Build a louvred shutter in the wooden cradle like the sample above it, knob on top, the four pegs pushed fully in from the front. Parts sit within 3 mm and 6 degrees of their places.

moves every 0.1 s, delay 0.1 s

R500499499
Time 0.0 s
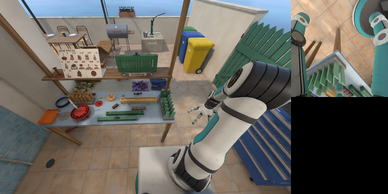C549 R608677353500600500400500497158t500410647i585472647m553573647r447573647l415472647e566540297

B503503500
B510510500
B520519500
B529527500
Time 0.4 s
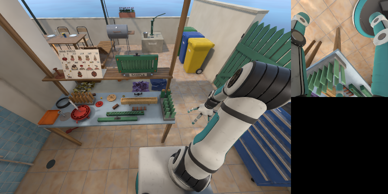C548 R607677354500600500400500497158t500410647i585472647m553573647r447573647l415472647e565541299

B536534500
B541540500
B544543500
B544542500
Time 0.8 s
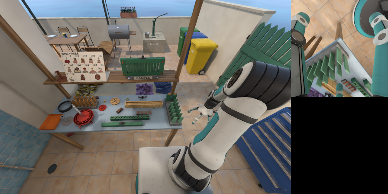C549 R608677353500600500400500497158t500410647i585472647m553573647r447573647l415472647e568540295

B542540500
B538536500
B532530500
B524523500
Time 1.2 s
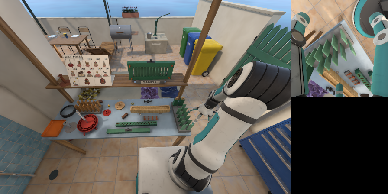C549 R608677353500600500400500497158t500410647i585472647m553573647r447573647l415472647e569540295

B514514500
hold
hold
hold
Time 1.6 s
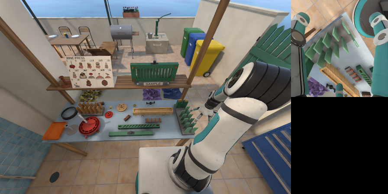C549 R609677352500600500400500497158t500410647i585472647m553573647r447573647l415472647e567540296

hold
hold
hold
hold
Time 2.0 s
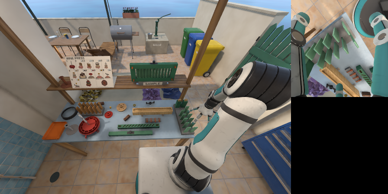C549 R608677353500600500400500497158t500410647i585472647m553573647r447573647l415472647e566540297

hold
Ri501500500l499500500
Ri506498497l494498497
Ri513496493l487496493
Ri517494490l483494490
Ri518494489l482494489
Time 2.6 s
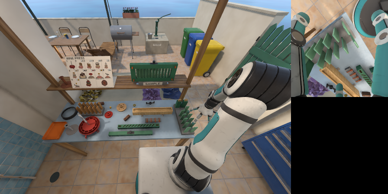C549 R608677353500600500400500497158t500410647i594469642m553573647r447573647l406469642e566540297

Ri515495489l485495489
Ri510497492l490497492
hold
hold
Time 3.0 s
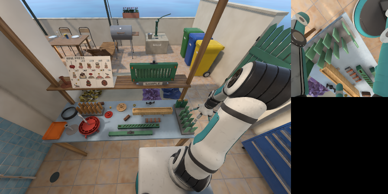C549 R608677353500600500400500497158t500410647i611464631m553573647r447573647l389464631e566540297

R487503500500504500500t500502500m499498500r501498500
R472507501500510500500t500506500m497495500r503495500
R459510502500514500500t500509500m495493500r505493500
R453512503500516500500t500510500m494492500r506492500
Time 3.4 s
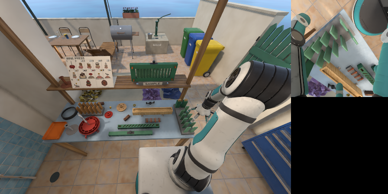C549 R600679354500600500400500507154t500415647i613463629m550569647r450569647l387463629e563540298

R450514502500517500500t500509500m494492500r506492500
R449514502501517500500t500507500m494492500r506492500
R449514502501518501500t500506500m494492500r506492500
R449514502500518501500t500505500m494491500r506491500
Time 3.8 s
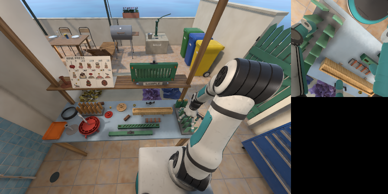C549 R578686355501600500405501532130t500426647i613463629m543559647r457559647l387463629e555540301

R449514502500518501500t500506500m494491500r506491500
R449514503501517501500t500507500m493491500r507491500
R449514503500517501500t500508500m493491500r507491500
R449514503500518501500t500508500m493491500r507491500
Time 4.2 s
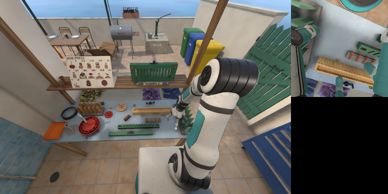C549 R559691357501600500416500554110t500433647i613463629m536549647r464549647l387463629e549541306

R450514503501518501500t500508500m493491500r507491500
R450514502500518501500t500508500m493491500r507491500
R450514503500518501500t500508500m493491500r507491500
R449514503501517501500t500509500m494491500r507491500
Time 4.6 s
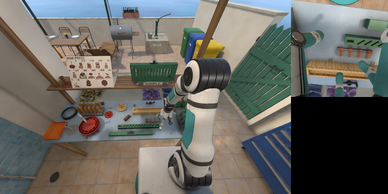C549 R533699358501600499436501577081t500445647i613463629m527537647r473537647l387463629e536546314

R449514503501517501500t500510500m497495500r503495500
R450514503500518501500t500511500m498496500r502496500
R450514504500518501500t500511500
R450514504500518501500t500506500
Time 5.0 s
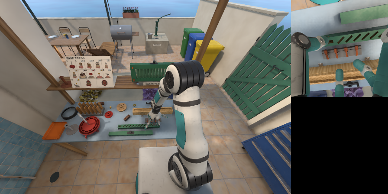C549 R511705360501600500459501591062t500458647i613463629m522530647r478530647l387463629e523552318

R450514503500518501500t500502499m499499499r501499499
R451516503501517501500t500502500
R454521503501516501500
R460527503500514501500t500502500r500501500
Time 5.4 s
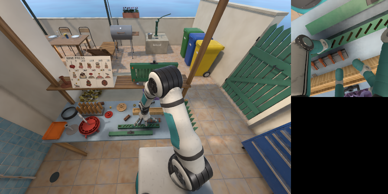C549 R492711361501600500481500598056t500462647i613463629m521529646r479528646l387463629e512557320

R474531502500509501500
R488529501500505501500
R497517500
R500505499
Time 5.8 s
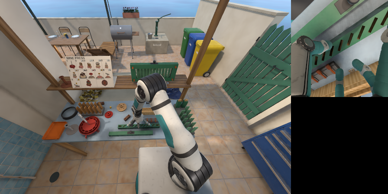C549 R479725362501600499497501600055t500464647i613463629m521528646r479529646l387463629e502570326

hold
hold
hold
hold
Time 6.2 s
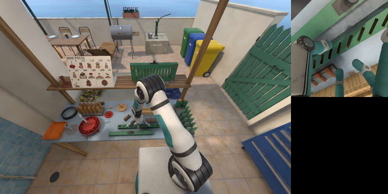C549 R479726362500600500497500600055t500464647i613463629m521528646r479529646l387463629e502570326

hold
R502498499
hold
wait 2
R501515500t500504500m498498500r501498500
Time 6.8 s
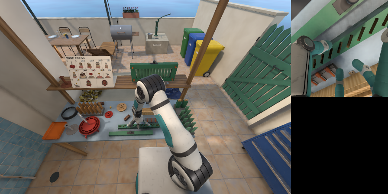C549 R479725362500600500497500600055t500464647i613463629m521528646r479529646l387463629e502570326

R500530501t500505500m497497500r502496500
R500533501t500505500
R500526500t500505500m498497500r503497500
R501514499t500505500m498497500r503497500
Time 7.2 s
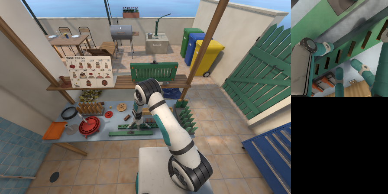C549 R479737363501600499497501600047t500469647i613463629m518526646r481526646l387463629e500579330

R501503499t500505500m498497500r503497500
Rt500503500m498497500r502496500
Rt500500499m498497500r502496500
Rm498497500r502496500
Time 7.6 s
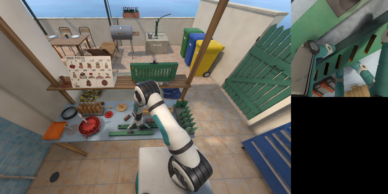C549 R479740363500600500497500600039t500473647i613463629m516522646r484522647l387463629e499582331

Rt500499500m498496500r500501500
Rm497496500r499501500
Rt500512495i499500501m495492496r507491495l501500501
Rt500524487i496501504m488484489r513481489l504501504
R501497499t500532479i493502506m484477482r517476483l507502506
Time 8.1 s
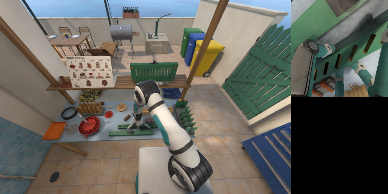C549 R479740363500600500497500600034t500474646i612463630m514520646r487520646l388463630e499582331

R501486499t500530480i493502506r514477484l507502506
R501472500t500531480i494502505m489477485l506502505
R502459501i494502505m491477486r510477485l506502505
R505453503501500500500i494502505r510476485l506502504
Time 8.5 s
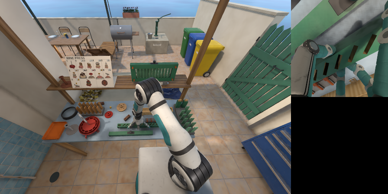C549 R479732363500600500497500600029t500475645i605466636m510519644r490519645l395466636e500577329

R514458514502500500500
R524469526502500500500
R530483535503500501500m492476486r509476485l505502503
R533493538503500501500
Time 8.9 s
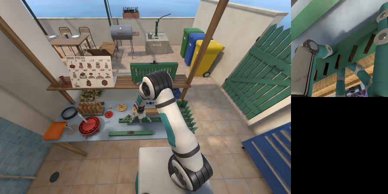C549 R486716371500600503496497600029t500475645i600467640m510519644r490519645l401468640e508565325

R534498538503500500500m493476486r508475485l505502503
R534498538504500500500
R534498538504500500500m494476486l503501502
R534498538504501500500
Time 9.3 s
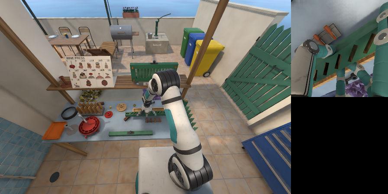C549 R501716388499600507496493600029t500474646i599467640m510519644r490519645l406470643e518567331

R533500538504501500500r507475485
R531503535504500500500
R524508526503500500500m495476487r506475486l499500499
R515512515502500500500
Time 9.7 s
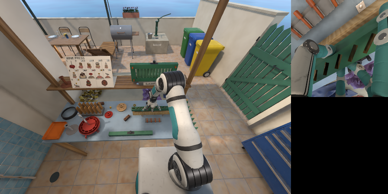C549 R515718406498599513497487599029t500474646i599467640m511518644r490519645l408470644e527574338

R507509506
Rm496476487r505474486l502500501
R501498498501500500500
hold
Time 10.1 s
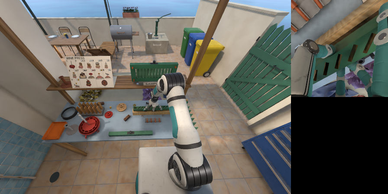C549 R516721408498599513497486599029t500474646i599467640m511518645r490519645l408470644e528576339

hold
R500501500499501499500t500531479m497476487r503474485
R500504501499502499500
R500505500
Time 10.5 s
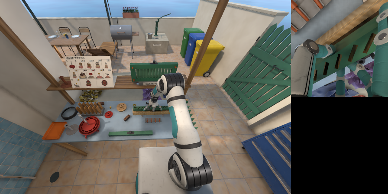C549 R516722408499599513498487599029t500474646i599467640m511518644r490518645l409470645e528577340

R501503499m498476488r503474486
R503501499
R504500499
R503500499500500499500m499476488r502474486
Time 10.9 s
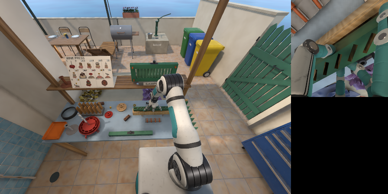C549 R517724408500599513499487599029t500474646i599467640m511518644r490518645l409470645e528578341

R502500498
R501499496
R501499495499500500500m500476489r501474487
R501501499492500500500
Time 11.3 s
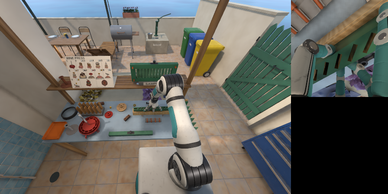C549 R517724407501599512498488599029t500474646i599467640m511518645r490518645l409470645e528579341

R500504503486500499500
R500506503489500500500r500474487
R500507501496500500500
hold
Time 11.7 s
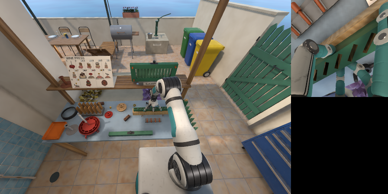C549 R517727408501600498498502600029t500474646i599467640m511518645r489518645l409470645e528585343

Rm501476489r499474487
R501500499
hold
R501500499t500525485m498482492r502480490
Rt500509496m500494498r501494498
R501499499t500499500m501500500r499500500
R501498499m501500500r499500500
R501498499m501500500r499500500
R501498499t500500499m501500500r499500500
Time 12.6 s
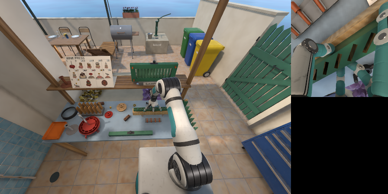C549 R517727408501600499498501600033t500471646i599467640m512519645r489520645l409470645e527586344

R501495499t500498500m502502500r497502500
R501485499t500498499m503502499
R501476499
R501482499i502499498m502502500r498502500l496499498
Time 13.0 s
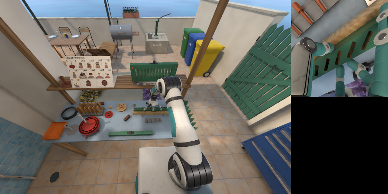C549 R517722408501600499498501600038t500469645i599467640m514521644r486521645l409470645e528582342

R501493499t500501501i507498494m503503502r497503501l488496492
Ri508498494r497503501l484495489
Rt500500501i510497492m503502501r497502501l485496489
R501498498t500500501i508497493m500499501r499499501l488496490
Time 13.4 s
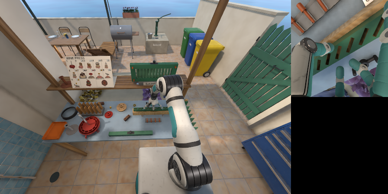C549 R517720408501600499498501600043t500470646i606466635m517524646r484524646l397466637e528581342

R501488498t500504500m498496500r502496500
R501476499t500507500i503499497m495493500r505493500
R501463500t500510500m497496500r503496500
R502454498t500505500m497496500r503496500
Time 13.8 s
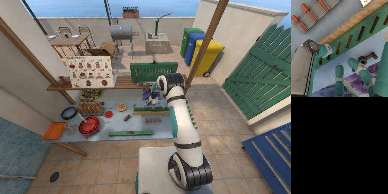C549 R517711408501600499498501600031t500476647i612463629m514519647r486519647l388463629e528574339

R509453492t500505500m497496500r503496500
R519458484t500507496i498501502m495494497r505494497l500500501
R530473475t500501500i500501500m499499500r501499500l499500500
R537487469500500501500t500502499m499498499r501498499l500501501
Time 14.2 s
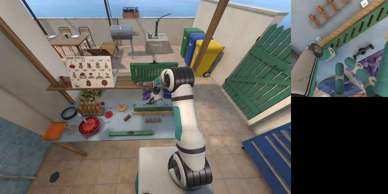C549 R524694402501600499498501600019t500483645i612464630m510514645r490515645l387463629e533560329

R540496467t500509496i497501503m495493496r505492496l504502503
R540498467501500500500t500499500i501499500m500500501r499500500l501500500
R540499466t500504498i498500502m497496498r503496498l502500502
R540499465t500494504i501499499m503504503r497504503l497499498
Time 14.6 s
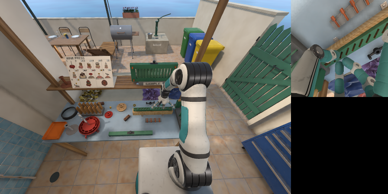C549 R539693390500600501498499600013t500485644i612464630m509512645r491512644l389464631e539554324

R540500466500500500500t500496503
R540500466l499500499
R541500466501499500500
R541500466
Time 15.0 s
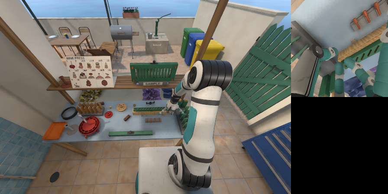C549 R556693375500600501498499600020t500482647i612463630m511515647r489514647l388464630e548548316

R540501466l498499498
R539502466
R540502466l498499498
R540503466501500500500
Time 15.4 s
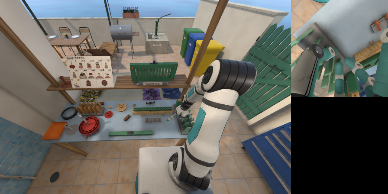C549 R576694359499600502497498600021t500481647i612463629m511515647r489515647l387463629e558544308

R539507467
R537511468
R528516475
R518519484
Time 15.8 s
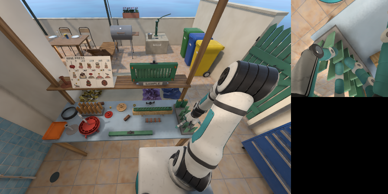C549 R590698347499600503497497600021t500481647i612463629m511515647r489515647l387463629e565544305

R508513492
R503504498
hold
hold
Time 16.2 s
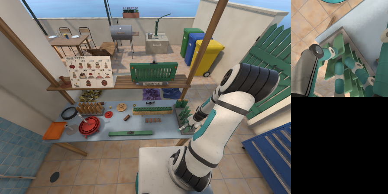C549 R593703344499600503497497600021t500481647i612463629m511515647r489515647l387463629e570547307

hold
hold
R499499499
hold
hold
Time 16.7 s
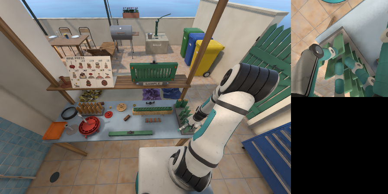C549 R593703344499600503497497600021t500481647i612463629m511515647r489515647l387463629e570547307

hold
R499514500t500504500m498497500r502497500
R499526500t500506500m497495500r503496500
R500521500t500506500m496495500r503496500
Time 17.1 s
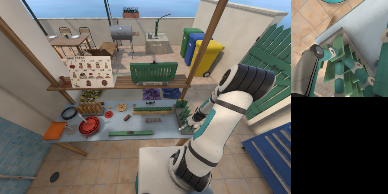C548 R593707345499600503497497600018t500483647i613463629m510514647r490514647l387463629e571549309

R500509500t500506500m496495500r504495500
R500502499t500506500m496495500r504495500
R500500498m496494500r504495500
Rt500507496m495494496r504494496l501500501
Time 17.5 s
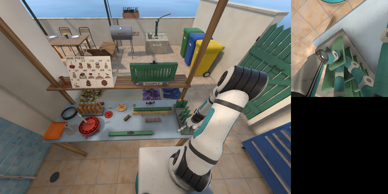C549 R593711344499600503497497600007t500489648i613463629m507509649r493510648l387463629e574553313

Rt500519486i498501502m489484486r511485487l503501503
Rt500529475i495502505m483477477r517478478l506502505
R500497500t500531473i493503506m482475476r518477477l507503507
R500483499t500530475i493502506m483476477r517477478l506502505
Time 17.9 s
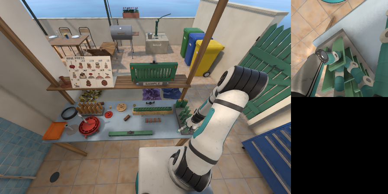C549 R593711344499600503497497600003t500491646i609464632m505508647r494508646l391464633e574553313

R498467498i494502505l506502505
R488459497499500500500i494502505l506502505
R476459499498499500500l506502504
R465468508498497500500t500529476l503501502
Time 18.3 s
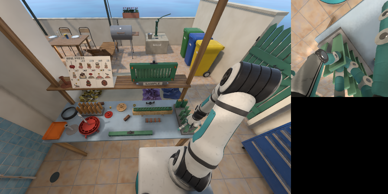C549 R589697344500600502497498600002t500492646i602467639m505508647r494508646l398467639e567545305

R460479519498494500500
R466489533499489500500
R474494546500486500500
R479495551500484501500
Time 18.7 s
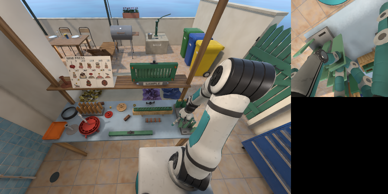C549 R573689358501600500482500598002t500492646i600467640m505508647r494508646l403469642e555541305

R480495551500484501500
R479495550500484501500
R479495550501484501500
R479494550501484500500
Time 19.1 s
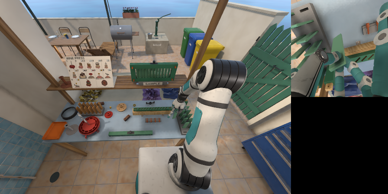C549 R565687378500600499461501592002t500492646i600467640m505508647r494508646l403469642e552545312

R480494550501484500500
R480495549501485500500
R481496546500486501500
R485503535500489501500
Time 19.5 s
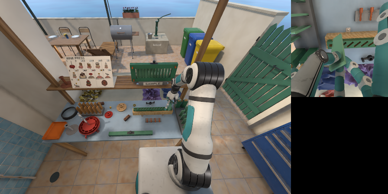C549 R555685402500600499439501579002t500492646i600467640m505508647r494508646l403469642e548556325

R491511522501493500500
R497509509
R500502501501499500500
hold
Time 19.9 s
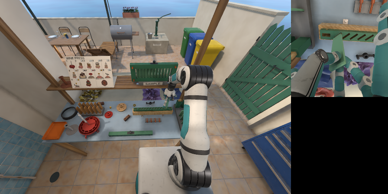C549 R552688408500600500434501575002t500492646i600467640m505508647r494508646l403469642e547560329

hold
Rt500529477m483475476
hold
R501499499
R502499499
hold
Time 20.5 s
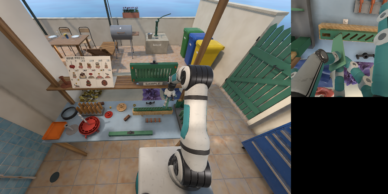C549 R552688408500600500433500575002t500492646i600467640m505508647r494508646l403469642e547560330

hold
hold
R499503499
R498506499
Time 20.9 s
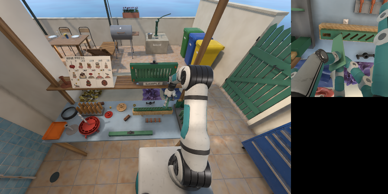C549 R552689408500600500433500575002t500492646i600467640m505508647r494508646l403469642e547561330

R498507500
R500506500
R501507498
R502508498
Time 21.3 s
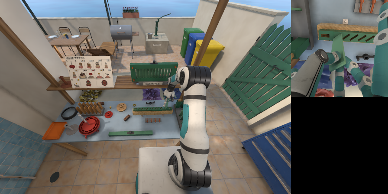C549 R552692408500600500433500575002t500492646i600467640m505508647r494508646l403469642e547562331

R503509498
R503508497
R502508497
R502507498
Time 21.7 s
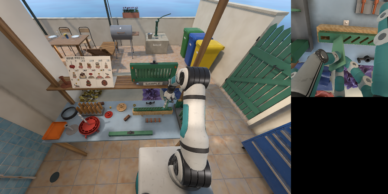C549 R553696408500600500433500575002t500491646i600467640m505508647r494508646l403469642e547564332

R501504499
hold
hold
hold
Rt500516490m491486489r509487490l498500499
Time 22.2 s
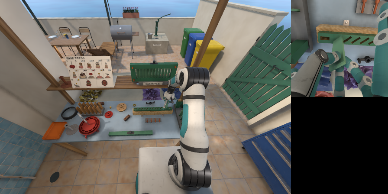C549 R553697408500600500434500575002t500491646i600467640m505508647r494508646l403469642e547565333

R501501499t500499500m500499500r500499500l499500500
R501500499m500501500r500501500
hold
R501499498t500501499m500500499r500500499l501500500
R501496498t500500499i501500499m500500499r500500499l500499500
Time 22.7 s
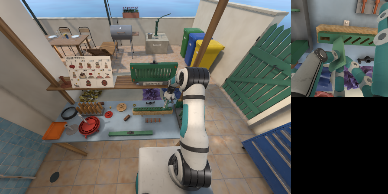C549 R553697408500600500433500575007t500489647i600467640m507510647r493510647l403469642e547565333

R501486499t500496499m502503499r498503499l498499499
R502476497t500492500i507498495m504505500r497505500l491497494
R509471488500504500500i510497492m503505500l489497492
R518472476500509501500t500496500i509497493l493498494
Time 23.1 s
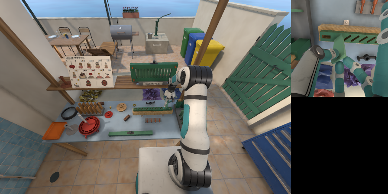C549 R554688406500600500435500576018t500482646i606466636m510514647r490514646l396466637e548559328

R526482466501513501500i506498494r499501500l495499496
R531493460501515500500l494498494
R532499458500516500500t500501501i503499497l494498495
R532501457500516500500
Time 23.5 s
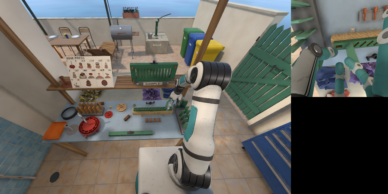C549 R565684392500600501451499587021t500481646i609465633m511515647r490515646l390465632e551551320

R532504457500516500500i504498496
R532507457500515501500i504499496
R532511459500515501500i503499497
R531516460500515500500
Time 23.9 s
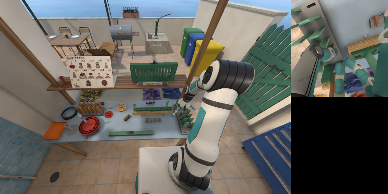C549 R581687372499600502476497597020t500482647i611464631m511515647r490515646l387463629e559545310

R529522462500514500500
R526526465500513500500
R519528474500510499500
R511526483500506499500
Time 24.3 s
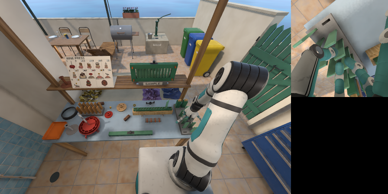C549 R591697359499600503493497600020t500482647i611464631m511515647r490515646l387463629e565547309

R505516492
hold
hold
hold
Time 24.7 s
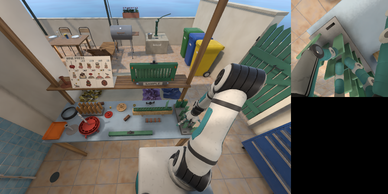C549 R593703356499600503496497600020t500482647i611464631m511515647r490515646l387463629e569550312

hold
hold
R499500499
hold
hold
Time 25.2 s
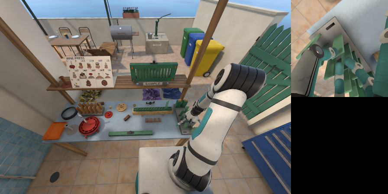C549 R592703356500600503496497600020t500482647i611464631m511515647r490515646l387463629e569550312

hold
R500512499t500504500i502499498m498497500r502497500
R500524500t500506500m497495500r503496500
R500521500t500506500r503496500
R500510500t500506500i501500499m497495500r503496500
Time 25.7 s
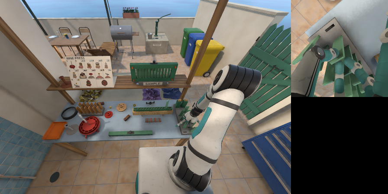C549 R592710356499600503496497600013t500486647i612463630m509512647r491512647l387463629e572555317

Rt500506500m497495500r503496500
Rt500503500m496495500r503495500
Rt500507495i500500499m496494495r504495496
R500500499t500520486i499500501m489485487r510486488l503501502
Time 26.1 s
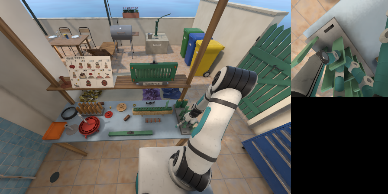C549 R592711356500600503496497600007t500490648i611464631m507510649r493510648l387463629e572555317

Rt500530475i496501503m484478478r516479479l506502505
R500497499t500531474i495502504m483477478r517477478l506502505
R500485499i494502505l506502505
R499471498499500500500i494502505l506502505
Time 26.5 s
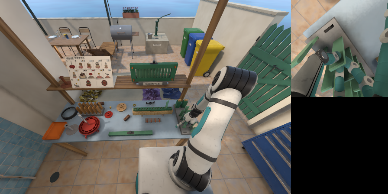C549 R592710356500600503496497600003t500492646i606466635m506508646r494508646l393465634e571554316

R492461498i494502504l506502504
R482459498498500500500i496501503l506502504
R468467501498499500500i498501501l507502504
R458478506499496500500t500529476i497501502l507502504
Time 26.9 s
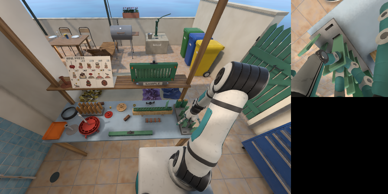C549 R589696355500600501496499600003t500492646i600468640m506508646r494508646l400468639e565546308

R457487516499491500500i498501501l507502504
R461492526500486500500i497501502l507502504
R464495532500483501500
R465495533500483501500i497501502
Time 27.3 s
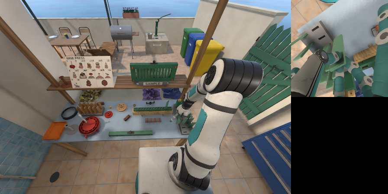C549 R571689363501600500484500599003t500492646i597469641m506508646r494508646l408470644e555542307

R465495533500483501500
R464495532500482501500i499500500m484477479
R464495532501482500500
R465495533501483500500
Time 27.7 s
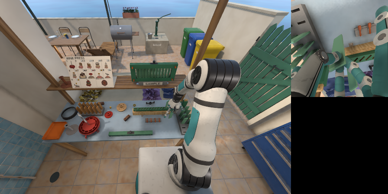C549 R555687377500600499458501591003t500492646i595470643m506508646r494508646l411471645e548546313

R469494537500484501500i498501501r515477479
R476494540500485501500
R492495542501490501500i497501502
R507497542501495501500
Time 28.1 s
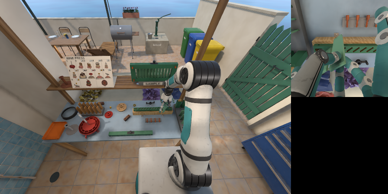C549 R542685394500600499437501578003t500492646i593470643m506508646r494508646l411471645e542551321

R512505531
R509511518
R505508507i501500499
hold
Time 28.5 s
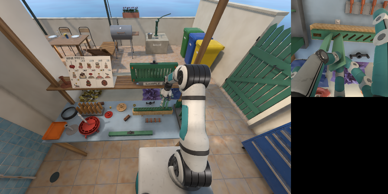C549 R544687407500600499433500575003t500492646i591471645m506508646r494508646l411471645e543559329

R501499498
Ri498500501
hold
hold
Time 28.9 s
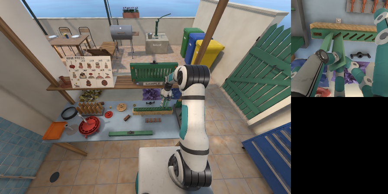C549 R545688408500600500434500575003t500492646i591471644m506508646r494508646l411471645e543560329

hold
R502499499
hold
hold
hold
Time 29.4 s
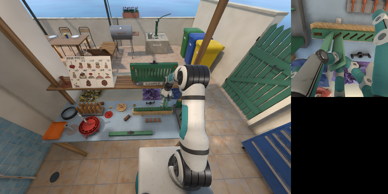C549 R545688408500600500434500575003t500492646i590471645m506508646r494508646l411471645e543560329

R501503498
R502507497
R502508497
R501506498
R501506499m485476478
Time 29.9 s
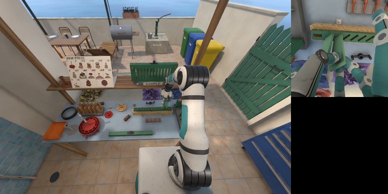C549 R545691407500600500434500575003t500492646i590471645m506508646r494508646l411471645e544561330

R501508499
R501509499
R501509499
R501508499
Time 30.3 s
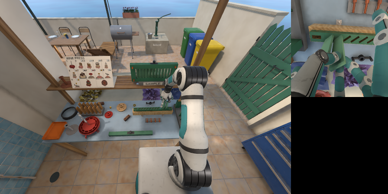C549 R545694407500600500434500575003t500492646i590471645m506508646r494508646l411471645e544563332

R501506499
R501503499
hold
hold
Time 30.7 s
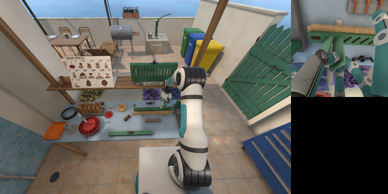C549 R545697408500600500434499575003t500492646i590471645m506508646r494508646l411471645e544564333

Rt500516490m492487491r508487491
R501501498t500500501m500499500r500499500
Rt500499500m500501500r500501500
R501500498
Rt500501498m500500499r500500499
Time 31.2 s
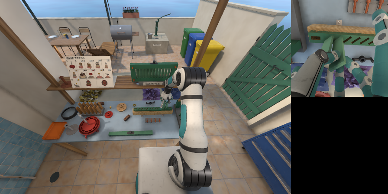C549 R545697408500600500434500575007t500489647i590471645m507510647r493510647l411471645e544564333

R500496498t500500499m500500499r500500499
R500487498t500496499i501500499m502503499r498503499l498500499
R502477498t500492499i512496493m503504500r496505500l488496493
R510471491500503500500t500493500i516495490r497504501l483494489
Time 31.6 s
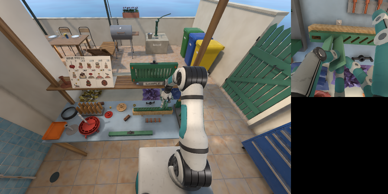C549 R545693407500600500434500575011t500487646i591471645m508511646r492511645l409471645e544563332

R520472482500508500500t500496501i517495488m502503501l483494488
R530482474501513500500l488496491
R537493469501515500500i508497494l493498494
R540498466500516501500l496499497
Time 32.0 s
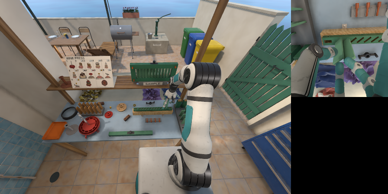C549 R555684399500600501445499583020t500481647i609465633m511514647r490515647l390464632e547554324

R540500466500517501500i503499497
R539503466500517500500l496499497
R538507466500516500500l497499497
R537512467501515500500
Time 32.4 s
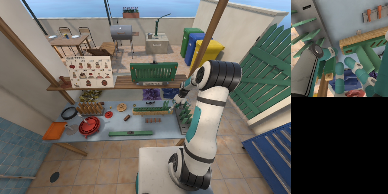C549 R572685385499600502468498595021t500481647i612464629m511515647r490515647l388464630e554549316

R536517468501515500500
R535522470500515500500
R531526473500513500500
R522528480500509499500
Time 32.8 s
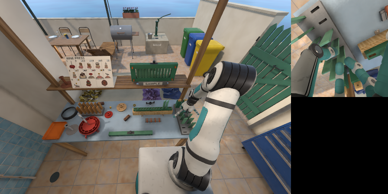C549 R589695370499600503492497600021t500481647i612464629m511515647r490515647l387463629e565550314

R513525488500505499500
R505515494
R502504497500501500500
R500499498
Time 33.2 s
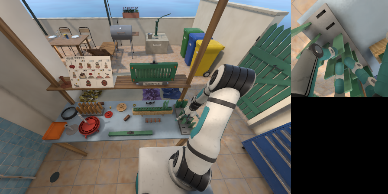C549 R593703367499600503497497600021t500481647i612464629m511515647r490515647l387463629e569553317

hold
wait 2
R499499500
hold
R499500499
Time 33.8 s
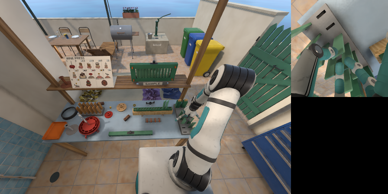C549 R592703367499600503497497600021t500481647i612464629m511515647r490515647l387463629e569553317

hold
hold
hold
R500512500t500504500m498497500r502497500
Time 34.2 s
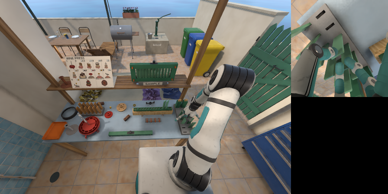C549 R592703367499600503497497600021t500481647i612464629m511515647r490515647l387463629e568554317

R500524500t500505500m497496500r503496500
R500521500t500505500m497495500r503496500
R500510500t500505500m496495500r503495500
Rt500505500m496495500r503495500
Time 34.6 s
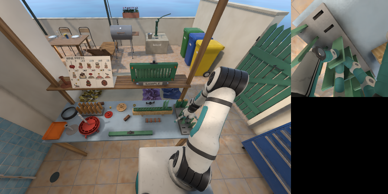C549 R592711367499600503497497600011t500486647i612464629m508511647r492511647l387463629e570558321

Rt500505500m496495500r503495500
Rt500502499r503497499
Rt500513491i499500502m492489491r508490491l503501503
R500500499t500525481i497501503m486481482r514481483l506502505
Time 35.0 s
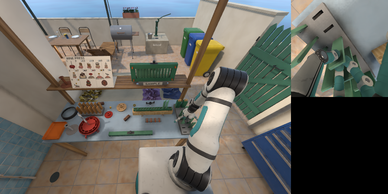C549 R592711368499600503497497600006t500488648i612464629m506508649r493508648l387463629e571559322

R500497499t500532473i494502505m482476475r518476476l506502505
R500485498t500530475i494502505m482477477r517477478l506502505
R499471498i494502505l506502505
R492461498499500500500i494502505l506502505
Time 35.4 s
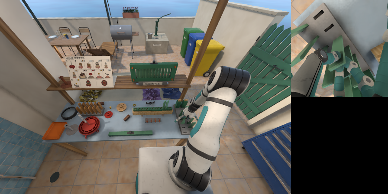C549 R592705367499600503497497600002t500491646i606466635m505507647r494507646l395466636e569555318

R482459498498499499500t500529476i494502504l506502504
R469468500498498499500i494502504l506502504
R458479503498496500500i494502504m483476477l506502504
R455487510498491500500i493502504l506502504
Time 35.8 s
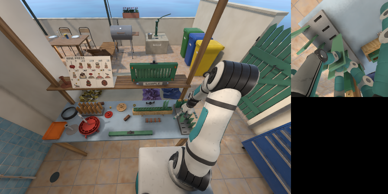C549 R582692368500600501495499600002t500491645i600468639m505507647r494507646l401468640e562547312

R456492517499487500500i493502504
R457494521500484501500i494502503l502501501
R459495522500483501500i495502503
R459495522500483501500
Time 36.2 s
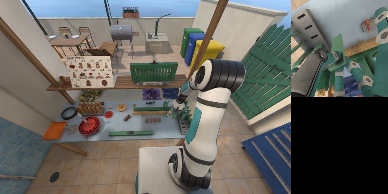C549 R563689375501600500475500597002t500491645i592470644m505507647r494507646l406470644e552546313

R459495523501483501500l501500500
R459495522500482501500
R460495522500482500500l502501501
R462494526500483500500l503501501
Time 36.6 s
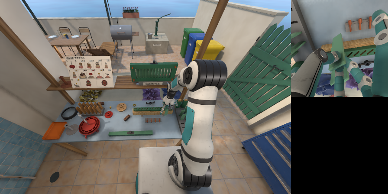C549 R542686387501600500447501585002t500491645i589471645m505507647r494507646l408470644e542549318

R468494531500485501500
R487495538501489501500
R505497540501494501500
R511505530
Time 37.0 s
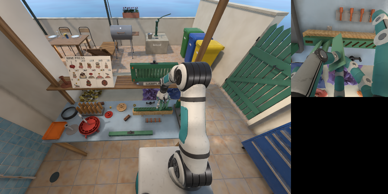C549 R535685401501600500434500575002t500491645i589471645m505507647r494507646l411471645e539553323

R510511517
R505508506
hold
R501499499
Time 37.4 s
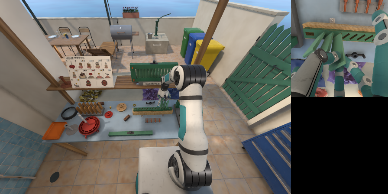C549 R537688407500600500433500574002t500491645i589471645m505507647r494507646l410471645e540560329

R501499499
hold
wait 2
R502499498
hold
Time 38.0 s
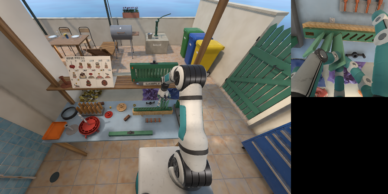C549 R537688408500600500433500574002t500491645i589471645m505507647r494507646l410471645e540560329

hold
Rr516477479
hold
R500501500
R499504501
R498507501
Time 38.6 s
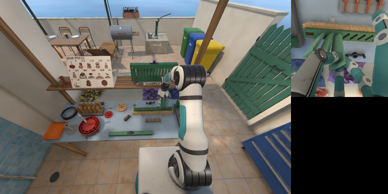C549 R537689408500600500433500574002t500491645i589471645m505507647r494507646l410471645e540560329

R499507500
R501506499
R502506498
R503508498
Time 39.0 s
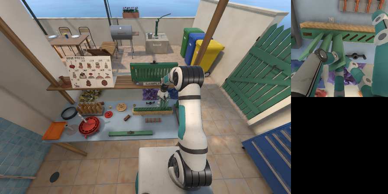C549 R537693408500600500433500574002t500491645i589471645m505507647r494507646l410471645e540562331

R504509497
R504509498
R502507498
R501505498
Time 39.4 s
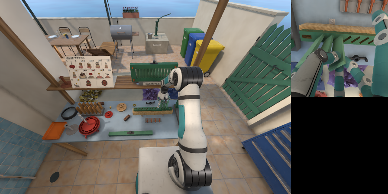C549 R538696408500600500433500574002t500491645i589471645m505507647r494507646l410471645e540564332

hold
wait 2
Rt500523483m486481483r512482486
R501501499t500508495m495493495r504494496
R501500499t500499500m500501500r500501500
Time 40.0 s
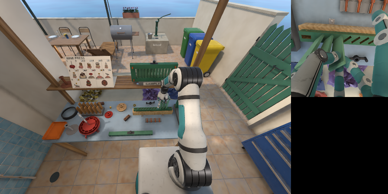C549 R538697408500600500433499575002t500491645i589471645m505507647r494507646l410471645e540564333

hold
R501500498m500500499r500500499
R501497498t500500499m500500499r500500499
R501487499t500498499m501502499r499502499
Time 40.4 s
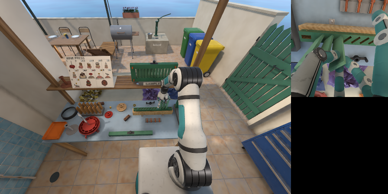C549 R538697407500600500433500574007t500488646i589471645m507509647r493509647l410471645e540564333

R503477498500501500500t500493500i508497496m504506500r496505500l492497496
R512471493500504500500t500491500i513496492l485495491
R523472487500508500500t500495501i513496492m503504500l484495490
R534482481501512500500t500499501i512496492r499502500l486496490
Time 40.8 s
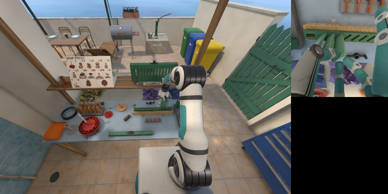C549 R541687406500600500437500577020t500481646i598468640m510514647r490513646l400468639e542557327

R542493477501515500500i511496491l491497493
R545498475500516501500t500501500i508497493l494498495
R545500475500516501500i505498495
R545503475500516500500i503499497
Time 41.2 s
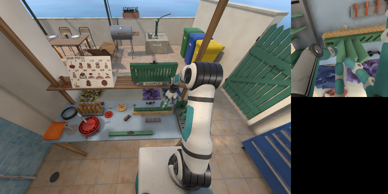C549 R559684396499600502455498589021t500481647i611464631m511515646r489515646l388464630e550551320

R545507476501517500500
R544512476501516500500
R542517477500515500500
R539522478500514500500
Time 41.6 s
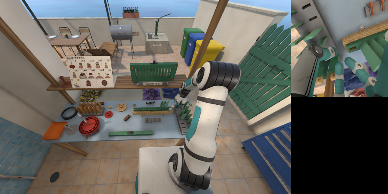C549 R576687387499600503476497597021t500481646i612463629m511515646r489515646l387464630e557551318

R535525480501513499500
R525527485501510499500
R515526491500506500500
R506516496
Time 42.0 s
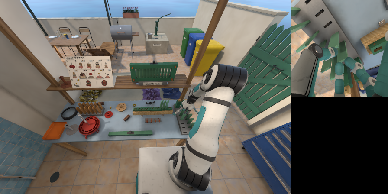C549 R591700379499600504496496600021t500481646i613463629m511515646r489515646l387464630e567557321

hold
hold
R500499498
hold
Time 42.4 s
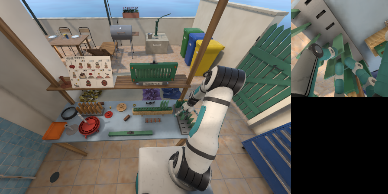C549 R592703379499600503497497600021t500481646i613463629m511515646r489515646l387464630e568557322

hold
R500513500t500503500m498497500r502498500
R500525500t500505500m497496500r503496500
R500521500t500505500m497496500
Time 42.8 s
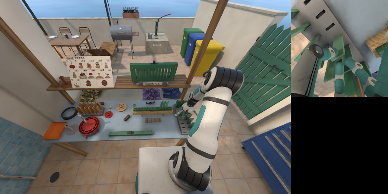C549 R592707379499600503497497600018t500483647i613463629m510514647r490514647l387464630e568559323

R500509500t500505500m497496500r503496500
R500502499t500505500m497496500r503496500
Rt500505500m497496500r503496500
Rt500500499m496495500r503495500
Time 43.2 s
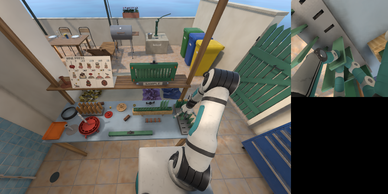C549 R592711379499600503497497600008t500489647i613463629m507510647r493510647l387464630e570563326

Rt500507496i499500501m496494496r504494496
Rt500519487i496501503m489486488r511486488l503501502
R500497499t500530477i494502505m484479479r516479479l506502505
R500485499t500530475i494502505m483477478r517478478l506502505
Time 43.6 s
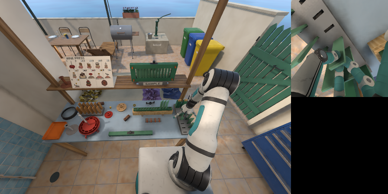C549 R592711379499600503497497600003t500491646i609464632m506507646r494507646l391465632e570563326

R499471498499500500500t500530476i494502505l506502505
R492461497498500500500i494502505l506502505
R482459498498500500500i494502504r516478479l506502504
R468467499498499500500i494502504l506502504
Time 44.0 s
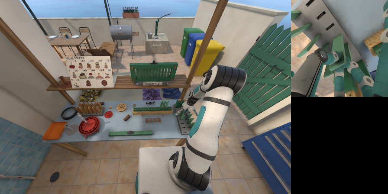C549 R588696379500600502497498600002t500491645i602467638m505507646r494507646l398467638e564553319

R457479500498497500500i494502504l507502504
R452488505499491500500i493502504l507502504
R452492509500486500500i493502504l507502504
R452494511500484500500i493502504l506502503
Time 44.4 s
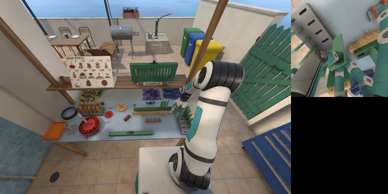C549 R569689381500600500484500599002t500491645i594469642m505507646r494507646l406470643e554549316

R452495511500483500500
R453495512500483501500
R453495512500483501500
R453495512500483501500
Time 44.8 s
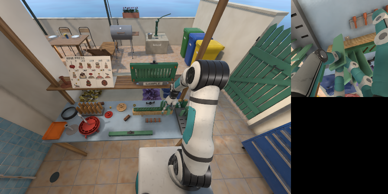C549 R548687386501600500459500591002t500491645i590470645m505507646r494507646l410471645e544549318

R454495513500483501500
R456494517500483501500
R461494522500484500500
R481495531500489500500
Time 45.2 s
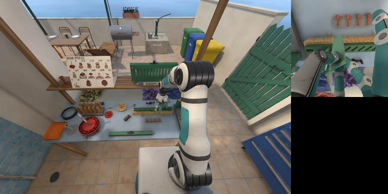C549 R530686393501600500440501580002t500491645i590471645m505507646r494507646l410471645e538551320

R502497537501494501500
R512505530
R510511518
R505508507
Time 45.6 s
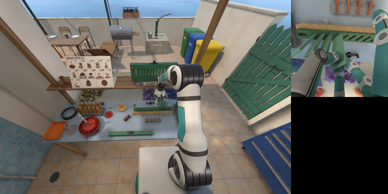C549 R530688407500600500433500575002t500491645i590471645m505507646r494507646l410471645e536559328

hold
hold
hold
hold
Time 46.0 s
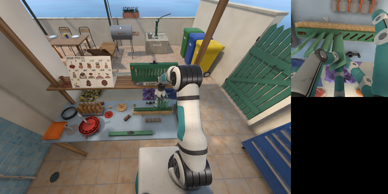C549 R530688407500600500434500575002t500491645i590471645m505507646r494507646l410471645e536560329

R501503499
R501506499
R501507500
R501506500
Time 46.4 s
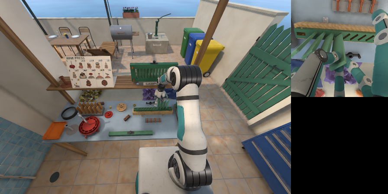C549 R530691408500600500434500575002t500491645i590471645m505507646r494507646l410471645e536561330

R502507499
R502508498
R502508498
R503508498
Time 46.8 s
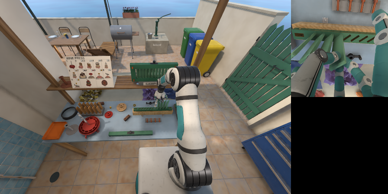C549 R530694407500600500434500575002t500491645i590471645m505507646r494507646l410471645e536562331

R503508499
R502507499
R501504499t500530475m484478479r516478480l501500501
R501503498
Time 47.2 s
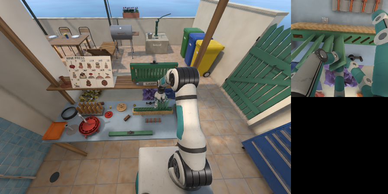C549 R531697408500600501434500575002t500491645i590471645m505507646r494507646l410471645e537564333

hold
hold
R501502498t500516489m491488491r508488491
R501501498t500499500m500499500r500499500
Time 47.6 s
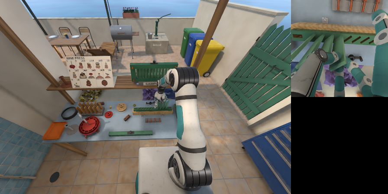C549 R531697408500600501434500575003t500491645i590471645m506508646r494508646l411471645e537564333

Rm500501500r499500500
R502500498
Rt500501499m500500499r500500499
R501496498t500500499m500500499r500501499
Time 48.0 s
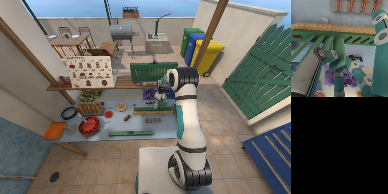C549 R531697407500600500434500575007t500489646i590471645m507509647r492509647l411471646e537564333

R500487499t500496499i502500499m502503499r498504499l498499499
R503477498t500492500i512496493m504505500r496506500l488496493
R514471495500504500500i516495490r497505500l483495489
R526472492500508500500t500497501i515495490l484495489
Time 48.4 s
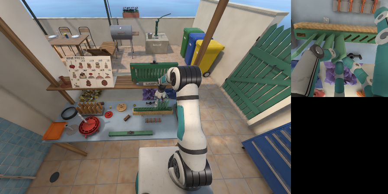C549 R532690407500600501434500575017t500483645i596469642m509513646r490513646l404469642e537561330

R538481489500512500500i512496491l489496491
R547492486500515501500i508498493l492498494
R551499485500516501500i505499496l495499496
R551501485500516500500l497499497
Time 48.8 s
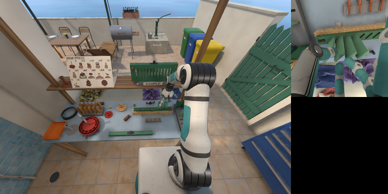C549 R552684401499600501453499588021t500481646i610464632m511515647r489515646l388464630e546554324

R550503485500516500500i503499497
R550507485501516500500i502499498
R549512485501516500500
R546516485500515500500l498499498
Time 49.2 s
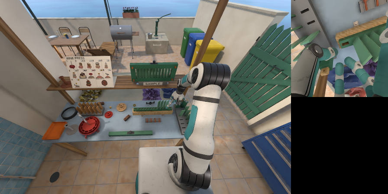C549 R573687395499600502476498597021t500481646i612464630m511515647r489515646l391465633e556554322

R544521487500514500500
R540525488500513499500
R529528491500510499500l496499496
R517526494501506500500
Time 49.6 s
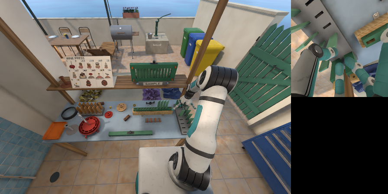C549 R589697391499600502493498600021t500481646i613463629m511515647r489515646l391464633e564558324

R507516497
Rl498499498
R500499499500500499500
hold
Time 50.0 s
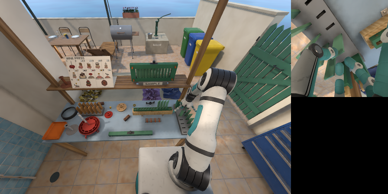C549 R592703390499600503497497600021t500481646i613463629m511515647r489515646l392465633e567563327

Rl496499496
hold
hold
R499499499
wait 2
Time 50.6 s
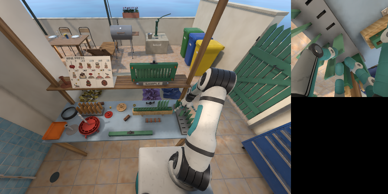C549 R592703390500600502497498600021t500481646i613463629m511515647r489515646l392465633e567563327

hold
R499512499t500503500m498497500r501498500
R499524500t500504500m497496500r502497500
R500521500t500504501m497496500
R500510499t500504500m496496499r503497500
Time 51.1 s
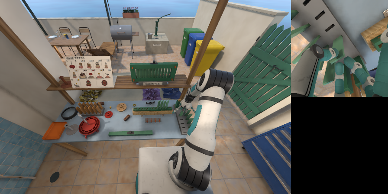C549 R591708390499600502497498600017t500484646i613463629m510513647r490514646l392465633e568566329

Rt500505500m496496500r503497501
R500500499t500505500m497496500r503496500
Rt500505500r503495500
Rt500500499m500500499r504495499
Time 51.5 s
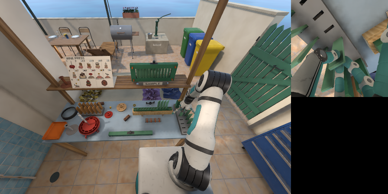C549 R591711390499600502497498600007t500489647i613463629m506509648r492510647l392465633e568568331

Rt500501499m499498499r502497499
R500497499t500515491i499500501m491488492r508490492l497499497
R500484498t500526482i496501504m485480484r514482484l499500500
R499470498t500533474i493502506m481474476r518476477l503501502
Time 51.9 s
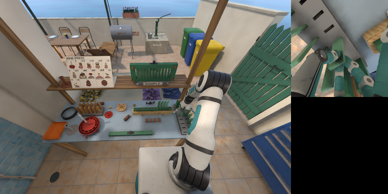C549 R591710390499600502497498600004t500490647i612463630m506508647r494508647l392465633e568566329

R491460498499499500500i493502506l505502504
R480459498t500531475i494502505l506502505
R466468498498499500500i494502505l506502504
R455479498498497500500i495502504l506502504
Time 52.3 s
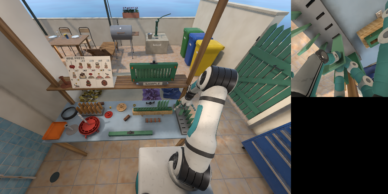C549 R587696390500600502496498600002t500491646i605466636m505508647r494508647l396466637e563558324

R450487499499491500500
R449492501500487500500l506502503
R448495502500484500500
R448495502500483500500l505502503
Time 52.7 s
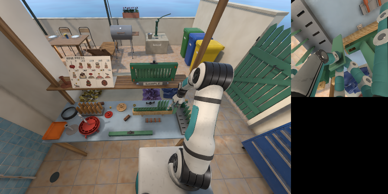C549 R566689390500600500484500599002t500491646i600467640m505508647r494508647l403468641e553552321

R449495501500483501500i499500500m482474476l506502503
R449495502500484501500
R449495502500484501500
R449495503500483500500i496501502
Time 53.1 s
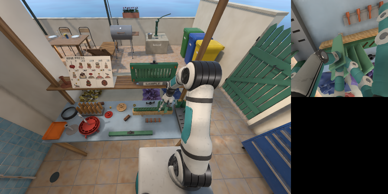C549 R544687391500600500460500591002t500491646i599468640m505508647r494508647l410471645e542551320

R450495505500483500500i494502503
R455495510500484501500
R476494524500488501500i495502503
R498496535500493501500i495502502
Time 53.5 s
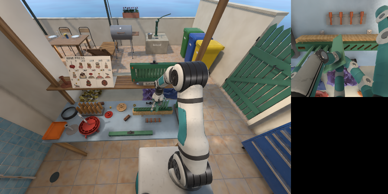C549 R520685396501600500436500577002t500491646i594469643m505508647r494508647l411471645e532554323

R509504531
R509511519
R505509507
R502502501
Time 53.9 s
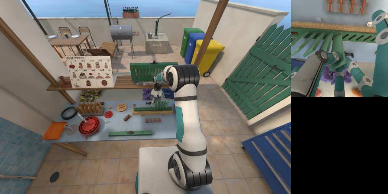C549 R522687406500600499433500574002t500491646i589471645m505508647r494508647l411471645e533559328

hold
hold
hold
Rt500530476m481474475r517477478
R502499499
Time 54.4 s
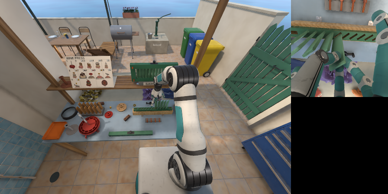C549 R522688407500600500433500574002t500491646i589471645m505508647r494508647l411471645e533560329

hold
R502499499
hold
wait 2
R500502497
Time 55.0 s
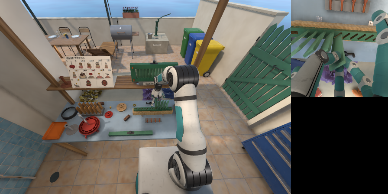C549 R523688407500600500433500575002t500491646i589471645m505508647r494508647l411471645e533560329

R499505496
R499506497
R500506499
R502507500
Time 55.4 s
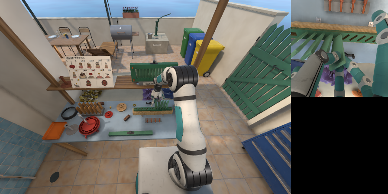C549 R522690406500600500433500575002t500491646i589471645m505508647r494508647l411471645e533561330

R503508499
R503508499
R503509499t499530476m481473474
R503508499
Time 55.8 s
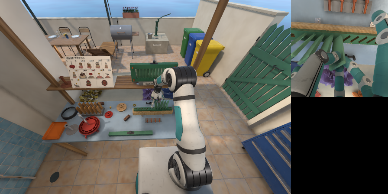C549 R523695407500600500433500574002t500491646i589471645m505508647r494508647l411471645e533563332

R502507499
hold
hold
hold
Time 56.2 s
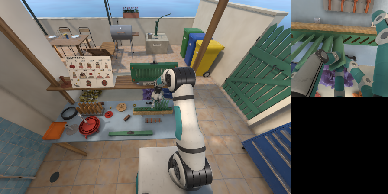C549 R523696407500600500433500575002t500491646i589471645m505508647r494508646l411471645e533564333

Rt499523483m485479481r513483485
R501501498t500508495m495492495r505494496
Rt500499500m500501500r500501500
R502500499
Rm500501500r500500499
R501497498t500500499m500500499r500500499
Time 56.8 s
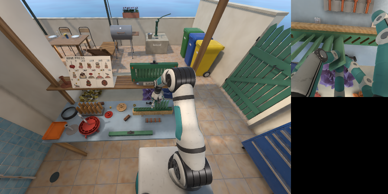C549 R523696407500600500433500575007t500489647i589471645m507509648r493510647l411471645e533564333

R500486498t500498499i503499499m501502499r499502499l497499499
R503475497t500493499i510497495m503505499r497504499l490497495
R514471490500503500500t500492500i513496493m504505500r497505500l486495491
R526474481500506500500t500495500i513496492m503504500l487496492
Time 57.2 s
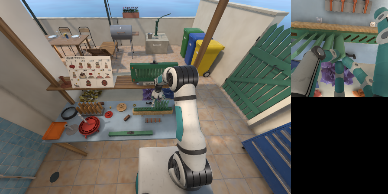C549 R526688405500600500435500576017t500483646i597469641m509513646r490513646l402469641e535559328

R537483473500508500500t500499501i512496491l488496491
R543493469500510500500i510497492l491497492
R545498468500510500500i508497494l496498496
R545499467500510500500l493498494
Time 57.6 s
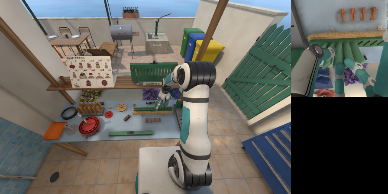C549 R543684393500600501446499584021t500482647i610464631m511515647r489515647l393465634e542550319

R545500467500510500500
R545500467500510500500l496499496
R544499467500510500500l498499498
R544500467500510500500l498499498
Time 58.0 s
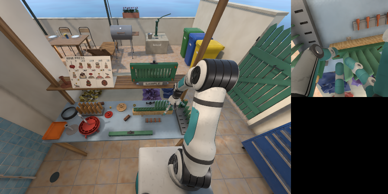C549 R560684381499600501458498591021t500482647i612463629m511515647r489515647l389464631e548546313

R544502467500510500500
R544505468500510500500
R544509468500510499500
R543511468500510499500
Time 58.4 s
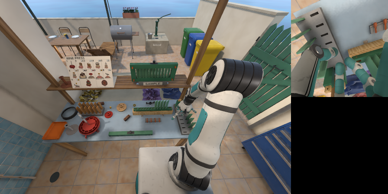C549 R581687365499600502474498596021t500482647i612463629m511515647r489515647l387463629e559543306

R543513468501510500500
R543514468501510500500
R541517469500510499500
R538520471500509499500
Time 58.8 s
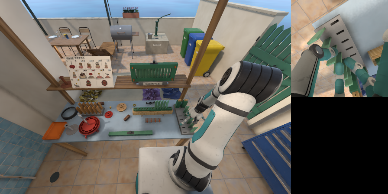C549 R597692353499600503487496599021t500482647i612463629m511515647r489515647l387463629e566544304

R529524478500507499500
R519524486500504500500
R509515493499502500500
hold
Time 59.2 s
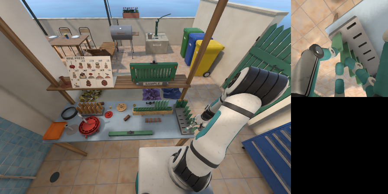C549 R609703345499600503496497600021t500482647i612463629m511515647r489515647l387463629e578550306

R499500499500500499500
hold
hold
hold
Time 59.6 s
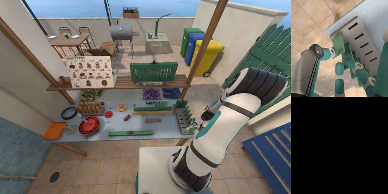C549 R609703345499600503496497600021t500482647i612463629m511515647r489515647l387463629e578550306

hold
R499499499
R498499499
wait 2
R500499499
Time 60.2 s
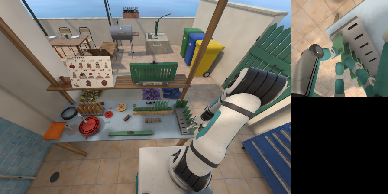C549 R608703345499600503496497600021t500482647i612463629m511515647r489515647l387463629e578550306

hold
R500507500t500504500m498497500r502497500
R500520500t500506500m497496500r503496500
R500523500t500506500m497496500r503496500
R500515500t500506500m497495500r503495500
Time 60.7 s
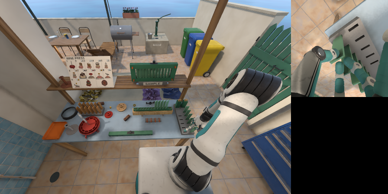C549 R608708345499600503496497600014t500486647i612463629m509513647r491513647l387463629e580553309

R499506499t500506500m497495500r503495500
Rt500506500m497495500r503495500
Rt500507495m496495496r504495496l501500501
Rt500519486i496501503m490486488r511486488l503501503
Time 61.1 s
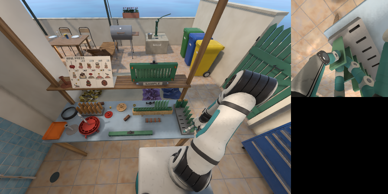C549 R608711345499600503496497600006t500490648i612463629m507509648r493509648l387463629e582556311

Rt500529475i494502505m484478479r516478479l506502505
Rt500531474i494502505m483477478r517476478l508503507
R500490499i494502505
R500475498i494502505m484477479l506502505
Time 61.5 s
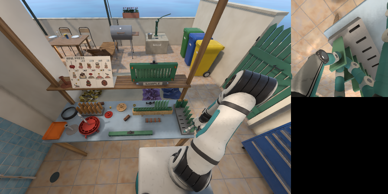C549 R608711345499600503496497600003t500492646i607465634m506509646r494509646l394465635e581556311

R493464498499500500500i494502504l506502505
R481461497t500529476i494502504l506502504
R467467498498501500500i494502504l503501502
R455479497i493502504
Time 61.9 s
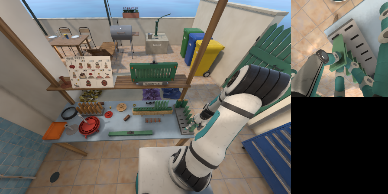C549 R601695345500600501497499600003t500492646i598468640m506509646r494509646l403469642e570544302

R448488499499500500500i493502504
R447491501499498500500
R449492508500496500500i496502502
R451494518500492501500
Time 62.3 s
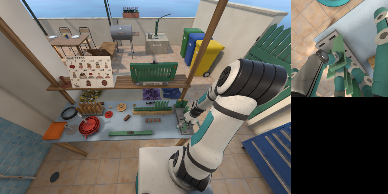C549 R581691345501600500495500600003t500492646i592470644m506509646r494509646l403469642e560540300

R453496526500489501500
R455496530500488501500
R456496531500487501500
R456497531500487501500
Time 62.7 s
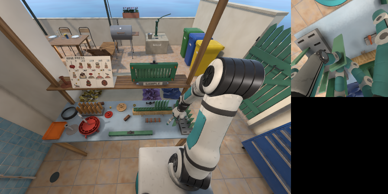C549 R561689356501600500479500598003t500492646i590471645m506509646r494509646l403469642e551539303

R456497530500487501500
R456497530501487501500
R456496531501488501500
R456496530500488501500
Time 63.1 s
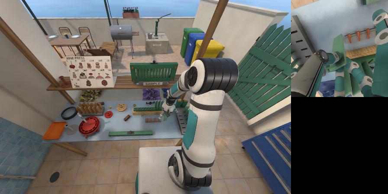C549 R539687372501600500458501591003t500492646i590471645m506509646r494509646l403469642e540543310

R456496530500487501500
R456496530501487501500
R458496531501488501500
R460496533500488501500
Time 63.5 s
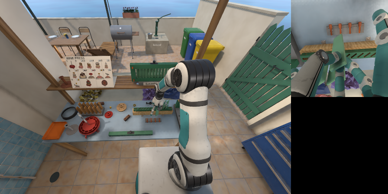C549 R521686383501600500444500583003t500492646i590471645m506509646r494509646l403469642e534547315

R473496538500490501500
R493496544501494501500
R507500540501497501500
R511508527
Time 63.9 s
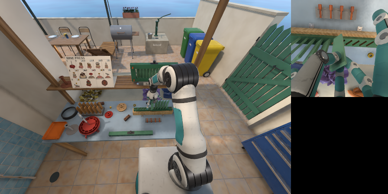C549 R513685401500600500434500575003t500492646i590471645m506509646r494509646l403469642e529555324

R508510513
R503505504i499500500m485476479r515476478
hold
hold
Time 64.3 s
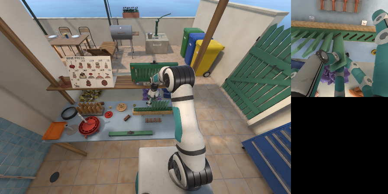C549 R515688407500600500433500575003t500492646i589471645m506509646r494508646l403469642e530561329

hold
hold
R502499499
R503499499
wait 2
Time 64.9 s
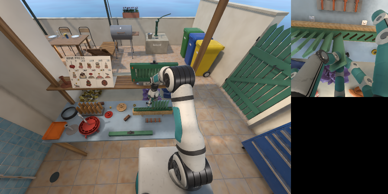C549 R515688407500600500434500575003t500492646i589471645m506508646r494508646l403469642e530560329

hold
R501502499
R502506499
R502507499
R501507499
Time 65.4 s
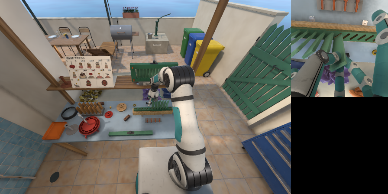C549 R515690407500600500434500575003t500492646i589471645m506508646r494508646l403469642e530562330

R501507499
R502508498
R503508498
R503508498
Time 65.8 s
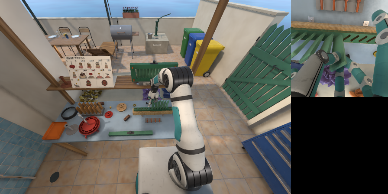C549 R516694407500600500433500575003t500492646i589471645m506508646r494508646l403469642e530563331

R502508499
R502507499
R502504499
hold
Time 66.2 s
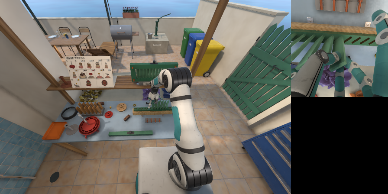C549 R516697407500600500434500575003t500492646i589471645m506508646r495508646l403469642e530565332

hold
R501501499t500523484m488481485r511481485l498499499
Rt500508496m496493496r504493496l499500500
R501500498t500499500m500501500r500501500
R502500498l501500501
R502500499t500500499m500500499r500500499
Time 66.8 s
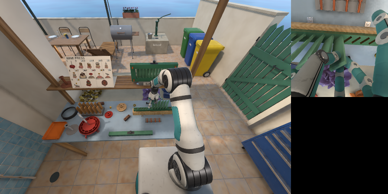C549 R516697407500600500434500575005t500490647i589471645m507509647r494509647l402469642e530565333

R501497499t500500499m500500499r500500499
R501485499t500497499i502499499m501502499r499502499l498500499
R503475497t500492499i509497495m503505500r497504500l494498496
R514471491500503500500t500492500i513496493m503504500r497504500l492497494
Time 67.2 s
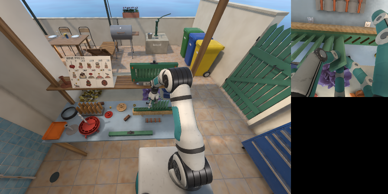C549 R516693406500600500433500575010t500488646i590471644m508511646r492511646l402468641e530562330

R527472485500506500500t500495501i513496492
R539482479500508500500t500499501i511496492l492497493
R546493475500509500500i510497492l493498494
R548499473500510500500
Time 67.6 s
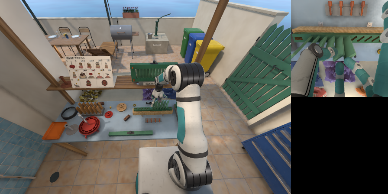C549 R526684401500600501439499580020t500481647i604466636m510515646r490515646l396466637e535554324

R548499473500510500500i505499496
R549499473500510500500i503499498
R549499473500510500500i502499498
R548499473500510500500
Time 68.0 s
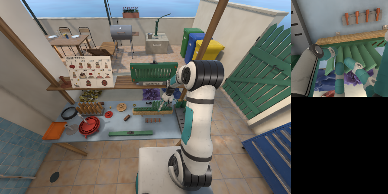C549 R550684388499600501454498589020t500482647i613464629m510515646r490515646l393465635e547547316

R548500473500511500500l496499497
R548503473500511499500
R548505473500510499500i502499498l496499497
R547508474501510500500i502499498l496499496
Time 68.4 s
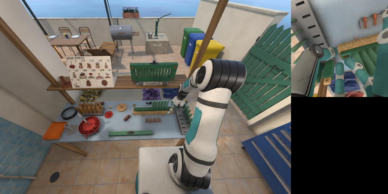C549 R571685377499600502469498595020t500482647i609465633m511515646r490515646l391465632e555545311

R547511474500510500500
R547513474500510499500i504499496l497499497
R546515474500510499500
R544517474500509500500i503499498
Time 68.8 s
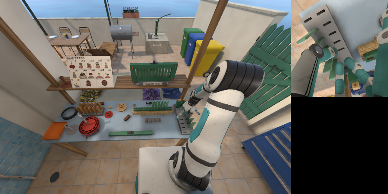C549 R589689367499600503482497598020t500482647i608465633m511515646r490515646l390465632e563546309

R541520476500509500500
R532523482501507499500i504499496
R520524488500504499500
R509515494500502499500
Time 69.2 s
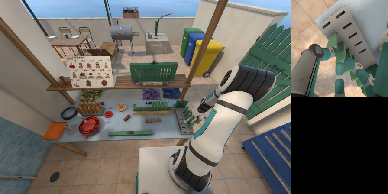C549 R606698358499600503494497600020t500482647i611464631m511515646r490515646l389464631e574551310

hold
R499499498
hold
hold
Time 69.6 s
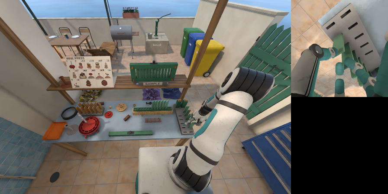C549 R608703356500600503496497600020t500482647i613463629m511515646r490515646l389464631e577553311

hold
R499499500
hold
hold
R499499499
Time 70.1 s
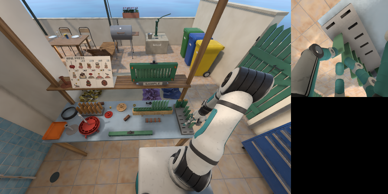C549 R608703356500600503496497600020t500482647i613463629m511515646r490515646l389464631e577553311

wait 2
R500513499t500504500m499498501r501498501l498499498
R499526500t500505500m498497501r502496501
R499522500t500505500m497496500
R500510499t500505500m496495500r503495500
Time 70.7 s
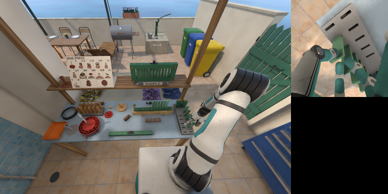C549 R608710357500600503496497600015t500486647i613463629m509513647r491513647l388464630e579558315

Rt500505500m497495500r504495500
Rt500505499m497495499r504495499
Rt500502499m498498499r502497499
Rt500513492i497501503m492490492r508489492l501500501
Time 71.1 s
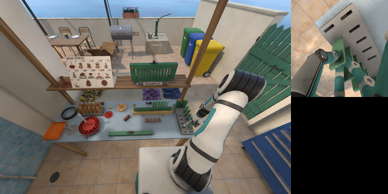C549 R608711357500600503496497600007t500489648i613463629m507509648r493509648l387463629e580558316

Rt500525482i495502505m486481484r514481483l504501504
R500497499t500531474i494502505m482476477r518476476l507502506
R500483499i494502505l507502506
R498469499499500500500i494502505r517477478l506502505
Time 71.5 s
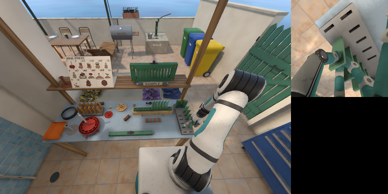C549 R608710356500600503496497600003t500491646i607465634m506508646r494508646l392465634e579557314

R487462498498500500500i494502505l506502505
R474463497t500529476i494502504r517476478
R461472497499500500500i494502504
R451484497
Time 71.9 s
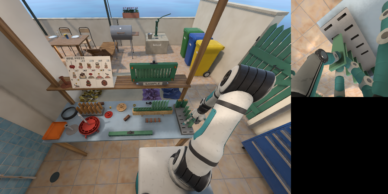C549 R602696356500600502496498600002t500492646i601467639m506508646r495508646l398467639e571548308

R447490499499500500500i495502503l501501501
R446491502499498500500
R448493509499494501500
R450495516500490501500i497501502
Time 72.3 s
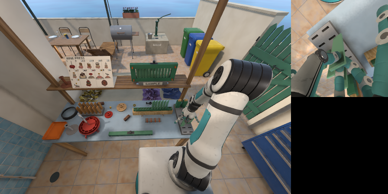C549 R580691356501600500495500600002t500492646i595469642m506508646r494508647l400468640e559542305

R451496521500488501500
R451496523500488501500
R452496523500488501500
R452497523500487501500
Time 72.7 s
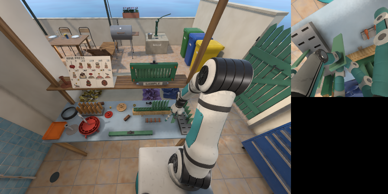C549 R556688366501600500477500597002t500492646i593470644m506508646r494508647l400468640e546543309

R452497523500487501500
R452496522501487501500
R452496522501488501500
R452496522500488501500
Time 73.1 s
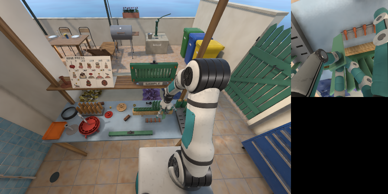C549 R534687376501600500458500591002t500492646i593470644m506508646r494508647l400468640e537545313

R452496523500487501500
R453496523500487501500
R455496525500488501500
R460496529500489501500
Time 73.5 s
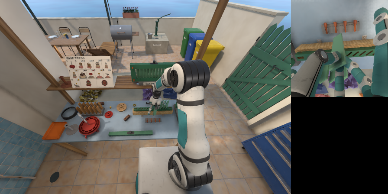C549 R513686387501600499442501581002t500492646i593470644m506508646r494508647l400468640e528551319

R479496536501492501500
R499497541501495501500
R509504533
R510510520
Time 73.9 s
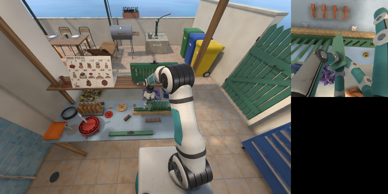C549 R506685403500600500433500575002t500492646i593470644m506508646r494508647l400468640e526559327

R506508508
R502502502
R501499499
hold
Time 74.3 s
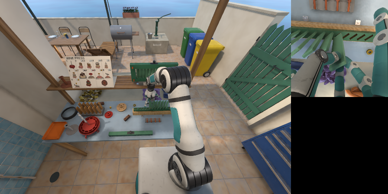C549 R507688407500600500434500575002t500492646i593470644m506508646r494508647l400468640e526561329

hold
hold
R502499499
hold
hold
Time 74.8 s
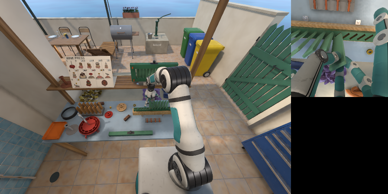C549 R508688407500600500434500575002t500492646i593470644m506508646r494508647l400468640e526561329

hold
R501502500
R501506501
R501507501
R501506500
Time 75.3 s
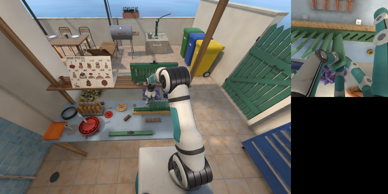C549 R508691407500600500434500575002t500492646i593470644m506508646r494508647l400468640e526563330

R502506498
R502507497i501499499r516475477
R503508497
R504509496
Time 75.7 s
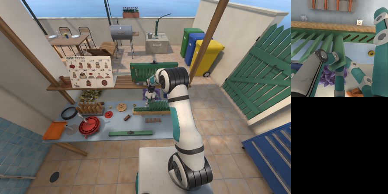C549 R508693407500600500434500575002t500492646i593470644m506508646r494508646l400468640e526564331

R503509497i499500500
R502507498
R501503499i498501501
Rt501529477i497501501
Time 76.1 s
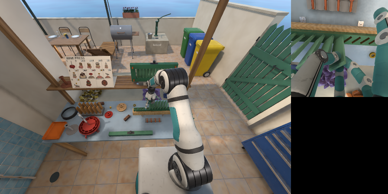C549 R509697407500600500434500575002t500492646i592470644m506508646r494508646l400468640e526565332

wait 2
Rt500516490m491487491r509486490
R501501498t500500499i502499500m500499500r500499500
R501500498t500499500m500501500r500501500
Ri501500500
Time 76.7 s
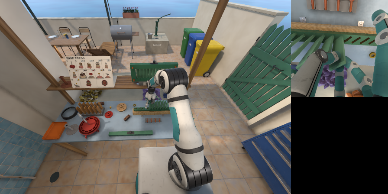C549 R509696407500600500434500575005t500489646i591470645m507508647r494508647l400468640e526565332

R501499499t500501499m500500499r500500499
R501496499t500500499m500500499r500500499
R501485499t500496499i501500499m502503499r498503499l499500499
R504475498t500492500i510496494m503505500r496505500l494498495
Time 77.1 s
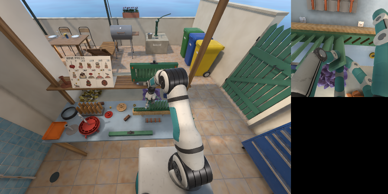C549 R509696406500600500434500575008t500488646i591471645m507510646r493510647l400468640e526564331

R516470493500502500500i513496492l495498496
R530473488500506500500t500497501i513496492l488496490
R542483483500508500500i511497492
R549493480500509500500i509497493l493497494
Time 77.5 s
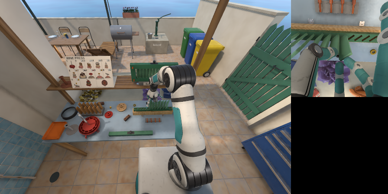C549 R517684403500600501438499578020t500481646i605466636m510514647r489514647l395466636e532555325

R552498479500510500500
R552499479500511500500i504499496l496499497
R552499480500510500500l496499496
R552500479500510500500i504499496l496499496
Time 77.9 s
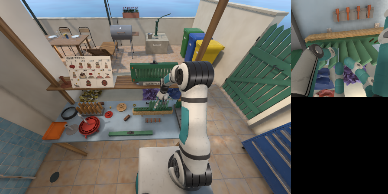C549 R537684395499600501449499586020t500482647i610464632m510515647r489515647l391464633e540551320

R552500479501510500500i502499498
R552500479501510499500
R552502479500510499500i504498496
R551505480500510500500i504499496
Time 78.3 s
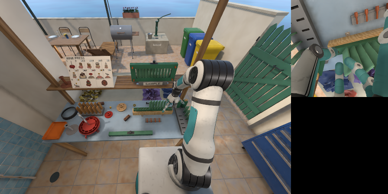C549 R562684386499600502465498593020t500482647i610464632m510515647r489515647l387463629e552547315

R551508480500510500500i503499497
R550511480500510500500
R549513480500510499500
R549514479500510499500
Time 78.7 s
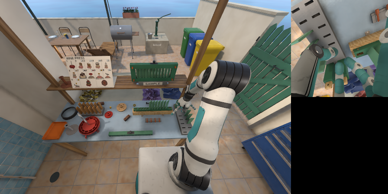C549 R581688378499600502477498597020t500482647i612464630m510515647r489515647l387463629e560548314

R548517480500509500500
R545520482501509500500
R534524486501507499500
R522524490500504499500
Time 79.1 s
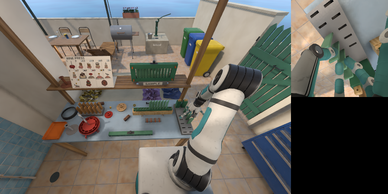C549 R602696370499600503492497600020t500482647i612464630m510515647r489515647l387463629e571553314

R510515495
R503504498500501499500
hold
hold
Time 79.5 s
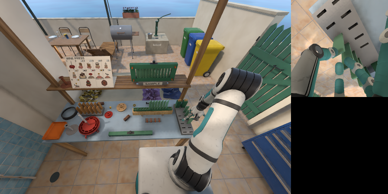C549 R608703368499600503496497600020t500482647i612464630m510515647r489515647l387463629e576557316

hold
hold
R498499500
hold
hold
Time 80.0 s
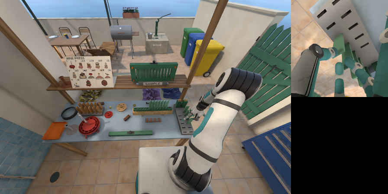C549 R608703368500600503496497600020t500482647i612464630m510515647r489515647l387463629e576557316

R499499499
hold
hold
R500513499t500504500m498497500r503497500
R500525500t500505500m497496500r504495500
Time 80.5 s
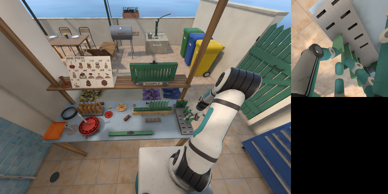C549 R608703368500600503496497600020t500482647i612464630m510515647r489515647l387463629e576557317

R499522500t500505500m497496500
R499510499t500505500m497495500r504495499
R500502499t500505500m497495500r504495499
Rt500505500m497495500r504495500
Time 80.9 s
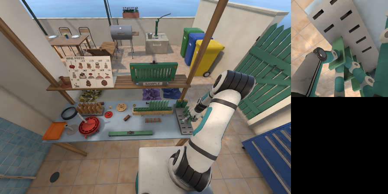C549 R607711368500600503496497600008t500488647i611464630m507510647r493510647l387463629e578562320

Rt500506497i501500499m496495497r504495497l501500501
Rt500518487i499500501m489486488r510486488l504501504
Rt500528477i496501504m483478479r516478479l506502505
R500497499t500531474i494502505m482477477r517476477l506502505
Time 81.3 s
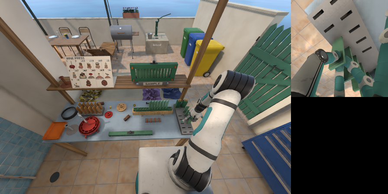C549 R607711368500600503496497600003t500490646i610464632m506508647r494508647l389464631e578562321

R500483498t500529475i493502506m483477478r517477478l506502505
R497468498499500500500t500529476i494502505l506502505
R487461498i494502504l506502505
R473463498499500500500i496501503l506502504
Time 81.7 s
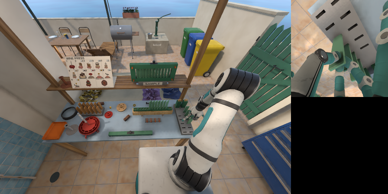C549 R606702368500600502496498600002t500491646i603467638m506508646r495508646l397466637e576558317

R459473497499501500500l505502503
R450484497i497501502l504501502
R446490499499499500500i499500500r517477477l505502503
R446491501499497500500l505502503
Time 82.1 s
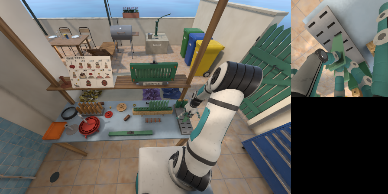C549 R588692367501600501497499600002t500491646i598468641m506508646r495508646l403468641e565548312

R447492505499494501500i498501501l505502503
R447494510499490501500i495502503
R448496514500488501500
R448497515500488501500
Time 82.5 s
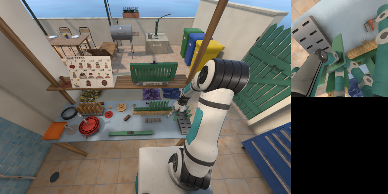C549 R565689371501600500485500599002t500491646i595469642m506508646r495508646l408470644e553545311

R448496515500488501500i497501501l501500500
R448496515500488501500
R448496515500488501500i498501501l501500500
R448497514501488501500i497501501l502500501
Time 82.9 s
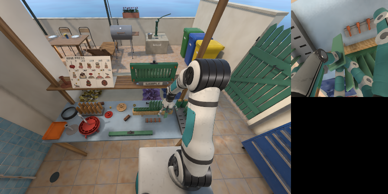C549 R539688379501600499465501594002t500491646i592470644m506508646r495508646l409471644e540546314

R449496514501487501500
R449496515500487501500
R449496515500488501500
R449496515500488501500
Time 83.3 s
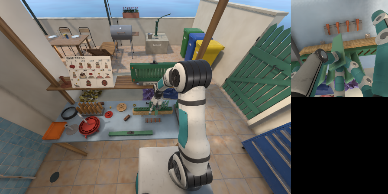C549 R516686385501600500448500585002t500491646i589471645m506508646r495508646l411471645e530549317

R450496517500488501500
R455496522500488501500
R475495533501491501500
R496496540501495500500
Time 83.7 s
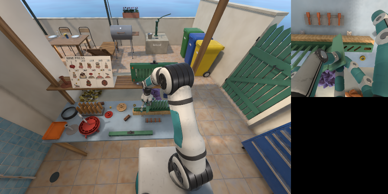C549 R498685396500600500434500576002t500491646i589471645m506508646r495508646l411471645e523556323

R508504533
R509511521
R506508509
hold
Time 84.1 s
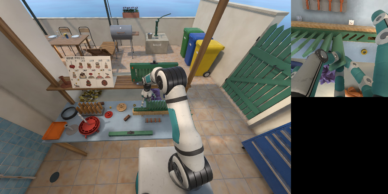C549 R500688406501600500433501575002t500491646i589471645m506508646r495508646l411471645e522562328

R501499498
hold
hold
hold
R502499499
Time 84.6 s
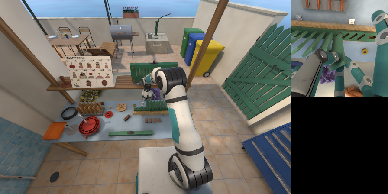C549 R500688407501600500433500575002t500491646i589471645m506508646r495508646l411471645e522563329

R503499499
hold
hold
hold
R499502499
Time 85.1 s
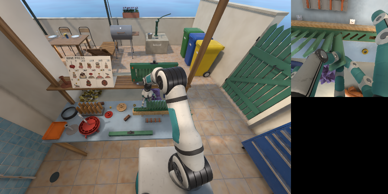C549 R500688407501600500433500575002t500491646i589471645m506508646r495508646l411471645e523563329

R498505499
R499506499
R501506499
R502507499
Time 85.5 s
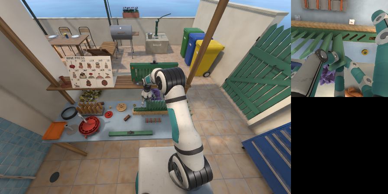C549 R500691407501600500433500575002t500491646i589471645m506508646r495508646l411471645e522564330

R503508498
R504508497
R505508497t500528477r517476477
R503508498
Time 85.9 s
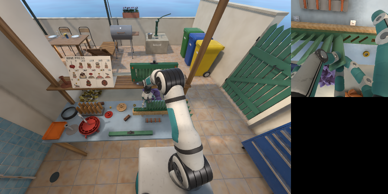C549 R501695406501600500433500575002t500491646i589471645m506508646r495508646l411471645e522566331

R502507499
R501504499
hold
hold
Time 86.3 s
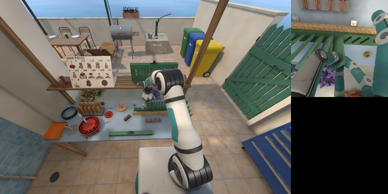C549 R501697407500600501433500575002t500491646i589471645m506507646r495507646l411471645e522567332

R502501498t500522484m487482485r513481484
Rt500508495m495494495r505493495
R501500498t500499500m500501500r500501500
hold
R501499499m500500499r500500499
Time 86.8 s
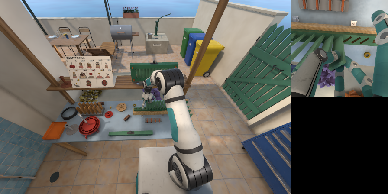C549 R501696406500600500433500575006t500489646i589471645m507509647r494509647l411471645e522566332

R501497499t500500499m500500499r500500499
R501487499t500498499i502499499m501502499r499502499l498500499
R503477498t500493500i509497495m503505500r496505500l491497495
R514471495500502501500t500492500i513496493l487496492
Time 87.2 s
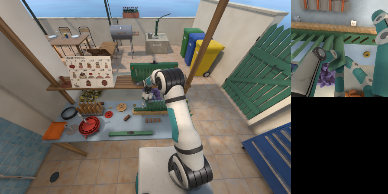C549 R501692406501600500433500575012t500486646i592470644m508511646r492511646l408470644e523564330

R527472492500505501500t500496501i513496492l487496492
R540482490500507500500i514496490l487496491
R548493488500509500500i511496492l489497492
R551498487500509500500l492498493
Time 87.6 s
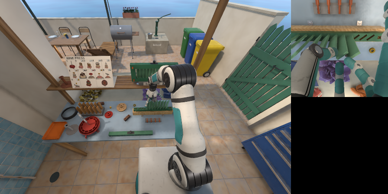C549 R514684403500600501440500580020t500482647i607466634m510514647r489514647l393465635e528557326

R551499486500509500500i504499497
R550499486500509500500l498499498
R550499486500509500500i501500499l498499498
R551499487501510500500l496498496
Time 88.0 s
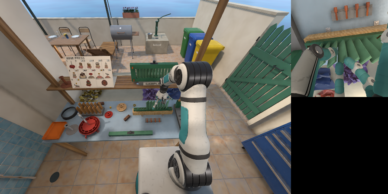C549 R536684397499600501451499587020t500482647i613464629m510514647r489515647l390464632e538552322

R551500486501510499500
R551500486500509499500i502499498
R551501486500509500500l499500499
R550504487500509500500i502499498
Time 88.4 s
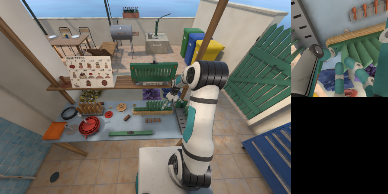C549 R558684392499600502465498594020t500482647i612464630m511514647r489515647l388463630e548550319

R550507487500509500500l499500499
R549510487500509500500
R548511486501509499500
R548512487501509499500
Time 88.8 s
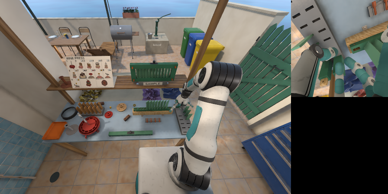C549 R579688386499600502478498598020t500482647i613463629m511514647r489515647l389464631e558551318

R548513487500509500500
R547516487500509500500
R543519488500509499500
R532523491501506499500
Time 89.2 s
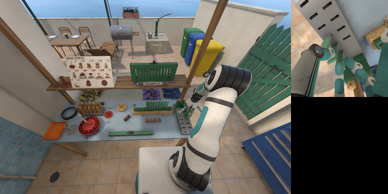C549 R600695381499600503492497600020t500482647i613463629m510514647r489515647l389464631e568555319

R520523494501504499500
R509514496
R503504498
R500499499500500500500
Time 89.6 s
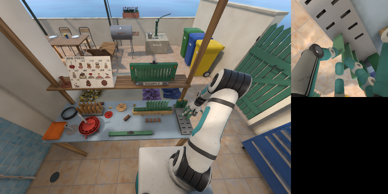C549 R608703379500600503497497600020t500482647i613463629m510514647r489515647l389464631e575561321

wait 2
R499499499
hold
R498499499
R498499499
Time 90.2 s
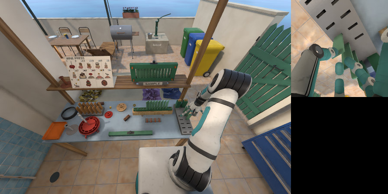C549 R607703379500600503497497600020t500482647i613463629m510514647r489515647l389464631e575561321

hold
hold
R500513499t500502500m499499500r501499500
R500525499t500505500m497496500r503496500
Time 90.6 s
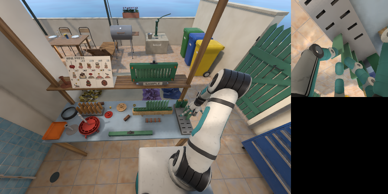C549 R607703379500600503497497600020t500482647i613463629m510514647r489515647l389464631e575561321

R500521500t500505500
R500509500t500505500m497496500r503496500
R499502499t500505500m497495500r503496500
Rt500505500m497495500r503496500
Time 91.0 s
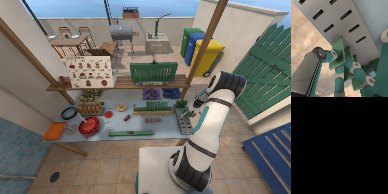C549 R607711379500600503497497600009t500488647i613463629m508511647r492511647l389464631e577566325

Rt500501499m497497499r504495499
Rt500507495i499500501m495494495r504494495l499500499
Rt500520487i497501503m489485488r511486488l501500501
R500497499t500530477i494502506m484478480r516479480l504501503
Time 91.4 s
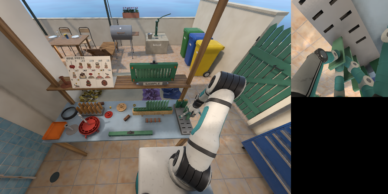C549 R607711379500600503497497600005t500489647i613463629m506508647r493508647l389464631e577566325

R500484499t500531475i492503507m483477478r517478479l506502505
R498470498499500500500i493502506r517477478l506502505
R489461498498499500500i494502505l506502505
R478462498i494502504r516477479l506502505
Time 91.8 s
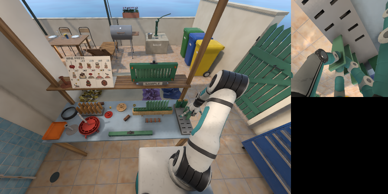C549 R607705379500600503497497600003t500491646i606466636m506508646r494508646l395466636e575562322

R464472498499500500500l504501503
R453484497
R448490497499500500500i495502503
R448491498499499500500i494502503m483476478
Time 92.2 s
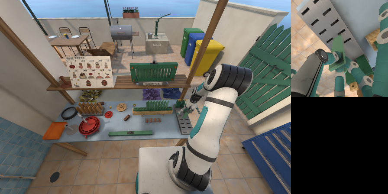C549 R592693379500600501496499600002t500491646i599468640m506508646r494508646l400467640e565553317

R448492501499496500500
R449494503500492501500i495502502
R449496505500490501500i495502502
R449497506500489501500
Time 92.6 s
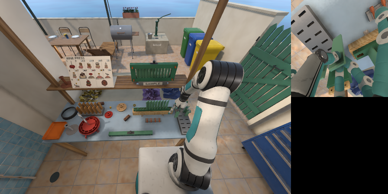C549 R570690379501600500490500599002t500491646i593470643m506508646r494508646l400467640e554548316

R449497507500489501500
R449496507500489501500
R449496507500489500500
R449496507500489500500
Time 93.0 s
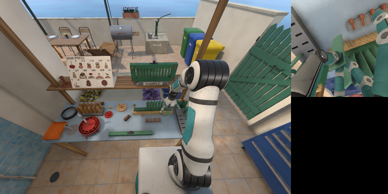C549 R547688382500600500474500596002t500491646i589471645m506508646r494508646l400467640e544548317

R449497507500489501500
R450497507500489501500
R450496507500489501500
R450496507500489501500
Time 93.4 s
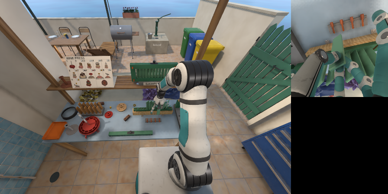C549 R524687386501600500458501591002t500491646i589471645m506508646r494508646l400467640e534549318

R450496506500489501500
R450496507500489501500
R451496510500488501500
R456496515500489501500
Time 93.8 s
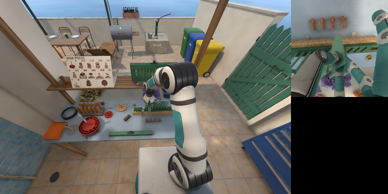C549 R502686389501600500443501582002t500491646i589471645m506508646r494508646l400467640e524552319

R476496528501492501500
R498497537501496501500
R509504531
R509510519
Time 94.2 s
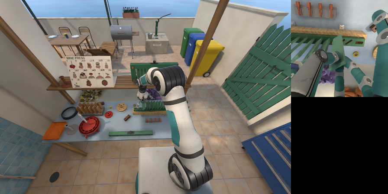C549 R490685401500600500433500575002t500491646i589471645m506508646r494508646l400467640e519560325

R505508508
hold
Rm483476477r516478480
hold
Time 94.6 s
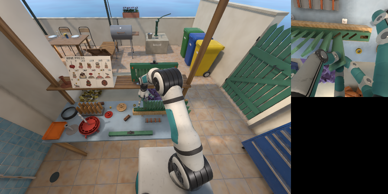C549 R492688406500600500433500575002t500491646i589471645m505508646r494508646l400467640e519564329

hold
hold
R502499499
R503499499
hold
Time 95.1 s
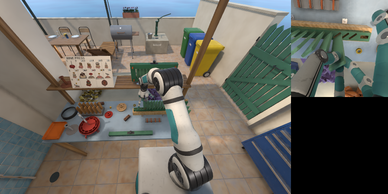C549 R492688406500600500433500575002t500491646i589471645m505508646r494508646l400467640e519564329

hold
hold
R501503498
R501506497
R501507497
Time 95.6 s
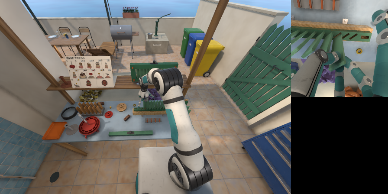C549 R493689406500600500433500575002t500491646i589471645m505508646r494508646l400467640e519564329

R501506498
R502506499
R502507500
R503508499
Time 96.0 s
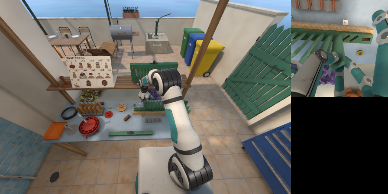C549 R493693406500600500433500575002t500491646i589471645m505508646r494508646l400467640e519565330

R504509499
R503508499
R501506499
R501503499
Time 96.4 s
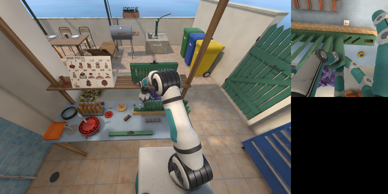C549 R493697406500600500433500575002t500492646i589471645m505508646r494508646l400467640e519568332

hold
hold
Rt500516489m491487490r509488491
R502501498t500499500m500499500r500499500
Rm500501500r500501500
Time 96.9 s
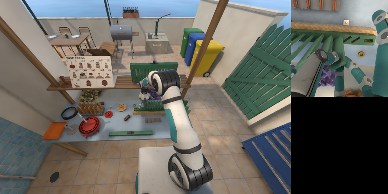C549 R493697406500600500433499575003t500491646i589471645m506508646r494508646l400467640e519568332

R501500498r500501500
Rt500501499m500500499r500500499
R501495499t500500499i502499499m500501499r500500499l499500499
R501486499t500495499i504499498m502503499r498503499l498499498
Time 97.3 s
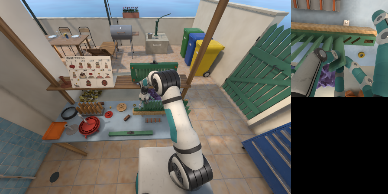C549 R493697406500600500433500575008t500489646i589471645m507510647r493510647l400467640e519568332

R504476499t500492500i513496493m503505500r497505500l495498496
R515471497500502500500i516495491m503504500r497504500l488496491
R530472495500505500500t500497501i512496492
R543482493500507500500i510496492l493498494
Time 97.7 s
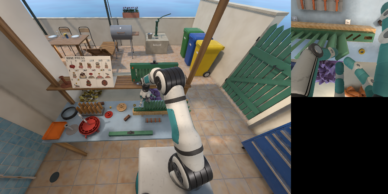C549 R500686405500600500436499577020t500481646i605466636m510514646r490514646l394465635e523560327

R551493492500509500500i507497494l496499497
R553499492500510500500i506498495l496499497
R553499492500509500500
R553499492500509500500l496499496
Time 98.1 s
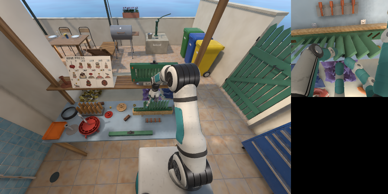C549 R519684402499600501446499584020t500481646i612463630m511515646r490514646l391465633e531556325

R554499491501509500500l496499497
R554499492501509499500
R554499492500510499500
R554500492500510500500
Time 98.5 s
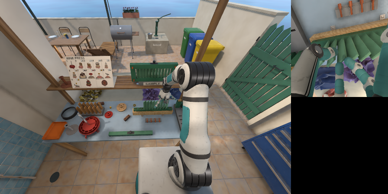C549 R542684399500600502458498591020t500481646i613463629m511515646r490514646l388464630e541553323

R554501492500509500500
R553504492500509500500
R552507492501509499500
R552509492501509499500
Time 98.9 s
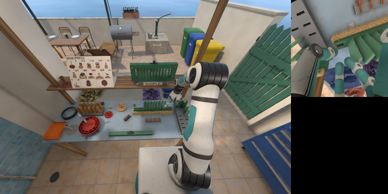C549 R568686396499600502473498596020t500481646i613463629m511515646r490514646l388464630e554553322

R552511492500509500500
R552512492500509500500
R551513492501509499500
R549516492501509499500
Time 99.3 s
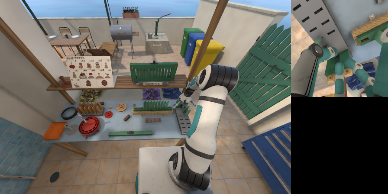C549 R591692393499600503487497599020t500481646i613463629m511515646r490514646l388464630e565558323

R546519492500508500500
R535522494500506500500
R523523496501504499500
R510514498501502499500
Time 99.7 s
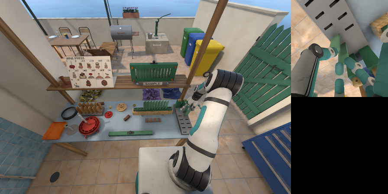C549 R606701391499600503496497600020t500481646i613463629m511515646r490514646l388464630e574565326

R502504499
hold
hold
hold
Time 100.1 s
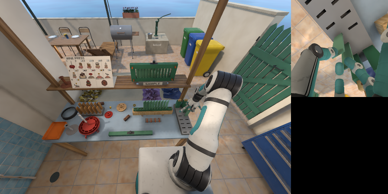C549 R607703391500600503497497600020t500481646i613463629m511515646r490514646l388464630e575566326

hold
R498499499
hold
hold
hold
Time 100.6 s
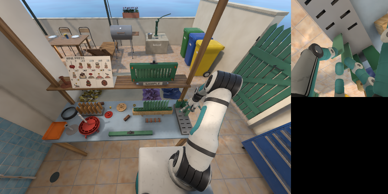C549 R607703391500600503497497600020t500481646i613463629m511515646r490514646l388464630e574566326

R500513500t500503500m498498500r502498500
R500525500t500505500m498496500r502497500
R500521500t500505500m497496500r503496500
R500509500t500505500m497496500r503496500
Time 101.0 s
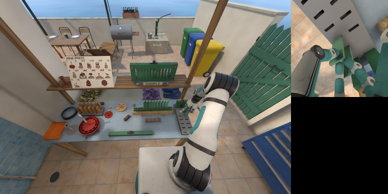C549 R607710391500600503497497600014t500485647i613463629m509512647r491513646l388464630e575570328

R499502498t500505500m497496500r503496500
R499500498t500505500m497496500r503496500
Rt500500499r503496500
Rt500507496m496494496r504495496l499500499
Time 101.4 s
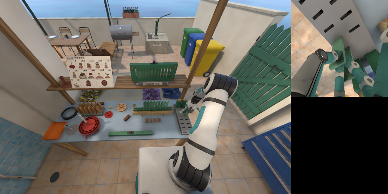C549 R607711391500600503497497600007t500489647i613463629m507509648r493509648l388464630e576571329

Rt500519487i497501502m489486488r510486488l502500501
R500496499t500529478i494502505m484479480r516479480l505501504
R500483499499500500500t500530475i492502506m483477478r517478478l506502505
R498469498i495502504l505502504
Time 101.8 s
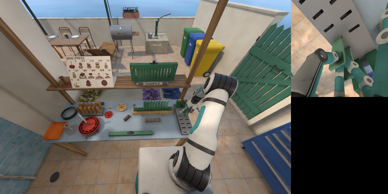C549 R607710391500600503497497600003t500491646i606466636m506508646r494508646l395465636e576571329

R487461498499500500500t500529476i497501502r516478479l503501502
R474462497l501501501
R461472498499500500500
R451484497498500500500
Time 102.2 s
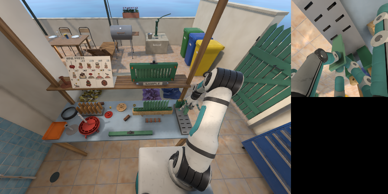C549 R599695390500600502497498600002t500491645i597468642m506508646r495508646l401468641e570561324

R447490497498499500500i503499498l500499500
R447491498499498500500
R447493499500495500500
R446495499500492501500
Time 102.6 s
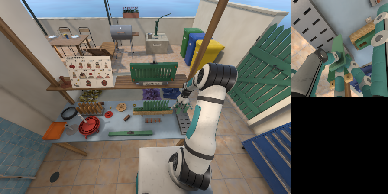C549 R573690390501600500493500600002t500491645i598468641m506508646r495508646l400467640e556553321

R446496500500490501500
R447496500500489501500
R447497500500489501500
R447497500500489501500
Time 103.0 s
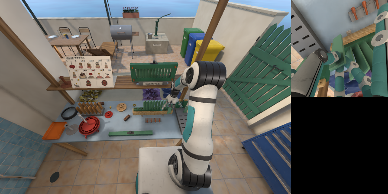C549 R553689390500600500479500598002t500491645i598468641m506508646r495508646l400467640e548551321

R447496500500489500500
R447496500500489500500
R447496500500489501500
R447496500500490501500
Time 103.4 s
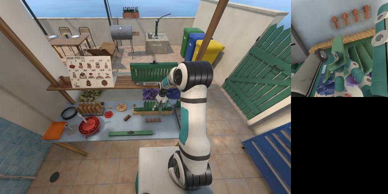C549 R529688390501600500463500593002t500491645i598468641m506508646r495508646l400467640e537551320

R448496501500490501500
R448497501500489501500
R448497500500489501500
R447496500500489501500
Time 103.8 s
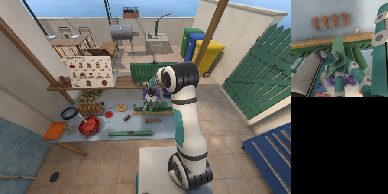C549 R502686391501600500447500585002t500491645i598468641m506508646r495508646l400467640e524553320

R447496502500489501500
R452496507500490501500
R472495522500492500500r515478480l500501500
R493497535500495500500
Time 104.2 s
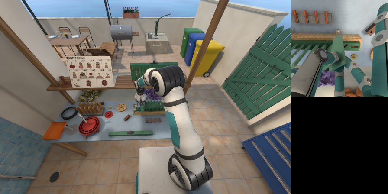C549 R484685394501600500436500577002t500491645i598468641m506508646r495508646l400467640e517557322

R506505532500498501500
R508511520l502500501
R505508508
Rl503501502
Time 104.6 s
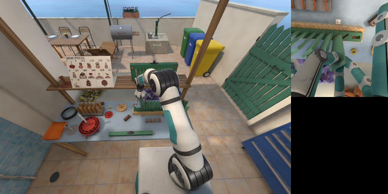C549 R485688406500600499434501575002t500491645i598468641m506508646r494508646l402468641e515566329

R501498499
hold
hold
hold
R502499499
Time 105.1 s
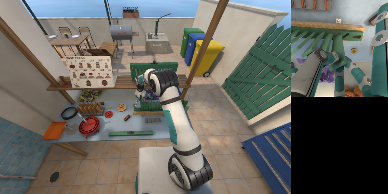C549 R485688406500600500434500575002t500491645i598468641m506508646r494508646l404469642e516566329

R503499499
hold
hold
hold
R500502498
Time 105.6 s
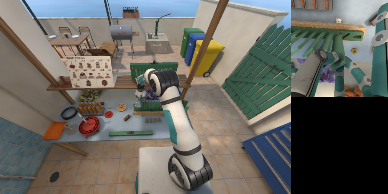C549 R485688406500600500434500575002t500491645i598468641m506508646r494508646l404469642e516566329

R500505498
R501507498
R501506499m483477478r515479481
R502507499
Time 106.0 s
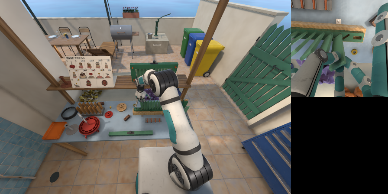C549 R485691406500600500434500575002t500491645i598468641m506508646r494508646l404469642e515567330

R502507499
R503508498
R504508498
R504508498
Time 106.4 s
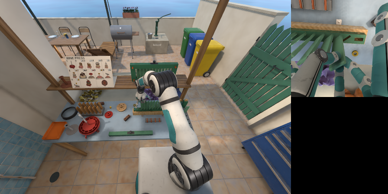C549 R486695406500600500434500575002t500491645i598468641m506508646r494508646l404469642e515568331

R502507499
R501504499
hold
hold
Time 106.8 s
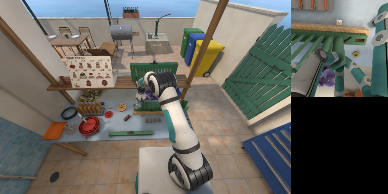C549 R486697406500600500434500575002t500491645i598468641m506508646r494508646l404469642e515570332

R501501499t500516490i501500499m491487491r508489492
Rt500499500i501500500m500499500r500499500
R502500499m500501500r500501500
R502500498
R501498499t500501499m500500499r500500499
R500495499t500500499i499500501m500500499r500500499
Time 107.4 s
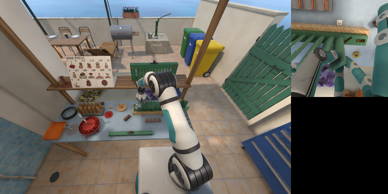C549 R486697406500600500434500575007t500489646i598468641m507509647r493510647l404469642e515570332

R501485499t500496499i500500501m502503499r498503499l499500499
R504475499t500493500i507497495m503505500r497504500l491497494
R518471498500502500500t500493501i510497492r497504501l490497493
R533473497500505500500t500497501i508497494m502503501r498503501l491497493
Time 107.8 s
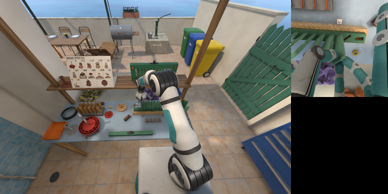C549 R487690406500600500434500575016t500483645i602467639m509513646r491512646l399467639e518564329

R547483498500508500500i506498495
R554493498500509500500i506498494l496498496
R556498498501509500500l495498496
R556499497501509500500
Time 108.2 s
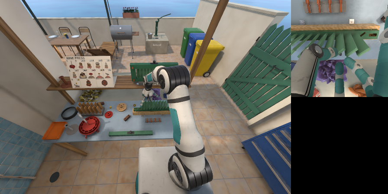C549 R505684405500600500442500581020t500482646i609464633m510514647r489514647l396466637e525559327

R556499497500509500500i502499498
R556499497500509500500l496499496
R557499497500509500500l496499496
R557500497500509500500
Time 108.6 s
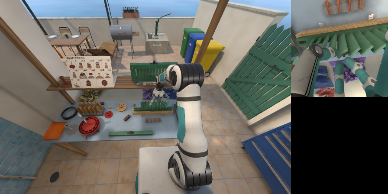C549 R529684404499600501454499589020t500482646i612463629m510514647r489515647l391465633e536556325

R556500497501510499500l495498496
R556501497501510499500
R556504497500509500500
R556507497500509500500
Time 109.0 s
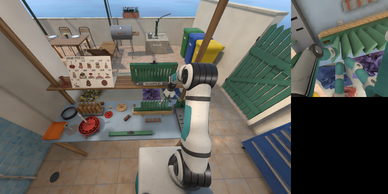C549 R556685404499600502469498595020t500482646i612463629m510514647r489515647l389464630e550556325

R555509498501509499500l499500499
R554510498501509499500
R554512497500509500500
R554513497500509500500
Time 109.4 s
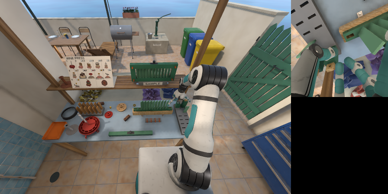C549 R577689403499600502480498598020t500482646i612463629m510514647r489515647l387463629e558559327

R553516497501509500500
R549519497501508499500
R538522498501506499500
R524523498500504499500
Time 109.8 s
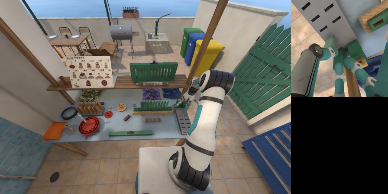C549 R600696402499600503493497600020t500482646i612463629m510514647r489515647l387463629e570567329

R511515498
R503505499
R500499499501500500500
hold
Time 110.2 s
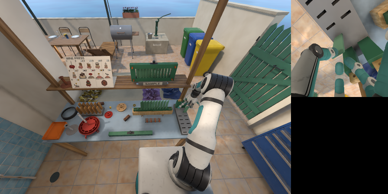C549 R607703402500600503497497600020t500482646i612463629m510514647r489515647l387463629e574572331

hold
hold
hold
R498499499
hold
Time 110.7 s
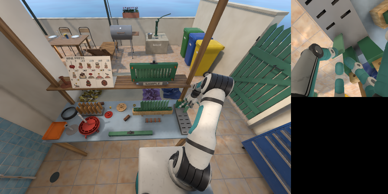C549 R607703402500600503497497600020t500482646i612463629m510514647r489515647l387463629e574572331

R498499499
hold
hold
hold
R500512500t500503500m498497500r502497500
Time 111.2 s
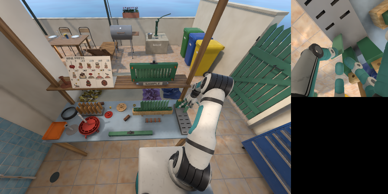C549 R606703402500600503497497600020t500482646i612463629m510514647r489515647l387463629e574572331

R501525500t500504500m497496500r503496500
R500522500t500504500m497495500r503496500
R500509500t500504500m497495499r503495499
Rt500504500m497495499r503495499
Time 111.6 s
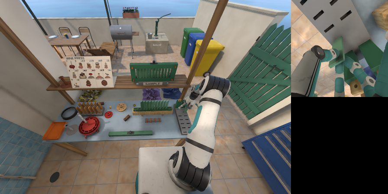C549 R606710402499600503497497600012t500485646i612463629m508511647r492511647l387463629e575577333

R500500498t500504500m497496500r503496500
Rt500499500m499500500r504496500
Rt500511493i498501502m493491493r507492493l502501502
Rt500523483i496502504m487483484r513483484l506502505
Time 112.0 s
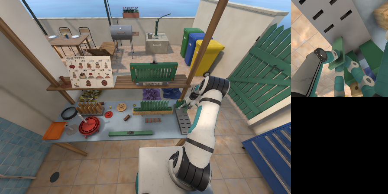C549 R606711402500600503497497600006t500487647i612463629m507508647r494508648l387463629e575578334

R499496499t500531475i494502505m482477477r517478477
R499483498t500529477i494502505m483478479l506502505
R498470498499500500500i494502505r516479479l506502505
R489462498i494502505l506502505
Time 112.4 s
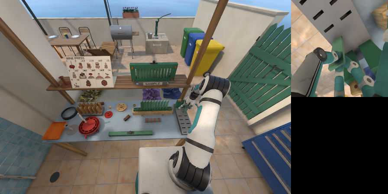C549 R606707402500600503497497600002t500490645i606465635m506507646r495507646l394466635e574573332

R477462498499500500500i494502504l506502504
R463472498499500500500i494502504r516479480l506502504
R453484497498500500500i493502504l507502504
R449490497498499500500i493502504l507502504
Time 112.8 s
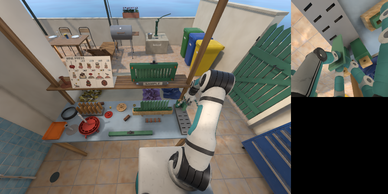C549 R594693402500600501497499600002t500490645i599468640m506507646r495507646l401468640e565563328

R448491497499498500500i493502504m483478479l507502504
R448492496500496500500i494502503l506502503
R448494495500493500500
R448496494500492501500
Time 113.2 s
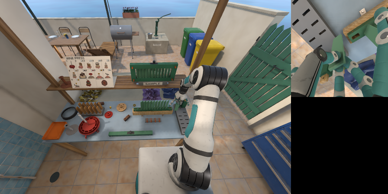C549 R571690400501600500492500600002t500490645i591470644m506507646r495507646l409470644e554558326

R448497494499491501500
R449497495500490501500
R449496495500490501500
R449496494500490500500
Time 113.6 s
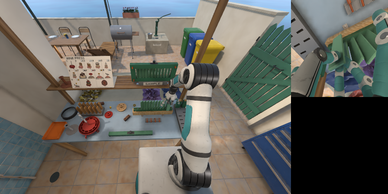C549 R549689398500600500478500598002t500490645i590471645m506507646r495507646l410471645e543555325

R448497494500490500500
R448497495500490501500
R449497494500490501500
R449496494500490501500
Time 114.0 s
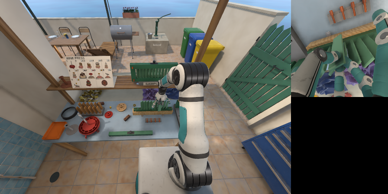C549 R528688397501600500465500594002t500490645i590471645m506507646r495507646l410471645e536554324

R449496494500491501500
R449497495500491501500
R449497495500490500500
R450497494500490500500
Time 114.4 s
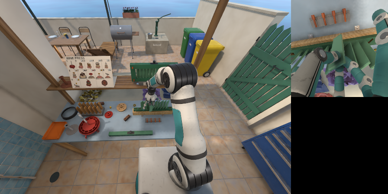C549 R505687395500600500452500588002t500490645i590471645m506507646r495507646l410471645e525555322

R449496495500490501500
R449496496500490501500m483478478r515480481
R453496502500491501500
R473496518500493501500
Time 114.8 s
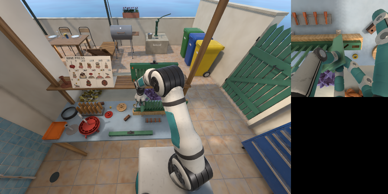C549 R480685393501600500438500578002t500490645i590471645m506507646r495507646l410471645e513559322

R495497533500495501500
R507504530
R508511519
R505508507
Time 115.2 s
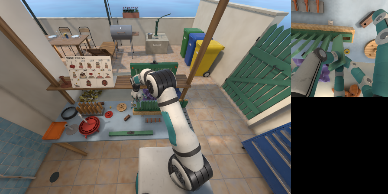C549 R476686404500600500433500574002t500490645i590471645m506507646r494507646l410471645e512565327

hold
hold
hold
hold
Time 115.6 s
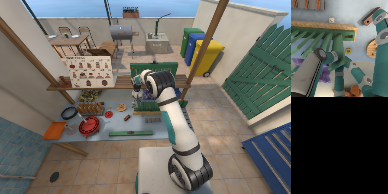C549 R477688406500600500433500574002t500490645i590471645m506507645r494507646l410471645e512567329

hold
R502499499
Rm483477477
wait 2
R502502499
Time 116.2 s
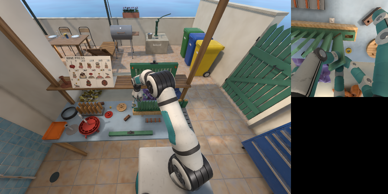C549 R478688406500600500433500574002t500490645i590471645m506507645r494507646l410471645e512567329

R503506499
R503507499
R502506499
R501506499
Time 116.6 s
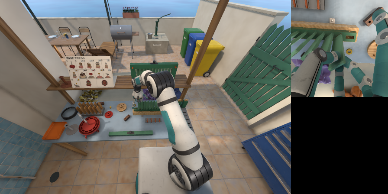C549 R478691406500600500433500574002t500490645i590471645m506507645r494507646l410471645e512568330

R501508499
R502509499
R503508499m482477477r515481482
R502507499
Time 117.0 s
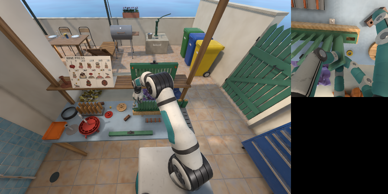C549 R478695406500600500433500574002t500490645i590471645m506507645r494507646l410471645e512570331

R501507499
R501504499
hold
hold
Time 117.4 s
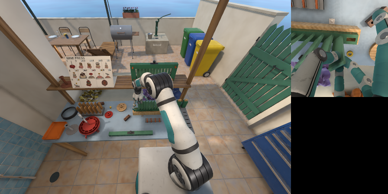C549 R478697406500600500433500575002t500490645i590471645m505507645r494507646l410471645e512572332

Rt499522484m486482483r512485487
R502501498t500508495m495493495r504495496
R502500498t500499500m500501500r500501500
hold
R502499499m500500499r500500499
R501496499t500500499m500500499r500500499
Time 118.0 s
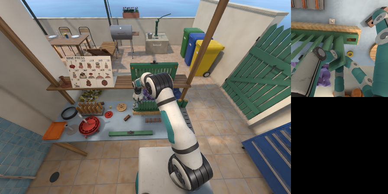C549 R479697406500600500433500575007t500488646i590471645m507509646r493509647l410471645e512572332

R501486498t500498499m501501499r499501499
R502475498t500492500i508498496m504506500r496506500l492498496
R510466500500502500500t500487501i515495491m506509501r494509501l487496492
R521464502500504500500t500487501i516495490m507511501r493511501l487496492
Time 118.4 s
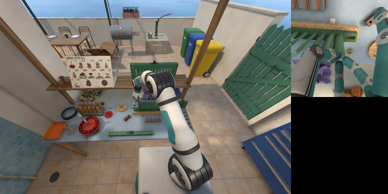C549 R479690406500600500434500575015t500483645i594470643m509512645r491512646l406470643e513568330

R536475504500506500500t500488501i514495490m507511501r493511501l488496491
R548489505500508500500t500489500i509497493m507510500r493510500l491497493
R553497506500509500500t500491500i505498495m507509500r493509500l493497495
R554499506500509500500t500495500l496498497
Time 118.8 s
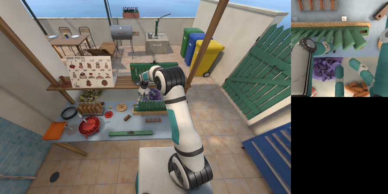C549 R499681409500600500443500582049t500465646i611464631m519526646r481526646l391465632e523561327

R554499505500509499500i502499498l497499497
R553499505500510499500
R553500506500510500500
R554500506500509500500i502500498l498499498
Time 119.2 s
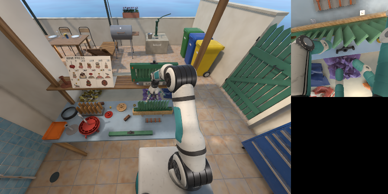C549 R522681411500600500456500590056t500464646i612463630m521529646r479529647l392465633e533559329

R554500506500509500500l498499498
R554500505500509499500
R554499505500509499500i502499498
R553499506500510500500i503499497
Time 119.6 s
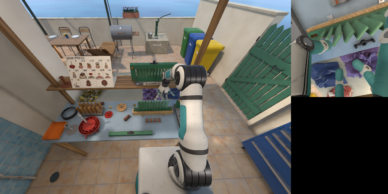C549 R545682414500600500468500595056t500464646i611464631m521529646r479529647l392465634e543561330

R553499506500510500500
R553500506500509499500
R553500505500509499500
R553500505501509500500
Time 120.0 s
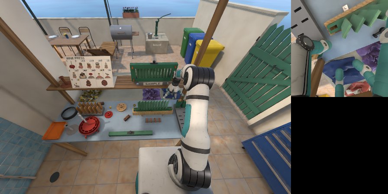C549 R565682417500600499481500598056t500464646i612464630m521529646r479529647l392465634e551563332

R553503506501509500500
R550509507500509499500
R537524507500507499500
R522538508501504500500
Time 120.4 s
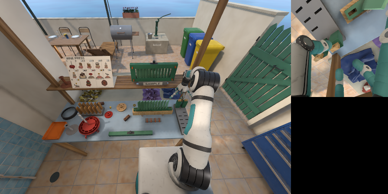C549 R587685420500600500494500600056t500464646i612464630m521529646r479529647l392465634e561570335

R509540507
R502533504
R500518502
hold
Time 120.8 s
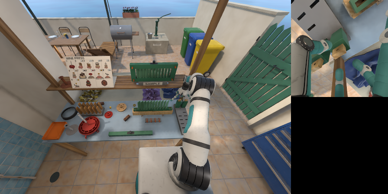C549 R591702423500600500496500600056t500464646i612464630m521529646r479529647l392465634e566584340

hold
R499499498
R499501499t500501500i501500499m499499500r501499500l495499495
R500513499t500504500m497497500r503496500
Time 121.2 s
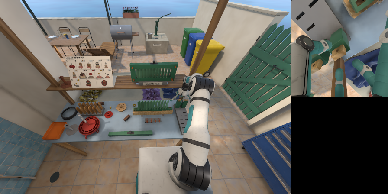C549 R591702423500600500496500600056t500464646i612464630m521529646r479529647l392465634e566584341

R500525499
R500528498t500504500i502499498m497496500r503496500
R500522499t500504500m498496500r503496500
R500512499t500504500m498496500r503496500
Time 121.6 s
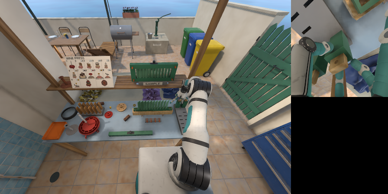C549 R591712423500600500496500600046t500468646i611464631m518525646r482525647l391465633e566589342

Rt500504500m497496500r503496500
Rt500504500m497496500r503496500
Rt500504500m497496500r503496500
Rt500499500m497496500r500499500
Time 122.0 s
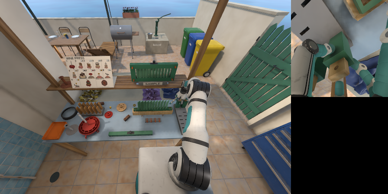C549 R591714423500600500496500600036t500472647i612464630m515521647r485520647l391465633e566591343

Rt500512495i499500500m494492496r506491495l497499497
Rt500524486i497501503m488484488r513482488l500500499
Rt500533478i494502505m485477482r517477482l503501502
Rt500531479i494502505m487478484r514477483l504501503
R500497499i494502505m490477485r511476484l503501503
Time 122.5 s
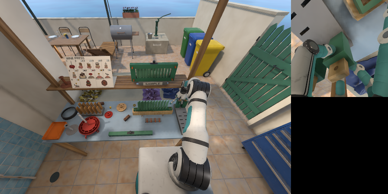C549 R591714423500600500496500600030t500475645i608465634m510519645r490519645l395466636e566591343

R500487499i494502505l502500501
R500475498i496501503m491476486r510475485
R500463498r509475485l502501501
R498456496m492476486l505502503
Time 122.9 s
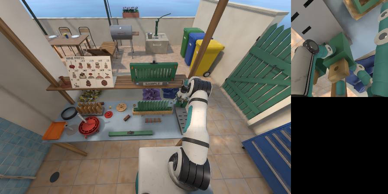C549 R591709423500600500496500600030t500475645i601467639m510519645r490519645l400467640e566588342

R492456491
R484461485m492475485r508474484l505502503
R475473478
R467486473t500530481m493475486r507474485l503501502
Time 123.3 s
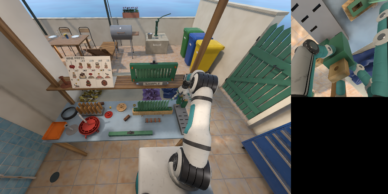C549 R587691419500600501496499600030t500475645i600467640m510519645r490519645l405469642e563573336

R462498476499501500500
R462504483
R467508491m494475486r506474485
R475508497
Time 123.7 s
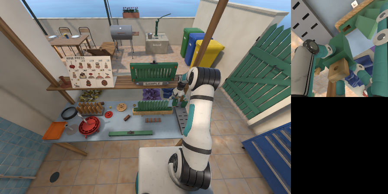C549 R572689410500600500497500600029t500474645i600467640m510519645r490519645l407470644e556563331

R487504500t500531480m495475486l500500499
hold
Rm496475486r505474486l501500500
Rr504474486l503501501
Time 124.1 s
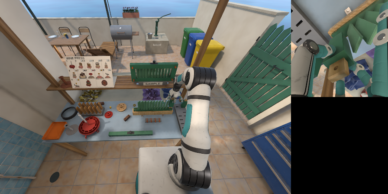C549 R565691410500600500497500600029t500474645i600467640m511519645r489518645l408470644e553564331

hold
R500501499m497475487
R501504498
R501506498m498475487r503474486
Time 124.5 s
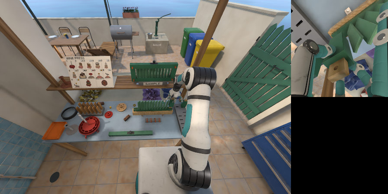C549 R565692410500600500497500600029t500474645i600467640m511519645r489518645l411471645e553564332

R501506499
R500506500
R500508500t500531479m499475487r502473486
R501512499
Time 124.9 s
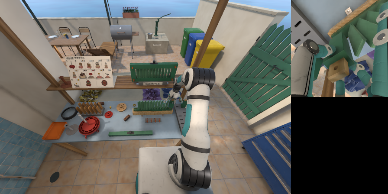C549 R565695410500600500497500600030t500474646i600467640m511518645r489518645l411471645e553565333

R501515499
R501513500m500475487r501474487
R501508500
R501504499
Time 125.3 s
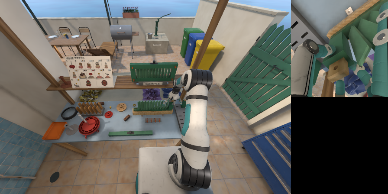C549 R565701410500600500497500600030t500474646i600467640m511518645r489518645l411471645e553569335

Rt500532479m501475488r499474487
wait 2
Rt500517491m499487494r500486494
R500501498t500501500m499500500r501500500
R500500498t500499500m500501500r500501500
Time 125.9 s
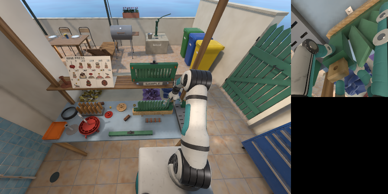C549 R565701410500600500497500600031t500472646i600467640m511518645r489518645l411471645e553570336

Rm501500500r499500500
R501499499m502500500r499500500
R501497499t500500499i501500499m502501500r498501500l498499499
R501488499t500496500m505504500r495504500l497499499
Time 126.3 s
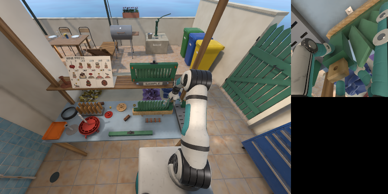C549 R565701410500600500497500600034t500471646i600467640m512520645r489520645l411471645e553569336

R500477498t500491500i505498496m509509500r490510500l489496494
R500464498t500491501i509497493m507508501r492508501l487496492
R504458499t500496500l487496492
R519464504t500501500i511497491m502502501l489496492
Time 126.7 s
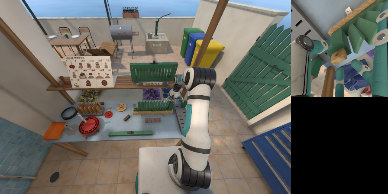C549 R566690410500600500497500600055t500462646i603466638m520528646r480528646l400467639e553564332

R535477508l491497493
R545489511l494498494
R548497511i503499497l496499496
R549500511
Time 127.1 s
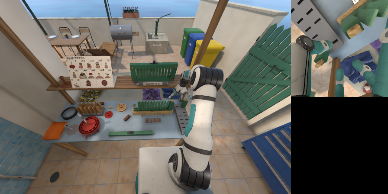C549 R581681414500600500497500600055t500464646i611464631m521529646r479529646l389464631e558563330

R548501511
R547506511i503499497
R543514511i503499497
R530527510
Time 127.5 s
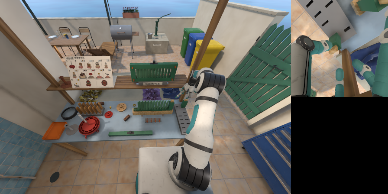C549 R604685420499600500497500600055t500464646i611464631m521529646r479529646l388464629e570576335

R517537509
R506537507
R501530504502500500500
R499517501
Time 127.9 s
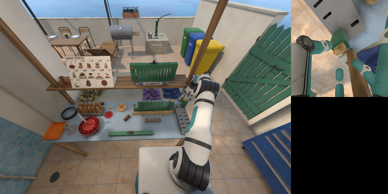C549 R608700423499600500497500600055t500464646i611464631m521529646r479529646l388464629e574589340

hold
hold
hold
hold
hold
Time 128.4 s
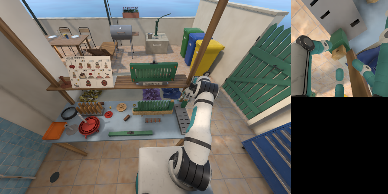C549 R608701423499600501497499600055t500464646i611464631m521529646r479529646l388464629e574590340

R499499499
R498499499
hold
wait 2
R500513499t500502500i502499498m498498500r501498500
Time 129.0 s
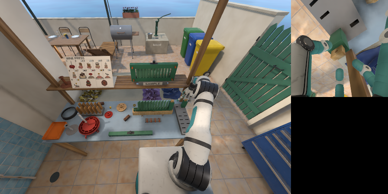C549 R608702423499600501497499600055t500464646i611464631m521529646r479529646l388464629e574590340

R500526499t500504500m498497500r502496500
R500529499m498497500
R500523499t500504500m498497500r502497500
R500512499t500504500m498497500r503497500
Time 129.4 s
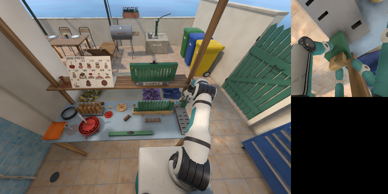C549 R608712423499600501497499600048t500468646i613463629m519526646r481526646l388464629e574597342

R500503499t500504500m498497500r503497500
Rt500504500m498497500r503497500
Rt500504500m498497500r502496500
Rt500504500m497496500r502496500
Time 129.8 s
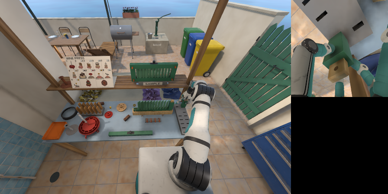C549 R608714424499600501497499600040t500472646i613463629m517523646r484523646l388464629e575598342

Rt500499500r499500500
Rt500505498m498496498r503496498
Rt500519490i497501503m492488492r510487492l502500502
Rt500530482i494502505m486480486r515479486l504501504
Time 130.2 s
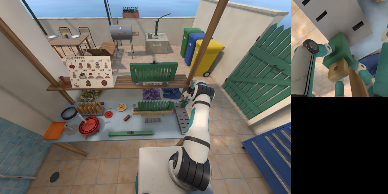C549 R608714424499600501497499600034t500474646i613463629m514520646r487520646l388464629e575598342

R499496499t500532479i492503507m485478484r515477484l506502505
R499485498m487477485r512476484l506502505
R499471498500500499500t500530480i494502505m489477486l506502505
R498458496i494502505r510476485l506502505
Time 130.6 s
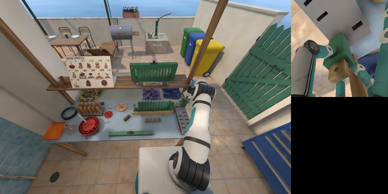C549 R608708423500600501497499600031t500476645i605466636m511520645r489520645l395466635e574593341

R494452493499500500500i494502504m490477486l506502504
R484458483i497501502r510475485l506502504
R474471473m491476486r509475485l506502504
R466484466l507502504
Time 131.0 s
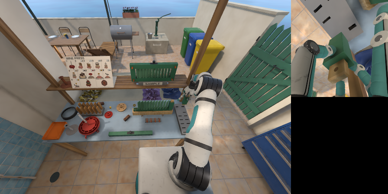C549 R603693418500600500497500600031t500476645i597469642m511520645r489520645l401468640e571581337

R462494463m492476486l506502504
R462499462
R461499464r508475485l503501502
R459499468m493476486r508474485l501500500
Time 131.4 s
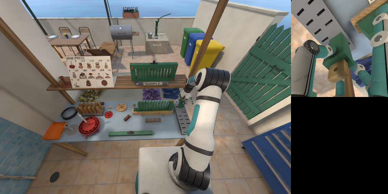C549 R585690401500600501497499600031t500475645i597469642m511520645r489520645l408470644e561561327

R455499473
R451499483
R449499491r507474485l502501501
R448499496
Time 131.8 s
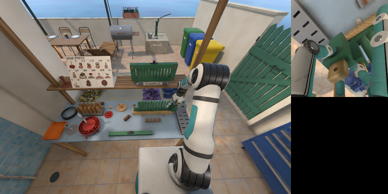C549 R567690394500600500497500600030t500475646i597469642m511520645r489519645l408470644e554555324

R448499497m494475486r506474485
R448499497
R448498497
R448499497m495475487r505474486l501500500
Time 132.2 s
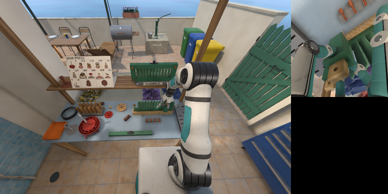C549 R541690392501600500497500600030t500475646i597469642m512519645r488519645l410471645e541553323

R448499497
R448499497
R448499497t500531479m496475487r504474486
R449499498
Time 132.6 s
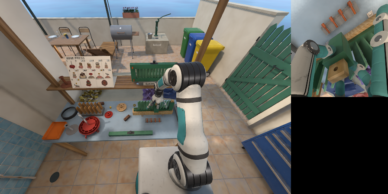C549 R520690392501600500497500600031t500475646i597469642m512519645r488519645l411471645e533553322

R449499498
R449499497
R448498497m498475487r503474486
R448498497
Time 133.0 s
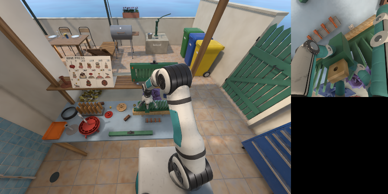C549 R497690391501600500497500600031t500475646i597469642m512519645r488519645l411471645e523555322

R449499498
R449499499
R452499503
R465498519m499475488r502474487
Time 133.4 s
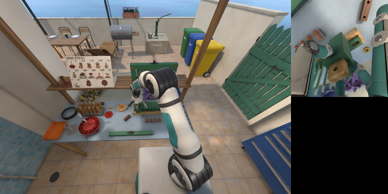C549 R472690391501600500497500600031t500475646i597469642m512519645r488519645l411471645e509562323

R482499534
R497501535
R506502528
R506500515m500475488r501474487
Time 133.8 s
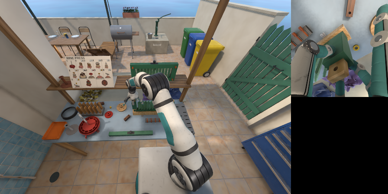C549 R468691405500600499497501600031t500475646i597469642m512519645r488519645l411471645e507572329

hold
hold
Rr500474487
hold
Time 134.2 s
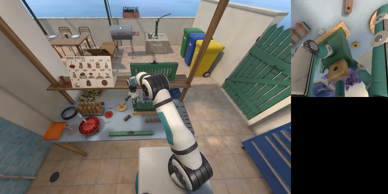C549 R468691406500600500497500600031t500475646i597469642m512519645r488519645l411471645e508572330

hold
R502499499m501475488r499474487
R503499499
hold
hold
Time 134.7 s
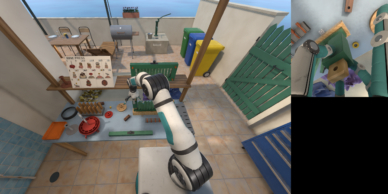C549 R469691406500600500497500600031t500475646i597469642m512519645r487519645l411471645e508572330

Rm502475489r498474488
hold
R500499499
R500502499
R500505499t500532478m503475489r497474488
R501505499
R501506499
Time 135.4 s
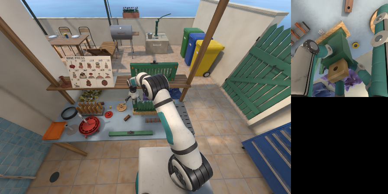C549 R468693406500600500497500600031t500474646i597469642m512519645r487518645l411471645e507573331

R502507499m504475489
R502510499
R502513499
R502514499
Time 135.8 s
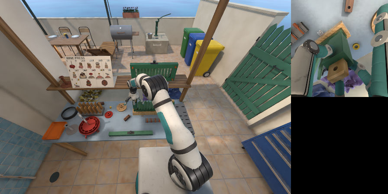C549 R468697407500600500497500600031t500474646i597469642m513519645r487518645l411471645e507576332

R501511499m505475489r496474488
R501506499
hold
hold
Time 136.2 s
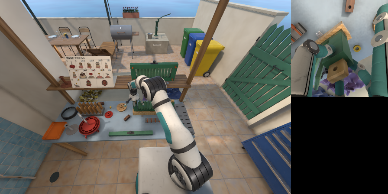C549 R468701407500600500497500600031t500474646i597469642m513518645r487518645l411471645e506578333

R501501499t500518491i501500499m499489496r502488495
Rt500501500i501500500m500499500r500499500
R501500499t500499500i501500500m501500500r499500500
R501499498m501500500r499500500
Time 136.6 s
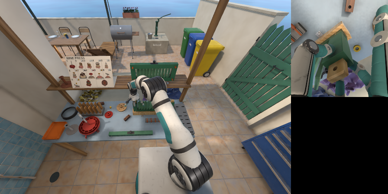C549 R468701407500600500497500600033t500472647i597469642m512519645r488519645l411471645e506578333

R501498498t500500499m502500500r498500500
R501495498i501499499m502501500r498501500l498500499
R501484499t500496499i503499498m505505500r495505500l497499499
R502471498t500492500i509497493m508509500r492509500l488496493
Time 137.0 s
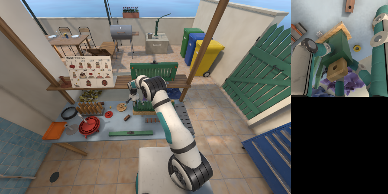C549 R468699407500600500497500600039t500470646i596469643m515522645r485521645l410471645e507576332

R504460494i508497494m507508501r494508501l485495491
R508457488t500497501i511496491m504505501r496505501l485495490
R515468474l489496491
R523485459l492498493
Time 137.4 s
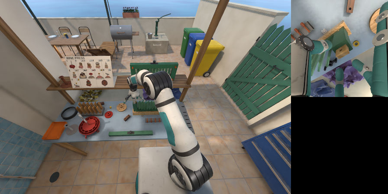C549 R471684403500600501497499600055t500464646i602467638m521529646r479529646l394465635e509567327

R525497452i506498495
R522502451l497499497
R512511452
R501519453i504499497
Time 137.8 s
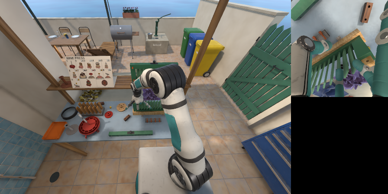C549 R480683383500600501497499600056t500464647i606465635m521529646r479529646l388464630e515553316

R490526458i504499497l499500500
R482530462i504499497
R478532464i504499496
R477532465
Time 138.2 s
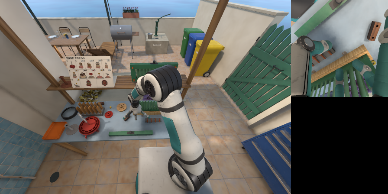C549 R474696365500600500497500600056t500464647i610464632m521529646r479529646l387463629e510552313

R478533465
R479534466
R481537469
R484540474
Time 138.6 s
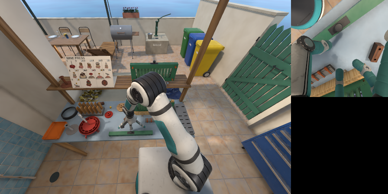C549 R463713349501600500497500600056t500464647i612464629m521529646r479529646l387464629e496561313

R490538483
R496532492
R499518497
R501505498
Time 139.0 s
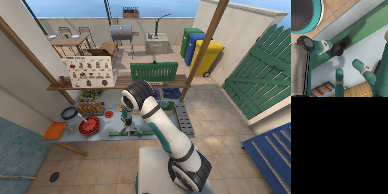C549 R460727344500600500497500600056t500464647i612464629m521529646r479529646l387464629e489571316

hold
hold
R500514499t500502500m500499500r501499500
R500529500t500505500m498497500r502497500
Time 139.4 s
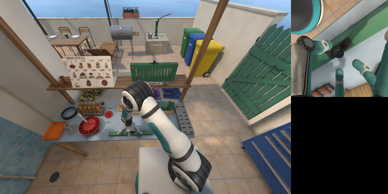C549 R460728345500600500497500600056t500464647i612464629m521529646r479529646l387464629e489571316

R501532500t500505500
R501525499t500505500m498497500r502497500
R501513498t500505500m498497500r502497500
R501503499t500505500m498497500r502497500
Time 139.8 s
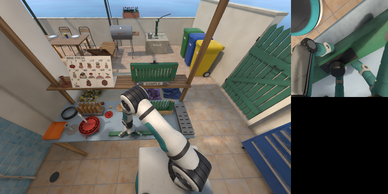C549 R460741344500600500497500600045t500471647i612464629m519525646r482525646l387464629e485582320

Rt500505500m498497500r502497500
Rt500500499m498497500r502497500
Rt500499499m497497500r503497500
Rm497497500r503496500
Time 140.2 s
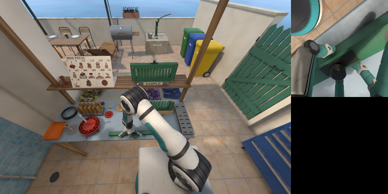C549 R460741344500600500497500600040t500473647i612464629m517523646r483523646l387464629e485582320

Rm497497500
Rm501500500r500499500
Rt500512495i498501502m494491495r506491495l502500501
R501497498t500524487i495501505m488483488r512482488l504501504
R501485499t500531480i494502505m484477483r517476482l506502505
R501470500i494502505m487478485r514477484l506502505
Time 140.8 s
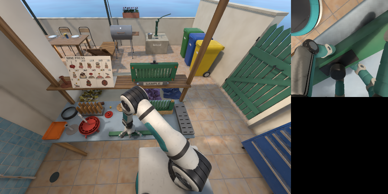C549 R460741344500600500497500600032t500474646i611464631m512520645r487520645l389464631e485582320

R505458504i494502505m489478487r511478486l506502505
R511451508i494502505m490478487r509478486l506502505
R518451514i494502504l506502504
R524457520t500530480i494502504m491478486r509477486l506502504
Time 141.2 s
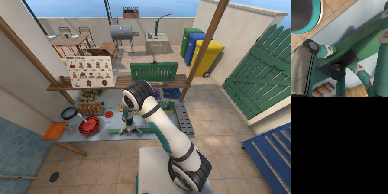C549 R463722347500600500497500600029t500474645i603467638m510519644r490519644l397467638e495565315

R530463526
R533467529i495502503m492477486r508477486l506502503
R534469529
R534469529i496501502m493477486r507476486l505502503
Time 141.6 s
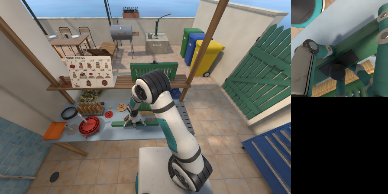C549 R476706359499600500497500600029t500474645i596469642m510519644r490519644l404469642e508555315

R534469529i497501502l505502503
R534469529
R534469529
R533469529i499500500m494476486r506476486
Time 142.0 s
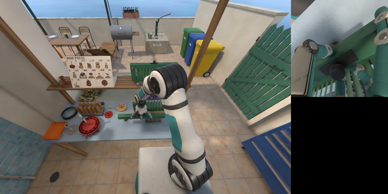C549 R489695370499600500497500600029t500474645i594470644m510519644r490519644l409470644e517551315

R533470530
R533471532t500531480r505476487l501501500
R533474535t500531479i498501501m495476487
R531479537
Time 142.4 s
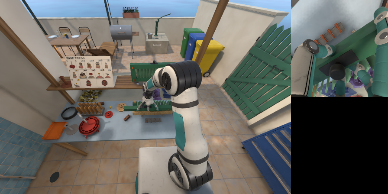C549 R505681386500600500497500600029t500474645i592469644m511519644r490519644l410470645e527548315

R527487541i497502501r504475487l501501500
R522496543
R516506535
R510511523
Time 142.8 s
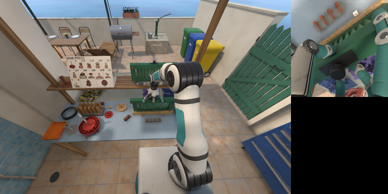C549 R514677402500600499497500600030t500474645i590470645m511519645r490519645l411471645e530553322

R505507510m496476487r503475487
hold
R501498498
Rm497476487r502475487
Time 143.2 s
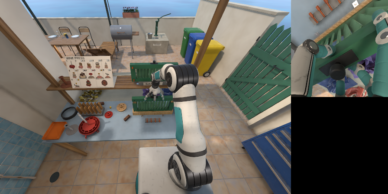C549 R517681408500600500497500600030t500474645i590471645m511519645r489519645l411471645e531558326

hold
Rm498475487r501475487
R501499499
R501502499500499501500
R501503499499498502500m499476488r500475488
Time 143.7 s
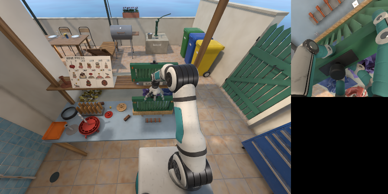C549 R517681408500600500497500600030t500474645i590470644m511518645r489518645l411471645e531558327

R501503500
R501503500
R501504498
R501503498
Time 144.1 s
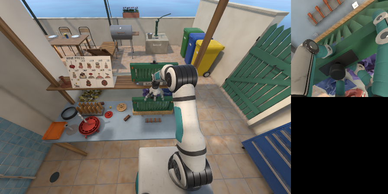C549 R517683408498600499495501600030t500474645i590471645m511519645r489518645l411470645e531559328

R501503499m500475488r499475488
R501504499
R501504499
R501504499m501475488r498475489
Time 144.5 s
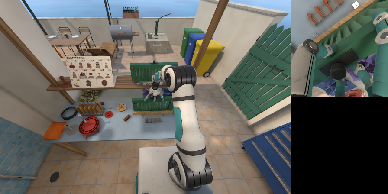C549 R517685408499600499495501600030t500474645i589471645m511519645r489518645l411470644e531560329

R501505498
R502507498
R501498499r497474489
hold
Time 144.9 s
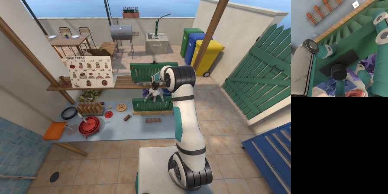C549 R516686409499600499496500600030t500475645i590471645m511519645r489519645l411470644e531561330

hold
hold
Rm502474488r496474489
hold
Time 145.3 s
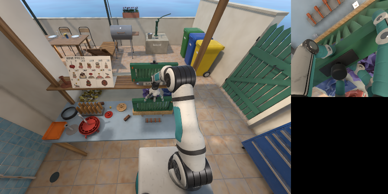C549 R516686409499600499496501600030t500475645i590471645m512519645r489519645l411470644e531561329

R502497498501500501500
R503491497502500504500
R504486497502500506500
R503488498501500505500t500531479m503474488r495474489
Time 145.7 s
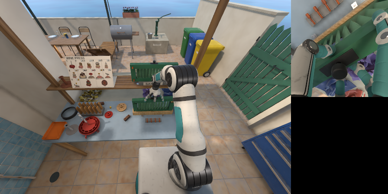C549 R517684408496600501496499600030t500475645i590471645m512519645r489519645l411470644e532559328

hold
hold
hold
hold
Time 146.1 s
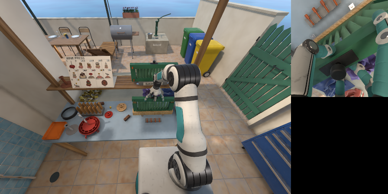C549 R517683408493600501496499600030t500474645i590471645m512519645r488519645l411471644e533558327

Rm504474488r494474489
R501498498
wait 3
R501496499501500498500
R500494500501500496500m505474488r493474489
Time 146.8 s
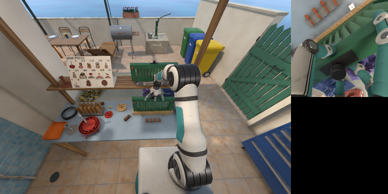C549 R517683408493600501496499600030t500474645i590471645m512519645r488519645l411471644e533557326

R500494500501500497500
hold
R501498499
hold
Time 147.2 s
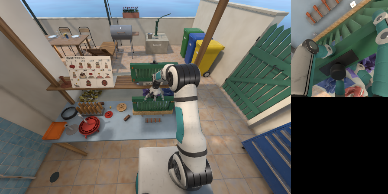C549 R517681408497600502496498600030t500474645i590471645m512519645r488518645l411471644e532557326

hold
R501500499
R501503499499499499500
R501504499
R501504499500500500500m506473488
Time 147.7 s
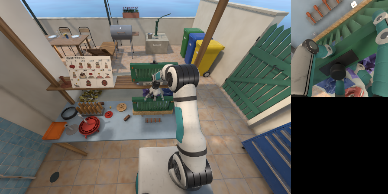C549 R517683408497600501495498600030t500474645i590471645m512519645r488518645l411471644e532558327

R501503498
R501503498
R501503499
R501504499
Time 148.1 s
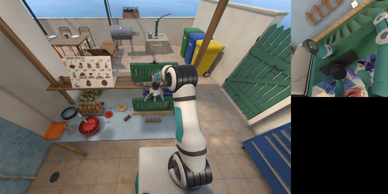C549 R517685408498600502495498600030t500474645i589471645m512518645r488518645l411470644e531559328

R501504499
R501504498
R502505498
R502507498
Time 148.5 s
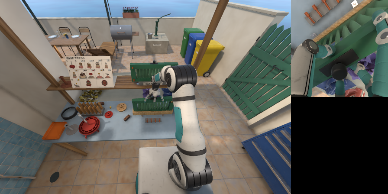C549 R516686409498600502496498600030t500474645i590471645m512518645r488518645l411470644e531560329

R502498499
hold
hold
hold
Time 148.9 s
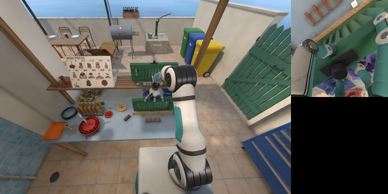C549 R516686408498600502496498600030t500474645i589471645m513518646r488518645l411470644e531560328

hold
hold
R504492497500500504500
R505486497500500507500
R504486498
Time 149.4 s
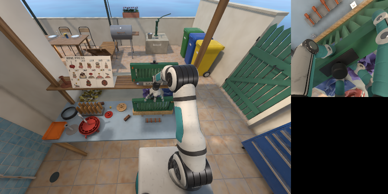C549 R517684408493600502496498600031t500474645i589471645m513518646r488518645l411470644e533558327

hold
R501498499500500501500
hold
hold
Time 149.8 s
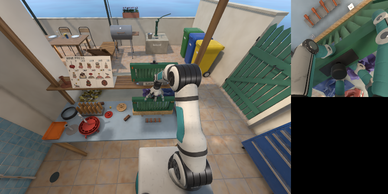C549 R517683408491600502496498600031t500474645i589471645m513518646r488518645l411470644e533557327

R501498499
R501499499
R501500499501500499500
R501502499501500498500
R500502499
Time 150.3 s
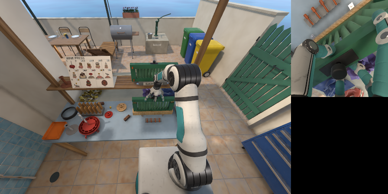C549 R517683408492600502496497600031t500474645i589471645m513518646r488518645l411470644e533557327

R501502499
R501502499500500500500m504473487r492474490
hold
R501499499
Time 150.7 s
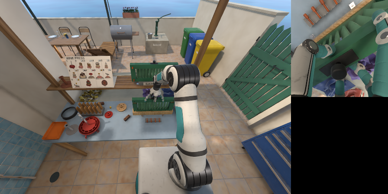C549 R517685408493600502496498600031t500474645i589471645m513518646r488518646l411470644e533558327

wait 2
R501499499
R501500499
R501502500
R501503499
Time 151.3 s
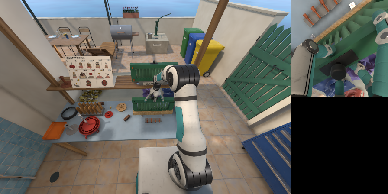C549 R517686408493600502496497600031t500474645i589471645m513518645r487518646l411470644e533559328

R501503499
R501503499
R502504499
R502504498
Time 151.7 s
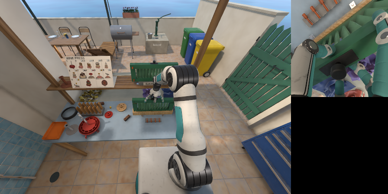C549 R517688408493600502496497600031t500474645i589471645m513518645r487518646l411470644e532560329

R501504499
R501504499
R501504499
R501503499
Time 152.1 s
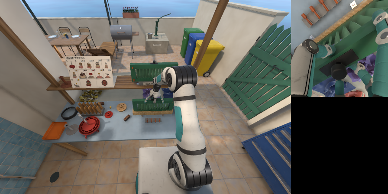C549 R517690408494600502496497600031t500474645i589471645m513518646r487518646l411470644e532561330

R501502499
hold
hold
Rt500519490m499485493r499486494l500501500
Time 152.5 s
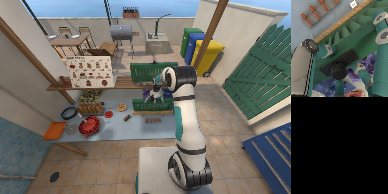C549 R517691409494600503496497600031t500474645i590471645m513518645r487518646l411470644e532561330

Rt500502500m500498500r500498500l500501500
R502500498t500499500m501500500r499500500l500501500
Rm501500500r499500500l500501500
R501500499t500500499m501500500r498500500
R501497499m502500500r498500500
R501486499t500498500i503499498m503502500r497502500l497500499
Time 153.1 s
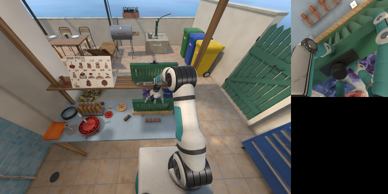C549 R517691408493600502496497600035t500472645i590471645m513520646r487520646l411470644e532561330

R501474499t500498500i504499498m503502500r497502500
R501464498t500498500i503499499l497499499
R501462498i502499499r499501500l497499499
R501475499i509497495m502502500r498502500l490497494
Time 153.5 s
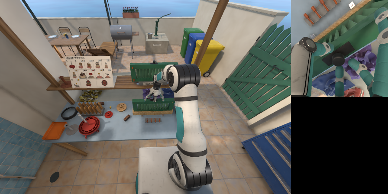C549 R517681408493600503496497600041t500469645i593470643m516522646r484522646l408469643e533557326

Rt500500501i512496492m502502500l486496491
Ri512496492r499502500l485496490
Ri510497493l489497492
Rt500509501i493503504m495493501r505493501l505502503
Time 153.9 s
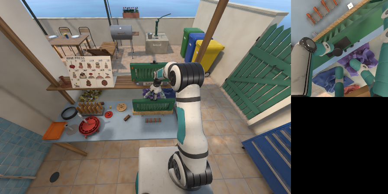C549 R517675408493600502496497600044t500469646i604466636m518524646r482524646l394465635e533554324

R502498498t500511500i486505509m495493501r505493501l514505510
Ri483506511m495493500r510486492l516505511
Ri482506509m496495499r510486491l518506510
Rt500501500i481506508r510486490l518506509
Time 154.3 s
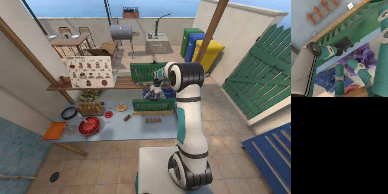C549 R517675408493600502496497600027t500479647i595469642m513518647r488516646l402468641e533554324

Ri481506507r509487489l519506508
Ri481506505r509488488l519506506
R501499499i480506504r508489487l519506505
Ri480506502r508490487l520506503
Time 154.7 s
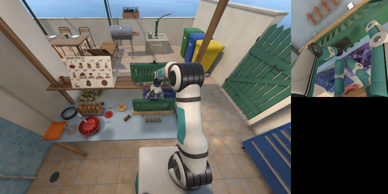C549 R517675408493600502496497600012t500480647i569478652m511515646r502498630l428476652e533554324

Ri480506501r507491486l520506502
Ri480506499r506492485l520507501
Ri481506498r505492485l519507499
Ri481506497r504494486l519507498
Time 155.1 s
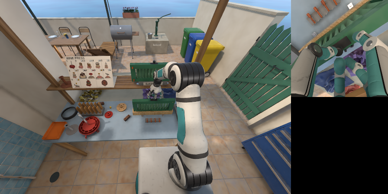C549 R517675408493600502496497600020t500480647i547484653m511515646r509488615l449483654e533554324

R501499497i482506495r502497489l519506496
R501499485i484506495r501499491l519506495
R502499471r500500493l516505495
R502499458r500501493l510503496
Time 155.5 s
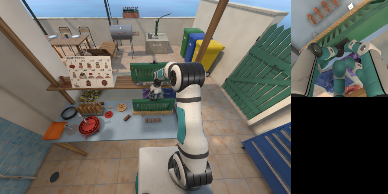C549 R517675404493600502496497600024t500480647i523493648m511515646r513483598l475492650e533551319

R502502453
R498514459503497500500r500500498
R493528470506493500500
R490539484508491500500
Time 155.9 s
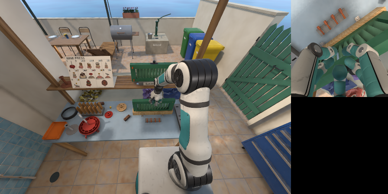C549 R516680387493600506493494600024t500480646i520494647m511515646r513483593l482494647e533545313

R489545495510490500500i499500500
R489547497512489499500
R491544496512489499500
R495532495510491498500
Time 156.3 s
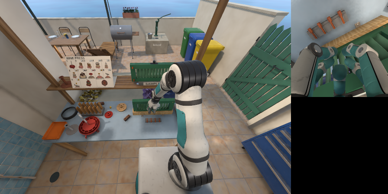C549 R511700384492598520477479595024t500480646i519494647m511515646r512483593l482494647e528553321

R499520495507494498500
R499515495505495499500
R498515495505495499500
R498516495505495499500
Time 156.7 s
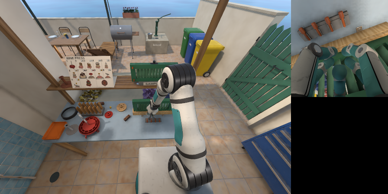C549 R510708383492596528469471591024t500480646i519494647m511515646r513483593l482494647e526556324

R500521492508494496500
R502527488511491494500
R504528485512490493500
R505526484511490493500
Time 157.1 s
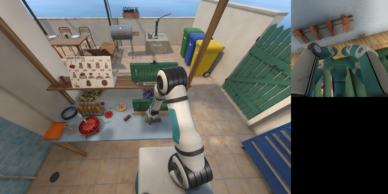C549 R510720380494592540455462581024t500480646i519494647m511515646r513483593l482494647e520565331

R506524484511490492500
R507524484511490492500
R505525490507494495500
R503526497503498498500
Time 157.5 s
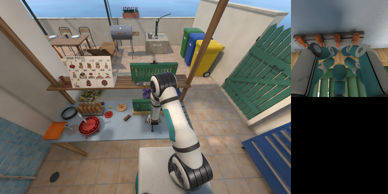C549 R512729374498585552441457568024t500480646i519494647m511515646r513483593l482494647e516574335

R502517500
hold
R501499499
hold
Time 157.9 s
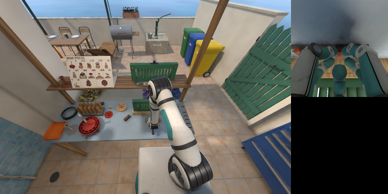C549 R513737374498584554439456566024t500480646i519494647m511515646r513483593l482494647e514582339

hold
hold
R500499500
hold
R500499500
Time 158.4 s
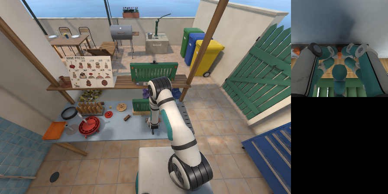C549 R512737374498584554439456566024t500480646i519494647m511515646r513483593l482494647e514582339

hold
hold
R502505499
R502511498
R501512498
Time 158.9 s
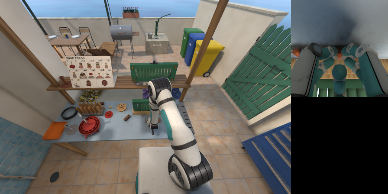C549 R512739374498584554439456566024t500480646i519494647m511515646r513483593l482494647e514585340

R501508498
hold
R501500499
hold
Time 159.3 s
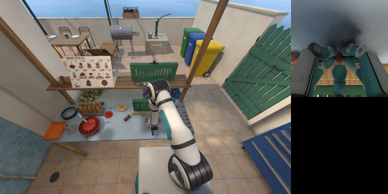C549 R512742373498584554439456566024t500480646i519494647m511515646r513483593l482494647e513587341

hold
Rm495493500l508503500
Rm495492498l510503498
Rm494491497l510503497
Rm492489494l513504494
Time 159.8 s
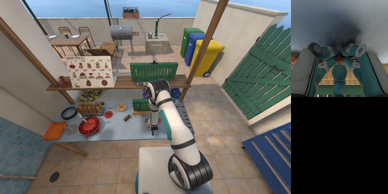C549 R512742374498584554439456566020t500480646i519494647m509510647r513483593l488495647e513587341

Rl512505494
hold
R501500499500499500500m491492494l511506494
hold
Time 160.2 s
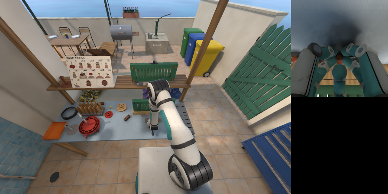C549 R512742374498584554439456566020t500480646i519494647m509509647r513483593l489495647e513587341

R501500500500500500500
hold
hold
R501492499
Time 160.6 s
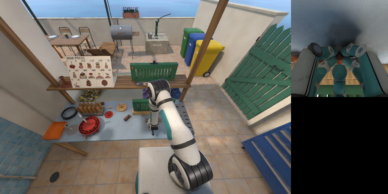C549 R512742374498584554439456566020t500480646i519494647m509509647r513483593l489495647e513587341

R500483499
R495474500
R488469500
R478465503499500500500
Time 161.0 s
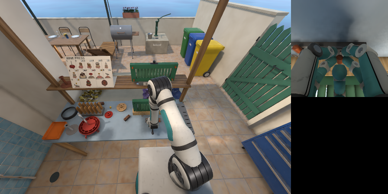C549 R511734374498584554439456566020t500480646i519494647m509509647r513483593l489495648e513581338

R469464506498500500500
R465464506498501500500
R464465507498501500500
R464465507498500500500
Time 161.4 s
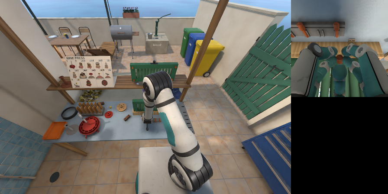C549 R495716377499585552439458567020t500480646i519494647m509509647r513483593l489495648e508564324

R465465507498500500500
R469468506498500500500
R472471506498500500500
R474474506
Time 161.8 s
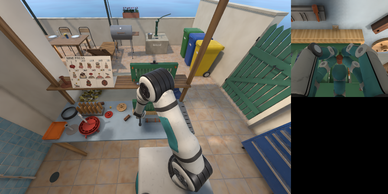C549 R481703380499587549439460569020t500480646i519494647m509509647r513483593l489495648e506555314

R475475509499501501500
R477476511498501501500
R484483513
R490490513
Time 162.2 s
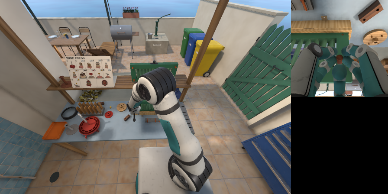C549 R471693385499588548440461570020t500480646i519494647m509509647r513483593l489495648e506553311

R496495508
hold
hold
hold
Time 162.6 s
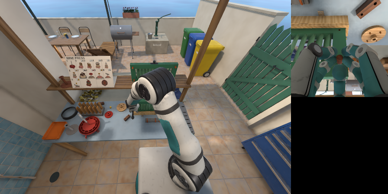C549 R469692387499588547440461570020t500480646i519494647m509509647r513483593l489495648e506553311

hold
R502500501
R502500502
R502499503
R502499503
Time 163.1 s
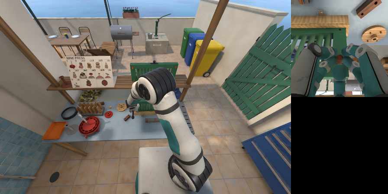C549 R469693388499588548440461570020t500480646i519494647m509509647r513483593l489495648e506554312

R501499503
R501499503
R501499502
hold
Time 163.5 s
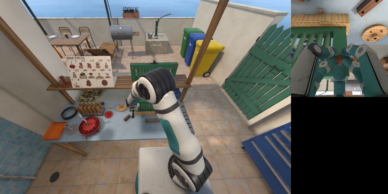C549 R470693389499588547440461570020t500480646i519494647m509509647r513483593l489495648e506554312

hold
hold
hold
R501498502
R501498504
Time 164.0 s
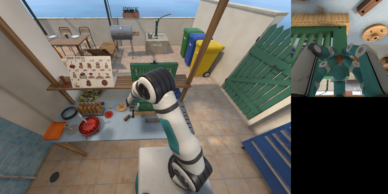C549 R469693390499588547440461570020t500480646i519494647m509509647r513483593l489495648e506554312

R501499507
R501499508
R500499508
R500498508
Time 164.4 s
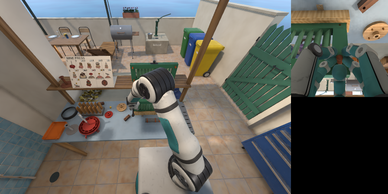C549 R469693394499588547440461570020t500480646i519494647m509509647r513483593l489495648e506556314

R501499507
R501499505
R501498504
R501498502
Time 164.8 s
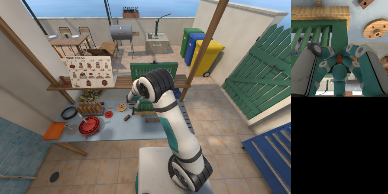C549 R469692397499588547440461570020t500480646i519494647m509509647r513483593l489495648e506557315

R501499501
hold
hold
hold
Rm504506500l493498500
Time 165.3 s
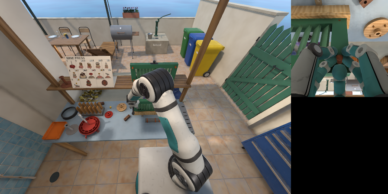C549 R469692397499588547440461570020t500480646i519494647m509509647r513483593l489494648e506557316

Rm505507500l492497500
Rm505507500l492497500
Rm502504500l495499500
Rm499500500l500501500
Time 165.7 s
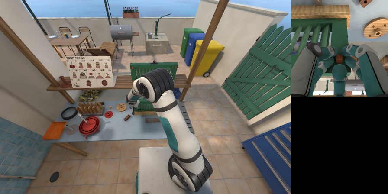C549 R469692397499588548440461570025t500480646i519494647m513515647r513483593l482492647e506557316

Rm498499500l501502500
Rm498499500
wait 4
R502499498
hold
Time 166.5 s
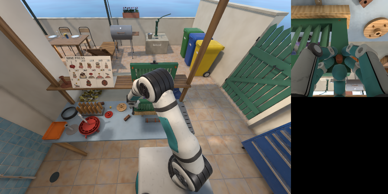C549 R469692397499588548440461570024t500480647i519494647m511515647r513483593l482494647e506557316

hold
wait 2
R500498496
R501498487
R503500479
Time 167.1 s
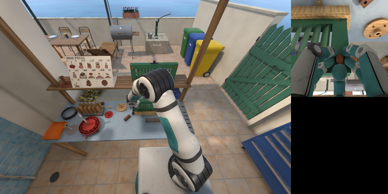C549 R469692397499588547440461570024t500480647i519494647m511515647r513483593l482494647e506556315

R510508476501499500500
R517516477
R521521480501500500500
R523523485502500500500
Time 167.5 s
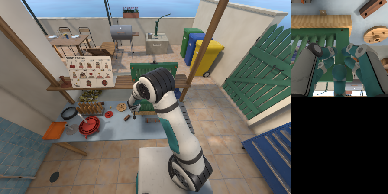C549 R474697387499587548439461569024t500480647i519494647m511515647r513483593l482494647e506555314

R523524488
R524526488502500500500
R526528486502499500500
R528531485502499500500
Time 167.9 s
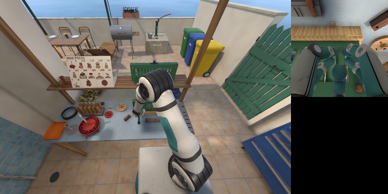C549 R484709381499586551439459568024t500480647i519494647m511515647r513483593l482494647e505560319

R530533484502500500500
R530535484502500501500
R528537486502499501500
R523536489502499500500
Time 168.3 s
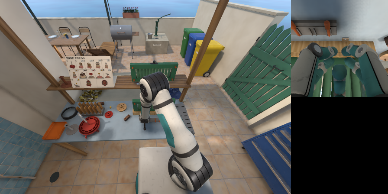C549 R495722376498585553439457567024t500480647i519494647m511515647r513483593l482494647e506568327

R514532494
R507524498501500500500
R503512499
hold
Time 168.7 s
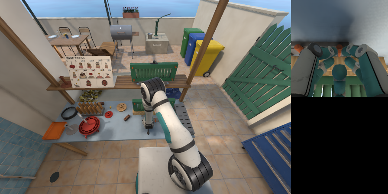C549 R502737373498584554438456565024t500480647i519494647m511515647r513483593l482494647e505583335

hold
R501505499
R500511500
R500511499
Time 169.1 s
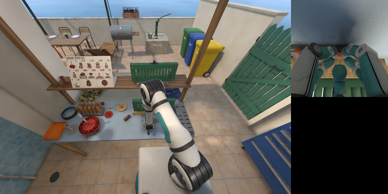C549 R501738373498584554438456565024t500480647i519494647m511515647r513483593l482494647e505583336

R500507499
R501503499
hold
hold
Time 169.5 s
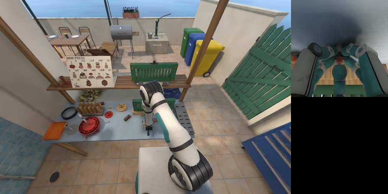C549 R501742373498584554438456565024t500480647i519494647m511515647r513483593l482494647e504587337

Rm493492498l510504497
hold
Rm493491497l511504497
Rm492489494l511504496
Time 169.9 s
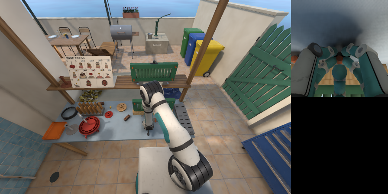C549 R501742373498584554438456565020t500480646i519494647m508510647r513483593l488495647e504587337

Rm491489493l512505494
Rl512507493
hold
hold
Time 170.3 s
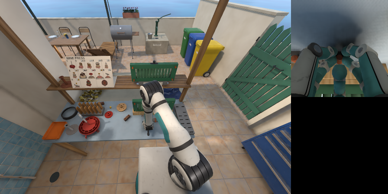C549 R501741373498584555438456565019t500480646i519494647m508509647r513483593l489495647e504587337

hold
R501494499
R500486499
R493479500
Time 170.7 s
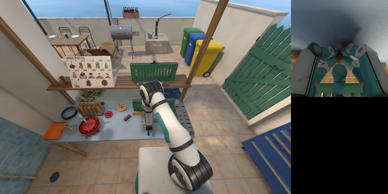C549 R501740373498584554438456565020t500480646i519494647m509509647r513483593l489495647e504586337

R485477502499500500500
R473481507498500500500
R462486511498501500500
R457490512498501500500
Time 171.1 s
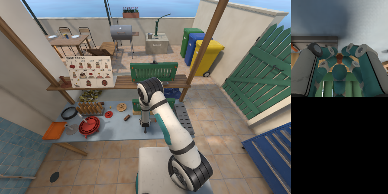C549 R492731376498585553438457566020t500480646i519494647m509509647r513483593l489495647e502578331

R457491513498500500500
R462491514498500500500
R468492515498500500500
R479495516
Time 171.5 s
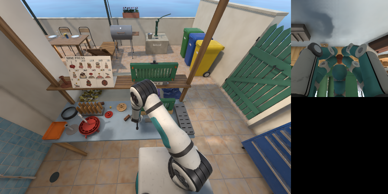C549 R473728383499587550439460568020t500480646i519494647m509509647r513483593l489495647e494577325

R489497515
R496498509500500501500
hold
hold
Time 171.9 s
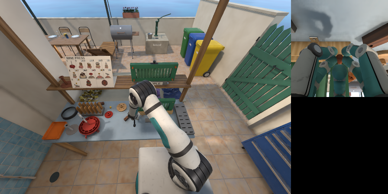C549 R469727387498587550439460568020t500480646i519494647m509509647r513483593l489495647e494578325

hold
R502499501497502500500
R502498503495503500500
R501498504
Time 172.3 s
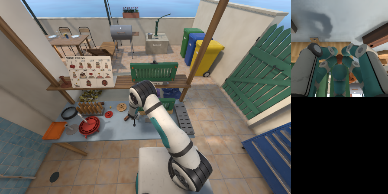C549 R469727387499588547440462570020t500480646i519494647m509509647r513483593l489495647e494578326

R501499504499500500500
R501499503
R501499502
hold
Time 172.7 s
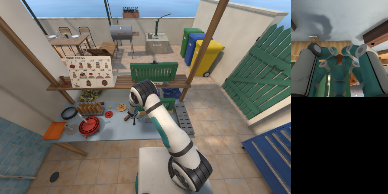C549 R469727389499589545441463571020t500480646i519494647m509509647r513483593l489495647e495578327

hold
hold
R501499503
R501499507
R501499509
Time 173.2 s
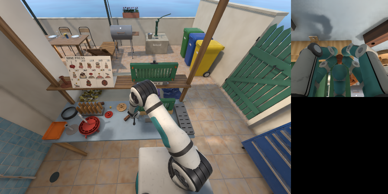C549 R469727390499589545440463571020t500480646i519494647m509509647r513483593l489495647e495579327

R501498509
R501498508
R501499508
R501499507
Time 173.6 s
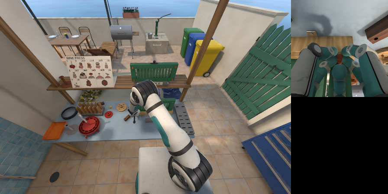C549 R469727395499589545440463571020t500480646i519494647m509508647r513483593l489495647e496580329

R501499505
R501499504
R501499502
R501499501
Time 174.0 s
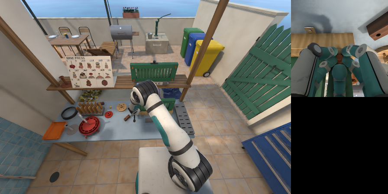C549 R469727397499589545440463571020t500480646i519494647m509508647r513483593l489495647e497581329

Rr499501501
hold
Rr498502502
Rm498499498r498502503l501502498
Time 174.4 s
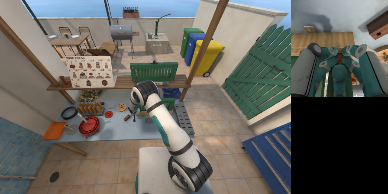C549 R469727398499589546440463571020t500480646i519494647m509508647r512483592l489495647e497581330

Rm505507500l492497500
Rr500501503
Rm505507500r501500502l492497500
Rm501501500r502499501l497499501
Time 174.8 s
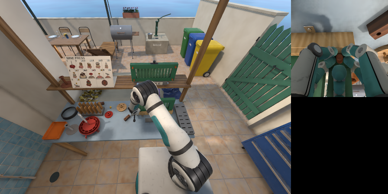C549 R469727398500589546440463571023t500480646i519494647m513514647r512484594l483492647e497581330

Rm499498500r502498499l500500501
Rm498497501r501498498l502501500
Rr500499497
Rm499498500r499501498
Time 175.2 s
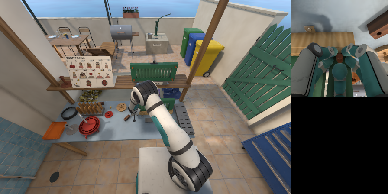C549 R469727398499589546441463571025t500480647i519494647m513513647r514482593l482492647e497581330

Rr497503499
Rr496504502l501500500
Rr496504505
Rr497503508
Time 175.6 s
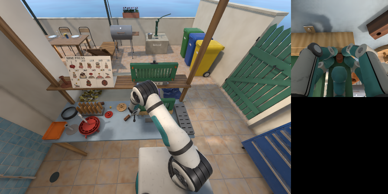C549 R469727398499589546440463571022t500480646i519494647m512512647r512483590l483492647e497581330

Rr499502509
Rr502500506
Rr504497501
Rr505495495
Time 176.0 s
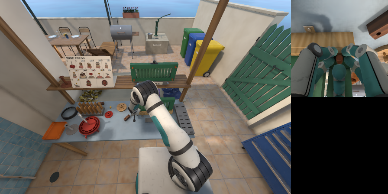C549 R469727398500589546440463571021t500480646i519494647m512512647r511485598l484492647e497581330

Rr504495492
Rr502497488
Rr499500492
Rm499501500r498502500l500501500
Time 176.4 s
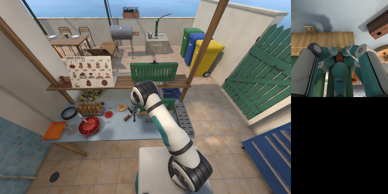C549 R469727398499589546440463571025t500480646i519494647m512512647r515480588l484492647e497581329

Rm499502499r498503505l499501500
R501499498r498502506l499501500
R500499494r498502505l499501500
R501498484m500501500r497503507
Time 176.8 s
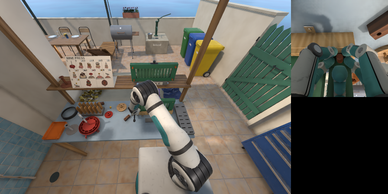C549 R469727397499589545440463571023t500480646i519494647m511513646r513482590l483493647e497581329

R508498476m500501500r499502504
R521498476501500500500r500500501
R533500478502500500500r501499498
R542502481502499500500
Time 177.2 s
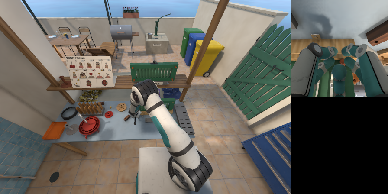C549 R475727389500589546440462571022t500480646i519494647m511514646r512484595l483494647e498576328

R547502484503499500500
R550502484503499500500
R550501484503499500500
R550501484503500500500
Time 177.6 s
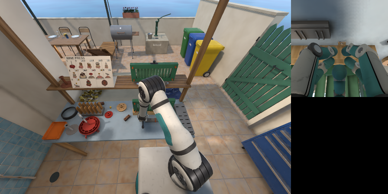C549 R492728382499587549439460569023t500480646i519494647m511514646r512483594l483494647e505574330

R550503485503500500500
R550506485502499500500
R547509486502499500500
R534515491502500500500
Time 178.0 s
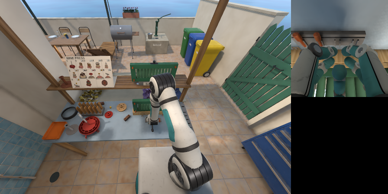C549 R514729376498585553439457567023t500480646i519494647m511514646r512483594l483494647e518574336

R519521497
R508515500
R503505499
hold
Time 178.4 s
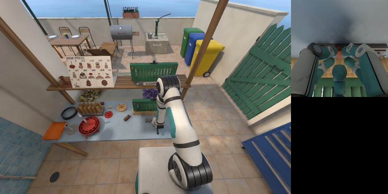C549 R523737374498584554439456566023t500480646i519494647m511514646r512483594l483494647e524582342

hold
R501505499
R501511500
R501512499
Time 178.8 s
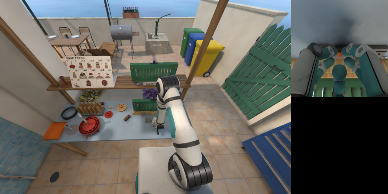C549 R523739374498584554439456566023t500480646i519494647m511514646r512483594l483494647e524585343

R501508499
R501504499
hold
hold
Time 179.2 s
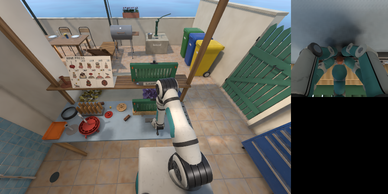C549 R524742374498584554439456566023t500480646i519494647m511514646r512483594l483494647e524587344

Rm495494499l507502500
Rm494492498l510503497
Rm493491497l510503498
Rm492491495l511504496
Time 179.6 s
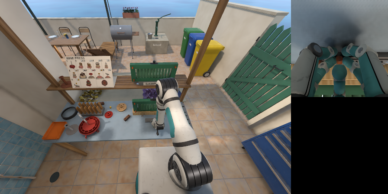C549 R524742374498584554439456566020t500480646i519494647m508510646r512483594l487495647e524587344

Rm491490494l511505495
hold
hold
hold
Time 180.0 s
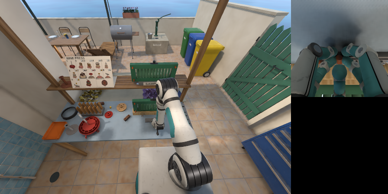C549 R524742374498584554439456566019t500480646i519494647m508509647r512483594l488495648e524587344

hold
R501493499
R502484499
R506474500
R513468501
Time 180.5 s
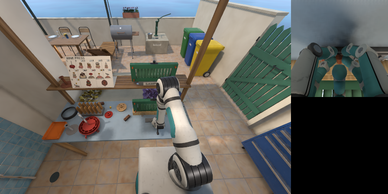C549 R524737374498584554439456566019t500480646i519494647m508508647r512483594l488494648e525584343

R524465505
R533465508499501500500
R537465509498501500500
R537464509498501500500
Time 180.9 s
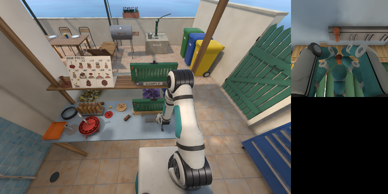C549 R537720377498585553439457567019t500480646i519494647m508508647r512483594l488494648e539566334

R537464509498502500500
R537465509
R537465509499501500500
R536465510498501500500
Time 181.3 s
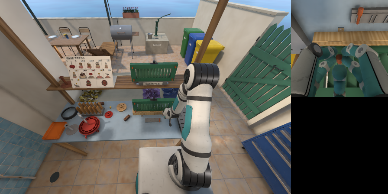C549 R551707381499586551440458569019t500480646i519494647m508508647r512483594l488494648e547556325

R532468512
R528473514499501500500
R520481516499501500500
R512488515
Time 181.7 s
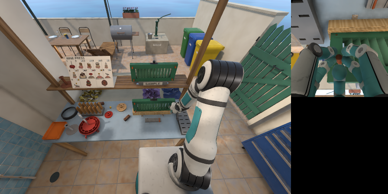C549 R564694388499587549442460571019t500480646i519494647m508508647r512483594l488494648e554547314

R505494510500501499500
hold
R500499499
hold
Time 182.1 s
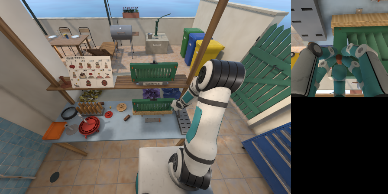C549 R566692390501587549442461571019t500480646i519494647m508508647r512483594l488494648e554547314

hold
R499499500498501501500
R499499502496502500500
R501499503
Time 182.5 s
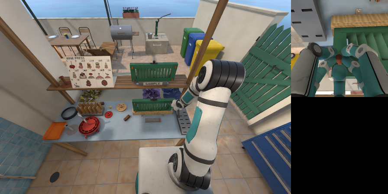C549 R565692391501588547443462573019t500480646i519494647m508508647r512483594l488494648e554547314

R501499504
R500499504
R500499504
hold
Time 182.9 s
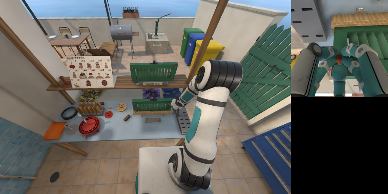C549 R566692393502589546443463574019t500480646i519494647m508508647r512483594l488494648e553548315

hold
hold
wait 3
R500500499
hold
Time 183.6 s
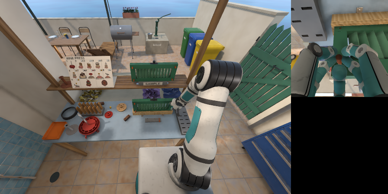C549 R566692393502589546443463574019t500480646i519494647m508508647r512483594l488494648e553548315

R500499499
hold
R500499499
R500499502
R500499505
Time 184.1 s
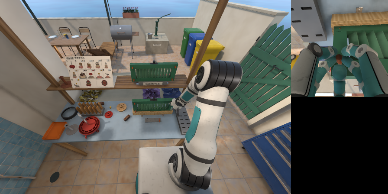C549 R565692393502589546443463574019t500480646i519494647m508508647r512483594l488494648e553548315

R501499507
R501499508
R500499509
R500499508
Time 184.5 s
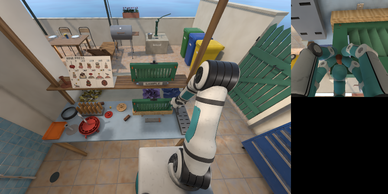C549 R565692397502589546443463574019t500480646i519494647m508508647r512483594l488494648e553549317

R500499507
R500499505
R500499503
R501499503
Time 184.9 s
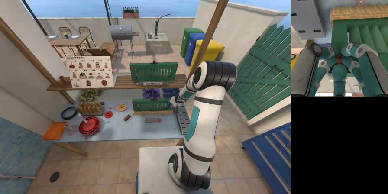C549 R565692400502589546443463574019t500480646i519494647m508508647r512483594l488494648e553550318

hold
hold
hold
Rm505507500l497499500
Rl495498500
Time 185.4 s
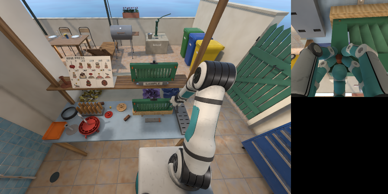C549 R565692401502589546443463574019t500480646i519494647m509508647r512483594l488494648e553550319

R500499499m505507500l493498500
Rm503505500l496499500
Rm499502500l499501500
Rm498500500l500502499
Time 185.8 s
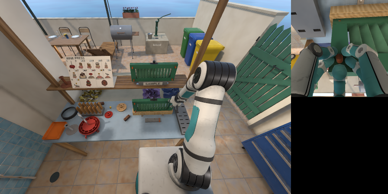C549 R565692401502589546443463574024t500480646i519494647m513515646r512483594l483492648e553550319

Rm497499500l501502499
Rm496499500
Rm495499500
Rm495499501
Rm497500501
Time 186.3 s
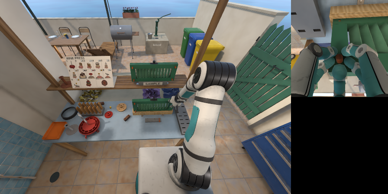C549 R565692401501589546443463574022t500480647i519494647m510514646r512483594l483494647e553550319

Rm500501501
Rm504502500
Rm507504499
R501499497m508505500
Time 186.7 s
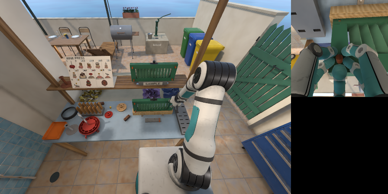C549 R565692401501589546443463574021t500480646i519494647m509513647r512483594l483494647e553550319

R501499488m505504500
R501499480m499500500
R498502481m496498500
R494506486l499500500
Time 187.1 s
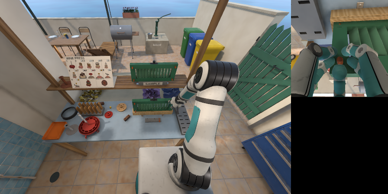C549 R565692396501589545443463574026t500480646i519494647m515517647r512483594l483494647e553549316

R492509489501499500500
R493509490
R494508491501500500500
R493508490501500500500m499500500
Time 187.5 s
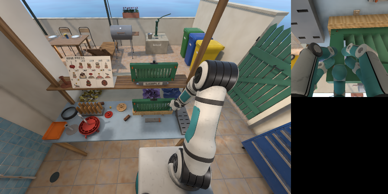C549 R563695392501589546443463573024t500480647i519494647m512515647r512483594l483494647e553549317

R488513488502499500500
R480523485502499500500
R475531483502499500500
R472534482503498500500
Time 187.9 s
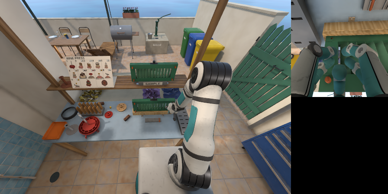C549 R557702387501588548442461572023t500480647i519494647m511515647r512483594l482494647e551552321

R471535481503498500500
R471535481503498501500
R472535481503498501500
R474537483503498500500
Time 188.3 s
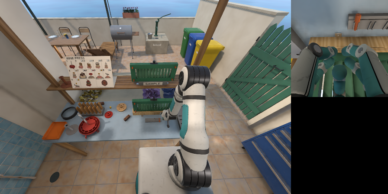C549 R543720378499585552440458568023t500480647i519494647m511515647r512483594l482494647e542567335

R478537488
R487533494
R495524498501500501500
R499511499
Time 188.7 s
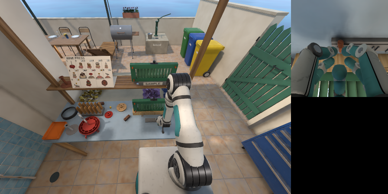C549 R535734375499584554439457566023t500480647i519494647m511515647r512483594l482494647e536579342

hold
R501499499
hold
R501501499
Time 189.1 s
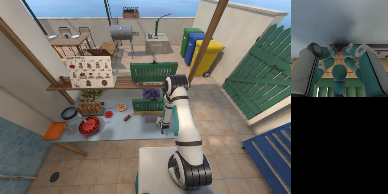C549 R534737375498584554439456566023t500480647i519494647m511515647r512483594l482494647e535583344

R501507499
R501511498
R501510498
R501507498
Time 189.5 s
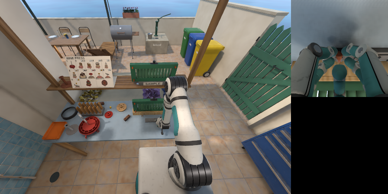C549 R534740374498584554439456566023t500480647i519494647m511515647r512483594l482494647e535585345

hold
hold
hold
hold
R501499500
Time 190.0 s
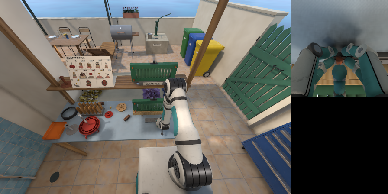C549 R534742374498584554439456566023t500480647i519494647m511515647r512483594l482494647e535588346

R501499501
hold
hold
hold
Rm494491498l510503497
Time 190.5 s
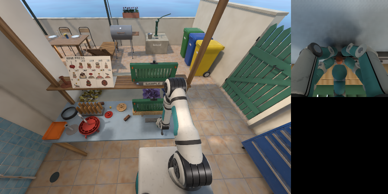C549 R534742374498584554439456566023t500480647i519494647m511515647r512483594l482494647e535587346

hold
Rm494491496l510503497
Rm492490494l510504497
Rm491489493l510505496
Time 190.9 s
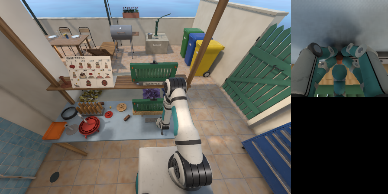C549 R534742374498584554439456566019t500480646i519494647m508509646r512483594l488495647e535587346

Rm491490494l511507494
Rm492491494l512508493
hold
hold
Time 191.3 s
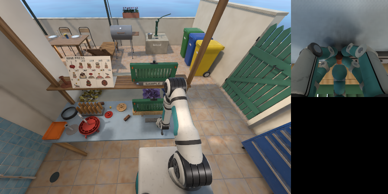C549 R534742374498584554439456566019t500480646i519494647m508509647r512483594l488495648e535587346

R501494499
R502486499
R508479501
R516477503499500500500
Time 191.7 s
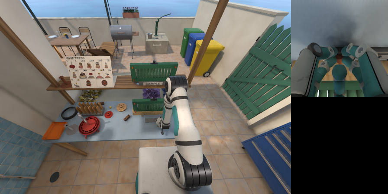C549 R536736375498584554439456566019t500480646i519494647m508508647r512483594l489495648e537582344

R529481508498500500500
R539487513498500500500
R544490516498500500500
R544491517498501500500
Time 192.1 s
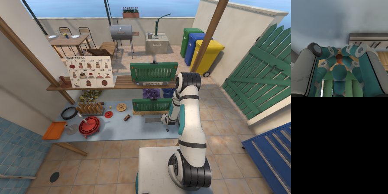C549 R551730380498586552439458567019t500480646i519494647m508508647r512483594l489495648e551575340

R539492517498501500500
R532493517498500499500
R521495517498500499500
R511497516
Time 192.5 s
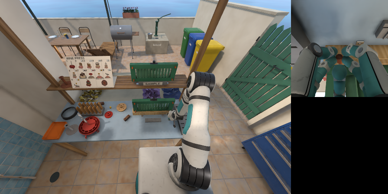C549 R564728388499587549439460569019t500480646i519494647m508508647r512483594l489495648e560573337

R504499510
R501499503
hold
hold
R500498500497504500500
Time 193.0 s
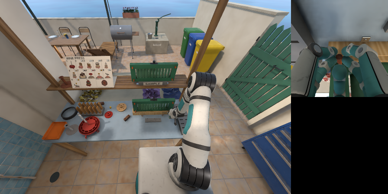C549 R566727390499587549439461569019t500480646i519494647m508508647r512483594l489495648e560574337

R499497502495506500500
R499497504496504500500
R500498504
R501499503
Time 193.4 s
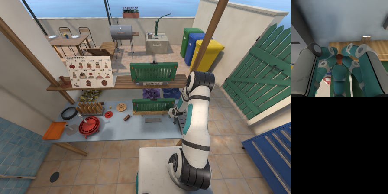C549 R565727391502590544443464574019t500480646i519494647m509508647r512483594l489495648e558572337

R501500502
hold
R500499500
hold
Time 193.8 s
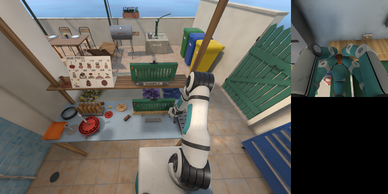C549 R565727393502590544444465575019t500480646i519494647m509508647r512483594l489495648e558573337

hold
R500499503501500500500
R501499507
R501500509502500500500
R500500508503500500500
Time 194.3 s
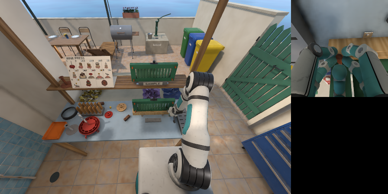C549 R566727396502589545444463574019t500480646i519494647m509508647r512483594l489495648e558574338

R500499508504500501500
R500499508505500501500
R500499506
R500499505502500500500
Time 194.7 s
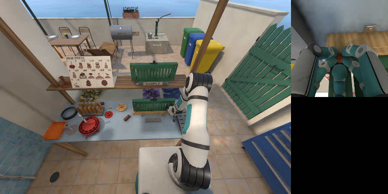C549 R565727399501587550444459572019t500480646i519494647m509508647r512483594l489495648e558575339

R500499504
R500499502
R500499501
hold
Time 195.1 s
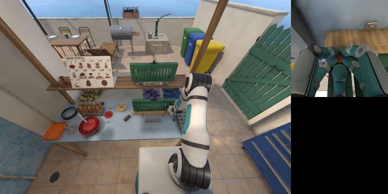C549 R565727401501586551444459572019t500480646i519494647m509508647r512483594l489495648e558576339

hold
Rm503505500l495498500
Rm505507500l492497500
Rl492498500
Rm504505500r500500499l495499501
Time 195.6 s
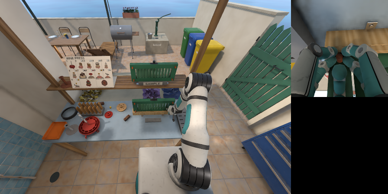C549 R565727401501586551444458572021t500480646i519494647m511511646r512483593l486493647e558576339

Rm501501500l501500501
Rm500500501l503501500
Rm498499502
Rm496497501r500500501
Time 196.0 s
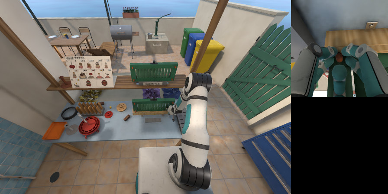C549 R565727401501586551444458571024t500480646i519494647m514514646r512483593l483492648e558576339

hold
Rm496498499l501500500
Rm498500499
Rm501501499
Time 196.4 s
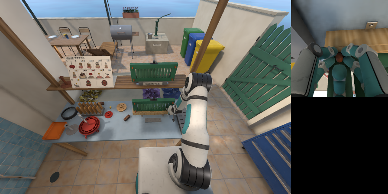C549 R565727401501586551444458572021t500480646i519494647m510511647r512483593l485493648e558576339

Rm503502500
R500499498
R500499497
R501499490m500501500l499501500
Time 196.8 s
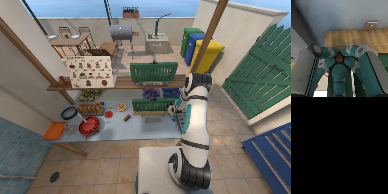C549 R565727401501586551444458572023t500480646i519494647m512512647r512483593l485493648e558576339

R501498482m499502500
R501494473l498501499
R502490469
R502488471
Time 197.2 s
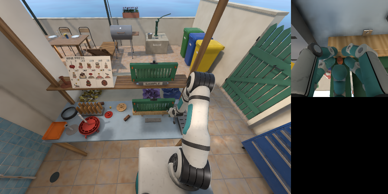C549 R565725392501586551444458571023t500480646i519494647m511514647r512483593l484494647e559573337

R501488477
R500493486
hold
Rm499501500
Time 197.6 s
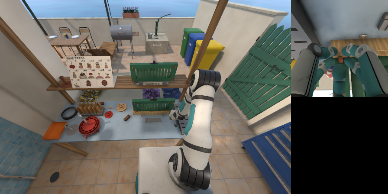C549 R566722384501586551444458571023t500480646i519494647m511514647r512483593l483494647e560568334

R501499500
R501497498t500498500i529490507m502503499r493510528l471491507
R501488491t500495500i587471488m504506499r475534551l414473491
R501478484t500492500m506508500r477532543l411471480
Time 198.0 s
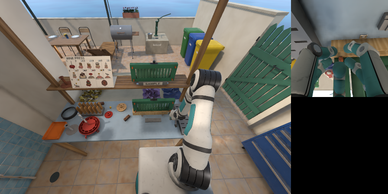C549 R566721383501586551444458572022t500479646i536488653m511516646r510487610l467489652e560568333

R501470478t500490500i554483480m507509501r477532525l438480475
R501467476t500492500i520494487m505507500r485520509l476492484
R501471479i509497493m503504500l491497493
R501479485i507498494
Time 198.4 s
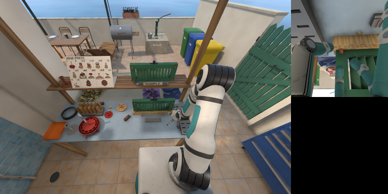C549 R566708375501586551444458571045t500468646i607465635m518525646r483523646l390464631e560556324

R501489492i505498495
Ri503499497
hold
Ri503499497
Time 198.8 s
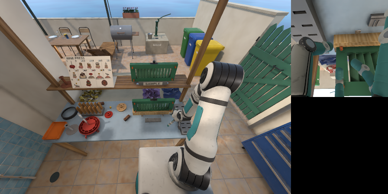C549 R566704372501586551444458572049t500467646i610464631m519526646r481526646l387463629e559551318

hold
hold
hold
hold
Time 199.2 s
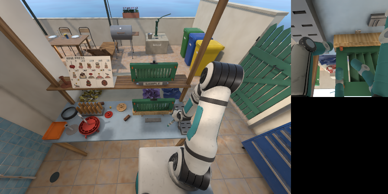C549 R566704372501586551444458572049t500467646i611464631m519526646r481526646l387463629e559551318

hold
hold
hold
hold
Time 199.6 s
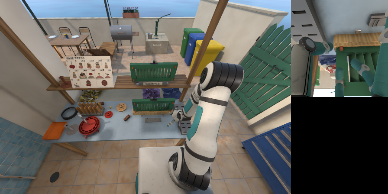C549 R566704372501586551444458572049t500467646i611464631m519526646r481526646l387463629e559551318

done
